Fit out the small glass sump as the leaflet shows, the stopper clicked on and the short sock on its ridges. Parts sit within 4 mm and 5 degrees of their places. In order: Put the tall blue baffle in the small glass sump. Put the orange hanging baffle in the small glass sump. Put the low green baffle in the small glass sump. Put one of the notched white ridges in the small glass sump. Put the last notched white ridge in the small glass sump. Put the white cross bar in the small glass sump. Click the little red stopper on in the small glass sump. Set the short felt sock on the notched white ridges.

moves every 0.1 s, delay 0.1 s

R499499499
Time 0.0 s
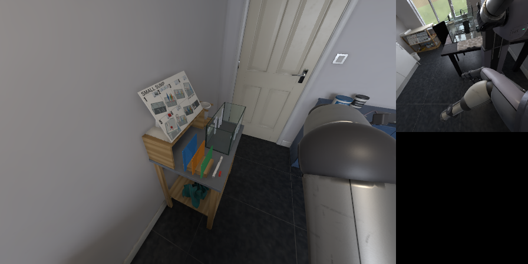C539 R610580295574552457436534431081t513490603i518589604m503590605r489590602e545533280

hold
Ri501500500r500491501
Rm501500500r500464495
Ri502500500m502500500r502446473
Rr502455456
Rr502479460
Rr501496477
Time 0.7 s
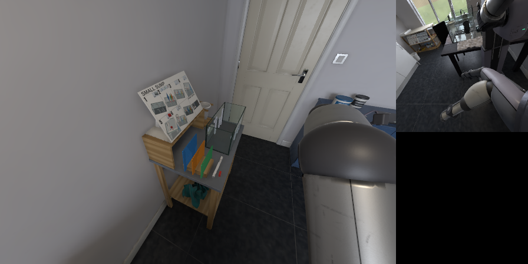C539 R610580295574552457436534431081t513490603i519589604m505590605r491537579e545533280

hold
Rr500500497
B500498502
B502493507
B504486514
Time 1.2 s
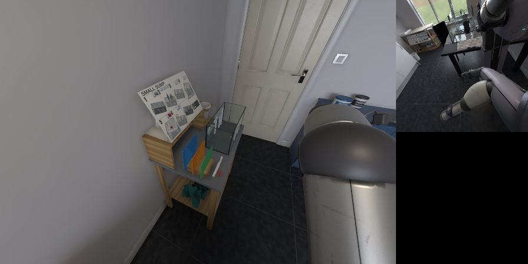C539 R610580295574552457436534431081t513489603i520589604m505590605r492534556e545533280

B506479521
B508472528
R501500500 B510465535
B512459542
B514453548
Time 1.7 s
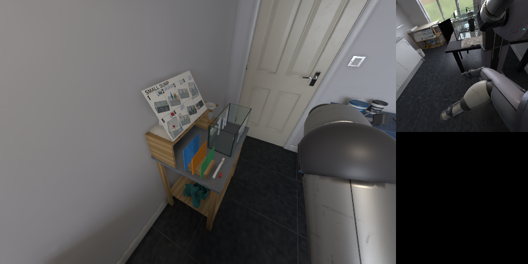C539 R610580295574552457436534431081t513489603i520589604m505590605r491534556e545533280

B516448554
B518443558
B519439563
B521435566
B522432570
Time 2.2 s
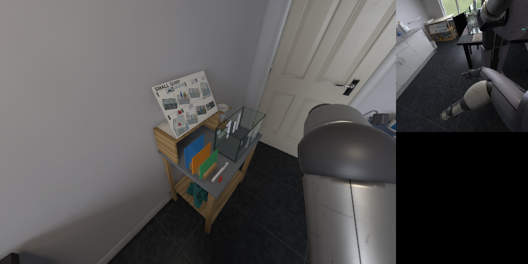C539 R610580295574552457436534431081t513489603i520589604m505590605r491534556e545533280

B523430572
B523429574
B524428574
B524427574
B523428574
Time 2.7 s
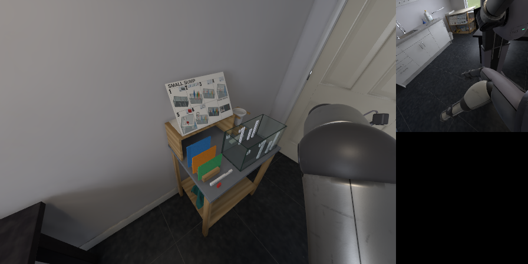C539 R610580295574552457436534431081t513489603i520589604m505590605r491534556e545533280

B523429573
B522431571
B522434568
B520437565
B519441561
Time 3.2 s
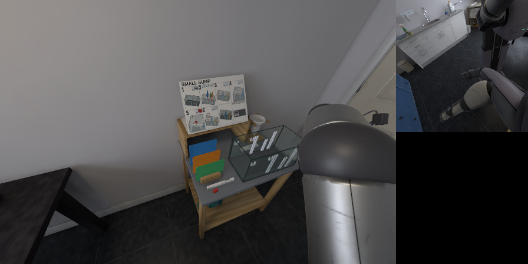C539 R610580296574552457436534431081t513489603i520589604m505590605r491534556e544533280

B517445556
B515451551
B513456545
B511462539
B509468532
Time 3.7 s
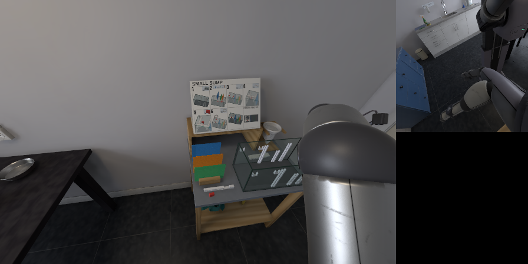C539 R610580295574552457436534431081t513489603i520589604m505590605r491534556e544533280

B507475525
B505482518
B503489511
hold
hold
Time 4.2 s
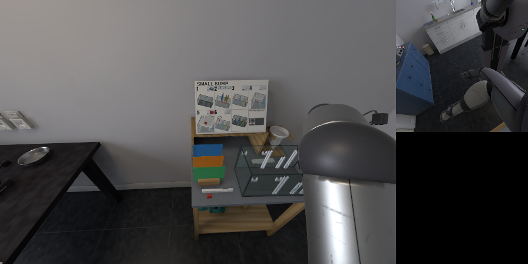C539 R610580295574552457436534431081t513489603i520589604m505590605r491534556e544533280

hold
hold
hold
R494501505502504500500t500505501i500492501m500494500
R486503511505508500500t500512501i500485501m500488500
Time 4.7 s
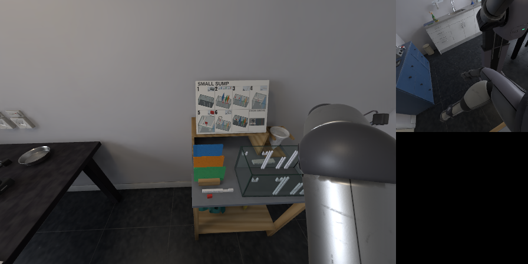C539 R610580295574552457436534431081t513489603i520589604m505590605r491534556e545533280

R476507521509515501500m500488500
R468511530513520501500t500513500i500489500m500488500
R460514537517525502500t500512500i500489500m500488500
R455516542519529502500t500513500i500488500m500488500
R452516544520531502500t500513500i500488500m500488500
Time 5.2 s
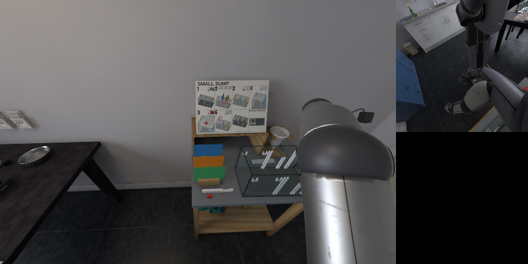C539 R601584304564558451424541450054t513506604i520570606m505573605r491534556e547537282

R451516545520532502500t500511500i500495500m500489500
R451516545520532502500t500503500i500495500m500495500
R450517544520533503500t500503500m500496500
R449518545520533503500m500498499e494505504
R449519545519534504500t501512497i499493498m500493498r500500498e490504504
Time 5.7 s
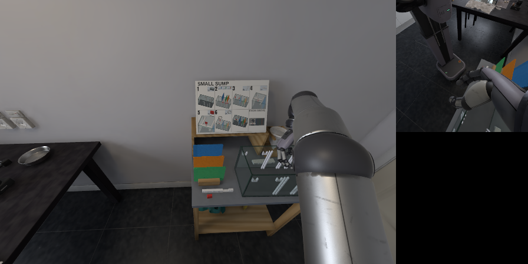C539 R582591323540574446412548499029t513518605i520559606m505560605r491534556e550542285

R448520546518534505500t500503499i500498499m500498499r501500500
R448521547517535507500t500500501i500501500m500501501r500500501
R448523547516535508500t499496501r500500501
R448524547515535509500m500502501
R448525547513535510500t500499500
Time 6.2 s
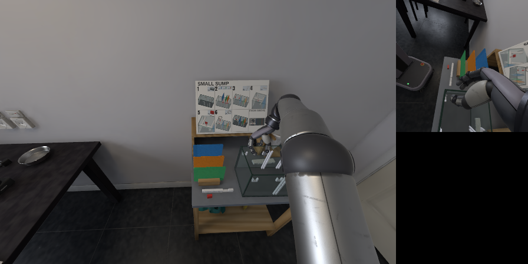C539 R561600343511588453421536550023t513521604i520557605m505558605r492534556e546544287

R448526546512535512500
R448527546511535513500
R448528546511535513500e492507504
R447529546511535514500e494509505
R448529545510534514500e496512505
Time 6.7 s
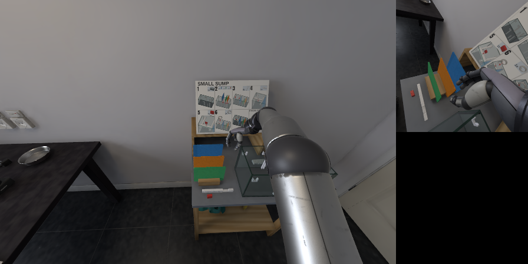C539 R540611363478593471451515586025t513520604i520558605m505558605r492534556e541547289

R451527541510532513500e495514507
R456524537509529511500e495516507
R465519529507523509500
R474513521505517507500
R485507512503510504500
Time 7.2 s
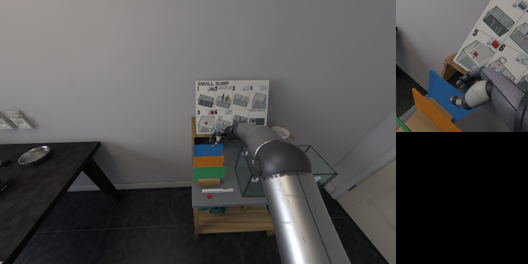C539 R521622381456590497490498599025t513520604i520558605m505558605r492534556e539553292

hold
hold
R499500499501501500500
hold
hold
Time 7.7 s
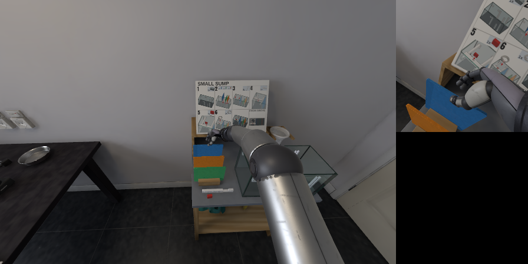C539 R518624384452588504499495600025t513520604i520558605m505558605r492534556e538555293

hold
R499506500
R499513501500499499500
R499519501
R499519501
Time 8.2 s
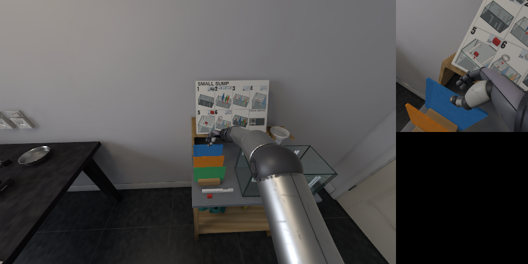C539 R518625385453588504499495600025t513520604i520558605m505558605r492534556e538556293

R499513500
hold
hold
R500500499
hold
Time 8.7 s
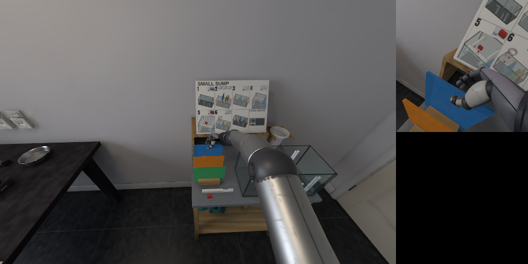C539 R518631385453588504498495600025t513520604i520558605m505558605r492534556e539560294

hold
Rt500505500i500496500m500495500
hold
Rt500505500i500495500m500495500
Rt500504500i500495500m500494500
Rt500504500i500495500m500495500
Rt500504500i500495500m500494500
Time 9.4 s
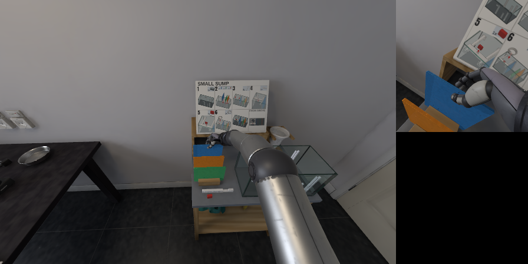C539 R518631385453588504499495600014t513526604i520553605m505552606r492534556e539560294

Rt500504500i500495500m500494500
Rt500504500i500495500m500494500
Rt500505500i500495500m500495500
Rt500501500m500498499
Rt502517493i498493497m499492495r500500499
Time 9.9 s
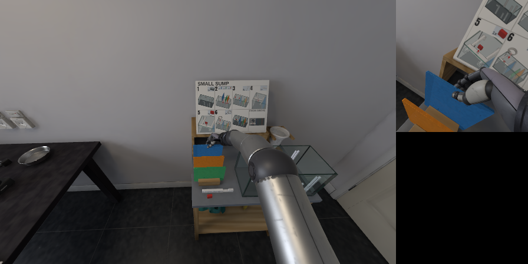C539 R518631385453588504499495600003t513530605i520546606m505545606r492534556e539560294

Rt504531483i497486493m498485490r500500497
Rt506540472i495481488m498480486
Rt506538474
R499493499t506539474i492481490m497480487r500500498
R499483499498500500500i493480489r500500498
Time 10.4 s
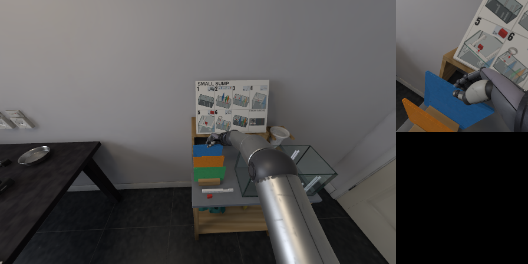C539 R518631385453588504499495600000t513533604i521544605m506544605r492534553e539560294

R499471499496500500500r500500498
R499460499493500500500e494486496
R500452499493500499500m497479486r500500498e496484495
R500449499e499482494
R501448499e501480493
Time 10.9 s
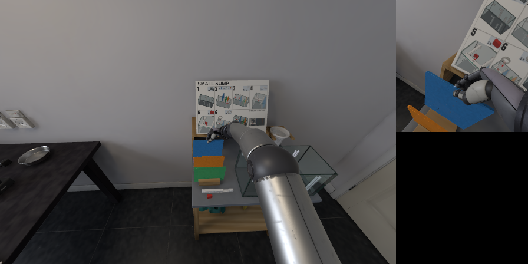C539 R517620385453588499498501600000t513533604i520544605m506544605r492534550e537556293

R500448499499500500500r500501498
R501448499
R502449498501501501500
R506450496502504501500
R511451494504506502500r500501499
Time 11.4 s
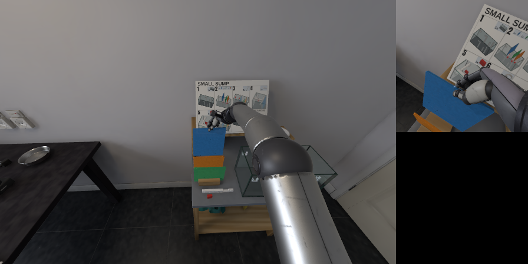C539 R518600385453588497499503600000t513533604i520544605m506544605r492535548e537548290

R521452490507511503500
R532454486512516504500
R543457482516522505500
R551463478519527506500
R556470476520530507500
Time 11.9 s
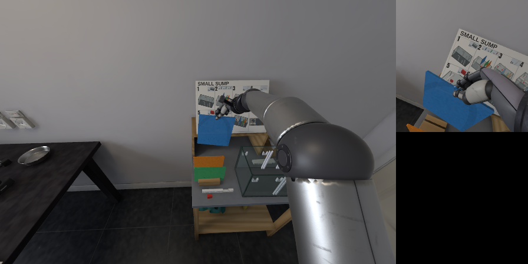C539 R527581382451586516516491598000t513533604i520544605m506544605r492536547e540532279

R559477475519532507500
R562482474516533506500e582494456
R564486473513535505500e575504462
R566490473508536505500
R567496474503537505500
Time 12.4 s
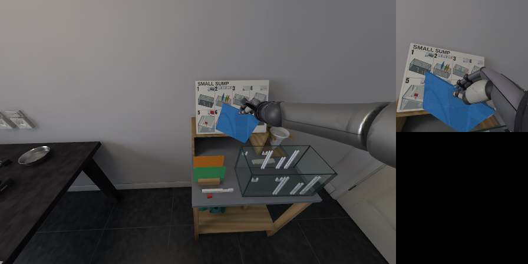C539 R551571373460572557558471577000t513533604i520544605m506543605r492536547e564523260

R566501476497537506500
R565508478491537506500e489491494
R565513480486536507500e489496502
R564516482483535507500e495503509
R560518483481533507500
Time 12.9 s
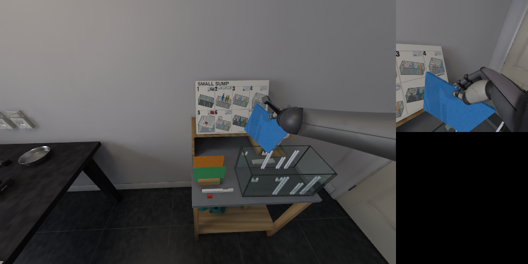C539 R579572363487573567590479539000t513533604i520544605m506543605r492536547e568521253

R554517485481530506500
R544514487484525505500
R533510490488519504500
R521506493493512503500
R510502496496507501500
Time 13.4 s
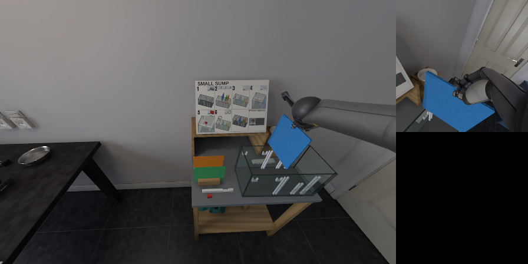C539 R601580356503587550600494504000t513533604i520544605m506543605r492536547e569525259

hold
R500498499
hold
hold
hold
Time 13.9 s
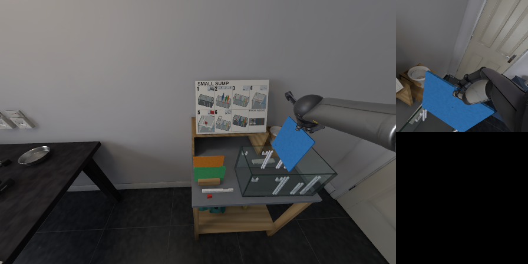C539 R604581355505588547600495498000t513533604i520544605m506543605r492536547e570526261

R498498499
R497497499
hold
hold
hold
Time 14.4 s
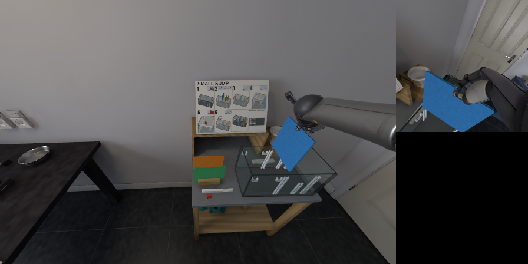C539 R604580355505588547600495498000t513533604i520544605m506543605r492536547e570526261

R498498499
hold
hold
R498499497503500498500
R498499494505500497500
R498499492506500495500
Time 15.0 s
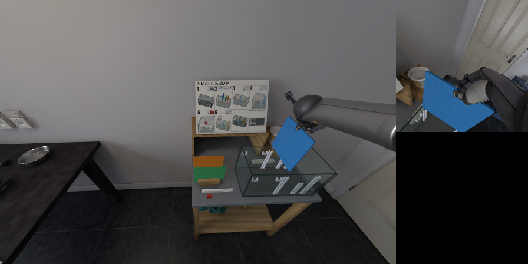C539 R604580354506588548600494498000t513533604i520544605m506543605r492536547e570526261

R498500492506501496500
R498504494505501497500
R499508496
R499509496501500499500
R499508495
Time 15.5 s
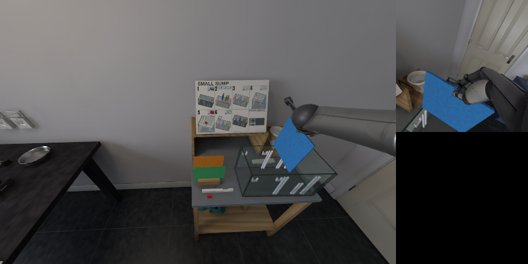C539 R604582353510584554599490497000t513533604i520544605m506543605r492536547e568524258

R498510500496500500500
R498511507494500500500
R498514511493500500500
R498515510494500499500
R498514506
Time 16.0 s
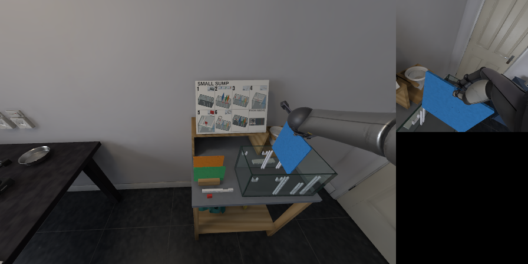C539 R604587354510587548599490497000t513533604i520544605m506543605r492536547e568526262

R498513502
R499511500
R499511499
hold
R498503500
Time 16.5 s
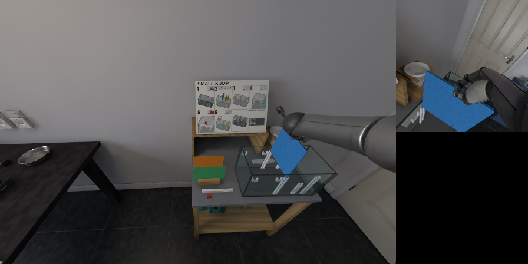C539 R604593355511588546599489497000t513533604i520544605m506543605r492536547e568528266

hold
R498499499
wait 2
R499506499
R499516499
R499529499
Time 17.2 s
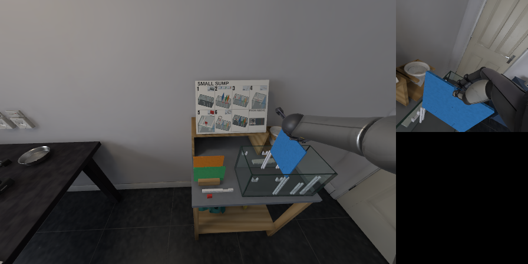C539 R604594355511588547599489497000t513533604i520544605m506543605r492536547e568529266

R499539499e497512516
R499547499e496515519
R498551499e496519522
R498554499e497523522
R498553499e497525522
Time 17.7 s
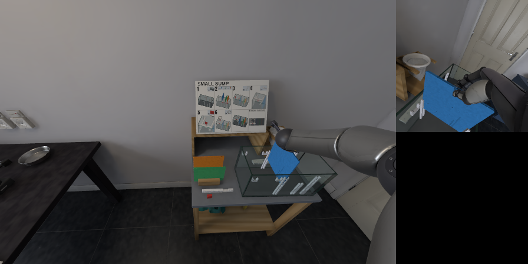C539 R604610355511588546599489497000t513533604i520544605m506543605r492536547e567534272

R499547498
R498539499
R498528499
R498518499
R499509499
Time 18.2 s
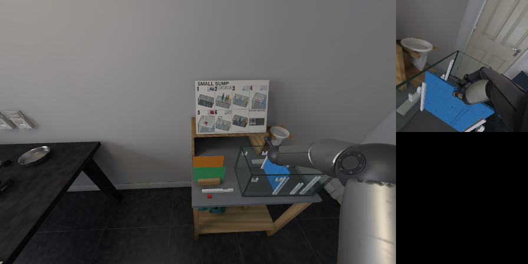C539 R604629355511588546599489498000t513533604i520544605m506543605r492536547e566544280

hold
hold
hold
R499500499t502521490i497489495m498489494
Rt499500500i500499500m500499500
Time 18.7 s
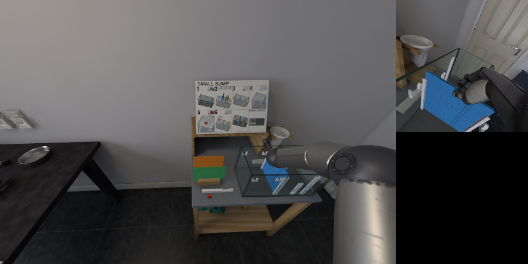C539 R604632355511588547599489497000t513533604i520544605m506543605r492536547e567545281

Rt500499500i500502500m500501500
Rt499498500i500503500m499503500
Rt500498499i500504499m500504499
Rt499493500i500508500m499509500r500499502
Rt499489500i499511500m499513500r500499504
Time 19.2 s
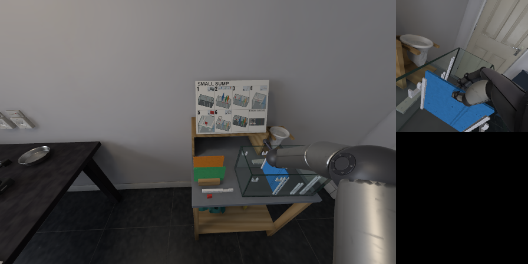C539 R604632355511588547599489497006t514529604i521548605m507547605r492536547e567545281

Rt499492500m499510500r500498505
Rt500496500r500499505
Rr500499505
R498493499
R498485499500499500500r500500502
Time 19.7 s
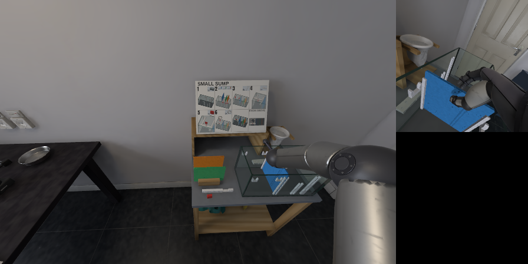C539 R604632355511588547599489497025t513521604i520558605m506558605r492533554e567545281

R492474500500496501500
R481465502500490501500
R465464505500481501500
R449473507500473501500
R438483508500467502500
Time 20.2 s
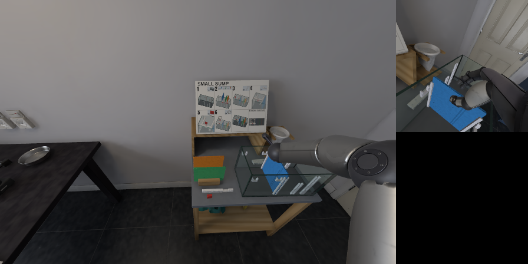C539 R597622357504588548599490510025t513521604i520558605m506558605r492534555e566539277

R433490509500464503500
R432494510500463503500
R432497510500462503500
R432501511501462503500
R431505511501462503500
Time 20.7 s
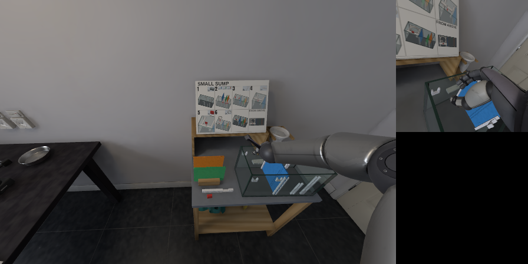C539 R570618361478588543582493557025t513521604i520558605m506558605r492534555e565533273

R432510511501463503500
R431514511501463503500
R431518511500463503500
R431521512500463503500
R434522512500464503500
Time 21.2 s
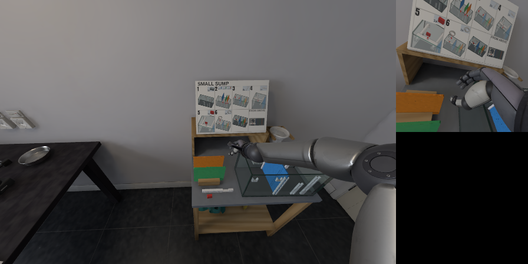C539 R541623366456586525542495590025t513521604i520558605m506558605r492534555e568540277

R439521511501467503500
R449518509501472502500
R461514506501479502500
R474509504501486501500
hold
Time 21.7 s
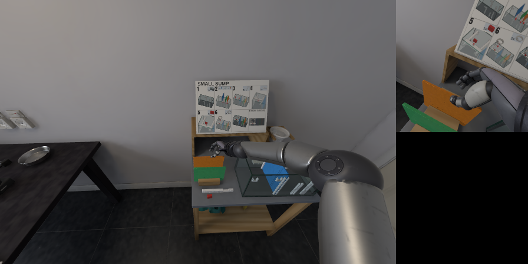C539 R520631370447585505503495600025t513521604i520558605m506558605r492534555e565553286

R494501500
hold
hold
hold
R499505500
R499510501
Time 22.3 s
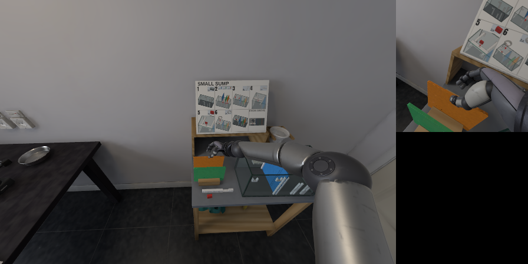C539 R518632371447584504499495600025t513521604i520558605m506558605r492534555e564556288

R499515501
R499517501500501500500
R499517500
R499514500
R499509499
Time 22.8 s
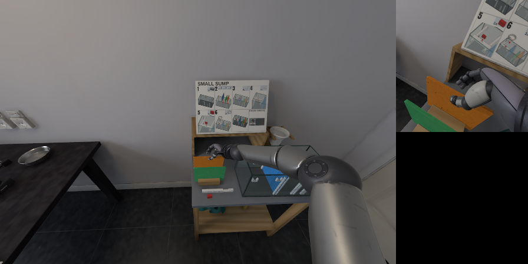C539 R518637371447584504499495600025t513521604i520558605m506558605r492534555e564561289

hold
hold
hold
Rt500503500i500496500m500496500
Rt500504500m500495500
Rt500504500i500496500m500495500
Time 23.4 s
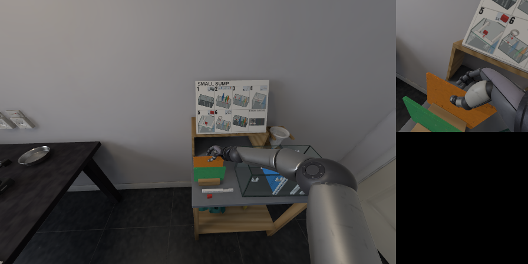C539 R518640371446584504500495600024t513521604i520557605m506558605r492534555e565563289

Rt500504500i500495500m500495500
Rt500503500m500495500
Rt500503500i500495500m500495500
Rt500503500i500495500m500495500
Rt500504500i500495500m500495500
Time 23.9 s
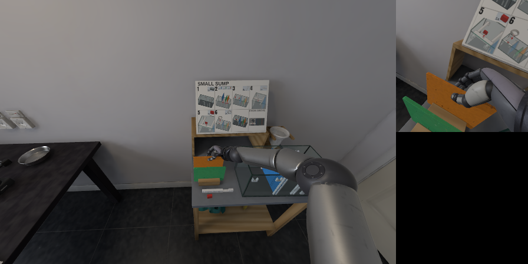C539 R518640371446584504500495600011t513526604i520551605m506550605r492534555e565563289

Ri500495500m500494500
Rt500504500i500495500m500495500
Rt500502500i500495500m500498500
Rt501515495i498493497m499493496r500500499
Rt504530484i496487492m498486490r500500498
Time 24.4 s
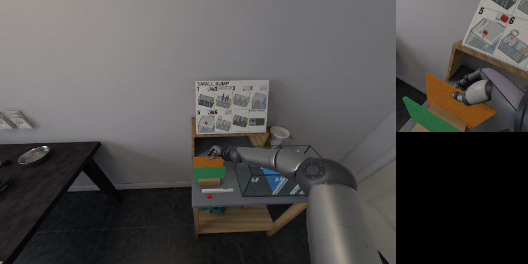C539 R518640371447584504500495600003t513529605i521544606m506544606r492534555e565563289

Rt506540473i495482488m497481486r500500497
R499498499t506538475i495482489
R500489500498500500500i495480489m498480487r500500498
R499479500496500500500r500500498
R499465500494500500500r500500498
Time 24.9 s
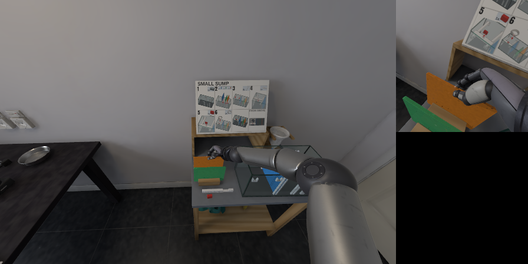C539 R518640371447584504500495600000t513533603i520544605m506543605r492534552e565562289

R499457500493500499500
R499451499494500499500r500500498
R499449499
R500449499
R500449499m498480486r500501498e484470487
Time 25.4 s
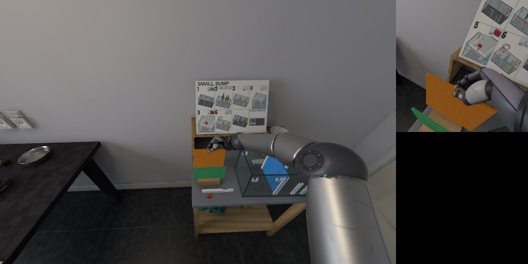C539 R518623371447585497499503600000t513533603i519544605m505543605r492534549e556548287

R501450499e485472486
R503450499500501500500
R509451498500504500500
R517453497500507500500r500501499
R531457495500512499500
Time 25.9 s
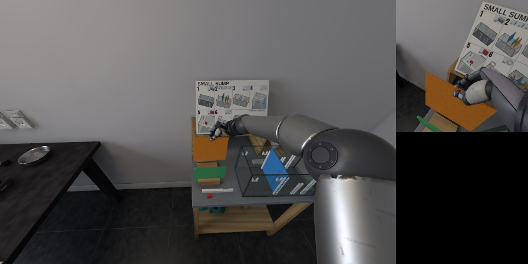C539 R519603371447584497501504600000t513533603i519544605m505543605r492535547e551536281

R545461493501517499500
R561468491501522499500
R572475490501526499500
R578481489501529499500
R580484489501530498500
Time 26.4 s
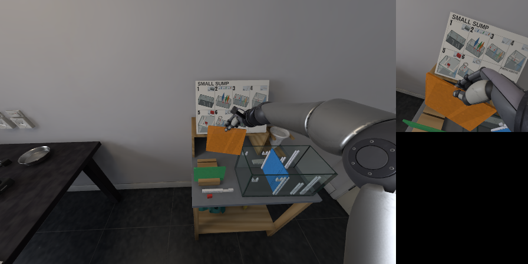C539 R538589369448585511525503597000t513533603i519544605m505543605r492536547e552526271

R581486489501531498500
R581488489501531498500
R581492489501531498500
R581495489501531498500
R581498489501531498500
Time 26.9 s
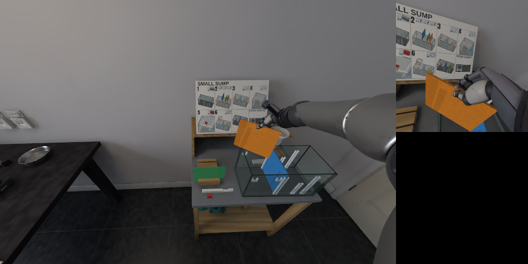C539 R571584364459585532563501578000t513533603i519544605m505543605r492536547e552521265

R580501490501532498500
R580504491501532497500
R579507491501531497500
R579509491502531497500
R578510491502531497500
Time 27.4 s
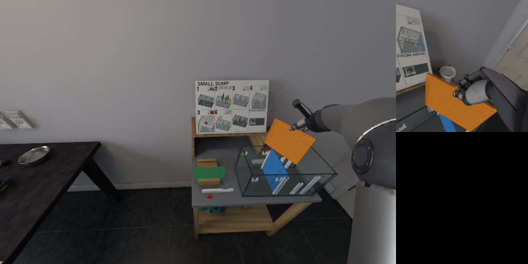C539 R605585360479586547590498543000t513533603i519544605m505543605r492536547e550525271

R573510492501529497500
R565508493501526498500
R550506495501520498500
R536505496501515498500
R520503497
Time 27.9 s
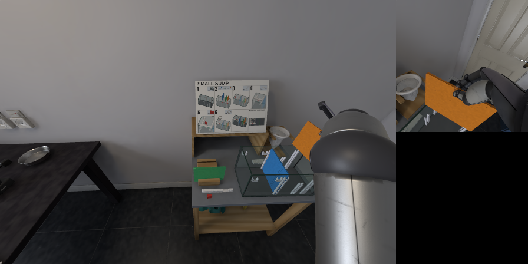C539 R635589355500585553600496506000t513533603i519544605m505543605r492536547e554539282

R508501498500504499500
R501499499
hold
hold
hold
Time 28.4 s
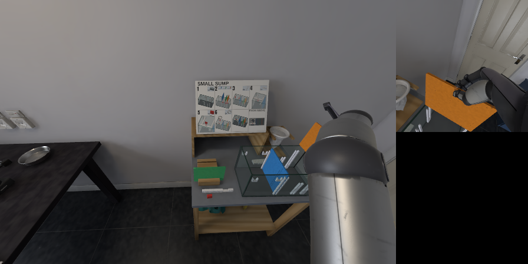C539 R640590355505585553600495498000t513533603i519544605m505543605r492536547e556544285

R499499497503501498500
R498499495505502497500
R498499493506503496500
R497500493506502496500
R498504495504502497500
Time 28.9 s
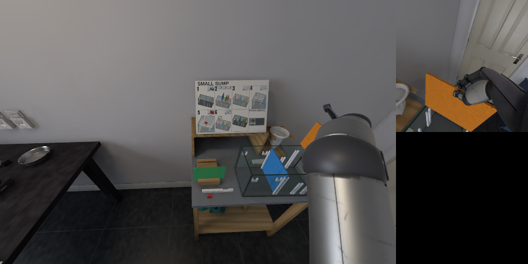C539 R640590354509582557600492496000t513533603i519544605m505543605r492536547e554542284

R499507497
R499508496
R498508495
R498509498497500500500
R498511504494500500500
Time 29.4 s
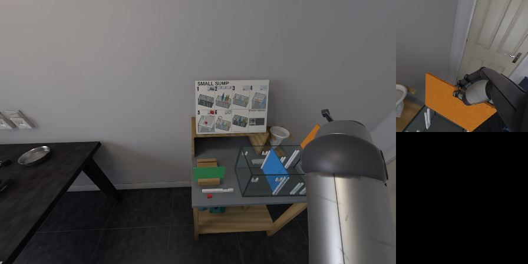C539 R640593352511580559599490494000t513533603i519544605m505543605r492536547e553542284

R498513508493500499500t505536477m498479485r500501500
R498515509494500500500
R499515505
R499513502
R499512500
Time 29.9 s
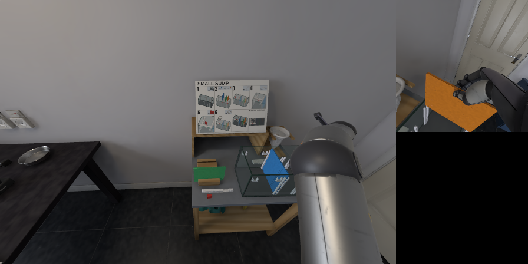C539 R640599355511585552599490495000t513533603i519544605m505543605r492536547e554548287

R498510499
R498507499
hold
hold
hold
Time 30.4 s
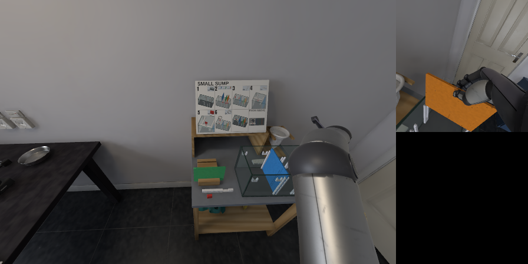C539 R640603355511585552599490495000t513533603i519544605m505543605r492536547e554550288

R499506499500499499500
R499515499
R499529499
R498539499
R499547498
R499550498501500500500
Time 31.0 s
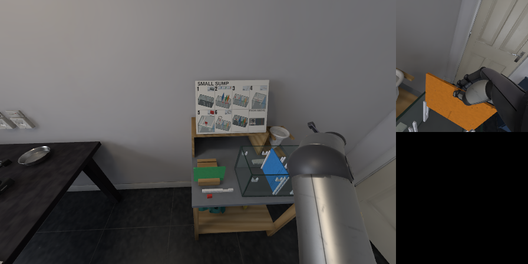C539 R640611355511585552599489496000t513533603i519544605m505543605r492536547e555553289

R499546499
R499538499
R498528499
R498518499
R498510499
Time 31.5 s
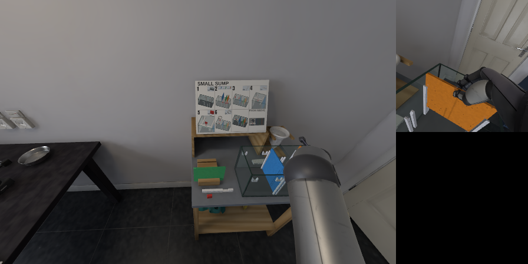C539 R640629355511584553599489496000t513533603i519544605m505543605r492536547e558563291

hold
hold
hold
R499499499t502520491i498489495m499489493
Rt499500500i500499500m500499500
Rt500499500i500502500m500501500
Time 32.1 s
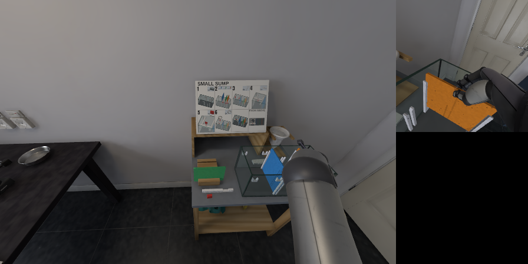C539 R640632355511584553599489496000t513532604i521544605m506543605r492536547e559564292

Rt500498500i499503500m499503500
Rt500498499i499504499m499504499
Rt500493500i500508500m500510500r500499502
Rt500489500i500511500m500512500r500499504
Rt500492501r500499504
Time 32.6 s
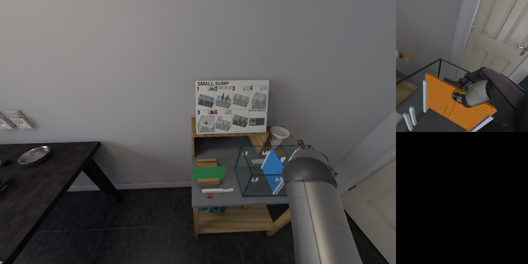C539 R640632355511584553599489496012t513526604i520551605m505551605r492536548e559564292

Rr500499505
Rr500499504
R499493500r500499504
R498484500
R491472499500497499500
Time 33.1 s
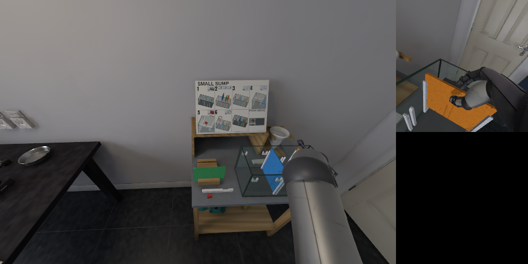C539 R640631355511584553599489496026t513520605i520558605m505558605r492534554e559564292

R477464498499492499500r500500501
R459464498498485499500
R440472498497477499500
R426481499497472499500
R418486500497469499500
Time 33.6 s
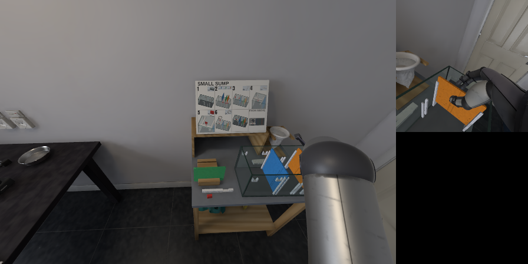C539 R628620355503585552598488513026t513520605i520558605m505558605r492534555e557548287

R415488500497468499500
R414490500497467499500
R414493500497467499500
R415496500497467499500
R416499500496467499500
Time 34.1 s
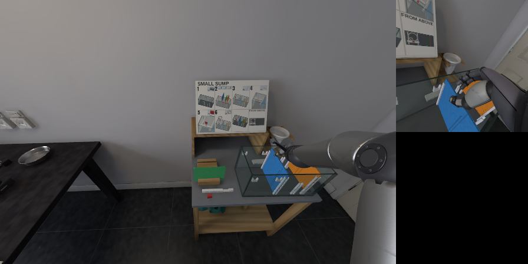C539 R593616356483588545583488555026t513520605i520558605m505558605r492534555e560531274

R416502499496468499500
R416506499496468499500
R416509499497468499500
R417512500497468499500
R417515500497468499500
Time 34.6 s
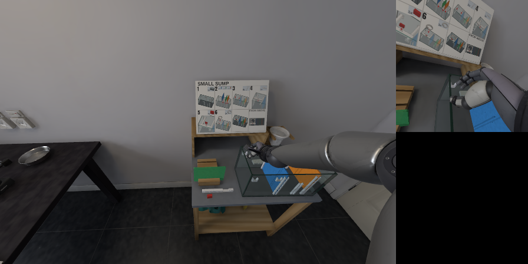C539 R559618357468590530550490586026t513520605i520558605m505558605r492534555e562529270

R418517500496469499500
R418518500496469499500
R425523500497472499500
R438533500498477500500
R456538499498484500500
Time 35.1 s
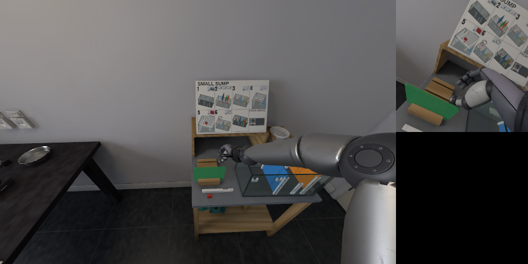C539 R527625357461592510510494599026t513520605i520558605m505558605r492534555e561536277

R475536499499491500500
R488526499
R496515499
hold
hold
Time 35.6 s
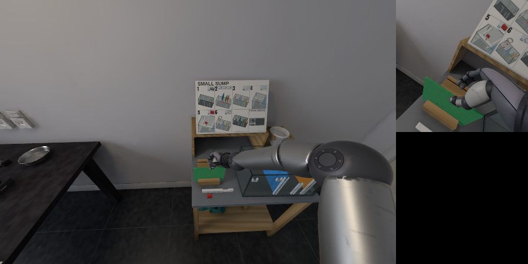C539 R518637357461592504499495600026t513520605i520558605m505558605r492534555e560546285

hold
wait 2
R499506500500499500500
R499514500
R499520500
R499520500
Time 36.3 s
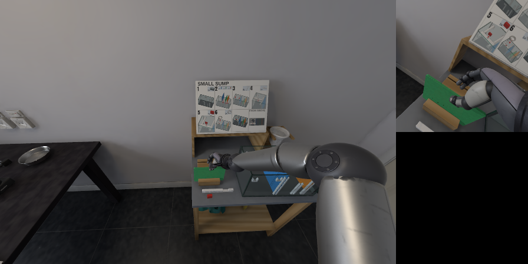C539 R518640357461592504498495600026t513520605i520558605m505558605r492534555e560548286

R499514500
hold
hold
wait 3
Rt500505500i500497500m500496500
Rt500506500i500496500m500495500
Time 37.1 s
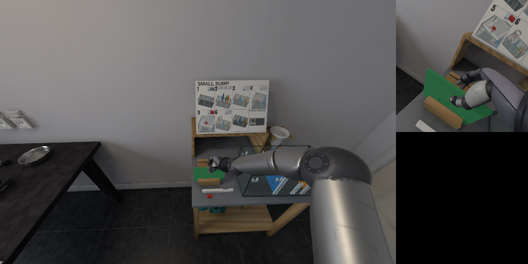C539 R518645357461592504498495600026t513520605i520558605m505558605r492534555e561552287

Rm500495500
Rt500505500i500496500m500495500
Rt500505500i500496500m500495500
Rt500505500i500496500m500495500
Rt500505500i500496500m500495500
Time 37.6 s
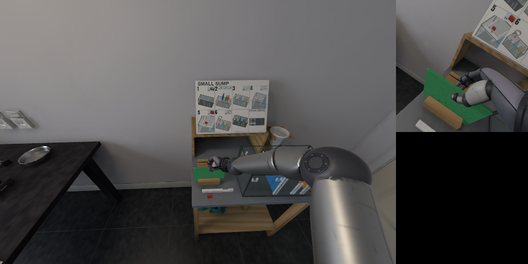C539 R518645357461592504498495600012t513527605i520552605m505551605r492534555e561552287

Rt500505500i500496500m500495500
Rt500505500i500496500m500495500
Rt500501500i500495500m500499500
Ri500495500
Rt500510497i499497499m500495498
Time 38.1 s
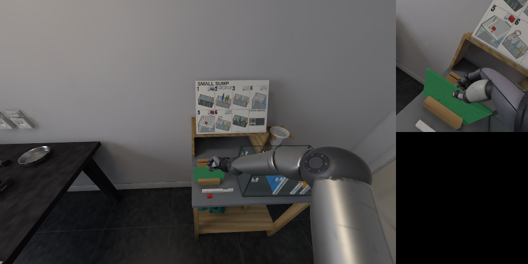C539 R518645357461592504498495600003t513531605i520547605m505546606r492534555e561552287

Rt503527488i498491495m499487493r500500498
Rt505539476i496484491m498481488
R499498499t507541472i495480489m498479486r500500497
R499489499499500500500t506540472
R500479500497500500500t506539473r500500498
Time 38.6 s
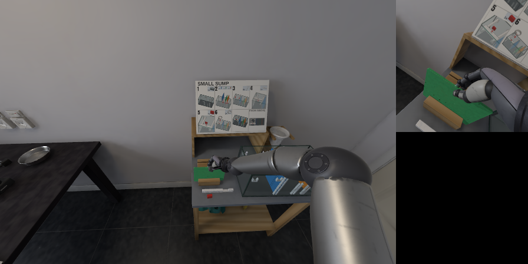C539 R518645357461592504498495600000t513535604i520546605m506545606r492534553e561552287

R500466500494500500500r500500498
R499456500492500500500r500500498
R499451500
R499449499r500500498
R499449499
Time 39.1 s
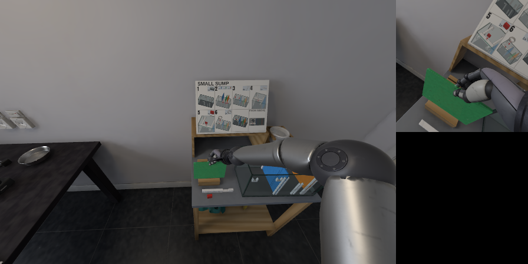C539 R518632357460592497498502600000t513535604i520546605m505545606r492534550e559544283

R500450499
R501450499m498478485r500501498
R503450499499502500500
R509451499500504500500
R516453499500507499500
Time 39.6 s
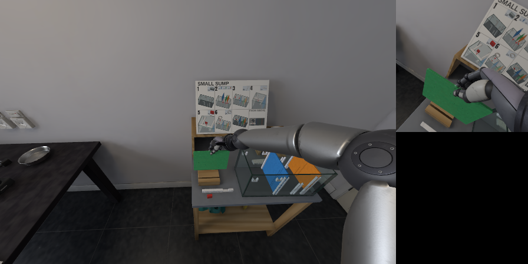C539 R518612357460592497499503600000t513535604i520546605m505545606r492535548e558533276

R530457499500513499500r500501499
R544460499501519499500
R559467499501525499500
R571474499501530499500
R578480499501533498500
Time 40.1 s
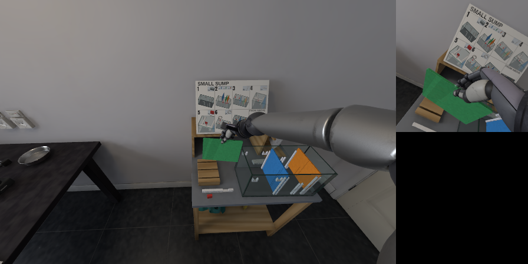C539 R532595357461592505518503598000t513535604i520546605m505545606r492536547e556523265

R581484499501534498500
R581487499502535498500
R581490499502535498500
R582493499502536497500
R582497499501536497500
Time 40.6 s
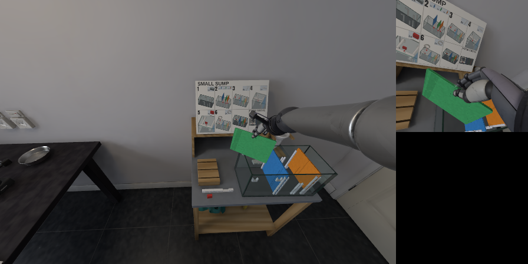C539 R564589356469592523561501579000t513535604i520546605m505545606r492536547e551518260

R582501500501536497500
R581505500501535498500
R580508500502535497500
R579511500502534497500
R574511500502533497500
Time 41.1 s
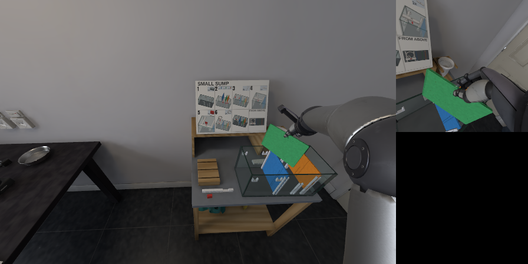C539 R599590356486592536591498540000t513535604i520546605m505545606r492536547e546524270

R566510501501529498500
R551508501501523498500
R536506501500517498500
R520503500500510498500
hold
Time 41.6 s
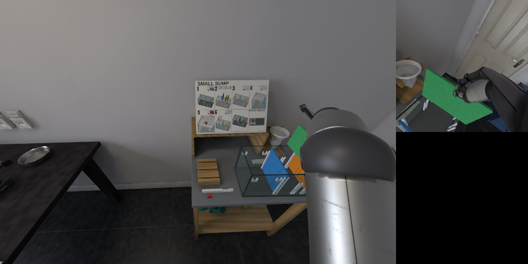C539 R625594355502592539600496503000t513535604i520546605m505545606r492536547e549538282

R502499499
hold
hold
R498500497503501499500
R498500495505501499500
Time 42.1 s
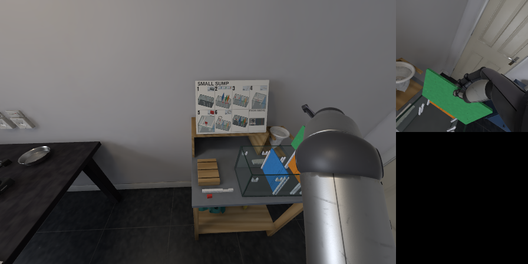C539 R627594355505592539600495499000t513535604i520546605m505545606r492536547e550540284

R497500493507502499500t507539474i495480489
R497501493507501499500
R497504495505501499500
R498507496
R498509496
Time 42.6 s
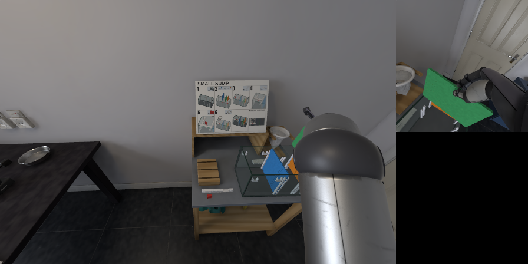C539 R627595354507589546600494497000t513534604i519546605m505545605r492536547e548538283

R499509495
R499510498497500500500
R499511503494500500500
R499515507493500500500
R498519508494500500500
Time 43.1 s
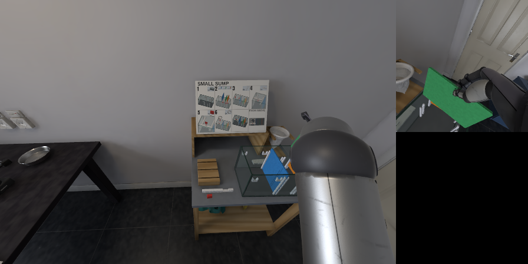C539 R627600353507589544600493497000t514534604i519546605m505545605r492536547e548540285

R498523505
R498527502
R499530500
R499532499
R499529499
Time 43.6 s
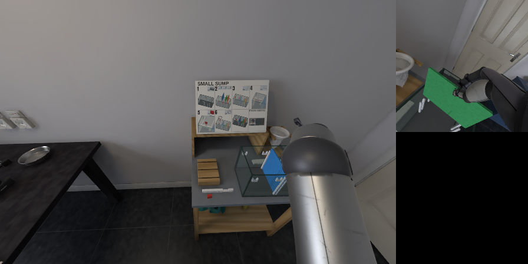C539 R627610355507592539600494497000t514534604i519546605m505545605r492536547e549547288

R499525499
R498520499
R499515499
R498509499
R499506498
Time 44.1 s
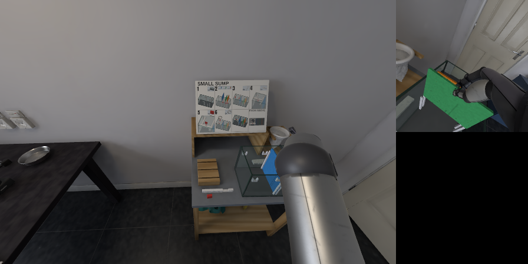C539 R627620355507592540600493497000t514534604i519546605m505545605r492536547e549553291

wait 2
R499504499500500500500
R499501500
R499498500
R499495500t505538474
R499493500
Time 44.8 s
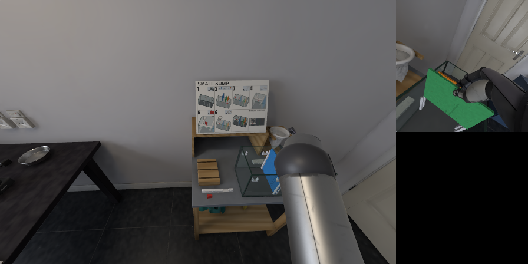C539 R627620355508591540600493497000t514534604i519546605m505545605r492536547e550553291

R499492499
hold
hold
hold
hold
R499499499501498499500
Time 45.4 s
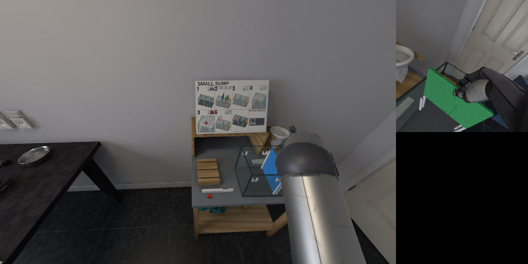C539 R627618355507591540600493497000t513534604i519546605m505545605r492536547e549552290

R498499498502495498500
R498501498502494498500
R498503498501494498500
R499506498
R499507499
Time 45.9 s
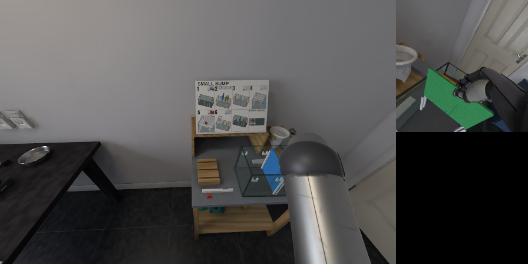C539 R627619355507591542600491503000t514534604i519546605m505545605r492536547e550550290

R499506499
hold
hold
hold
hold
R498506499
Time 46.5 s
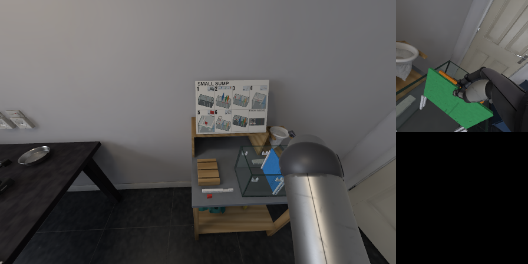C539 R627622355507591542599491504000t514534604i519546605m505545605r492536547e551551290

R498514499500499499500
R498525500t504538474
R499532500
R499539500
R499542499
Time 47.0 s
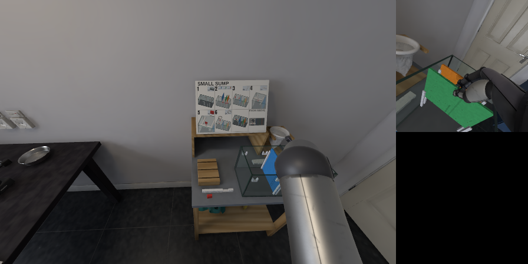C539 R627630355507591542599490505000t513534604i519546605m505545605r492536547e551556291

R499539499
R499531499
R499522499
R499514499
R499508499
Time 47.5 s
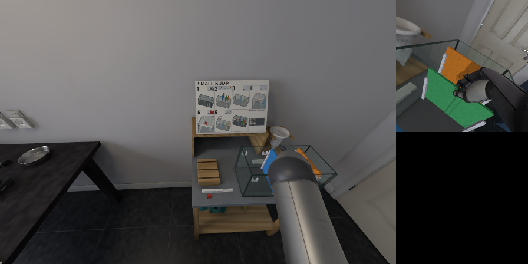C539 R627644355507591542599490505000t513534604i519546605m505545605r492536547e552567294

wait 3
Rt503530483i497484492m498483489
Rt500511496i499494498m499494497
Rt500499500i500501500m500501500
Rt500498500i500502500m500502500
Rt500498500i500503500m500503500
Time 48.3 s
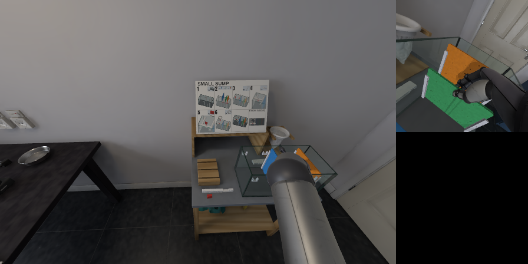C539 R627646355507591542599490505001t513533605i519547605m505545605r492536547e552569294

Rt500497500i500504500m500504500
Rt500494500i500507500m500506500r500499504
Ri500504500
Rt500497500i500501500r500500505
Rr500499505
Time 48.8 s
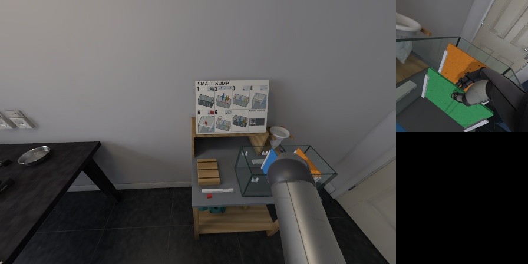C539 R627646355507591541599490505013t513527605i520553605m505552605r492535549e552569294

R499498499
R499490499r500499503
R499479499
R498465499501499500500
R496456499
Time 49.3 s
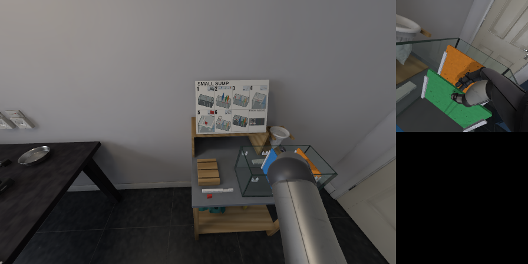C539 R627644355507591542599490505014t513526605i519552605m505553605r492534555e552567294

R491453498500497499500
R485453497500494498500
R474455494500488496500
R463457492500483495500
R447463489500476492500
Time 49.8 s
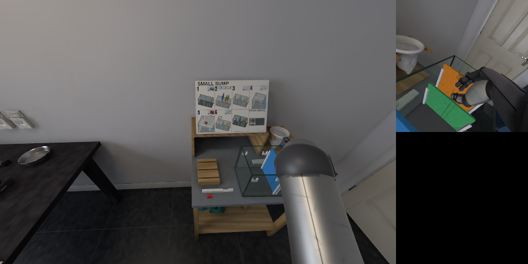C539 R623626354506590542599488511014t513526605i519552605m505553605r492534555e549551290

R434470487500470491500
R424478486500465491500
R420483486499463492500e490458466
R419490486497462494500e497465468
R419496486495462497500e506471470
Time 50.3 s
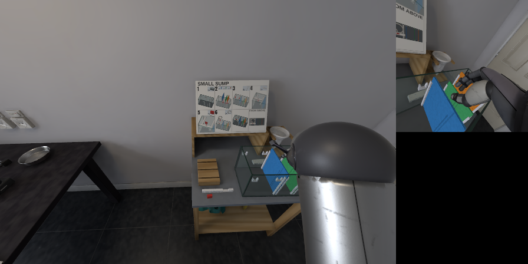C539 R598614351500590543584477549014t513526605i519552605m505553605r492534555e542531279

R420504487492462500500e519477473
R422509487489462502500e530484477
R425515489486463505500
R427520489484465506500
R429526491483466507500
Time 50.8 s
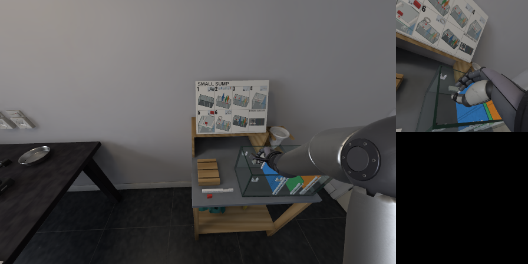C539 R565616346481594527548484586014t513526605i519552605m505553605r492534555e547523269

R432533491483468507500
R442546493485472507500
R454559495488477506500
R470571497492485504500
R483578498
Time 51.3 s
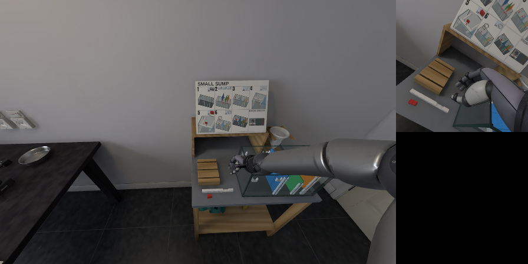C539 R539632342467594495507508599014t513526605i519552605m505553605r492534555e567534273

R492577498
R497570498
R499555499
R500540499500500500500
R500523499
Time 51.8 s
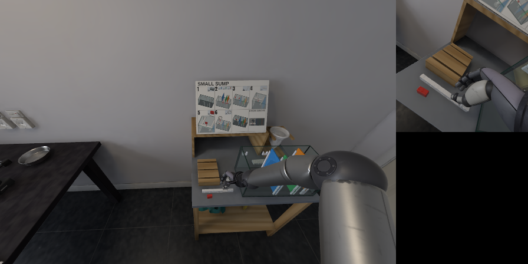C539 R534661342466593489500512599014t513526605i519552605m505553605r492534555e566555286

hold
hold
hold
hold
Rt499496500i500504500m500504500
hold
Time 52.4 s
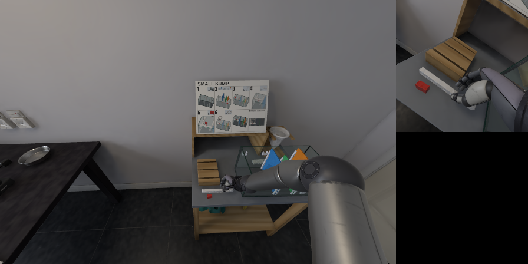C539 R534667342466593489500512599014t513526605i519552605m505553605r492534555e565560288

hold
hold
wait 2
R499503500
R499510501
R498517502
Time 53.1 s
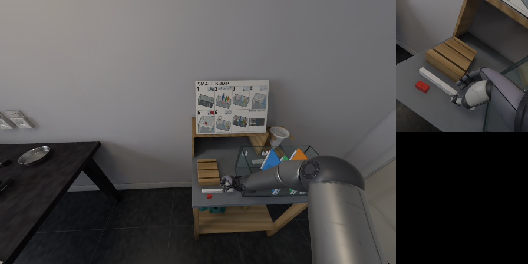C539 R535667342466593489500512599022t512522605i520556605m505557606r492534555e565560288

R499520501
R499517500
hold
R499504500
hold
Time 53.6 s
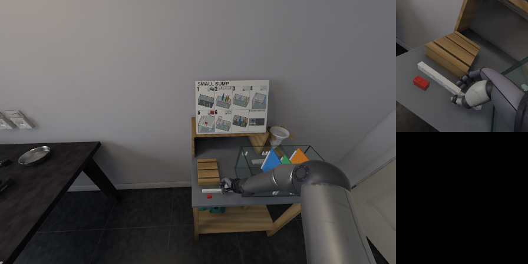C539 R534673342466593489500512599022t512522605i520556605m505557606r492534555e564566290

hold
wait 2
Rt500507500i500496500m500496500
Rm500495500
Rt500507500i500495500
Ri500495500m500495500
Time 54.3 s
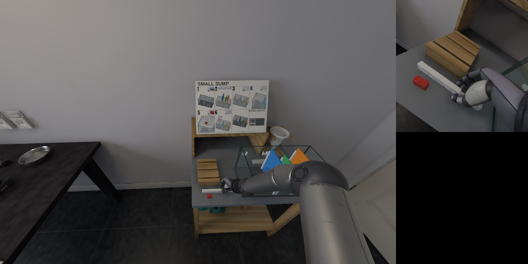C539 R534674342466593489500512599015t512526605i520554605m505553605r492534555e564566290

Rt501504499i500499500m500499500
Rt501511496i500497498m500496498r500500499
Rt502518493i499494497m499494496r500500497
Ri499493497m499493496
Rt501513495i499493498
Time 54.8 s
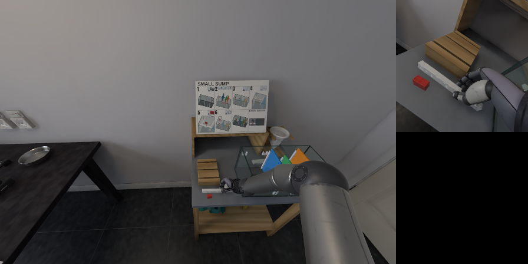C539 R534674342466593489500512599008t513531604i520551605m505551605r492534554e564566290

Rt501511496r500500498
Rt501512496r500500498
Rm500493498r500500498
hold
Rm500494498r500497499
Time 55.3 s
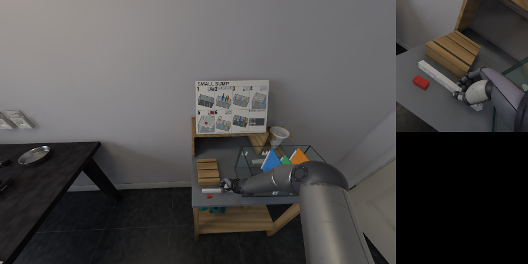C539 R534674342466593489500512599008t513531604i520551605m505551604r492534550e564566290

Rt501513495
Ri499494498m500494497
hold
hold
hold
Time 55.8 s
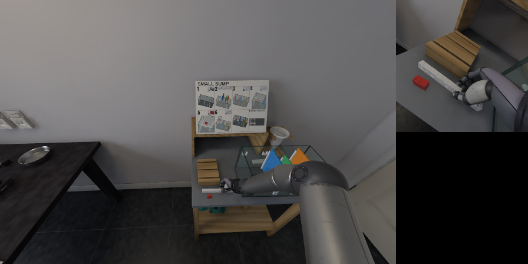C539 R534674342466593489500512599007t513531604i520551605m505551605r492531549e564566290

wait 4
R499489499
R499478499
R499459499
R500444498500501500500
R502430494503504499500
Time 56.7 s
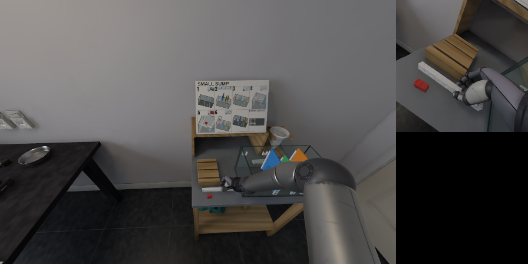C539 R534668342466593489500512599007t513531604i520551605m505551605r492531549e565561289

R504424487506509497500e471425472
R509426476511516495500e440420467
R514432467516522493500
R520443461520527491500e414445462
R523453460521530490500e427462464
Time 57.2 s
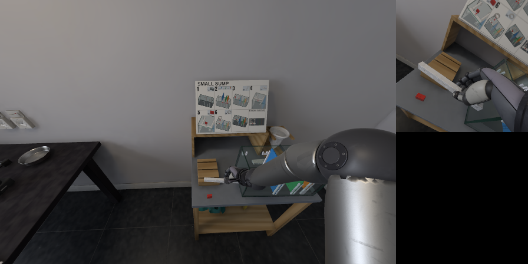C539 R536640337469595503515501599007t513531604i520551605m505551605r492531549e550533278

R526462462521532490500e446475468
R526467467519534491500e464483472
R527471476516535493500e480487477
R526474486512536496500e494489482
R526479501508537501500e508492490
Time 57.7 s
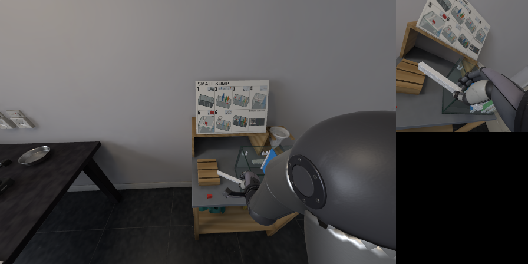C539 R546623324491592539554472580007t513531604i520551605m505551605r492531549e529521266

R526484515504537506500e519495496
R525489529500536511500e531500505
R525493539496535515500e533505511
R524495547494534518500e530511518
R523497551493533520500e530518524
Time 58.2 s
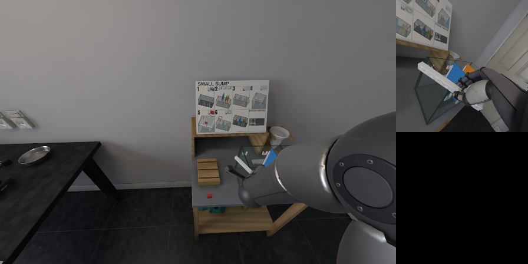C539 R558616330506589544587474541007t513531604i520551605m505551605r492531549e536519265

R521500550493530519500
R519503544494526517500
R514510531495519513500
R509515519497512508500
R503513508
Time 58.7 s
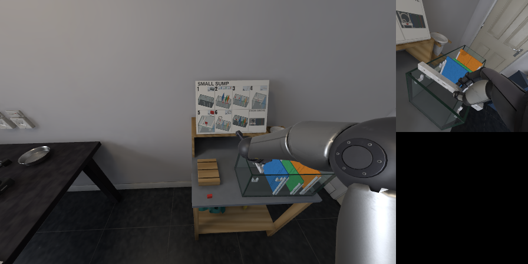C539 R567617348499594535600500503007t513531604i520551605m505551605r492531549e549528274

R500507503
hold
hold
hold
R500500500502500504500
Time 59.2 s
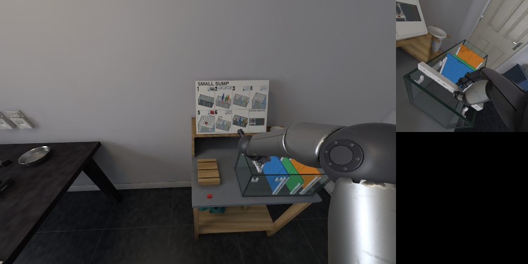C539 R568621350498594534600503498007t513531604i520551605m505551605r492531549e551532277

R500500500505500508500
R501501500507499511500
R502501500508499512500
R502501500507499512500
R501501500506499511500
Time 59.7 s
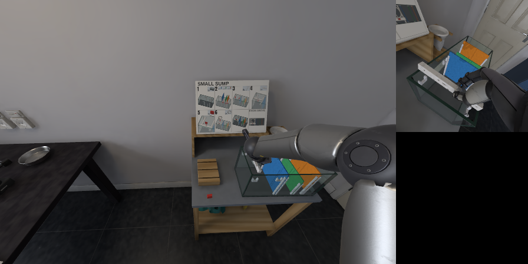C539 R568621351487590541599514500007t513531604i520551605m505551605r492531549e555531275

R500504500504499508500
R499508499
R499509497
R499509495
R499509496497500500500
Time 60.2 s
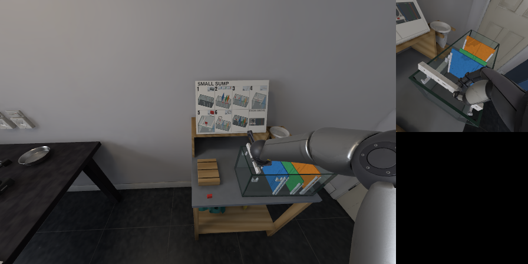C539 R568624351479587545597523502007t513531604i520551605m505551605r492531549e559531274

R499511498494500500500
R499513501493500500500
R500514501
R499513501497500500500e497509509
R499510501
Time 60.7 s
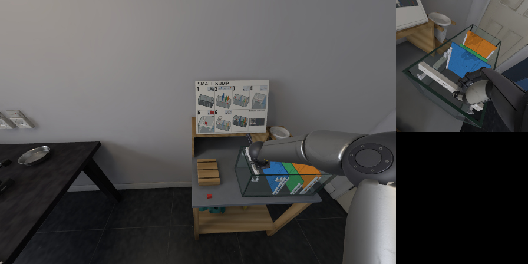C539 R568629350478589539597523500007t513531604i520551605m505551605r492531549e560535276

R498507500
hold
hold
hold
hold
R499501500500499497500
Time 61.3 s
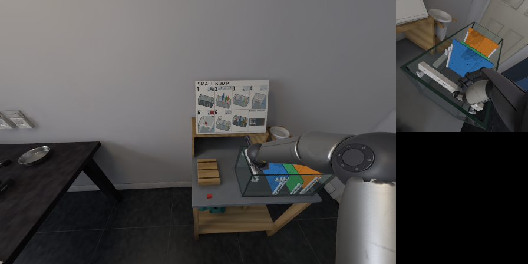C539 R568632350478590538597523500007t513531604i520551605m505551605r492531549e559536278

R499503500501499495500
R499507500
R499510500
R499512500500500499500
R500512499
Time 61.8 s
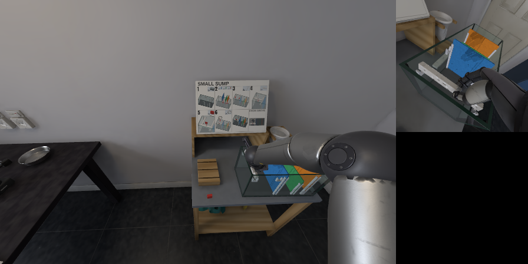C539 R568634351482590539598519501007t513531604i520551605m505551605r492531549e557537280

R500508499
R500504499
hold
hold
Rt500507498i500497499m500497499
Rt500501500i500501500m500500501
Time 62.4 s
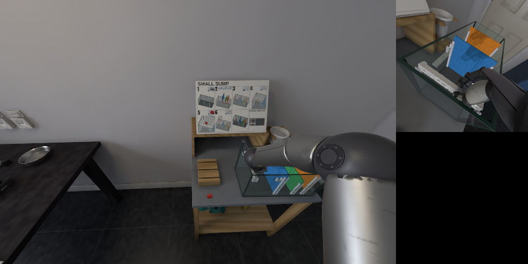C539 R568637351482590539598519501008t513530604i520550605m505550604r492531549e556539282

Rt500499500i500502500m500502500
Rt500498500i500503500m500503500
Ri500502500
Ri500499500m500501500
R499495500500500501500t500501499m500499500
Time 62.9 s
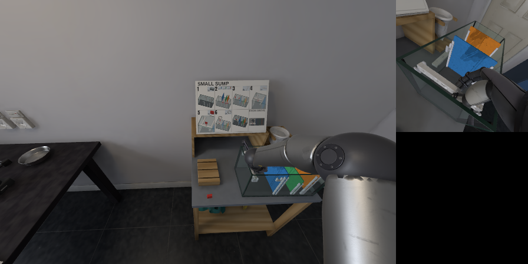C539 R569637351482591538598519501014t513527605i520553605m505553605r492531549e556539282

R500488499500500502500
R502477499500500504500
R505468497500500507500
R504461498t500499500i500501500r500500501
R501458498500500503500t500498500m500501500r500501503
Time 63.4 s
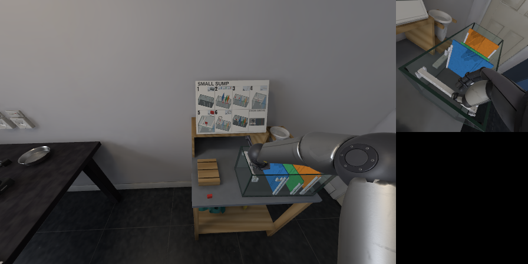C539 R570630350477589538597524501012t513528604i520551605m505552605r492531549e560536278

R497463500500500498500i500502500r500502505
R494473501500500494500
R493484502500500493500i500501501
Rm500501501r500501502
R497497501500500497500
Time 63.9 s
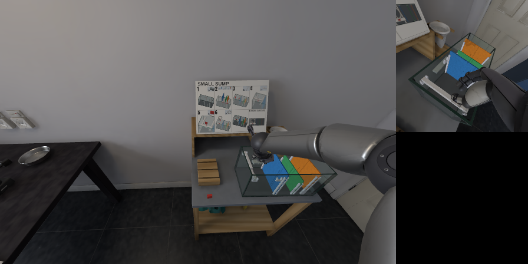C539 R569618351481590538598521501015t513526604i520553605m505553605r492533554e562531272

Rt500499501
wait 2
R499499499
hold
B500499501
B499495504
B498490508
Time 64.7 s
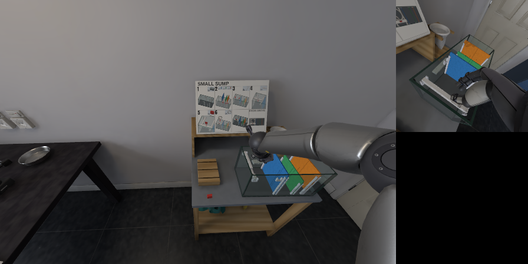C539 R569618351482591538598519501016t513525605i520553606m505554606r492534556e560530273

B497485513
B496479517
B495474521
B495469526
B494464530
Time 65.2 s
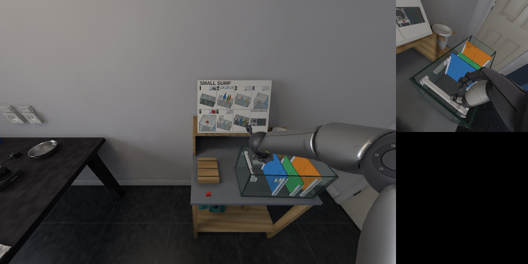C539 R569618351482591538598519501016t513525605i520553606m505554606r492534556e561530272

B493458534
B492454537
B492450541
B492446545
B491442548
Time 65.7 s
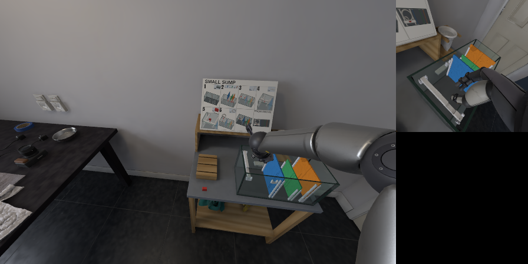C539 R569618351482591538598519501016t513525605i520553606m505554606r492534556e560530273

B491439550
B490435553
B490432556
B490430558
B490428559
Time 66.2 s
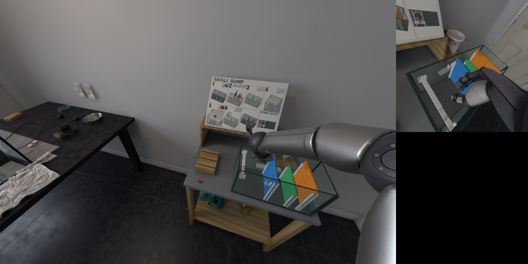C539 R569618351482591538598519501016t513525605i520553606m505554606r492534556e560530273

B489426561
B489424562
B489423563
B489422564
B489422564
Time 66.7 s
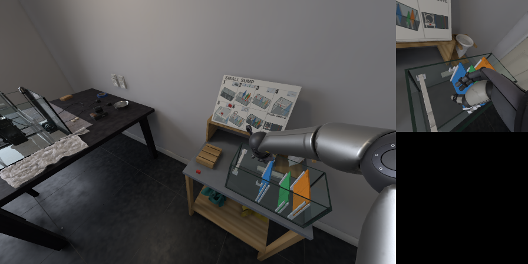C539 R569618351482591538598519501016t513525605i520553606m505554606r492534556e560530273

B489422564
B489423564
B490424563
B490425562
B490426560
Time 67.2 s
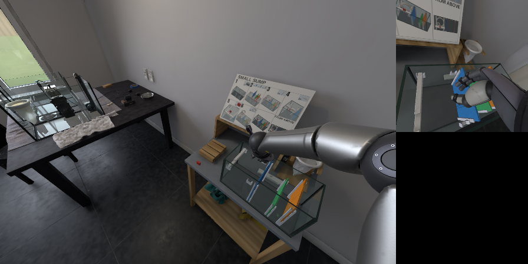C539 R569618351482591538598519501016t513525605i520553606m505554606r492534556e560530273

B489428559
B490431557
B490434554
B491437552
B491440549
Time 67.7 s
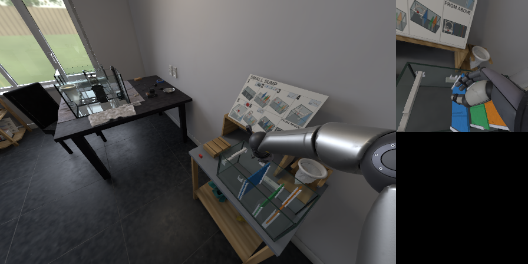C539 R568618351482591538598519501016t513525605i520553606m505554606r492534556e560530273

B491444546
B491448543
B492452540
B493457536
B494461532
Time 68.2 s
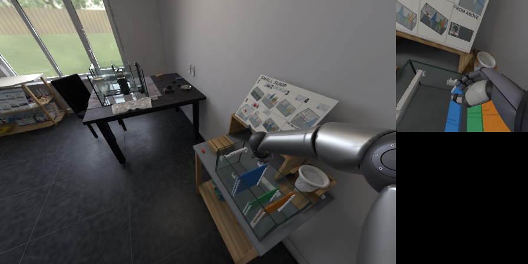C539 R568618351482591538598519501016t513525605i520553606m505554606r492534556e560530273

B494466528
B495471524
B496477519
B497482515
B497487511
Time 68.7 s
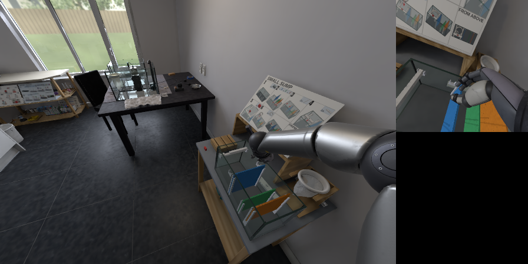C539 R568618351482591538598519501016t513525605i520553606m505554606r492534556e560530273

B498492506
hold
hold
hold
R509500496501499499500
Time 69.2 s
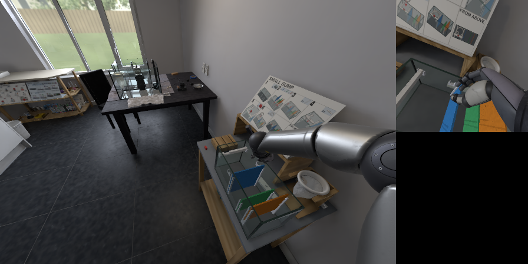C539 R568618351482591538598519501016t513525605i520553606m505554606r492534556e560530273

R522500491502498499500
R541499485504497498500
R556499480506496498500
R569500475508495497500
R577501472509494497500e530496472
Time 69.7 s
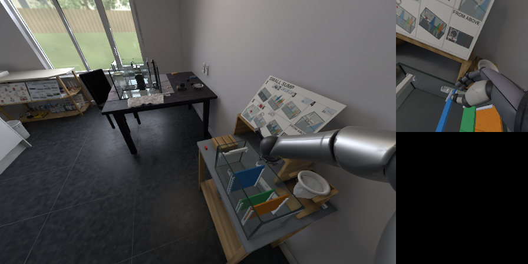C539 R579618347483590541598517504016t513525605i520553606m505554606r492534556e565529268

R581501470509494497500e533500470
R582501469508494496500e540507467
R582501469508494496500
R582501470509494496500
R582501470509494496500
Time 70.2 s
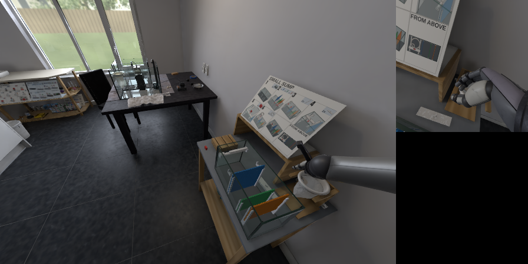C539 R611618335483585550598511514016t513525605i520553606m505554606r492534556e579530255

R582502470509494496500
R581506471508494496500
R576512473508494496500
R562522478507495497500
R547532483505497497500
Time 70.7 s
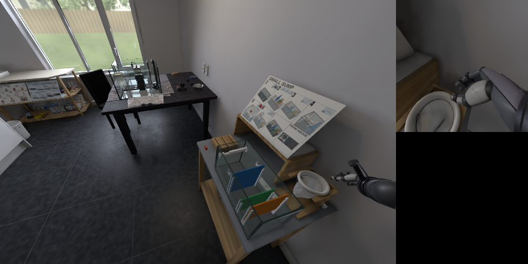C539 R644620323482579558597504524016t513525605i520553606m505554606r492534556e596542240

R529540489503498498500
R517545493
R508548496
R503550498
R501550498
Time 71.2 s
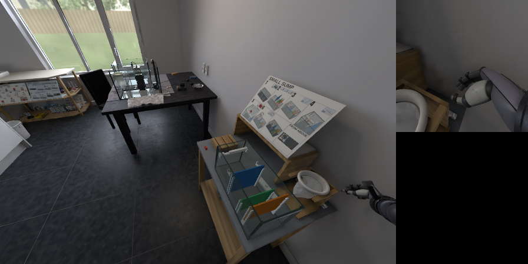C539 R657636318482577561596501528016t513525605i520553606m505554606r492534556e605562234

R501549498
R501547498
R500546499
R500542499
R499536499501500500500
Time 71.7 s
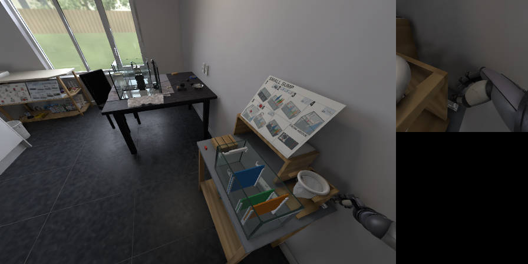C539 R658656318482577561596500528016t513525605i520553606m505554606r492534556e607581234

R499525499
hold
R499504499
hold
hold
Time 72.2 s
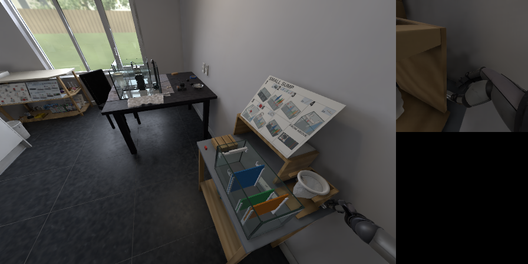C539 R658666317482577562596500528016t513525605i520553606m505554606r492534556e606591235

hold
Rt500496500i500504500m500504500
hold
hold
hold
hold
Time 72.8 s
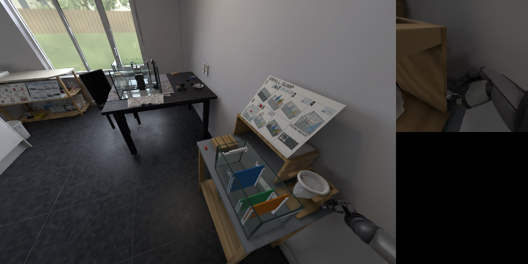C539 R658667317482577562596500528024t512521605i520557606m505558606r492534556e606592234

hold
R499501501
R499508504
R498515506
R498521505
R499519502
R499513500
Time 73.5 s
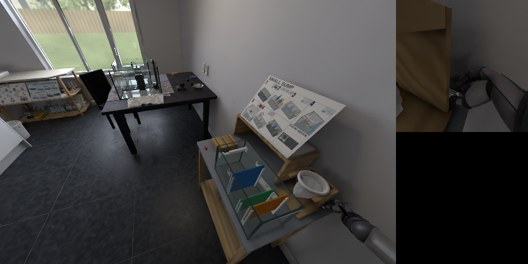C539 R658670319482577562596500528024t512521605i520557606m505558606r492534556e605595237

hold
hold
hold
hold
Rt500508500i500494500m500494500
hold
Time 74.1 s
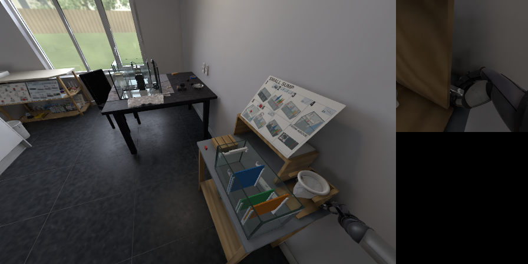C539 R658674319482576562596500528024t512521605i520557606m506558605r492534556e604599238

Ri500494500
Rt500507499i500493499m499494499
Rt500506500i500494500m499494500
Rt500501500i500499500
Rt500503499i499498499m500499500
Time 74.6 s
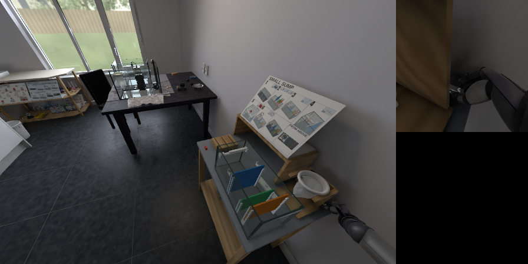C539 R658674319482576562596500528009t512529605i520550606m505551605r492534556e604599238

Rt501509497i499495498m500497498r500500499
Rt502515495i499492498m500495497r500500497
Rt502517494i499491497m499493497
R499500497t502516494
R502499490i498491496m499493497r500500498
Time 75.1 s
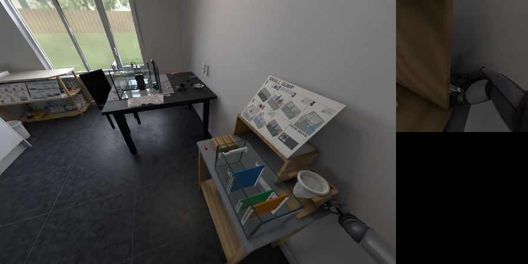C539 R658674319482576562596500528007t513530605i521549606m506550605r492534553e604599238

R505499481i498491497r500500498
R508499471r500500498
R510499466
R511499464t502514495r500500498
R511499465t502516495r500500498
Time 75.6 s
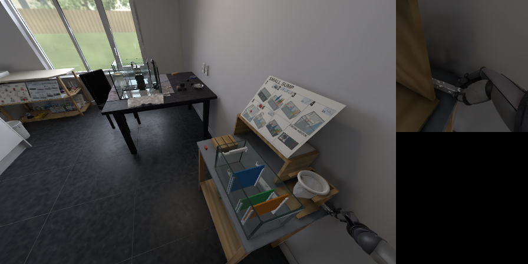C539 R660674310482577562596500528007t512530605i521549606m505550605r492534551e604598232

R509499469t501512496i498493497m500495498
R507499475t501511496r500501498
R504499484
Rt502512496i499493498
hold
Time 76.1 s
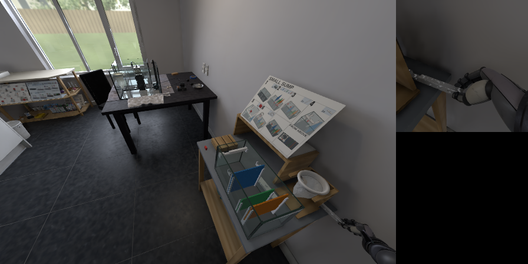C539 R663674299482576562596500528008t512529605i520549605m506550605r492535548e605597224

Rr500501499
hold
hold
hold
R499500501
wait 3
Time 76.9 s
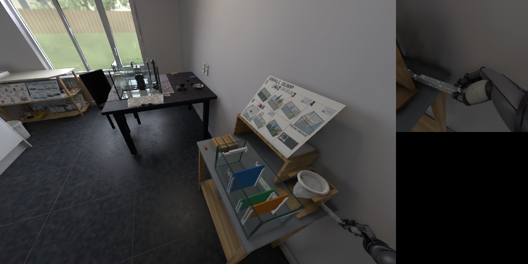C539 R663674299482576562596500528008t512529605i521549606m506550605r492536547e605597224

Rt502510497i498494498m499496498
Rt501504499i499498499m500498499
Rt500499500i500501500m500501500
Rt500498500i501502500m500502500
Rt500497500i500503500m500503500
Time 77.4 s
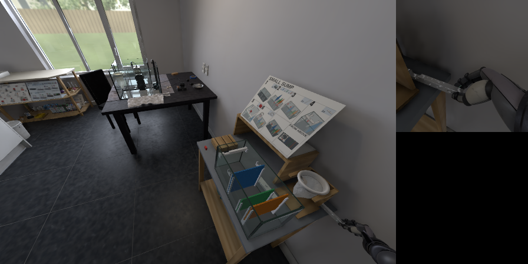C539 R663674299482576562596500528010t512528605i520550606m506551605r492536547e605597224

Rt500496500i500504500m500504500
Rt500493500i500508500m500506500r500499503
Rt500495500i500506500m500504500r500498505
Rr500498507
hold
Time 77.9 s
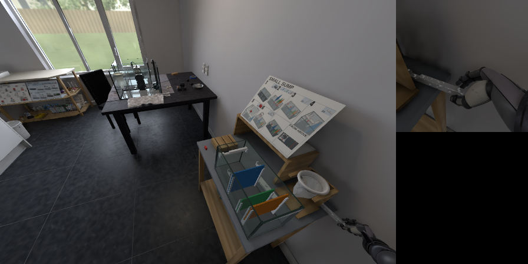C539 R663674299482576562596500528023t512522605i521558606m505557605r492534550e605598224

Rr500500504
hold
Ri499499500
hold
Re501497504
hold
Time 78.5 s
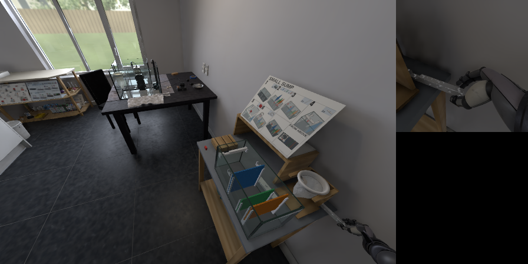C539 R663674299482576562596500528024t512521605i520557606m505557605r492534555e605598224

Re501494505
hold
Re502494507
hold
Re501493507
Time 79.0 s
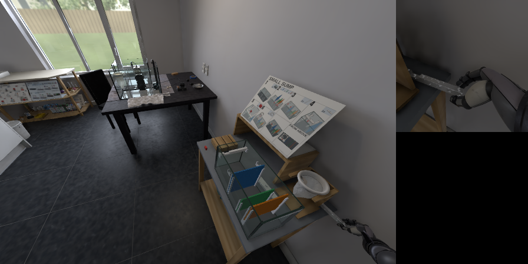C539 R663674299482576562596500528024t512521605i519557606m505557605r492534555e605596226

Re501493508
Re501492510
Re501492510
R499499500e501493510
Re501494511
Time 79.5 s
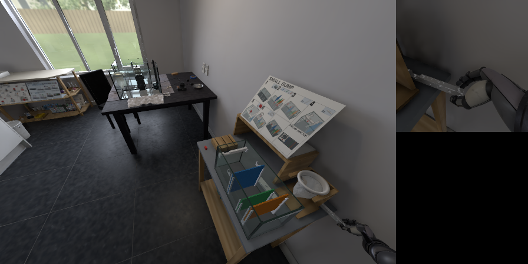C539 R664674299482576562596500528024t512521605i519557606m505557605r492534555e606593229

Re500492512
Re500492514
R499499500e499491516
Re499493518
Re497491519
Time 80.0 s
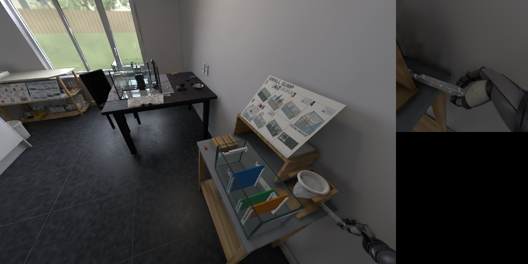C539 R663674299482576562596500528024t512521605i519557606m505557605r492534555e606590234

Re497493521
Re496494524
R499498500e495494524
R498490499500501498500e498486515
R497480499501501496500e502478499
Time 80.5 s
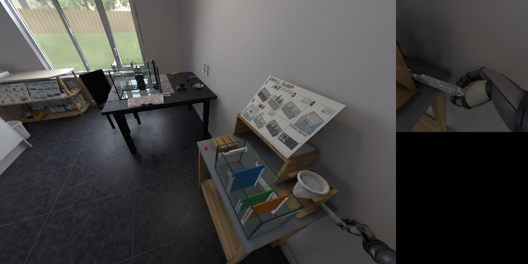C539 R663674299482576562596500528024t512521605i519557606m505557605r492534555e605587242

R495468498502501494500
R493462498502500493500
R491465505498498496500e502467487
R490475514492497500500e499475501
R490491524487496504500e495487518
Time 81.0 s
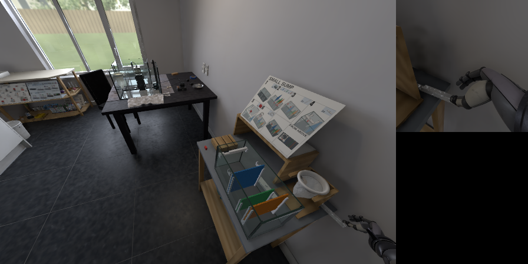C539 R662662300487577562596493528024t512521605i519557606m505557605r492534555e606575238

R490505529483496507500e490497534
R491515529483496507500e484507550
R492516525484496506500e479510555
R492513520488497504500
R493507513
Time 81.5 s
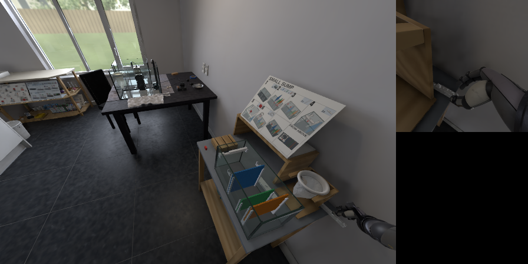C539 R659665309477587543594508534024t512521605i519557606m505557605r492534555e603573252

hold
hold
hold
hold
R502506500499500501500
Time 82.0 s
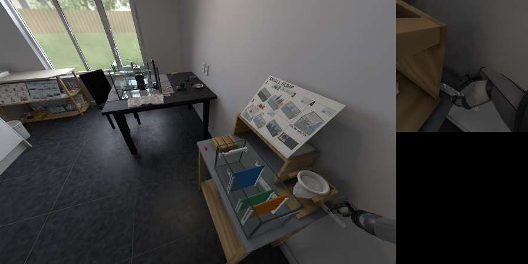C539 R658667312475588540593511534024t512521605i519557606m505557605r492534555e600575259

R505513500
R504519500
R502519500
R500513499
hold
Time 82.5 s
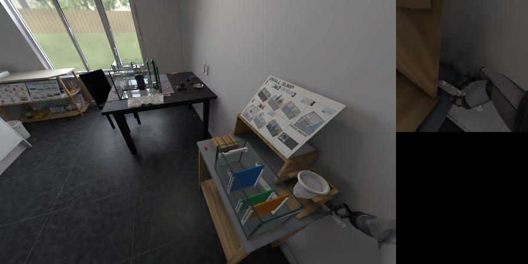C539 R659673312474588539593513534024t512521605i519557606m505557605r492534555e598582261

hold
hold
hold
Rt501506499i500493499m500495500
hold
Rt500506500
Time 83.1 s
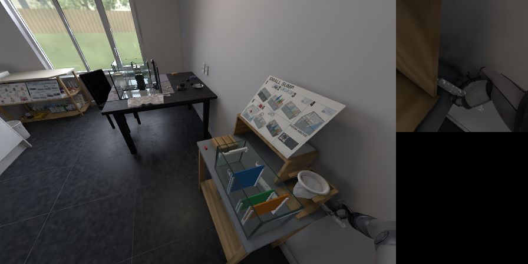C539 R659674312474588539593512534019t512523604i520554605m506555605r492534555e598584261

Ri500496500m500495500
Rt500503500m500495500
Ri500499500m500499500
Rt501508498i500498499m499498499r500500499
Rt501513495i499495498m499496497r500500497
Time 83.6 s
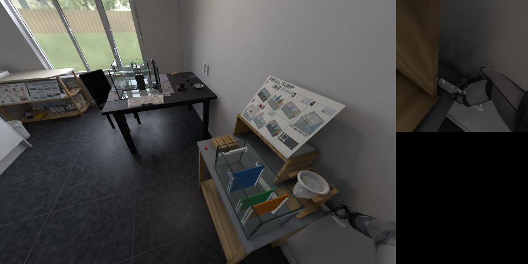C539 R659674311474588539593512534010t513527605i520550605m506550605r492534555e598584261

Rt501514495i499494498m499494497
Rt501514495i499492497m500493497
Rt501512496r500500498
Rr500500498
Rr500500498
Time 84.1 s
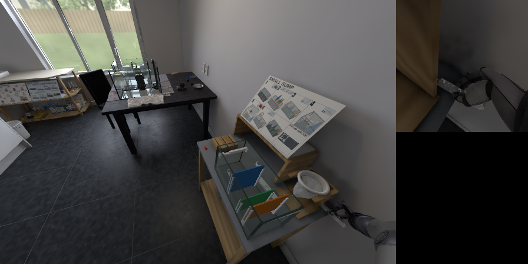C539 R659674312474588539593512534008t513530604i520549605m506550605r492534552e598584261

hold
Rt501513496r500500498
hold
hold
R499498500r500501498
hold
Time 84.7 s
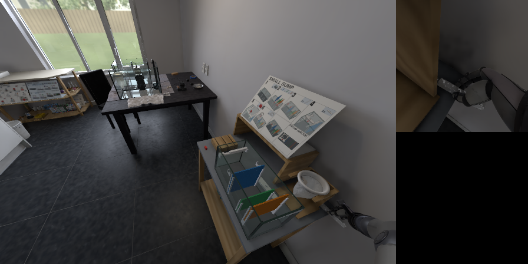C539 R659674312474588539593512534008t513529604i520549605m506550605r492534549e598584261

hold
hold
Rr500498501
hold
hold
Rr500498501
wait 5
R498488499501500498500
R498477498501500497500
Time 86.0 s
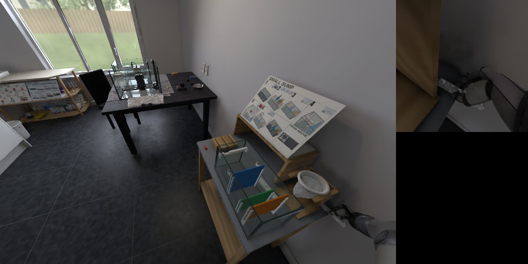C539 R659674312474588539593512534008t513529604i520549605m506550605r492531549e598584261

R496464498502500497500
R495456498501500497500
R496451499501500498500
R497449499
R498448499
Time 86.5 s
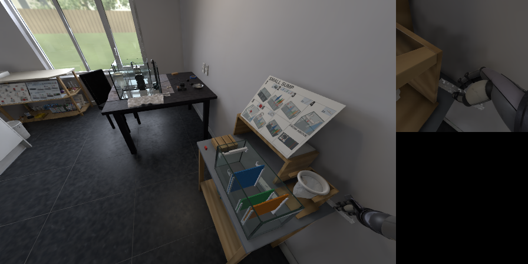C539 R658659311478589540594508534008t513529604i520549605m506550605r492531549e600570256

R498448499e485460507
R498448499
R498448499
R496448500500499500500
R493449502500497500500
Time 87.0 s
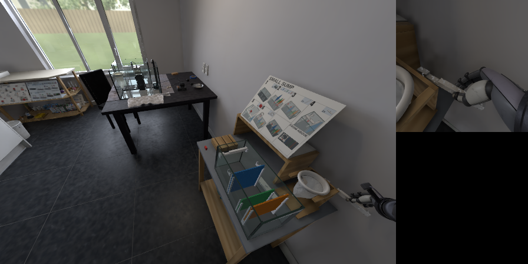C539 R658638311478589541594508534008t513529604i520549605m506550605r492531549e595553257

R485452505500493500500
R475457510500489500500
R458466517500482500500
R443474524500475499500e482475497
R430484529501469499500e484480498
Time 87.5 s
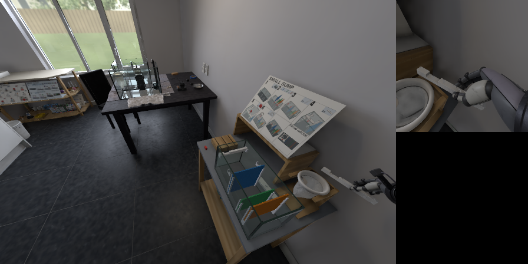C539 R649621315473589537588507547008t512529604i520549605m506550605r492531549e587540258

R424491532501465499500
R421495533501464500500
R420497533501464500500
R419497533501464500500
R419497533501464499500e484499518
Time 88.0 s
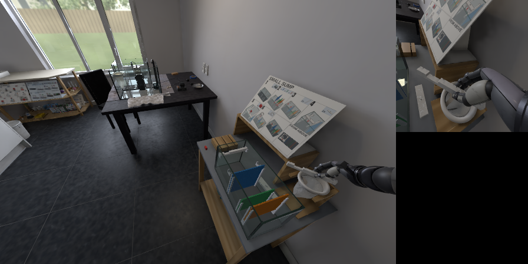C539 R619617329459589522557506582008t512529604i520549605m506550605r492531549e581534258

R419497533501464499500
R419497534501464499500
R419497534500464500500
R420497534500465500500
R424499531501467500500e475515532
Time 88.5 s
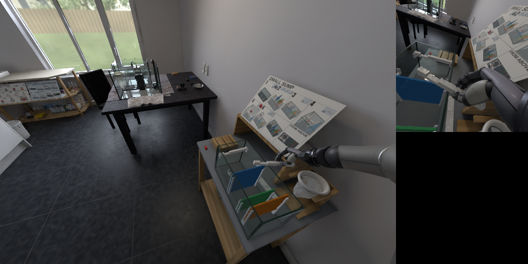C539 R587617343455589500509505599008t512529604i520549605m506550605r492531549e575535267

R432502527501471500500
R450509519501479500500
R469515511501487500500
R486514505
R495508501
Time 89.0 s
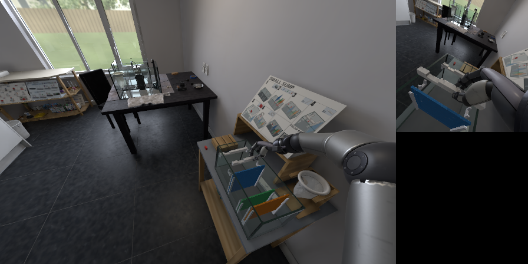C539 R565620352458590486476504597008t512529604i520549605m506550605r492531549e567541278

hold
hold
hold
hold
R500497500497501498500
R500496501495502495500
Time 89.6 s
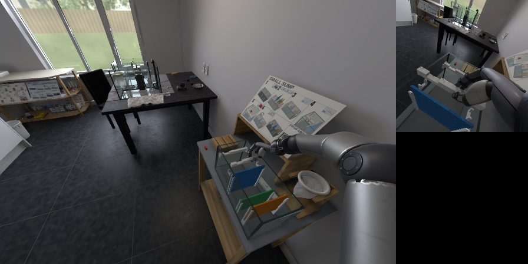C539 R565621353458590486475504597008t512529604i520549605m506550605r492531549e567542279

R500495502493502493500
R500496502493502493500
R500501501495502495500
R499506500
R497509499
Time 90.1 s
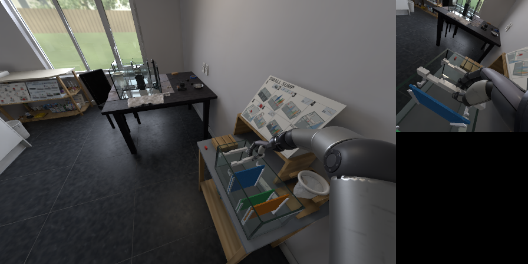C539 R565621353464591479479514597008t512529604i520549605m506550605r492531549e562542281

R495509498499500500500
R495511498499500503500
R497514499498500506500
R500516500498500506500
R501516500499500505500
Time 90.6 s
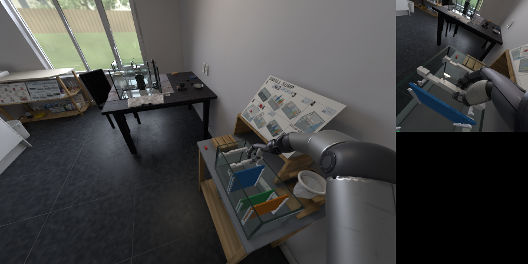C539 R565626353461589478479515597007t512529604i520549605m506550605r492531549e563544283

R501514499
R500511499500500502500
R500507499
hold
hold
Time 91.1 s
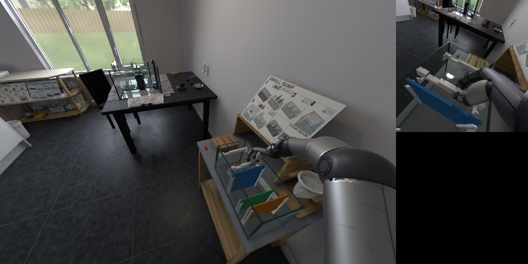C539 R565631353457587477478515596008t512529604i520549605m506550605r492531549e566550284

hold
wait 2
R499502500500501499500
R499505500500501498500
R498509500
R498510499500501499500
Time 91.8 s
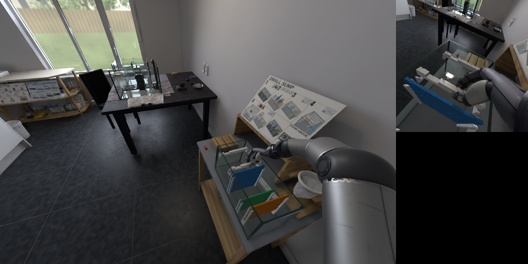C539 R565632353458588477479515597008t512529604i520549605m506550605r492531549e566550284

R499511499
R499511499
R499508499
hold
hold
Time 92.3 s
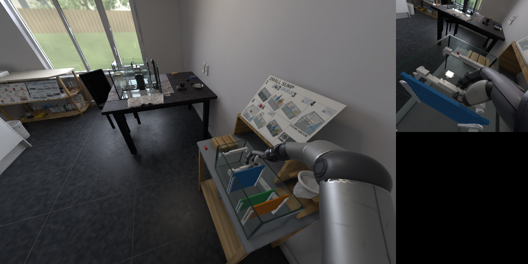C539 R565637353458588477480515597008t512529604i520549605m506550605r492531549e566553285

hold
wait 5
R499500499t501507498i499496499m500497499
Rt499500500i500499500m500499500
Rt500498500i500502500m500502500
Rt500497500i500503500m500503500
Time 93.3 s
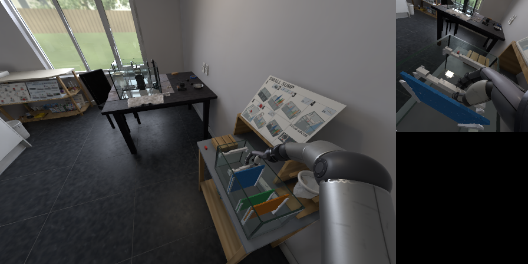C539 R565637353458588477480515597009t512528604i520549605m506550605r492531549e566553285

hold
Rt500499500
R499493500499500500500r500500502
R499484501498500499500i500501500r500501504
R500472500497501499500t501499500
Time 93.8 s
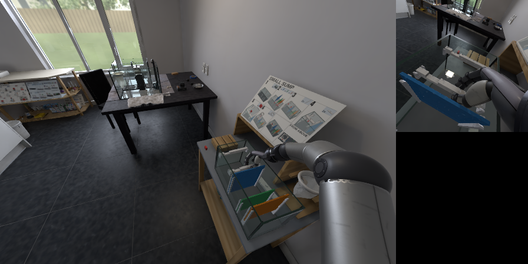C539 R565636353458588477480516597014t512526604i520552605m506553605r492531550e566553285

R502462498496503499500i500501500r500502503e487479496
R512456489494510499500r500501503
R526455477493519499500i500501500m499501500r500501502
R538456466492527499500
R543458461492530499500
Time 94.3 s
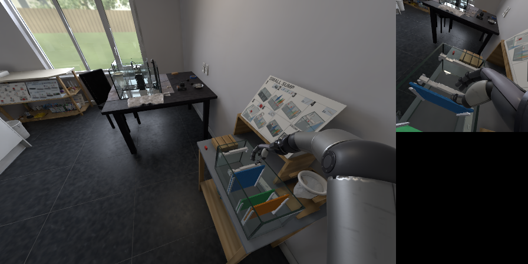C539 R570621349456587476492523597016t513525604i520553605m505553605r492533555e563543282

R539464464492527499500
R529472472494521499500
R518482482496514499500
R509490491
R503495496499503500500
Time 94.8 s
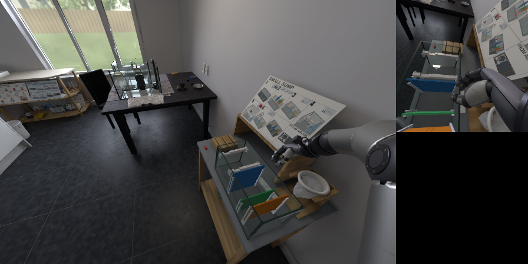C539 R583609337450585484523531592017t513525604i520554605m505554605r492533555e561530272

R500498499
hold
hold
B499502505
B497510520
B493521538
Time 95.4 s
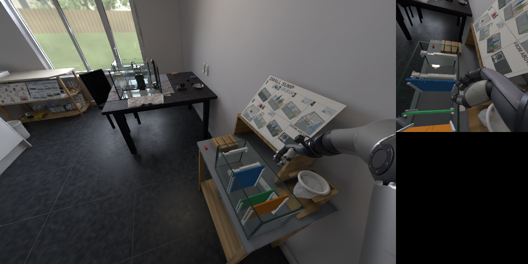C539 R583609337450585484525531592017t513525604i520554605m505554605r492533555e560529271

B490529551
B490530554
B492525546
R503500498500500500500 B495515528
B502506514
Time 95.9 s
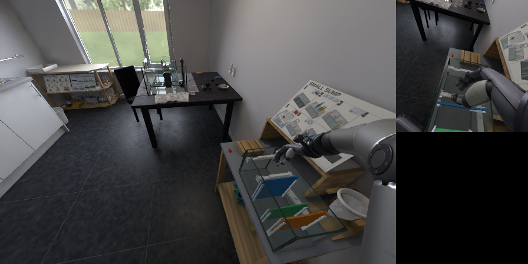C539 R584608337450585484525531592017t513525604i520554605m505554605r492533555e562529271

B516501515
B533502528
B546504541
B552506547
B550506545
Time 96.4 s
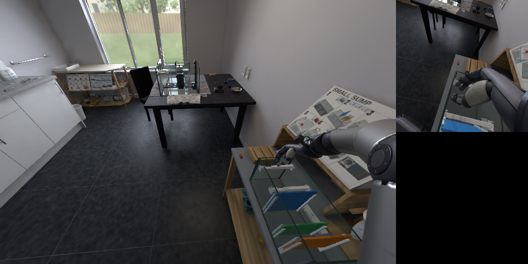C538 R583609337450585485525531592017t513525604i520554605m505554605r492533555e560529273

B540505536
B523502521
hold
hold
hold
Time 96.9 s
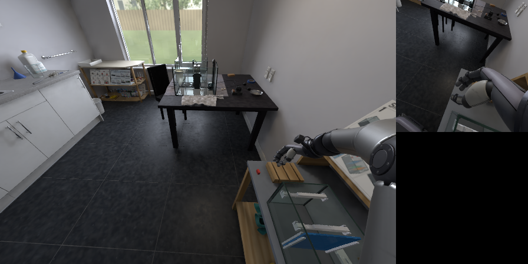C539 R583609336450585484525532592017t513525604i520554605m505554605r492533555e560528269

hold
hold
hold
hold
hold
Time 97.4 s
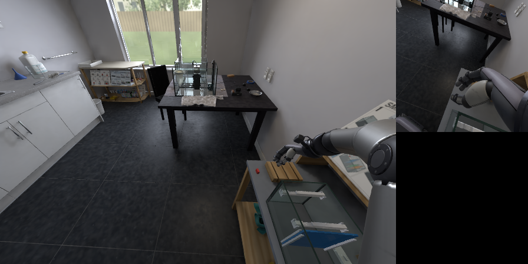C539 R583609337450585484525532592017t513525604i520554605m505554605r492533555e560529271

R504500494499504499500
R511501489498509498500
R522503480496517496500
R531504472494524495500
R540505464492530494500
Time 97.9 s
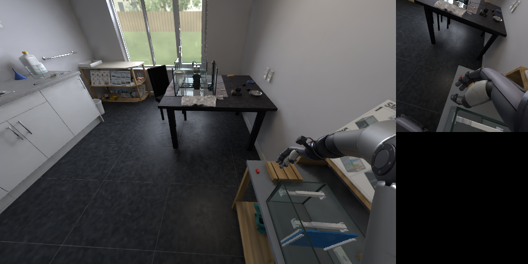C539 R586609334450586487533533589017t513525604i520554605m505554605r492533555e560528270

R545506459491533493500
R548507457491535493500e487498503
R548507457490536492500e486502508
R548507457490537492500e488507513
R547507458490536492500e490511515
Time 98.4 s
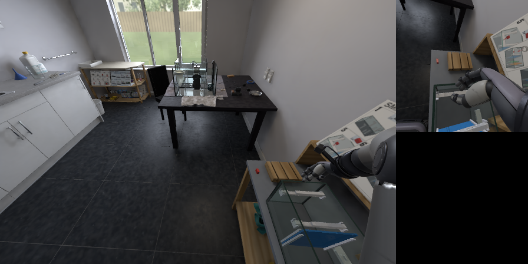C539 R604612318454589498570538560017t513525604i520554605m505554605r492533555e556526270

R548507457490536492500
R548507457490536492500
R548507458490536492500
R547508459490536492500
R543514462491533493500
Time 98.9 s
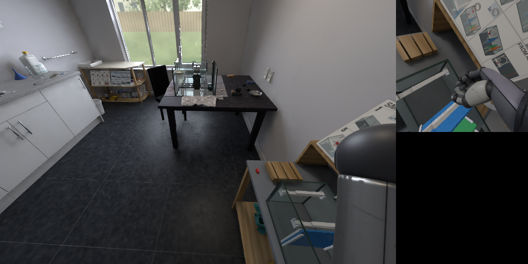C539 R624616301464593507593535512017t513525604i520554605m505554605r492533555e554532276

R538521467492529493500
R527531475494521495500
R517538484496514496500
R508544491e514528511
R503547496e514527509
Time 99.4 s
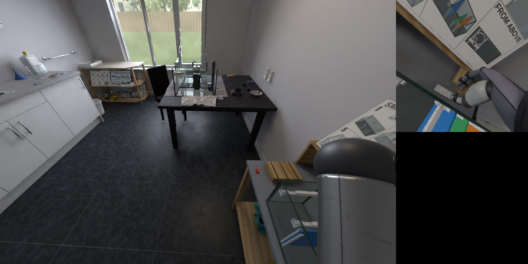C539 R638625288474596508592527473017t513525604i520554605m505554605r492533555e560544284

R500548498501501502500
R500549500502501505500
R500549500504500511500
R500549500505500516500
R499548499505500517500
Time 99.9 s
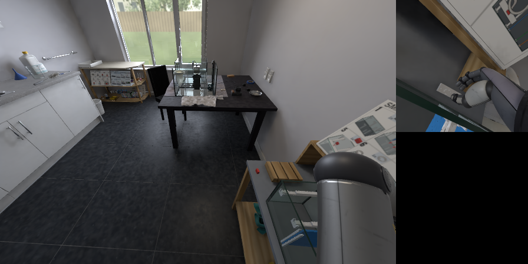C539 R640645287470595510590531471017t513525604i520554605m505554605r492533555e568555285

R498547500505500515500
R496540500503500510500
R496532501
R497519500501500502500
hold
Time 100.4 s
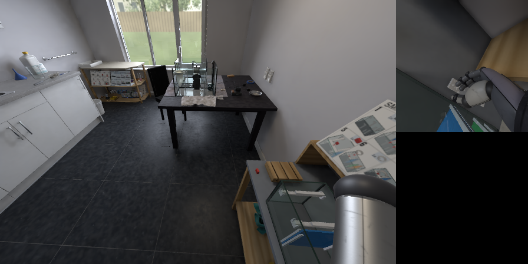C539 R638663287453587515583549473017t513525604i520554605m505554605r492533555e581566280

hold
hold
hold
R499505500
R499511500e501511501
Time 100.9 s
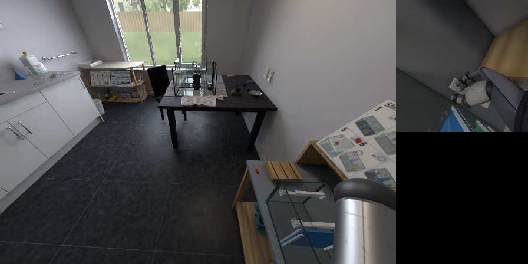C539 R638666287453587516582550473017t513525604i520554605m505554605r492533555e582568280

R499513500e500514502
R499511500e501512501
R500507501
R500503503
R501502508i500501501
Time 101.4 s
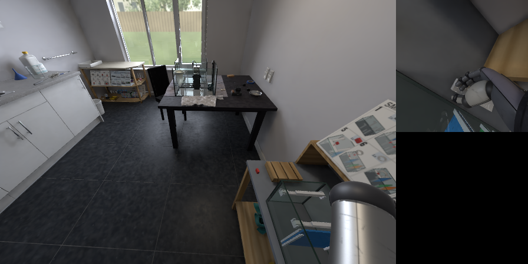C539 R638670288453587516583550474015t513525604i520552605m505553604r492533555e582571280

R502501515m501501501
R504501521i500502501m501502501
R504501524i500503501
R504501525i501504501m500503501
R504501526m500503502
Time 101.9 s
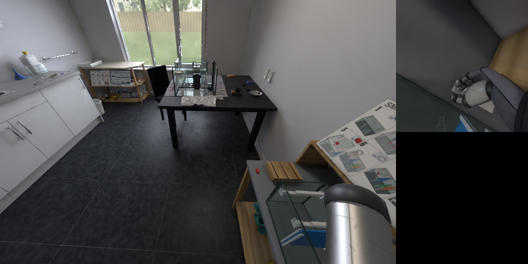C539 R640670294453587516583550473014t513525604i519551605m505552604r492533555e582575281

R505501526i501505501m500504502
R505501525i501505501
R504501522
R503501517i501505501
R502497511i501505501m501504501
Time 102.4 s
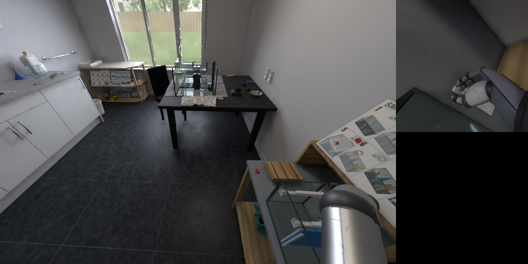C539 R643670304453587516583550473015t513525604i520552605m505552605r492533555e582581281

R501492507i501506501m501505501
R500485503
R500480498501499499500i500499500m500502500
R501482488503496497500i499497500m499498500
R503488477504492495500i499496499m499497499
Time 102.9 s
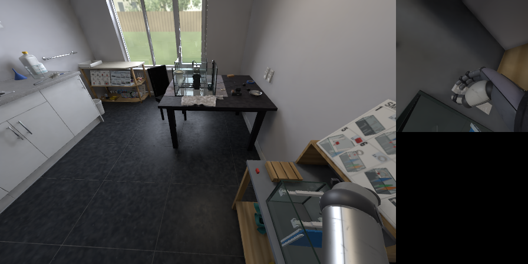C539 R643665305453587516583550474020t513525604i520557606m506557606r492533555e582580280

R505494467506488492500
R506498462506486491500i500499500e509469489
R505499463506487491500
R504500468505489493500
R502500480
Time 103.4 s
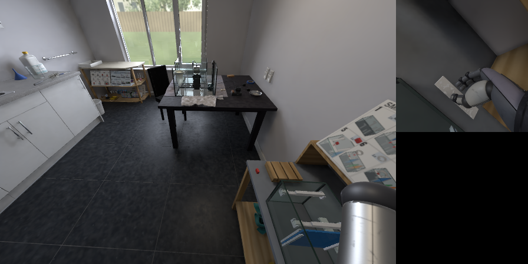C539 R646664293460590516591542492017t513525604i520554606m505554605r492533555e584568278

hold
R499499497500499499500
hold
R499499499
hold
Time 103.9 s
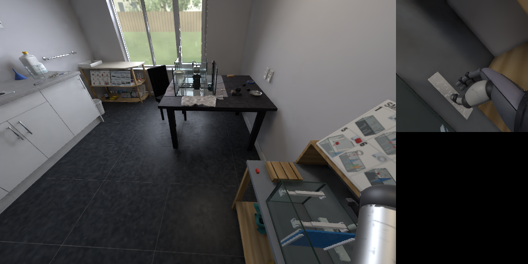C539 R646664289462591516592539496017t513525604i520554606m505554605r492533555e587564274

Rt500494500i500506500m500506500
hold
hold
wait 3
R498502498499501500500
R497507496496502501500
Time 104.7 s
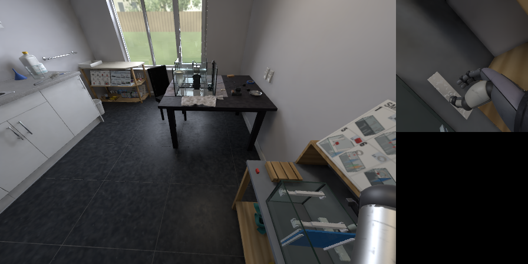C539 R646664289462591516592539496029t513519604i520560606m505560605r492533555e587564274

R496512495495503502500
R497516496495503502500
R497517497
R498517498
R499513499
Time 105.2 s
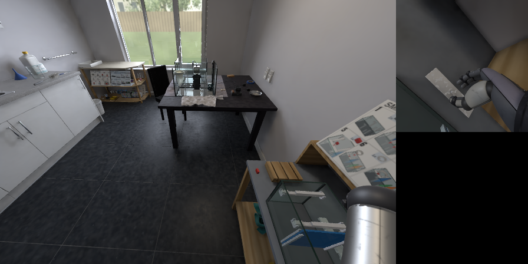C539 R645669287460591512591541491029t513519604i520560606m505560605r492533555e586570276

hold
hold
hold
hold
R498501500t500505500i500494500m500495500
R498501501
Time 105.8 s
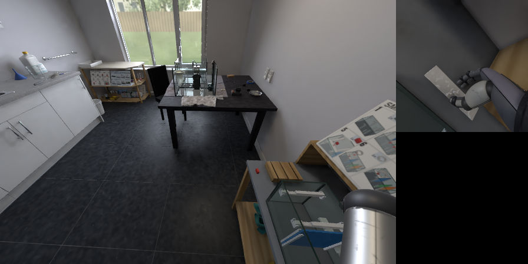C539 R645673287460591512591541491028t513519604i520560606m505560605r492533555e587572276

R498501501500501500500t500505500i500494500m500495500
Rt500504500i500494500m500495500
Rt500504500i500499500m500495500
Rt500499500m500495500
Rt501510497i499494498m500497498
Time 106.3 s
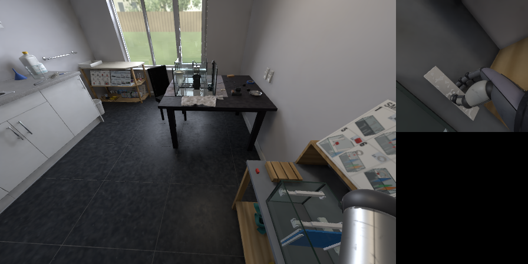C539 R645673288460591512591541490018t512523605i520553606m505553606r492533555e587573276

Rt502521493i498489496m500493496r500500498
Rt503529488i498486495m500490494
Rt503527489r500500497
Rt503527489m499489495
Ri498487495r500500498e508495492
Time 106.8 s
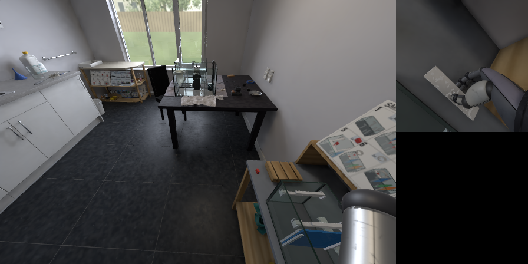C539 R645673288460591512591541490015t513525604i520551605m506552605r492534553e587573276

Rr500500498e512490486
R499500499500500500500r500500498e516489482
Re515490482
Rr500500498e515493482
R499500500e514494482
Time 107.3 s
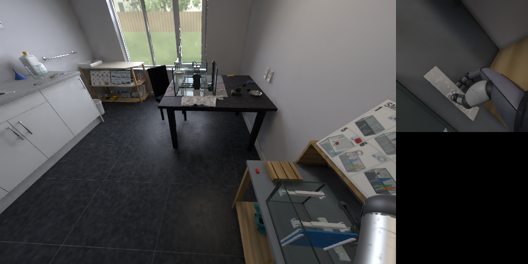C539 R645673288460591512591541490014t512525604i520551605m505552605r492534550e590570272

Re513495482
R499498500r500501499e512495484
R498490501500500502500e508490486
R496480502
R494467503500500502500
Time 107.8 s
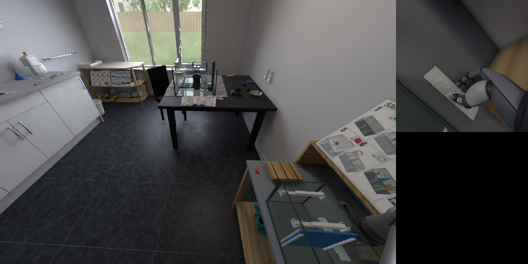C539 R645672288460591512590542490014t512525604i520551605m505552605r492534548e595567265

R491458502500500500500r499501499
R489452502500500496500
R488451501500500492500
R488450501499500488500
R489450500499500487500
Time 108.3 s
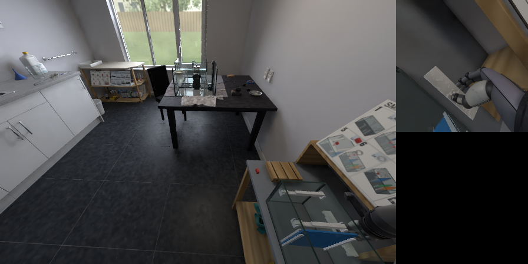C539 R641655289463592512592538490014t512525604i520551605m505552605r491535547e590552265

R492450500499500488500
R495450499499500491500
R498450499
R499450499
R499451500
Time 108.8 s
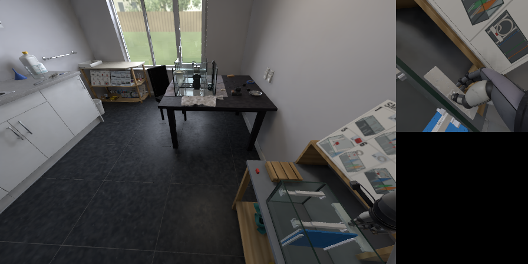C539 R640635289476597511596525489014t512525604i520551605m505552605r491535547e577537267

R497451501
R491453502
R482457506
R465470512500500501500
R450484518500500502500
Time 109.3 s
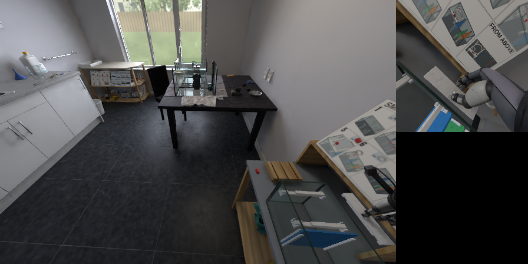C539 R637617290476597511596525489014t512525604i520551605m505552605r491535547e568527263

R436500523499500503500
R430510525499500503500
R432515524500500503500
R438515521500501503500e465500510
R452511516
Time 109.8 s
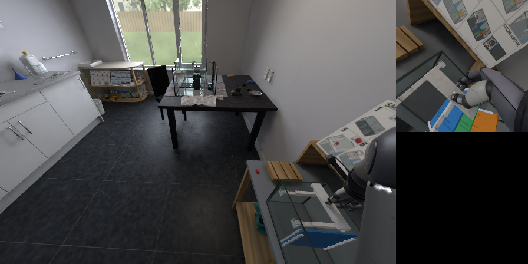C539 R612618300473596510595528489014t512525604i520551605m505552605r491535547e551523268

R465507512
R480504507500500501500
hold
hold
Rt505525490i498486495r500501500
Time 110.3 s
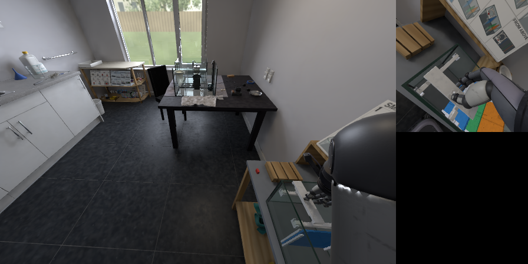C539 R601621305472595510595529488014t512525604i520551605m505552605r491535547e543524270

hold
Rr500499500
Rr500497501
hold
Rr501498501
Rr501498501
hold
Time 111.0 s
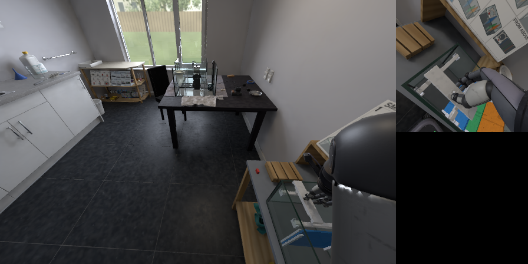C539 R601621305471595510595530489014t513526604i520551606m505552605r492532549e543524270

Rt503525489
hold
hold
hold
R499501500500499506500
R500504500499499512500
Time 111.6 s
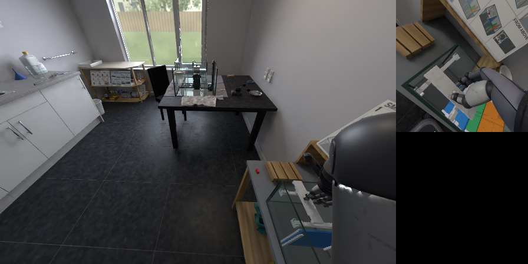C539 R601621305471595510595530489013t513526604i520552606m505552605r492532549e543524270

R501508500499499517500
R502512500499499518500
R500516500499499513500
R499519500
R498520500500500503500
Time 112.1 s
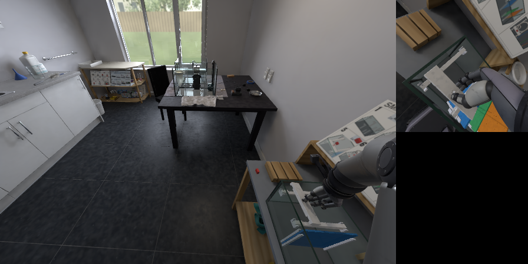C539 R601625305452587509587548490013t513526604i520552606m505552605r492532549e555525268

R498518499
R499512499
hold
hold
hold
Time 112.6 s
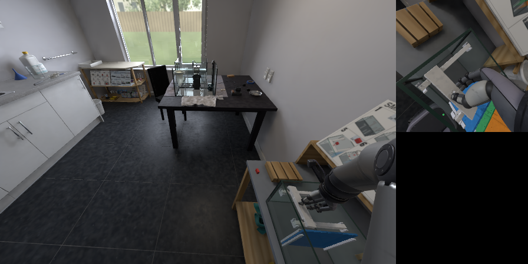C539 R601631305451587509586550490013t513526604i520552606m505552605r492532549e560528270

hold
hold
R499501500
R500502500499500500500
R499504500
R499504500
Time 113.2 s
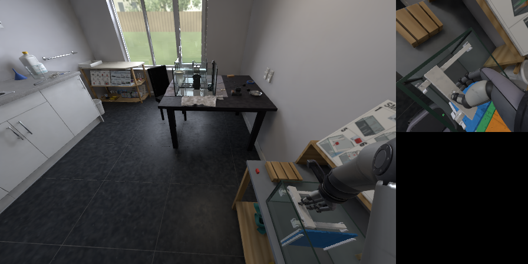C539 R601632305451587509586550489013t513526604i520552606m505552605r492532549e560528270

R500503500
R501502500
R502501499500500499500
R501500499500500497500
R499499499499500491500
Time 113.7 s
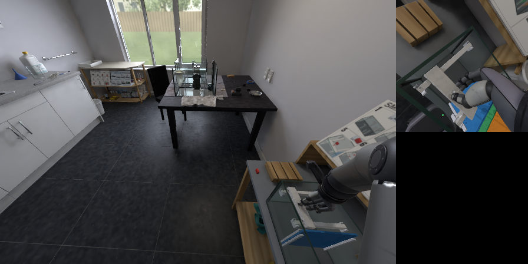C539 R601633305451587508586550489013t513526604i520552606m505552605r492532549e561529271

R496499500499500486500
R495500500499500484500
R495502500499500487500
R496503500499500492500
R497504499
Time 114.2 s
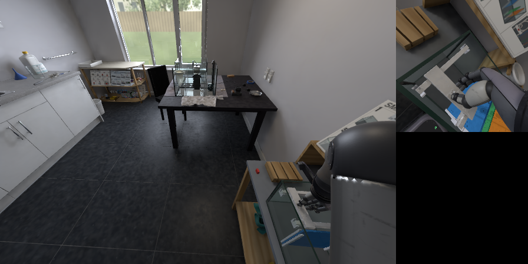C539 R601634305466594507593534488013t513526604i520551606m505552605r492532549e551530276

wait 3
R499500500t502519492i498489496m500492496
Rt501507498i499496499m500497499
Rt500499500i500501500m500501500
Rt500498500i500502500m500502500
Rt500497500i500503500m500504500
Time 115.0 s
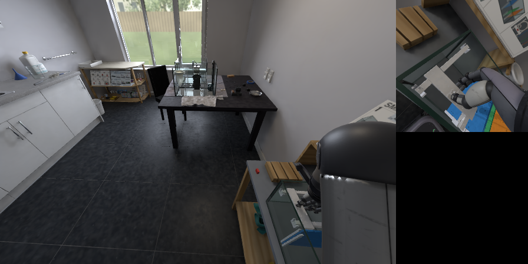C539 R601635305468595506594532488015t513525604i520552606m505553605r492532549e549531277

Rt500496500i500504500m500504500
Rt500494500i500507499m500506500r500501503
Rr500501504
Rt500498501
Ri500501500r500501504
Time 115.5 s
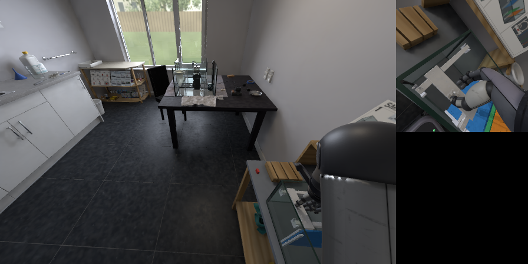C539 R601635305468595506594533488028t513519604i520559605m505559605r492532551e549531277

Rt500501500
Rm500500501e507496495
Re514494490
Re520492486
Re522492485
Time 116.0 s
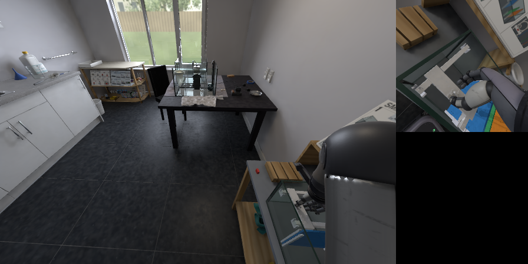C539 R601635305468595506594532488029t513519604i520560605m505560605r492533555e551530276

Re523493485
Re524494484
Re525495484
Re527496482
Re529498481
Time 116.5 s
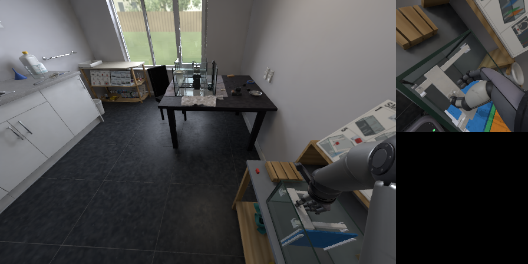C539 R601635305468595506594533488029t513519604i520560605m505560606r492533555e560528270

Re531500479
Re533502477
Re536505475
Re540509472
Re543514470
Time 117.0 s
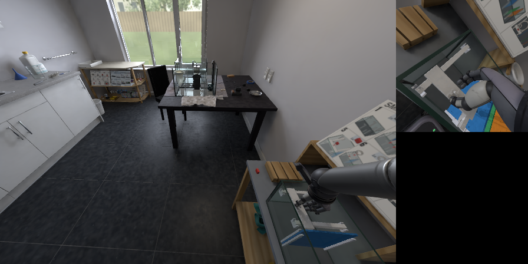C539 R601635305468595506594533488029t513519604i520560605m505560606r492533555e572528261

R499499500e544520468
Re544526467
Re544532467
Re542538468
Re539543470
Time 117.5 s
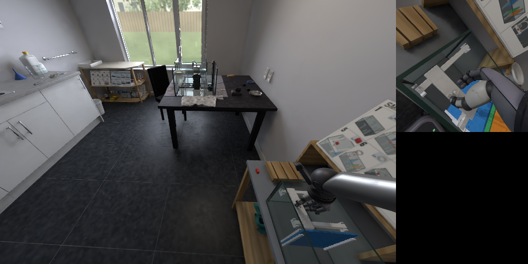C539 R600635305468595506594533488029t513519604i520560605m505560606r492533555e589536248

Re534547473
R499498500e529547475
R499490500e519533480
R499479500500500499500e509514484
R495462500498499497500e499494491
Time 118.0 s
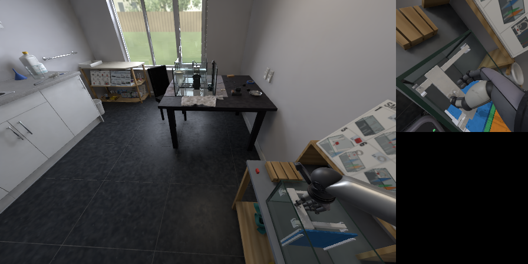C539 R600635305468595506594533488029t513519604i520560605m505560606r492533555e602553237

R488449500495497495500e492480499
R474447501488494489500e480465518
R460455501481491483500e468457538
R443469500481488482500e462458546
R432482500487485486500e463467542
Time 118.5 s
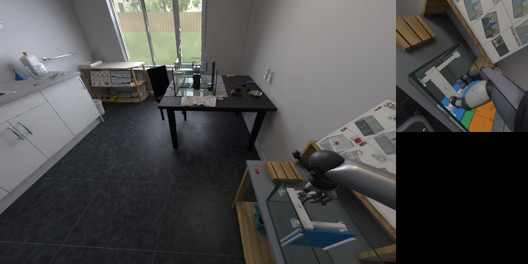C539 R595617305478597495597522490029t513519604i520560605m505560606r492533555e598545240

R434495497501485497500e481482517
R444504494514486509500e502499491
R456510493521489517500e519512473
R465511494523491520500
R473509496519493517500
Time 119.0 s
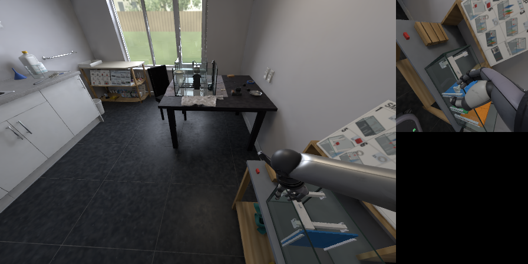C539 R572615304483598493598517509029t513519604i520560605m505560606r492533555e592538245

R479507498515495513500
R487504499509497508500
R493502500
R497500500
hold
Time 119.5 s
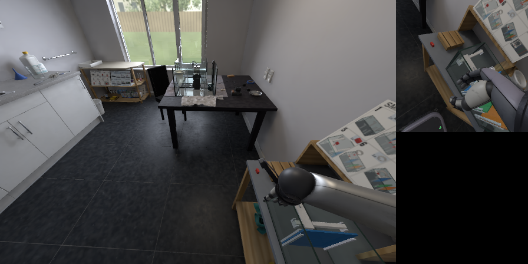C539 R563617304467594511593530521029t513519604i520560605m505560606r492533555e598544237

hold
hold
B500501498
B502504493
B505509484
B508514475
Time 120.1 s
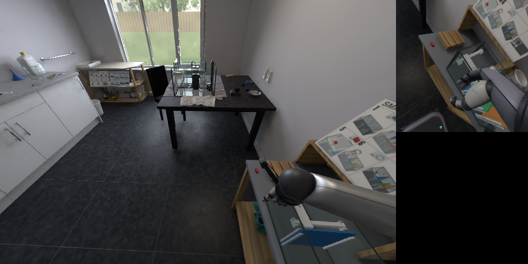C539 R563617304467594511593530521029t513519604i520560605m505560606r492533555e598544238

B510519465
B513524457
B516529448
B519532441
B521535434
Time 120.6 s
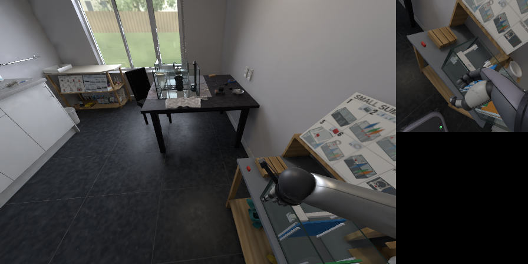C539 R563617304467594511593530521029t513519604i520560605m505560606r492533555e599544239

B522538429
B524541424
B526544420
B527545417
B528546415
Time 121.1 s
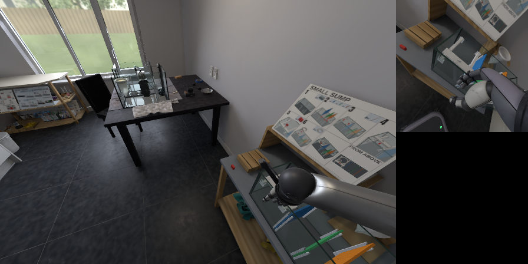C539 R563617304467594511593530521029t513519604i520560605m505560606r492533555e599544239

B528546413
B528546413
B528545415
B527544418
B525543421
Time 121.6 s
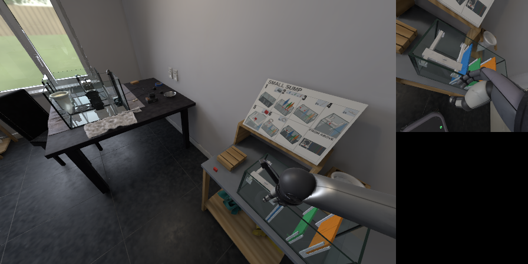C539 R563617304467594511593530521029t513519604i520560605m505560606r492533555e600544239

B524541425
B522538430
B520534436
B518530443
B516527450
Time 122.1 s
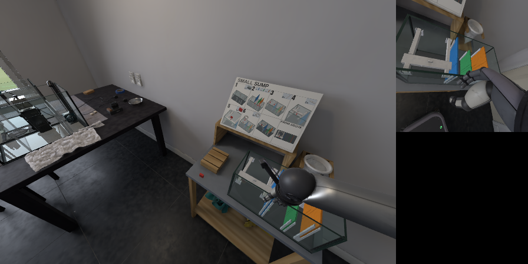C539 R563617304467594511593530521029t513519604i520560605m505560606r492533555e599544238

B513523459
B509518468
B506513477
B504508485
hold
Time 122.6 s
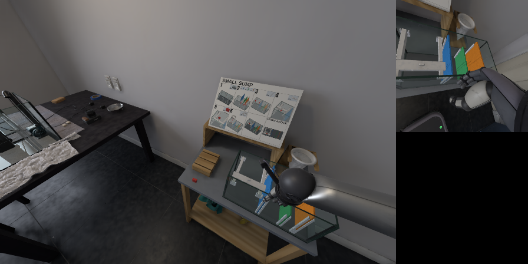C539 R563617304467594511593530521029t513519604i520560605m505560606r492533555e599544237

hold
hold
hold
hold
hold
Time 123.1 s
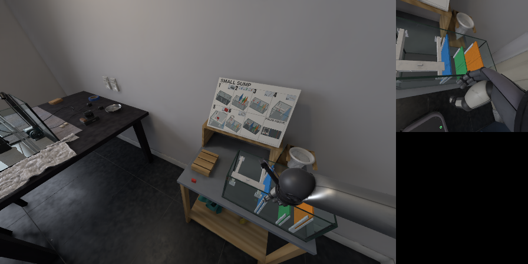C539 R563617304467594511593530521029t513519604i520560605m505560606r492533555e598544237

hold
R491499506502497500500
R481498513503493500500
R466497525506488499500
R454497534508483499500
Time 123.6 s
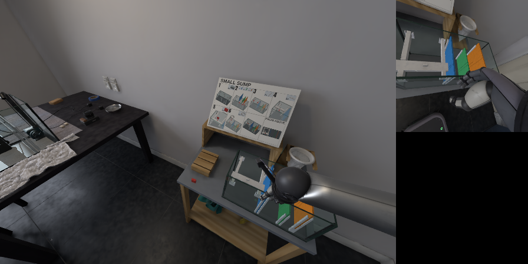C539 R560617307467594511592530526029t513519604i520560605m505560606r492533555e597543239

R443498543511479499500e471487547
R436499547512476500500e467492551
R432503550513475500500e464498553
R431507551513474500500e461503553
R431513551514474500500e460510552
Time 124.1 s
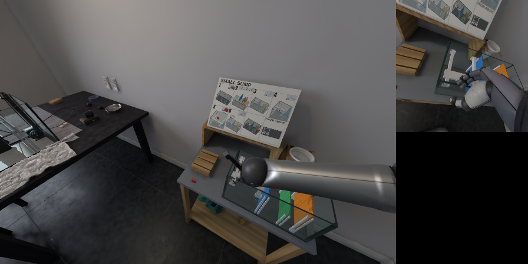C539 R537617325465592514580522556029t513519604i520560605m505560606r492533555e585538258

R432518550514475500500e459517551
R433524549513475500500
R435530547513476500500
R439539545512477500500
R446549540511480500500
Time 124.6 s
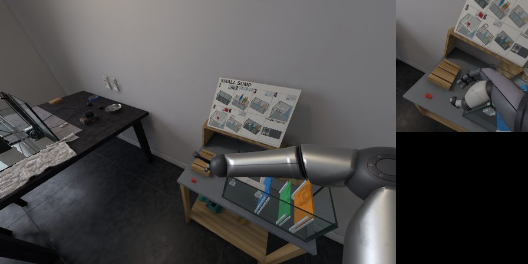C539 R511626346460590517556509583029t513519604i520560605m505560606r492533555e569544279

R458561531509484500500
R471571521507489501500
R484574512
R494571505
R499557501501499500500
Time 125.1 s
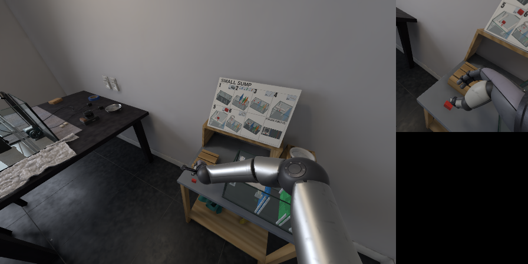C539 R497652357456588518539501592029t513519604i520560605m505560606r492533555e557566293

R501542500
R501524499
hold
hold
R500500500
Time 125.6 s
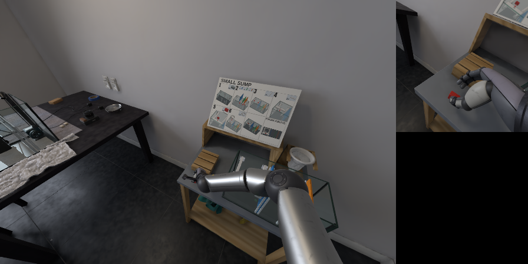C539 R497665357456588518539501592029t513519604i520560605m505560606r492533555e555580294

hold
hold
R499507499501501500500
R499515499501502499500
R500521499
R500521500500502499500
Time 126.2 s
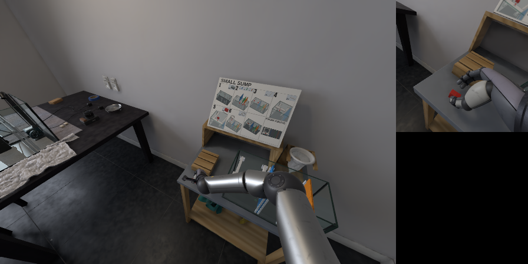C539 R497668357457588519540500592029t513519604i520560605m505560606r492533555e555582295

R500515500500501500500
hold
hold
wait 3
Rt500503500i500497500m500495499
Rt500504500i500496500m500494499
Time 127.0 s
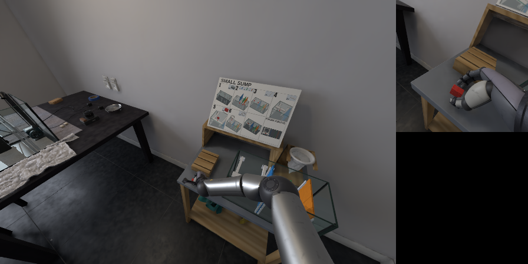C539 R497673358457588519541500591029t513519604i520560605m505560606r492533555e553587294

Ri500496500m500494500
Rt500504500i500496500m500495500
Rt500503500i500496500m500496500
Rt500503500i500496500m500495500
Rt500503500i500496500m500495500
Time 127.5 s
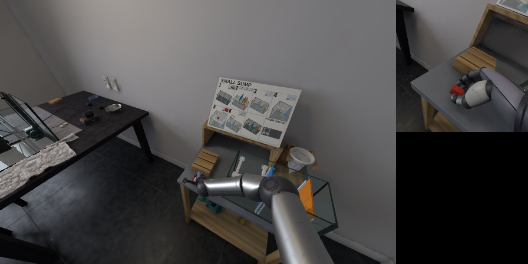C539 R497673358457588519541500591017t513524604i520555605m505552605r492533555e553587294

Rt500504500i500496500m500495500
Rt500504500i500496500m500495500
Rt500499500i500496500m500499500
Ri500495500
Rt500506498i500498499m500496498
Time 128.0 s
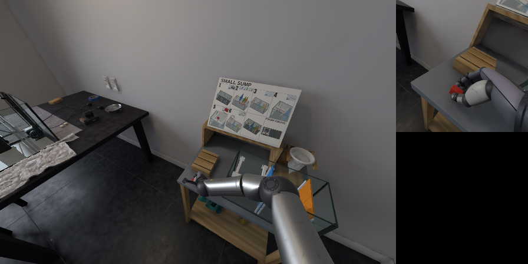C539 R497673358457588519541500591010t513526605i520549605m506547606r492533555e553587294

Rt501518495i499495498m499492496r500501499
Rt503527490i498492496m499488494r500500497
R499498499t503527488i498489495m499487493
R499490499t503526489i498488495m499486493r500500498
R499479499r500500498
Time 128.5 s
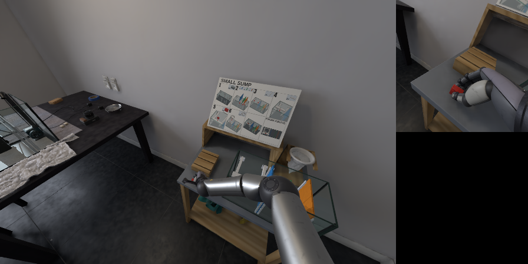C539 R497673358457588519541500591007t513528604i520548605m506547605r492534553e553587294

R500461500r500500498
R500446499r500500498
R501432499
R503424498500500499500r500500498e510438491
R510421494501501497500
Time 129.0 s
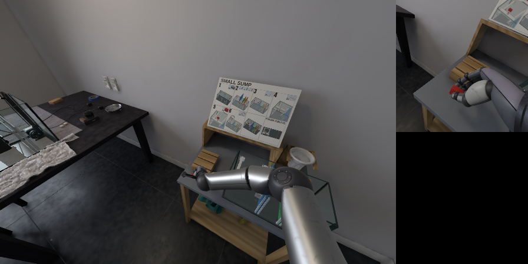C539 R497658358457588520541500591006t513528604i521548605m503546605r492534550e556575294

R521423490502501494500
R535431485503502490500t502526488r500501499
R548440481504503487500
R558450477504504486500
R564460474503504487500
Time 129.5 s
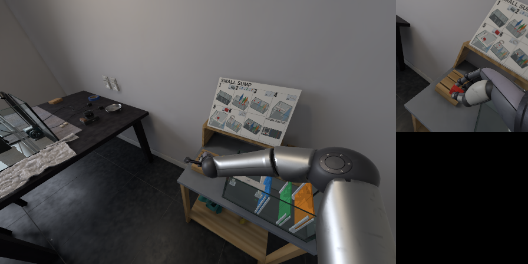C539 R507628354466591523543493590006t513528604i521548605m503546605r492534548e564549285

R570472473502504491500m501486492r499501499
R574483472500504497500
R577497472498505505500
R577508472497505512500t501526489m498487493r500501499
R571516474496504515500
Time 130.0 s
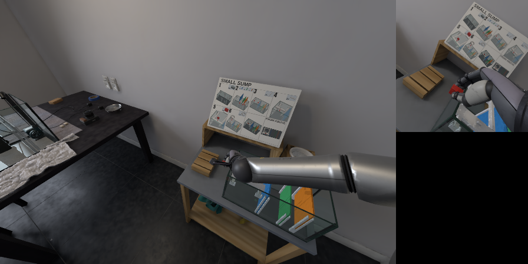C539 R536617342476593527547487587006t514528604i521547605m507546606r491535547e581540266

R560520477496504515500
R541522484497502511500
R523522491498502506500
R509517497
hold
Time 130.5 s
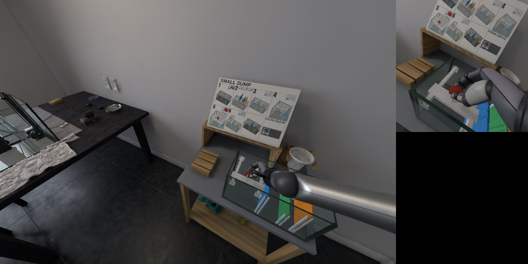C539 R557624334461589525552499585006t513528604i521547605m507546606r491536546e598550248

R500503500
R499500499500500500500
hold
hold
R501501501497499505500t504536480i495483492m496481489
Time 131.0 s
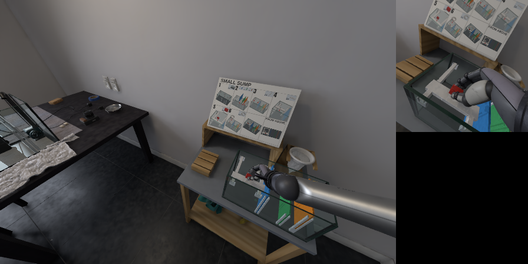C539 R558627333461589525553500585006t513528604i521547605m507546606r491536546e599552247

R503502502494498509500t505539476i495481491m496479487e493487503
R505503503491496513500t506541475i494480490m496477486
R505503503490496514500t506541474m496477485
R504503503492497512500
R504503503495499509500
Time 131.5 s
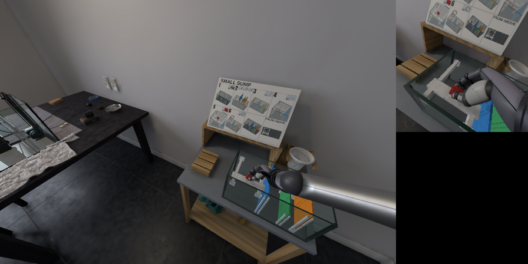C539 R559629333449585516549513586006t513528604i520547605m506546606r491536546e595546250

R503502502
hold
R500500500500500500500
hold
R499499500
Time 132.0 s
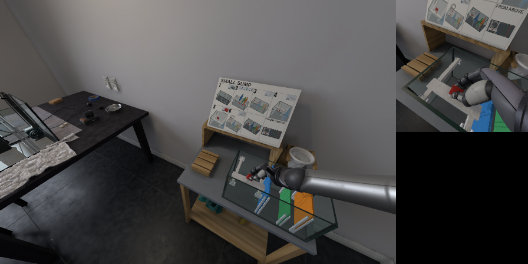C539 R560629334442581512546521586005t513529604i520547605m506546606r491536546e587538256

hold
hold
hold
R495503499500501499500
R496503499501502497500e535537481
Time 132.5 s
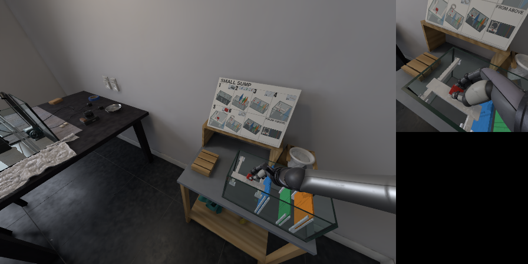C539 R560629334442581512546520586005t513529604i520547605m506546606r491536546e587538256

R499502499501503497500e534538480
R502500500m497477484
R499500500
R495500500
R494501499
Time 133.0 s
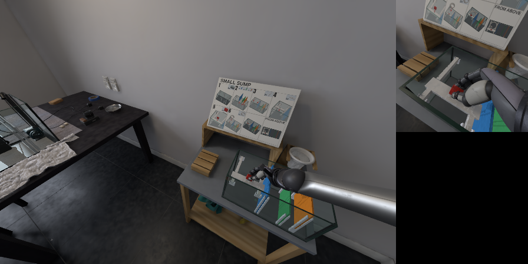C539 R560630334445582514549518585005t513529604i520547605m506546606r491536546e596549250

R494500498501500499500
R493500497504499493500
R493499497508499487500
R493499497511499484500
R495499497511500485500
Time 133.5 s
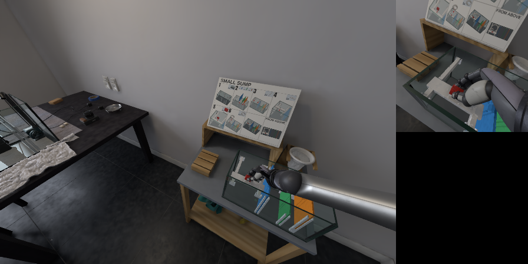C539 R558631333450585516549513586005t513529604i520547605m505546606r491536546e598552249

R498499499508500490500
R500500500
R501500501
R501500500
hold
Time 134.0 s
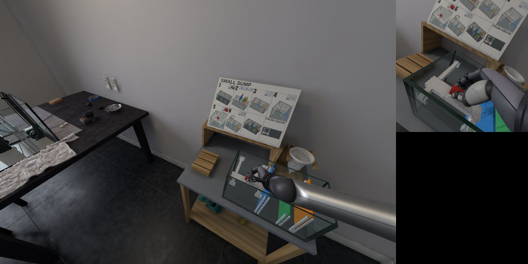C539 R558631333462589524550497587005t513529604i520547605m505546606r491536546e601556248

hold
hold
R499502500
R499505499
R499508499t507540475i495479489m497476483
R499510499
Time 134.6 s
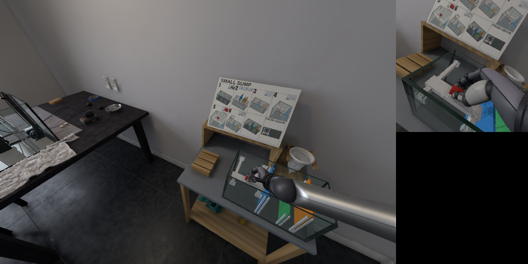C539 R558632333462589524550498587005t513529604i520547605m505546606r491536546e601557248

R499512500
R499514500
R499514500
Rt504541474i495480489m497479486
hold
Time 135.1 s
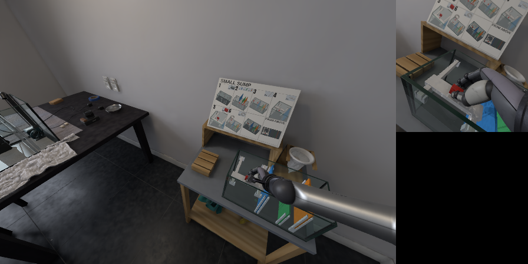C538 R559633334462589526550496587005t515528604i521547605m506545605r491536546e601559250

hold
R498507500t503538478i496482491m498480488
R498501500t503535481i496483492m498482490
R498498500t503533483i497484493m498483491
R499496500t503531484i497485493
R499496500t503530486m499483491
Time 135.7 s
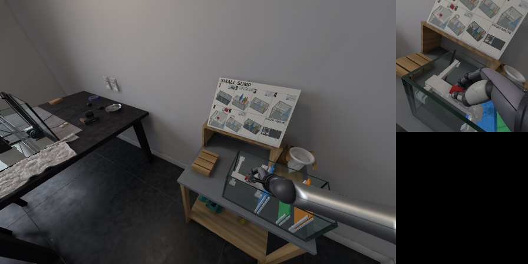C539 R558632334462589525550497587006t514529604i519547605m505546606r491536546e601558249

Rt503529486i500485494
Rt503529487i501486494m499484491
Rt503529487
Rt503528487
Ri497487494
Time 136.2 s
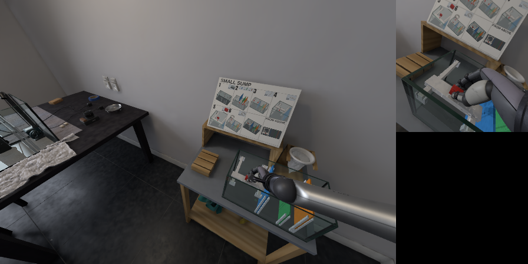C539 R558631333462589524550498587006t514528605i520547605m504546606r491536546e601557248

hold
hold
R499501500
R500503500
R500503500
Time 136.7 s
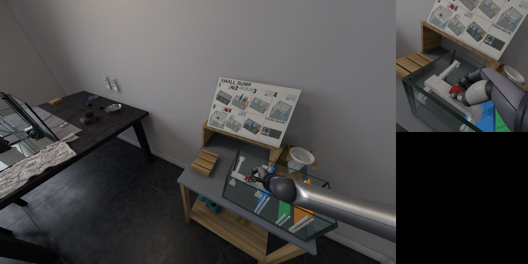C539 R558631333462589524550497587006t514528605i519547605m504546606r491536546e601557248

R500502500
hold
hold
Rt501520492i499491496m500489494
Rt500506498i500497499m500497498
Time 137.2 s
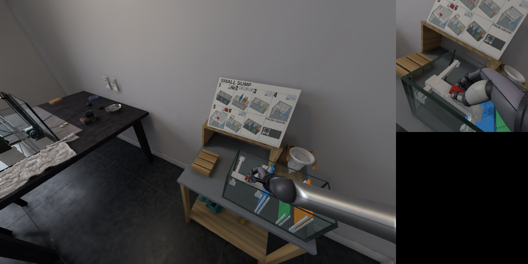C539 R559632334462589524550497587006t514528605i519547605m504546606r491536546e601557248

Rt500499500i500501500m500501500
Rt500498500i500503500m500502500
Rt500498500i500504500m500504500
Rt500497500i500505500m500505500
Rt499492499i500509500m500514499r500499504
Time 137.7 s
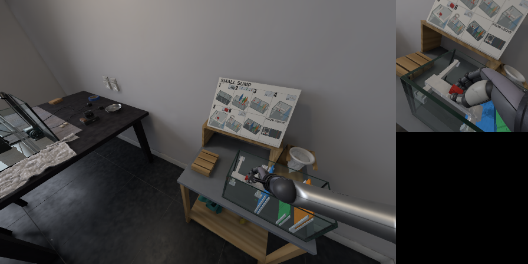C539 R559632334462589524550498587012t514524605i520550605m504548605r491536546e601557248

Rt499494499m501514499
Rt499497500m501513499r500499504
Rm501503500r500499505
R499497500m500498500
R499489500t500501500m500496501r500499504
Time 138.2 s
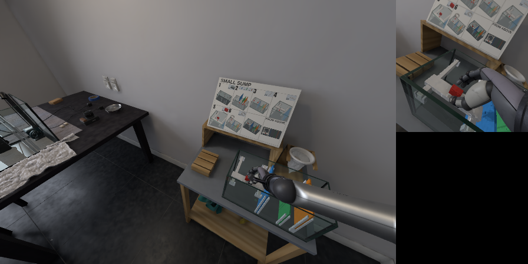C539 R559632334462589524550498587029t513519605i520558605m505563605r491535552e601557248

R502479501500499499500
R511466503500498495500e493472489
R524459507500496490500m500499500
R542461513500494484500
R557468518499491479500
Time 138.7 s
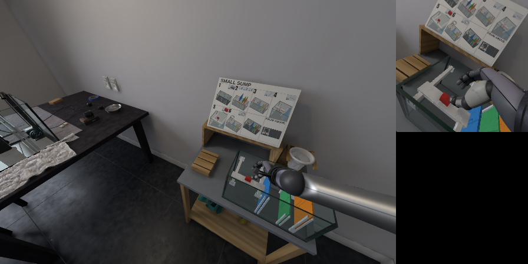C539 R563622335467592523547495588027t513520605i520559605m505559605r491534555e599551246

R567475521500490476500
R572480522501489476500
R574486522504489478500
R575493521506490481500
R574503520508490486500e480493531
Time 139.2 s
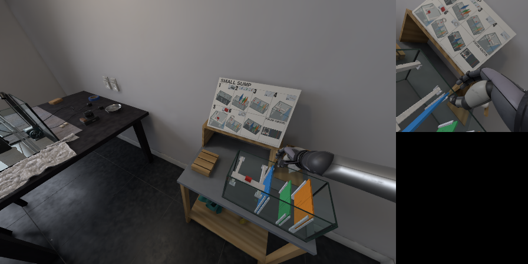C539 R592614342493598521531482593027t513520605i520559605m505559605r491534555e592539246

R572509519509490490500e477499541
R571514520512490494500e488517543
R570518520514490497500e508542534
R567523517514490499500e519558527
R562525514513491500500e520566523
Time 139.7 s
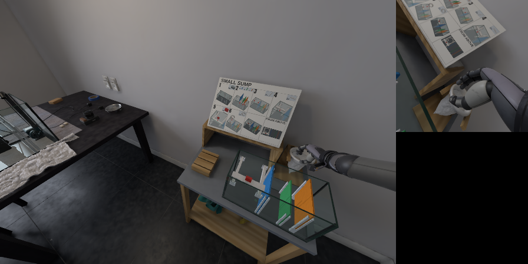C539 R622618350500594535515466593027t513520605i520559605m505559605r491534555e588542259

R548520510510493501500e515561518
R534515507507495501500
R520508503
R510504501503499500500
R503500500
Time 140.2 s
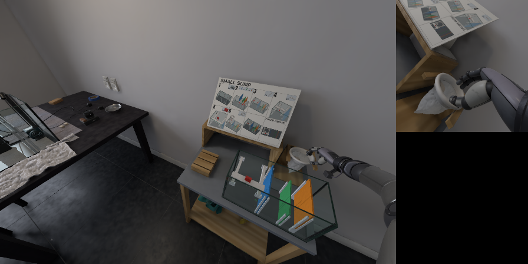C539 R639626354496590544507456589027t513520605i520559605m505559605r491534555e593564267

hold
hold
hold
R498507498500501500500
R498514497
R498521497500501500500
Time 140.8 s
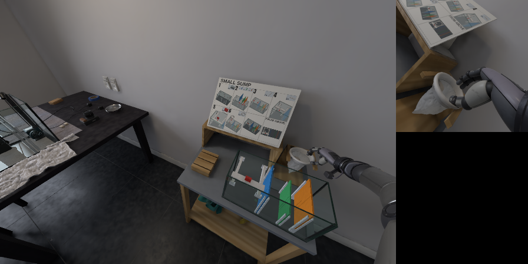C539 R640626354497589546507455589027t513520605i520559605m505559605r491534555e593566267

R499522498
R499522499
R499520499
R498513499
R498507499
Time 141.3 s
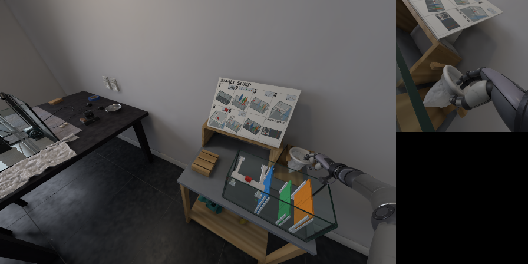C539 R639635353497589546508455589027t513520605i520559605m505559605r491534555e594572268

hold
hold
hold
Rt500504500i500497500m500496500
Rt500505500i500496500m500495500
Ri500496500m500495500
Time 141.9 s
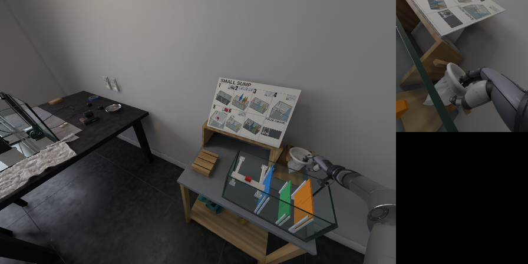C539 R639637353497589546508455589024t513521605i520557605m505557605r491534555e594574268

Rt499504500i500496500m500495500
Rt499504500i500496500m500495500
Rt500504500i500496500m500495500
Rt500505500i500496500m500495500
Rt500505500i500495500m500495500
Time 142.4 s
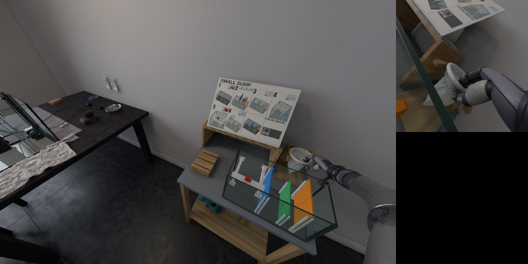C539 R639637353497589546508455589010t513527605i520551605m505550606r491534555e594574268

Rt500505500i500495500m500494500
Rt500505500i500495500m500494500
Rt500505500i500495500
Rt500502500i500499500m500498499
Rt501513496i498493498m500492496r500500499
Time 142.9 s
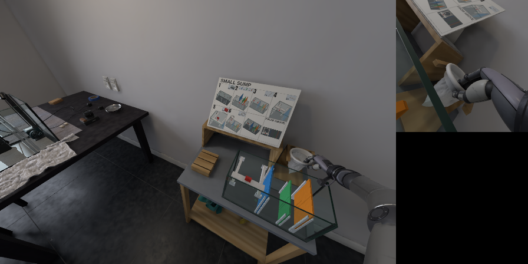C539 R639637353497589546508455589002t513531605i521546606m505544607r491534555e594574268

Rt502523490i497488495m499487493r500500497
R499498500t503529486i496485493m498484491
R499490500502500500500i497486494
R499481500504500500500r500500498
R499473498508500499500r500500498
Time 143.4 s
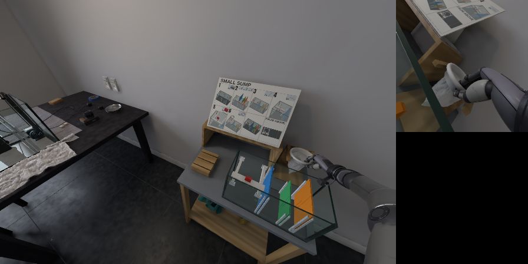C539 R639636353497588546508454588000t512534605i520544605m506544606r491534552e594574268

R498470496511500499500t503526487i495488495m498485491r500500498
R498468495512500499500
R498467496511500500500i494490495r500501498e510484479
R499467497508500500500
R499466498
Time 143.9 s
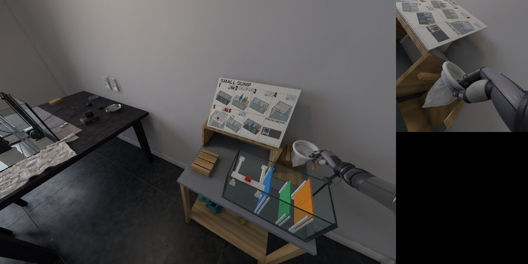C539 R639624353498581558507442581000t512534605i522543605m506544607r491534549e596566262

R498466498i495488495r500501498
R497466499
R495467499
R492467498
R483467495499500500500
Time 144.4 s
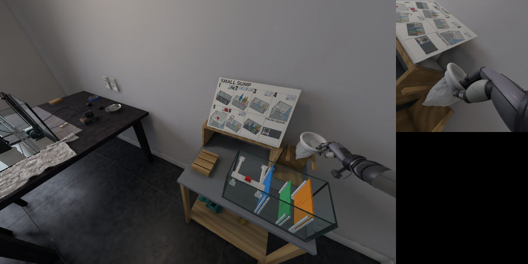C539 R639611352498580560507440579000t512534604i517545606m505544606r491536547e597558258

R472467492
R455467488498500500500
R440467484497500500500e495461458
R429468481496500500500e498467451
R424471479496499500500e499476450
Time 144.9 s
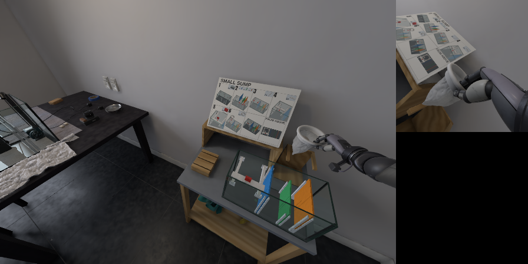C539 R624598349499581559508442581000t512534604i517545606m505544606r491536547e594544248

R423477480496498500500e485468469
R427485481496498500500e466456489
R428491482496499500500
R425496481496500500500
R425500480496501500500
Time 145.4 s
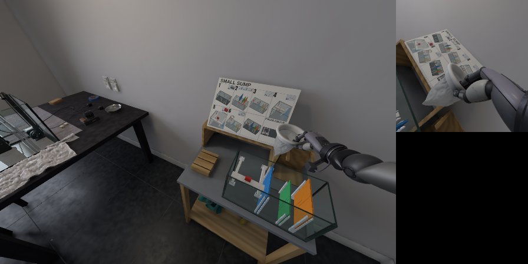C539 R594590342498584555507446584000t512534604i517545606m505544606r491536547e585528238

R428504480496501500500
R437506482
R451506486497500501500
R468504491
R482502495
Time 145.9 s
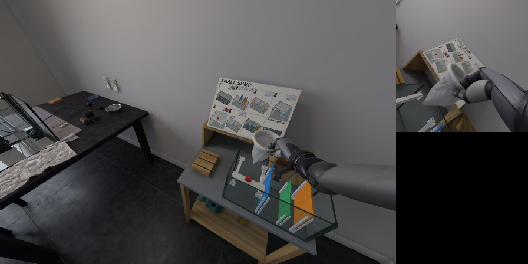C539 R568592336498586551508450586000t512534604i517545606m505544606r491536547e561514243

hold
hold
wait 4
R499499501
hold
R499499501
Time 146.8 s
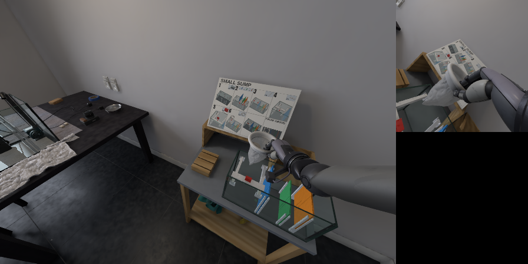C539 R565592335497587550508450586000t512534604i517545606m505544606r491536547e557513243

hold
hold
R498507500498500499500
R498516500496500499500
R498526500495500499500
R498532500495499500500
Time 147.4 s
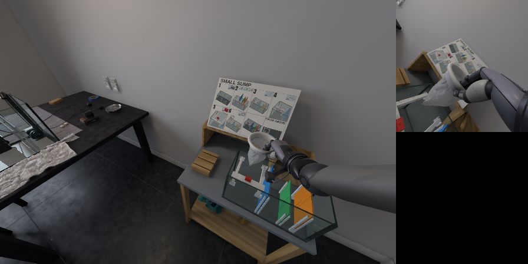C539 R565594335497587549508452587000t512534604i517545606m505544606r491536547e557513245

R499537500
R499539500
R500541500
R499541500
R499541500
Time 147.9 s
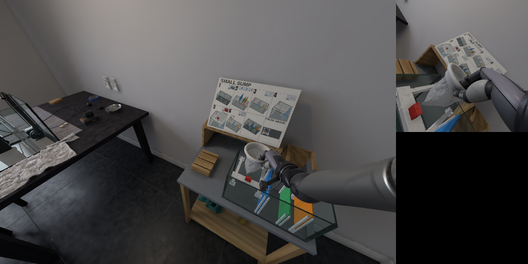C539 R565609335497589545507456589000t512534604i517545606m505544606r491536547e558518256

R499539500e501524534
R499535500e501523529
R499528499e501520523
R499518499e502513514
Re502506507
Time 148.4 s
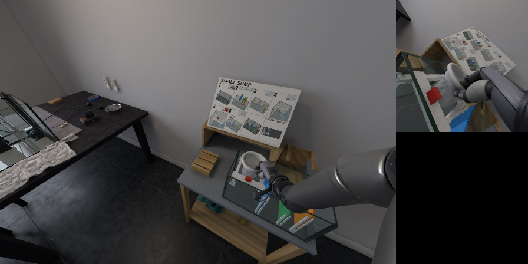C539 R565624335497589545507456589000t512534604i517545606m505544606r491536547e560527269

hold
hold
hold
R499504500499501499500
R498510500497502498500
R498514501492502499500
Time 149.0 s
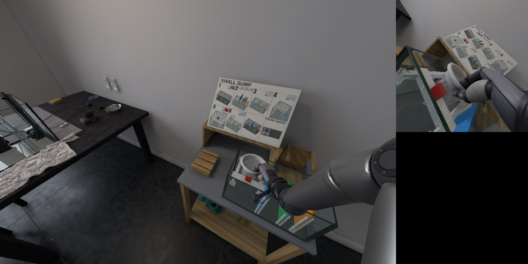C539 R565627335497590544507456589000t512534604i517545606m505544606r491536547e561529271

R499515502488501500500
R499514502
R500512500494500500500
R499508499
hold
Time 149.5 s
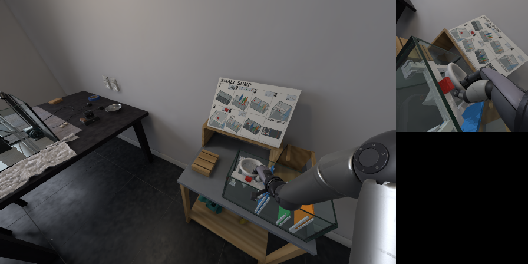C539 R565633336498594534508466594000t512534604i517545606m505544606r491536547e559531274

hold
hold
R499498500t504525488i500486494r500501500
R499497500t502515493i501492496m500494495r500500501
R499495499t501495499i501509500m500510499r500499504
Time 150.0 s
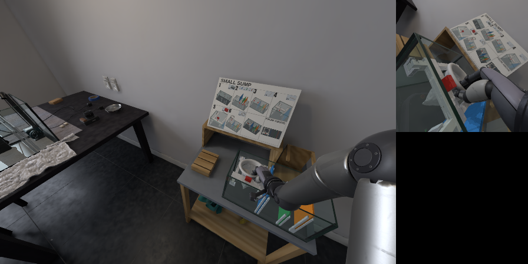C539 R565634335498594533508467594000t512534604i519545606m505544606r491536547e559532274

R498495498t500481500i500518500m501520500r500498508
R498494498t500477500i500521500m500519499
R499496498t500478501i499516500m499515500
R499497496t500480501i499507500m499506500
R499498496t500483500
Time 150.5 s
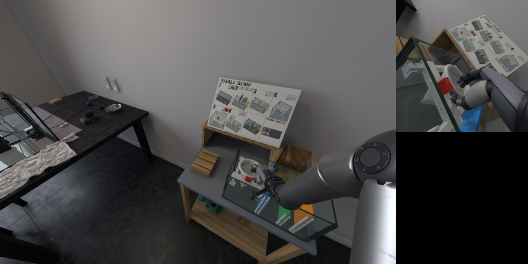C539 R565632336498594534508466594031t513521603i521564605m506564605r491534555e559530273

R499497496t499485500
R499496497
R499492496
R499487496t499496500
R499479497t500504501
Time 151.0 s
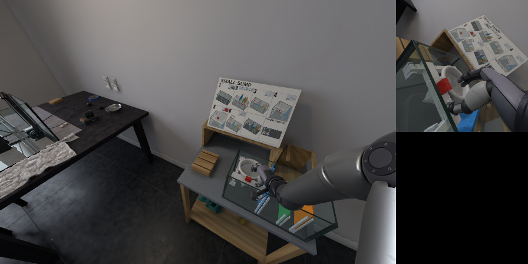C539 R565630334498594533508467594049t513504604i520566606m505566606r491534555e558528271

R499473497t500509501
R498466497
R498460494t500506500
R496454488
R495451482
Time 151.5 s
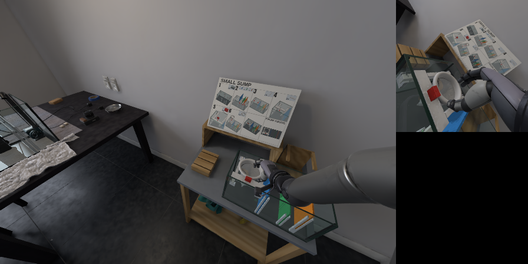C539 R565619333498594534508467594042t512511605i520566606m505566606r491534555e557521262

R494456480t500501500
R495465483
R496479489
hold
hold
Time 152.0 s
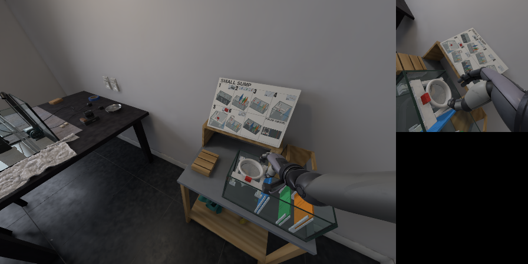C539 R563603327498594534508467594041t513513605i520566606m505566606r491534555e555513245

hold
hold
hold
hold
hold
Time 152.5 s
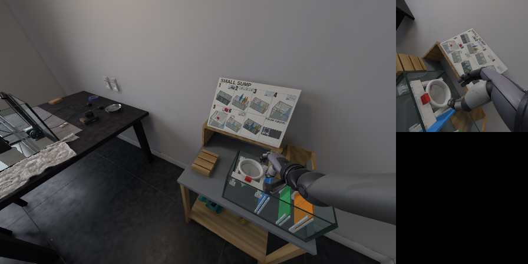C539 R563603326498594533508467594041t513513605i520566606m505566606r491534555e555512243

hold
hold
hold
hold
hold
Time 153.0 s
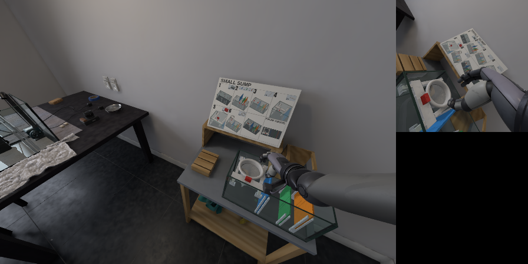C539 R563603326498594534508467594041t513513605i520566606m505566606r491534555e555512243

done
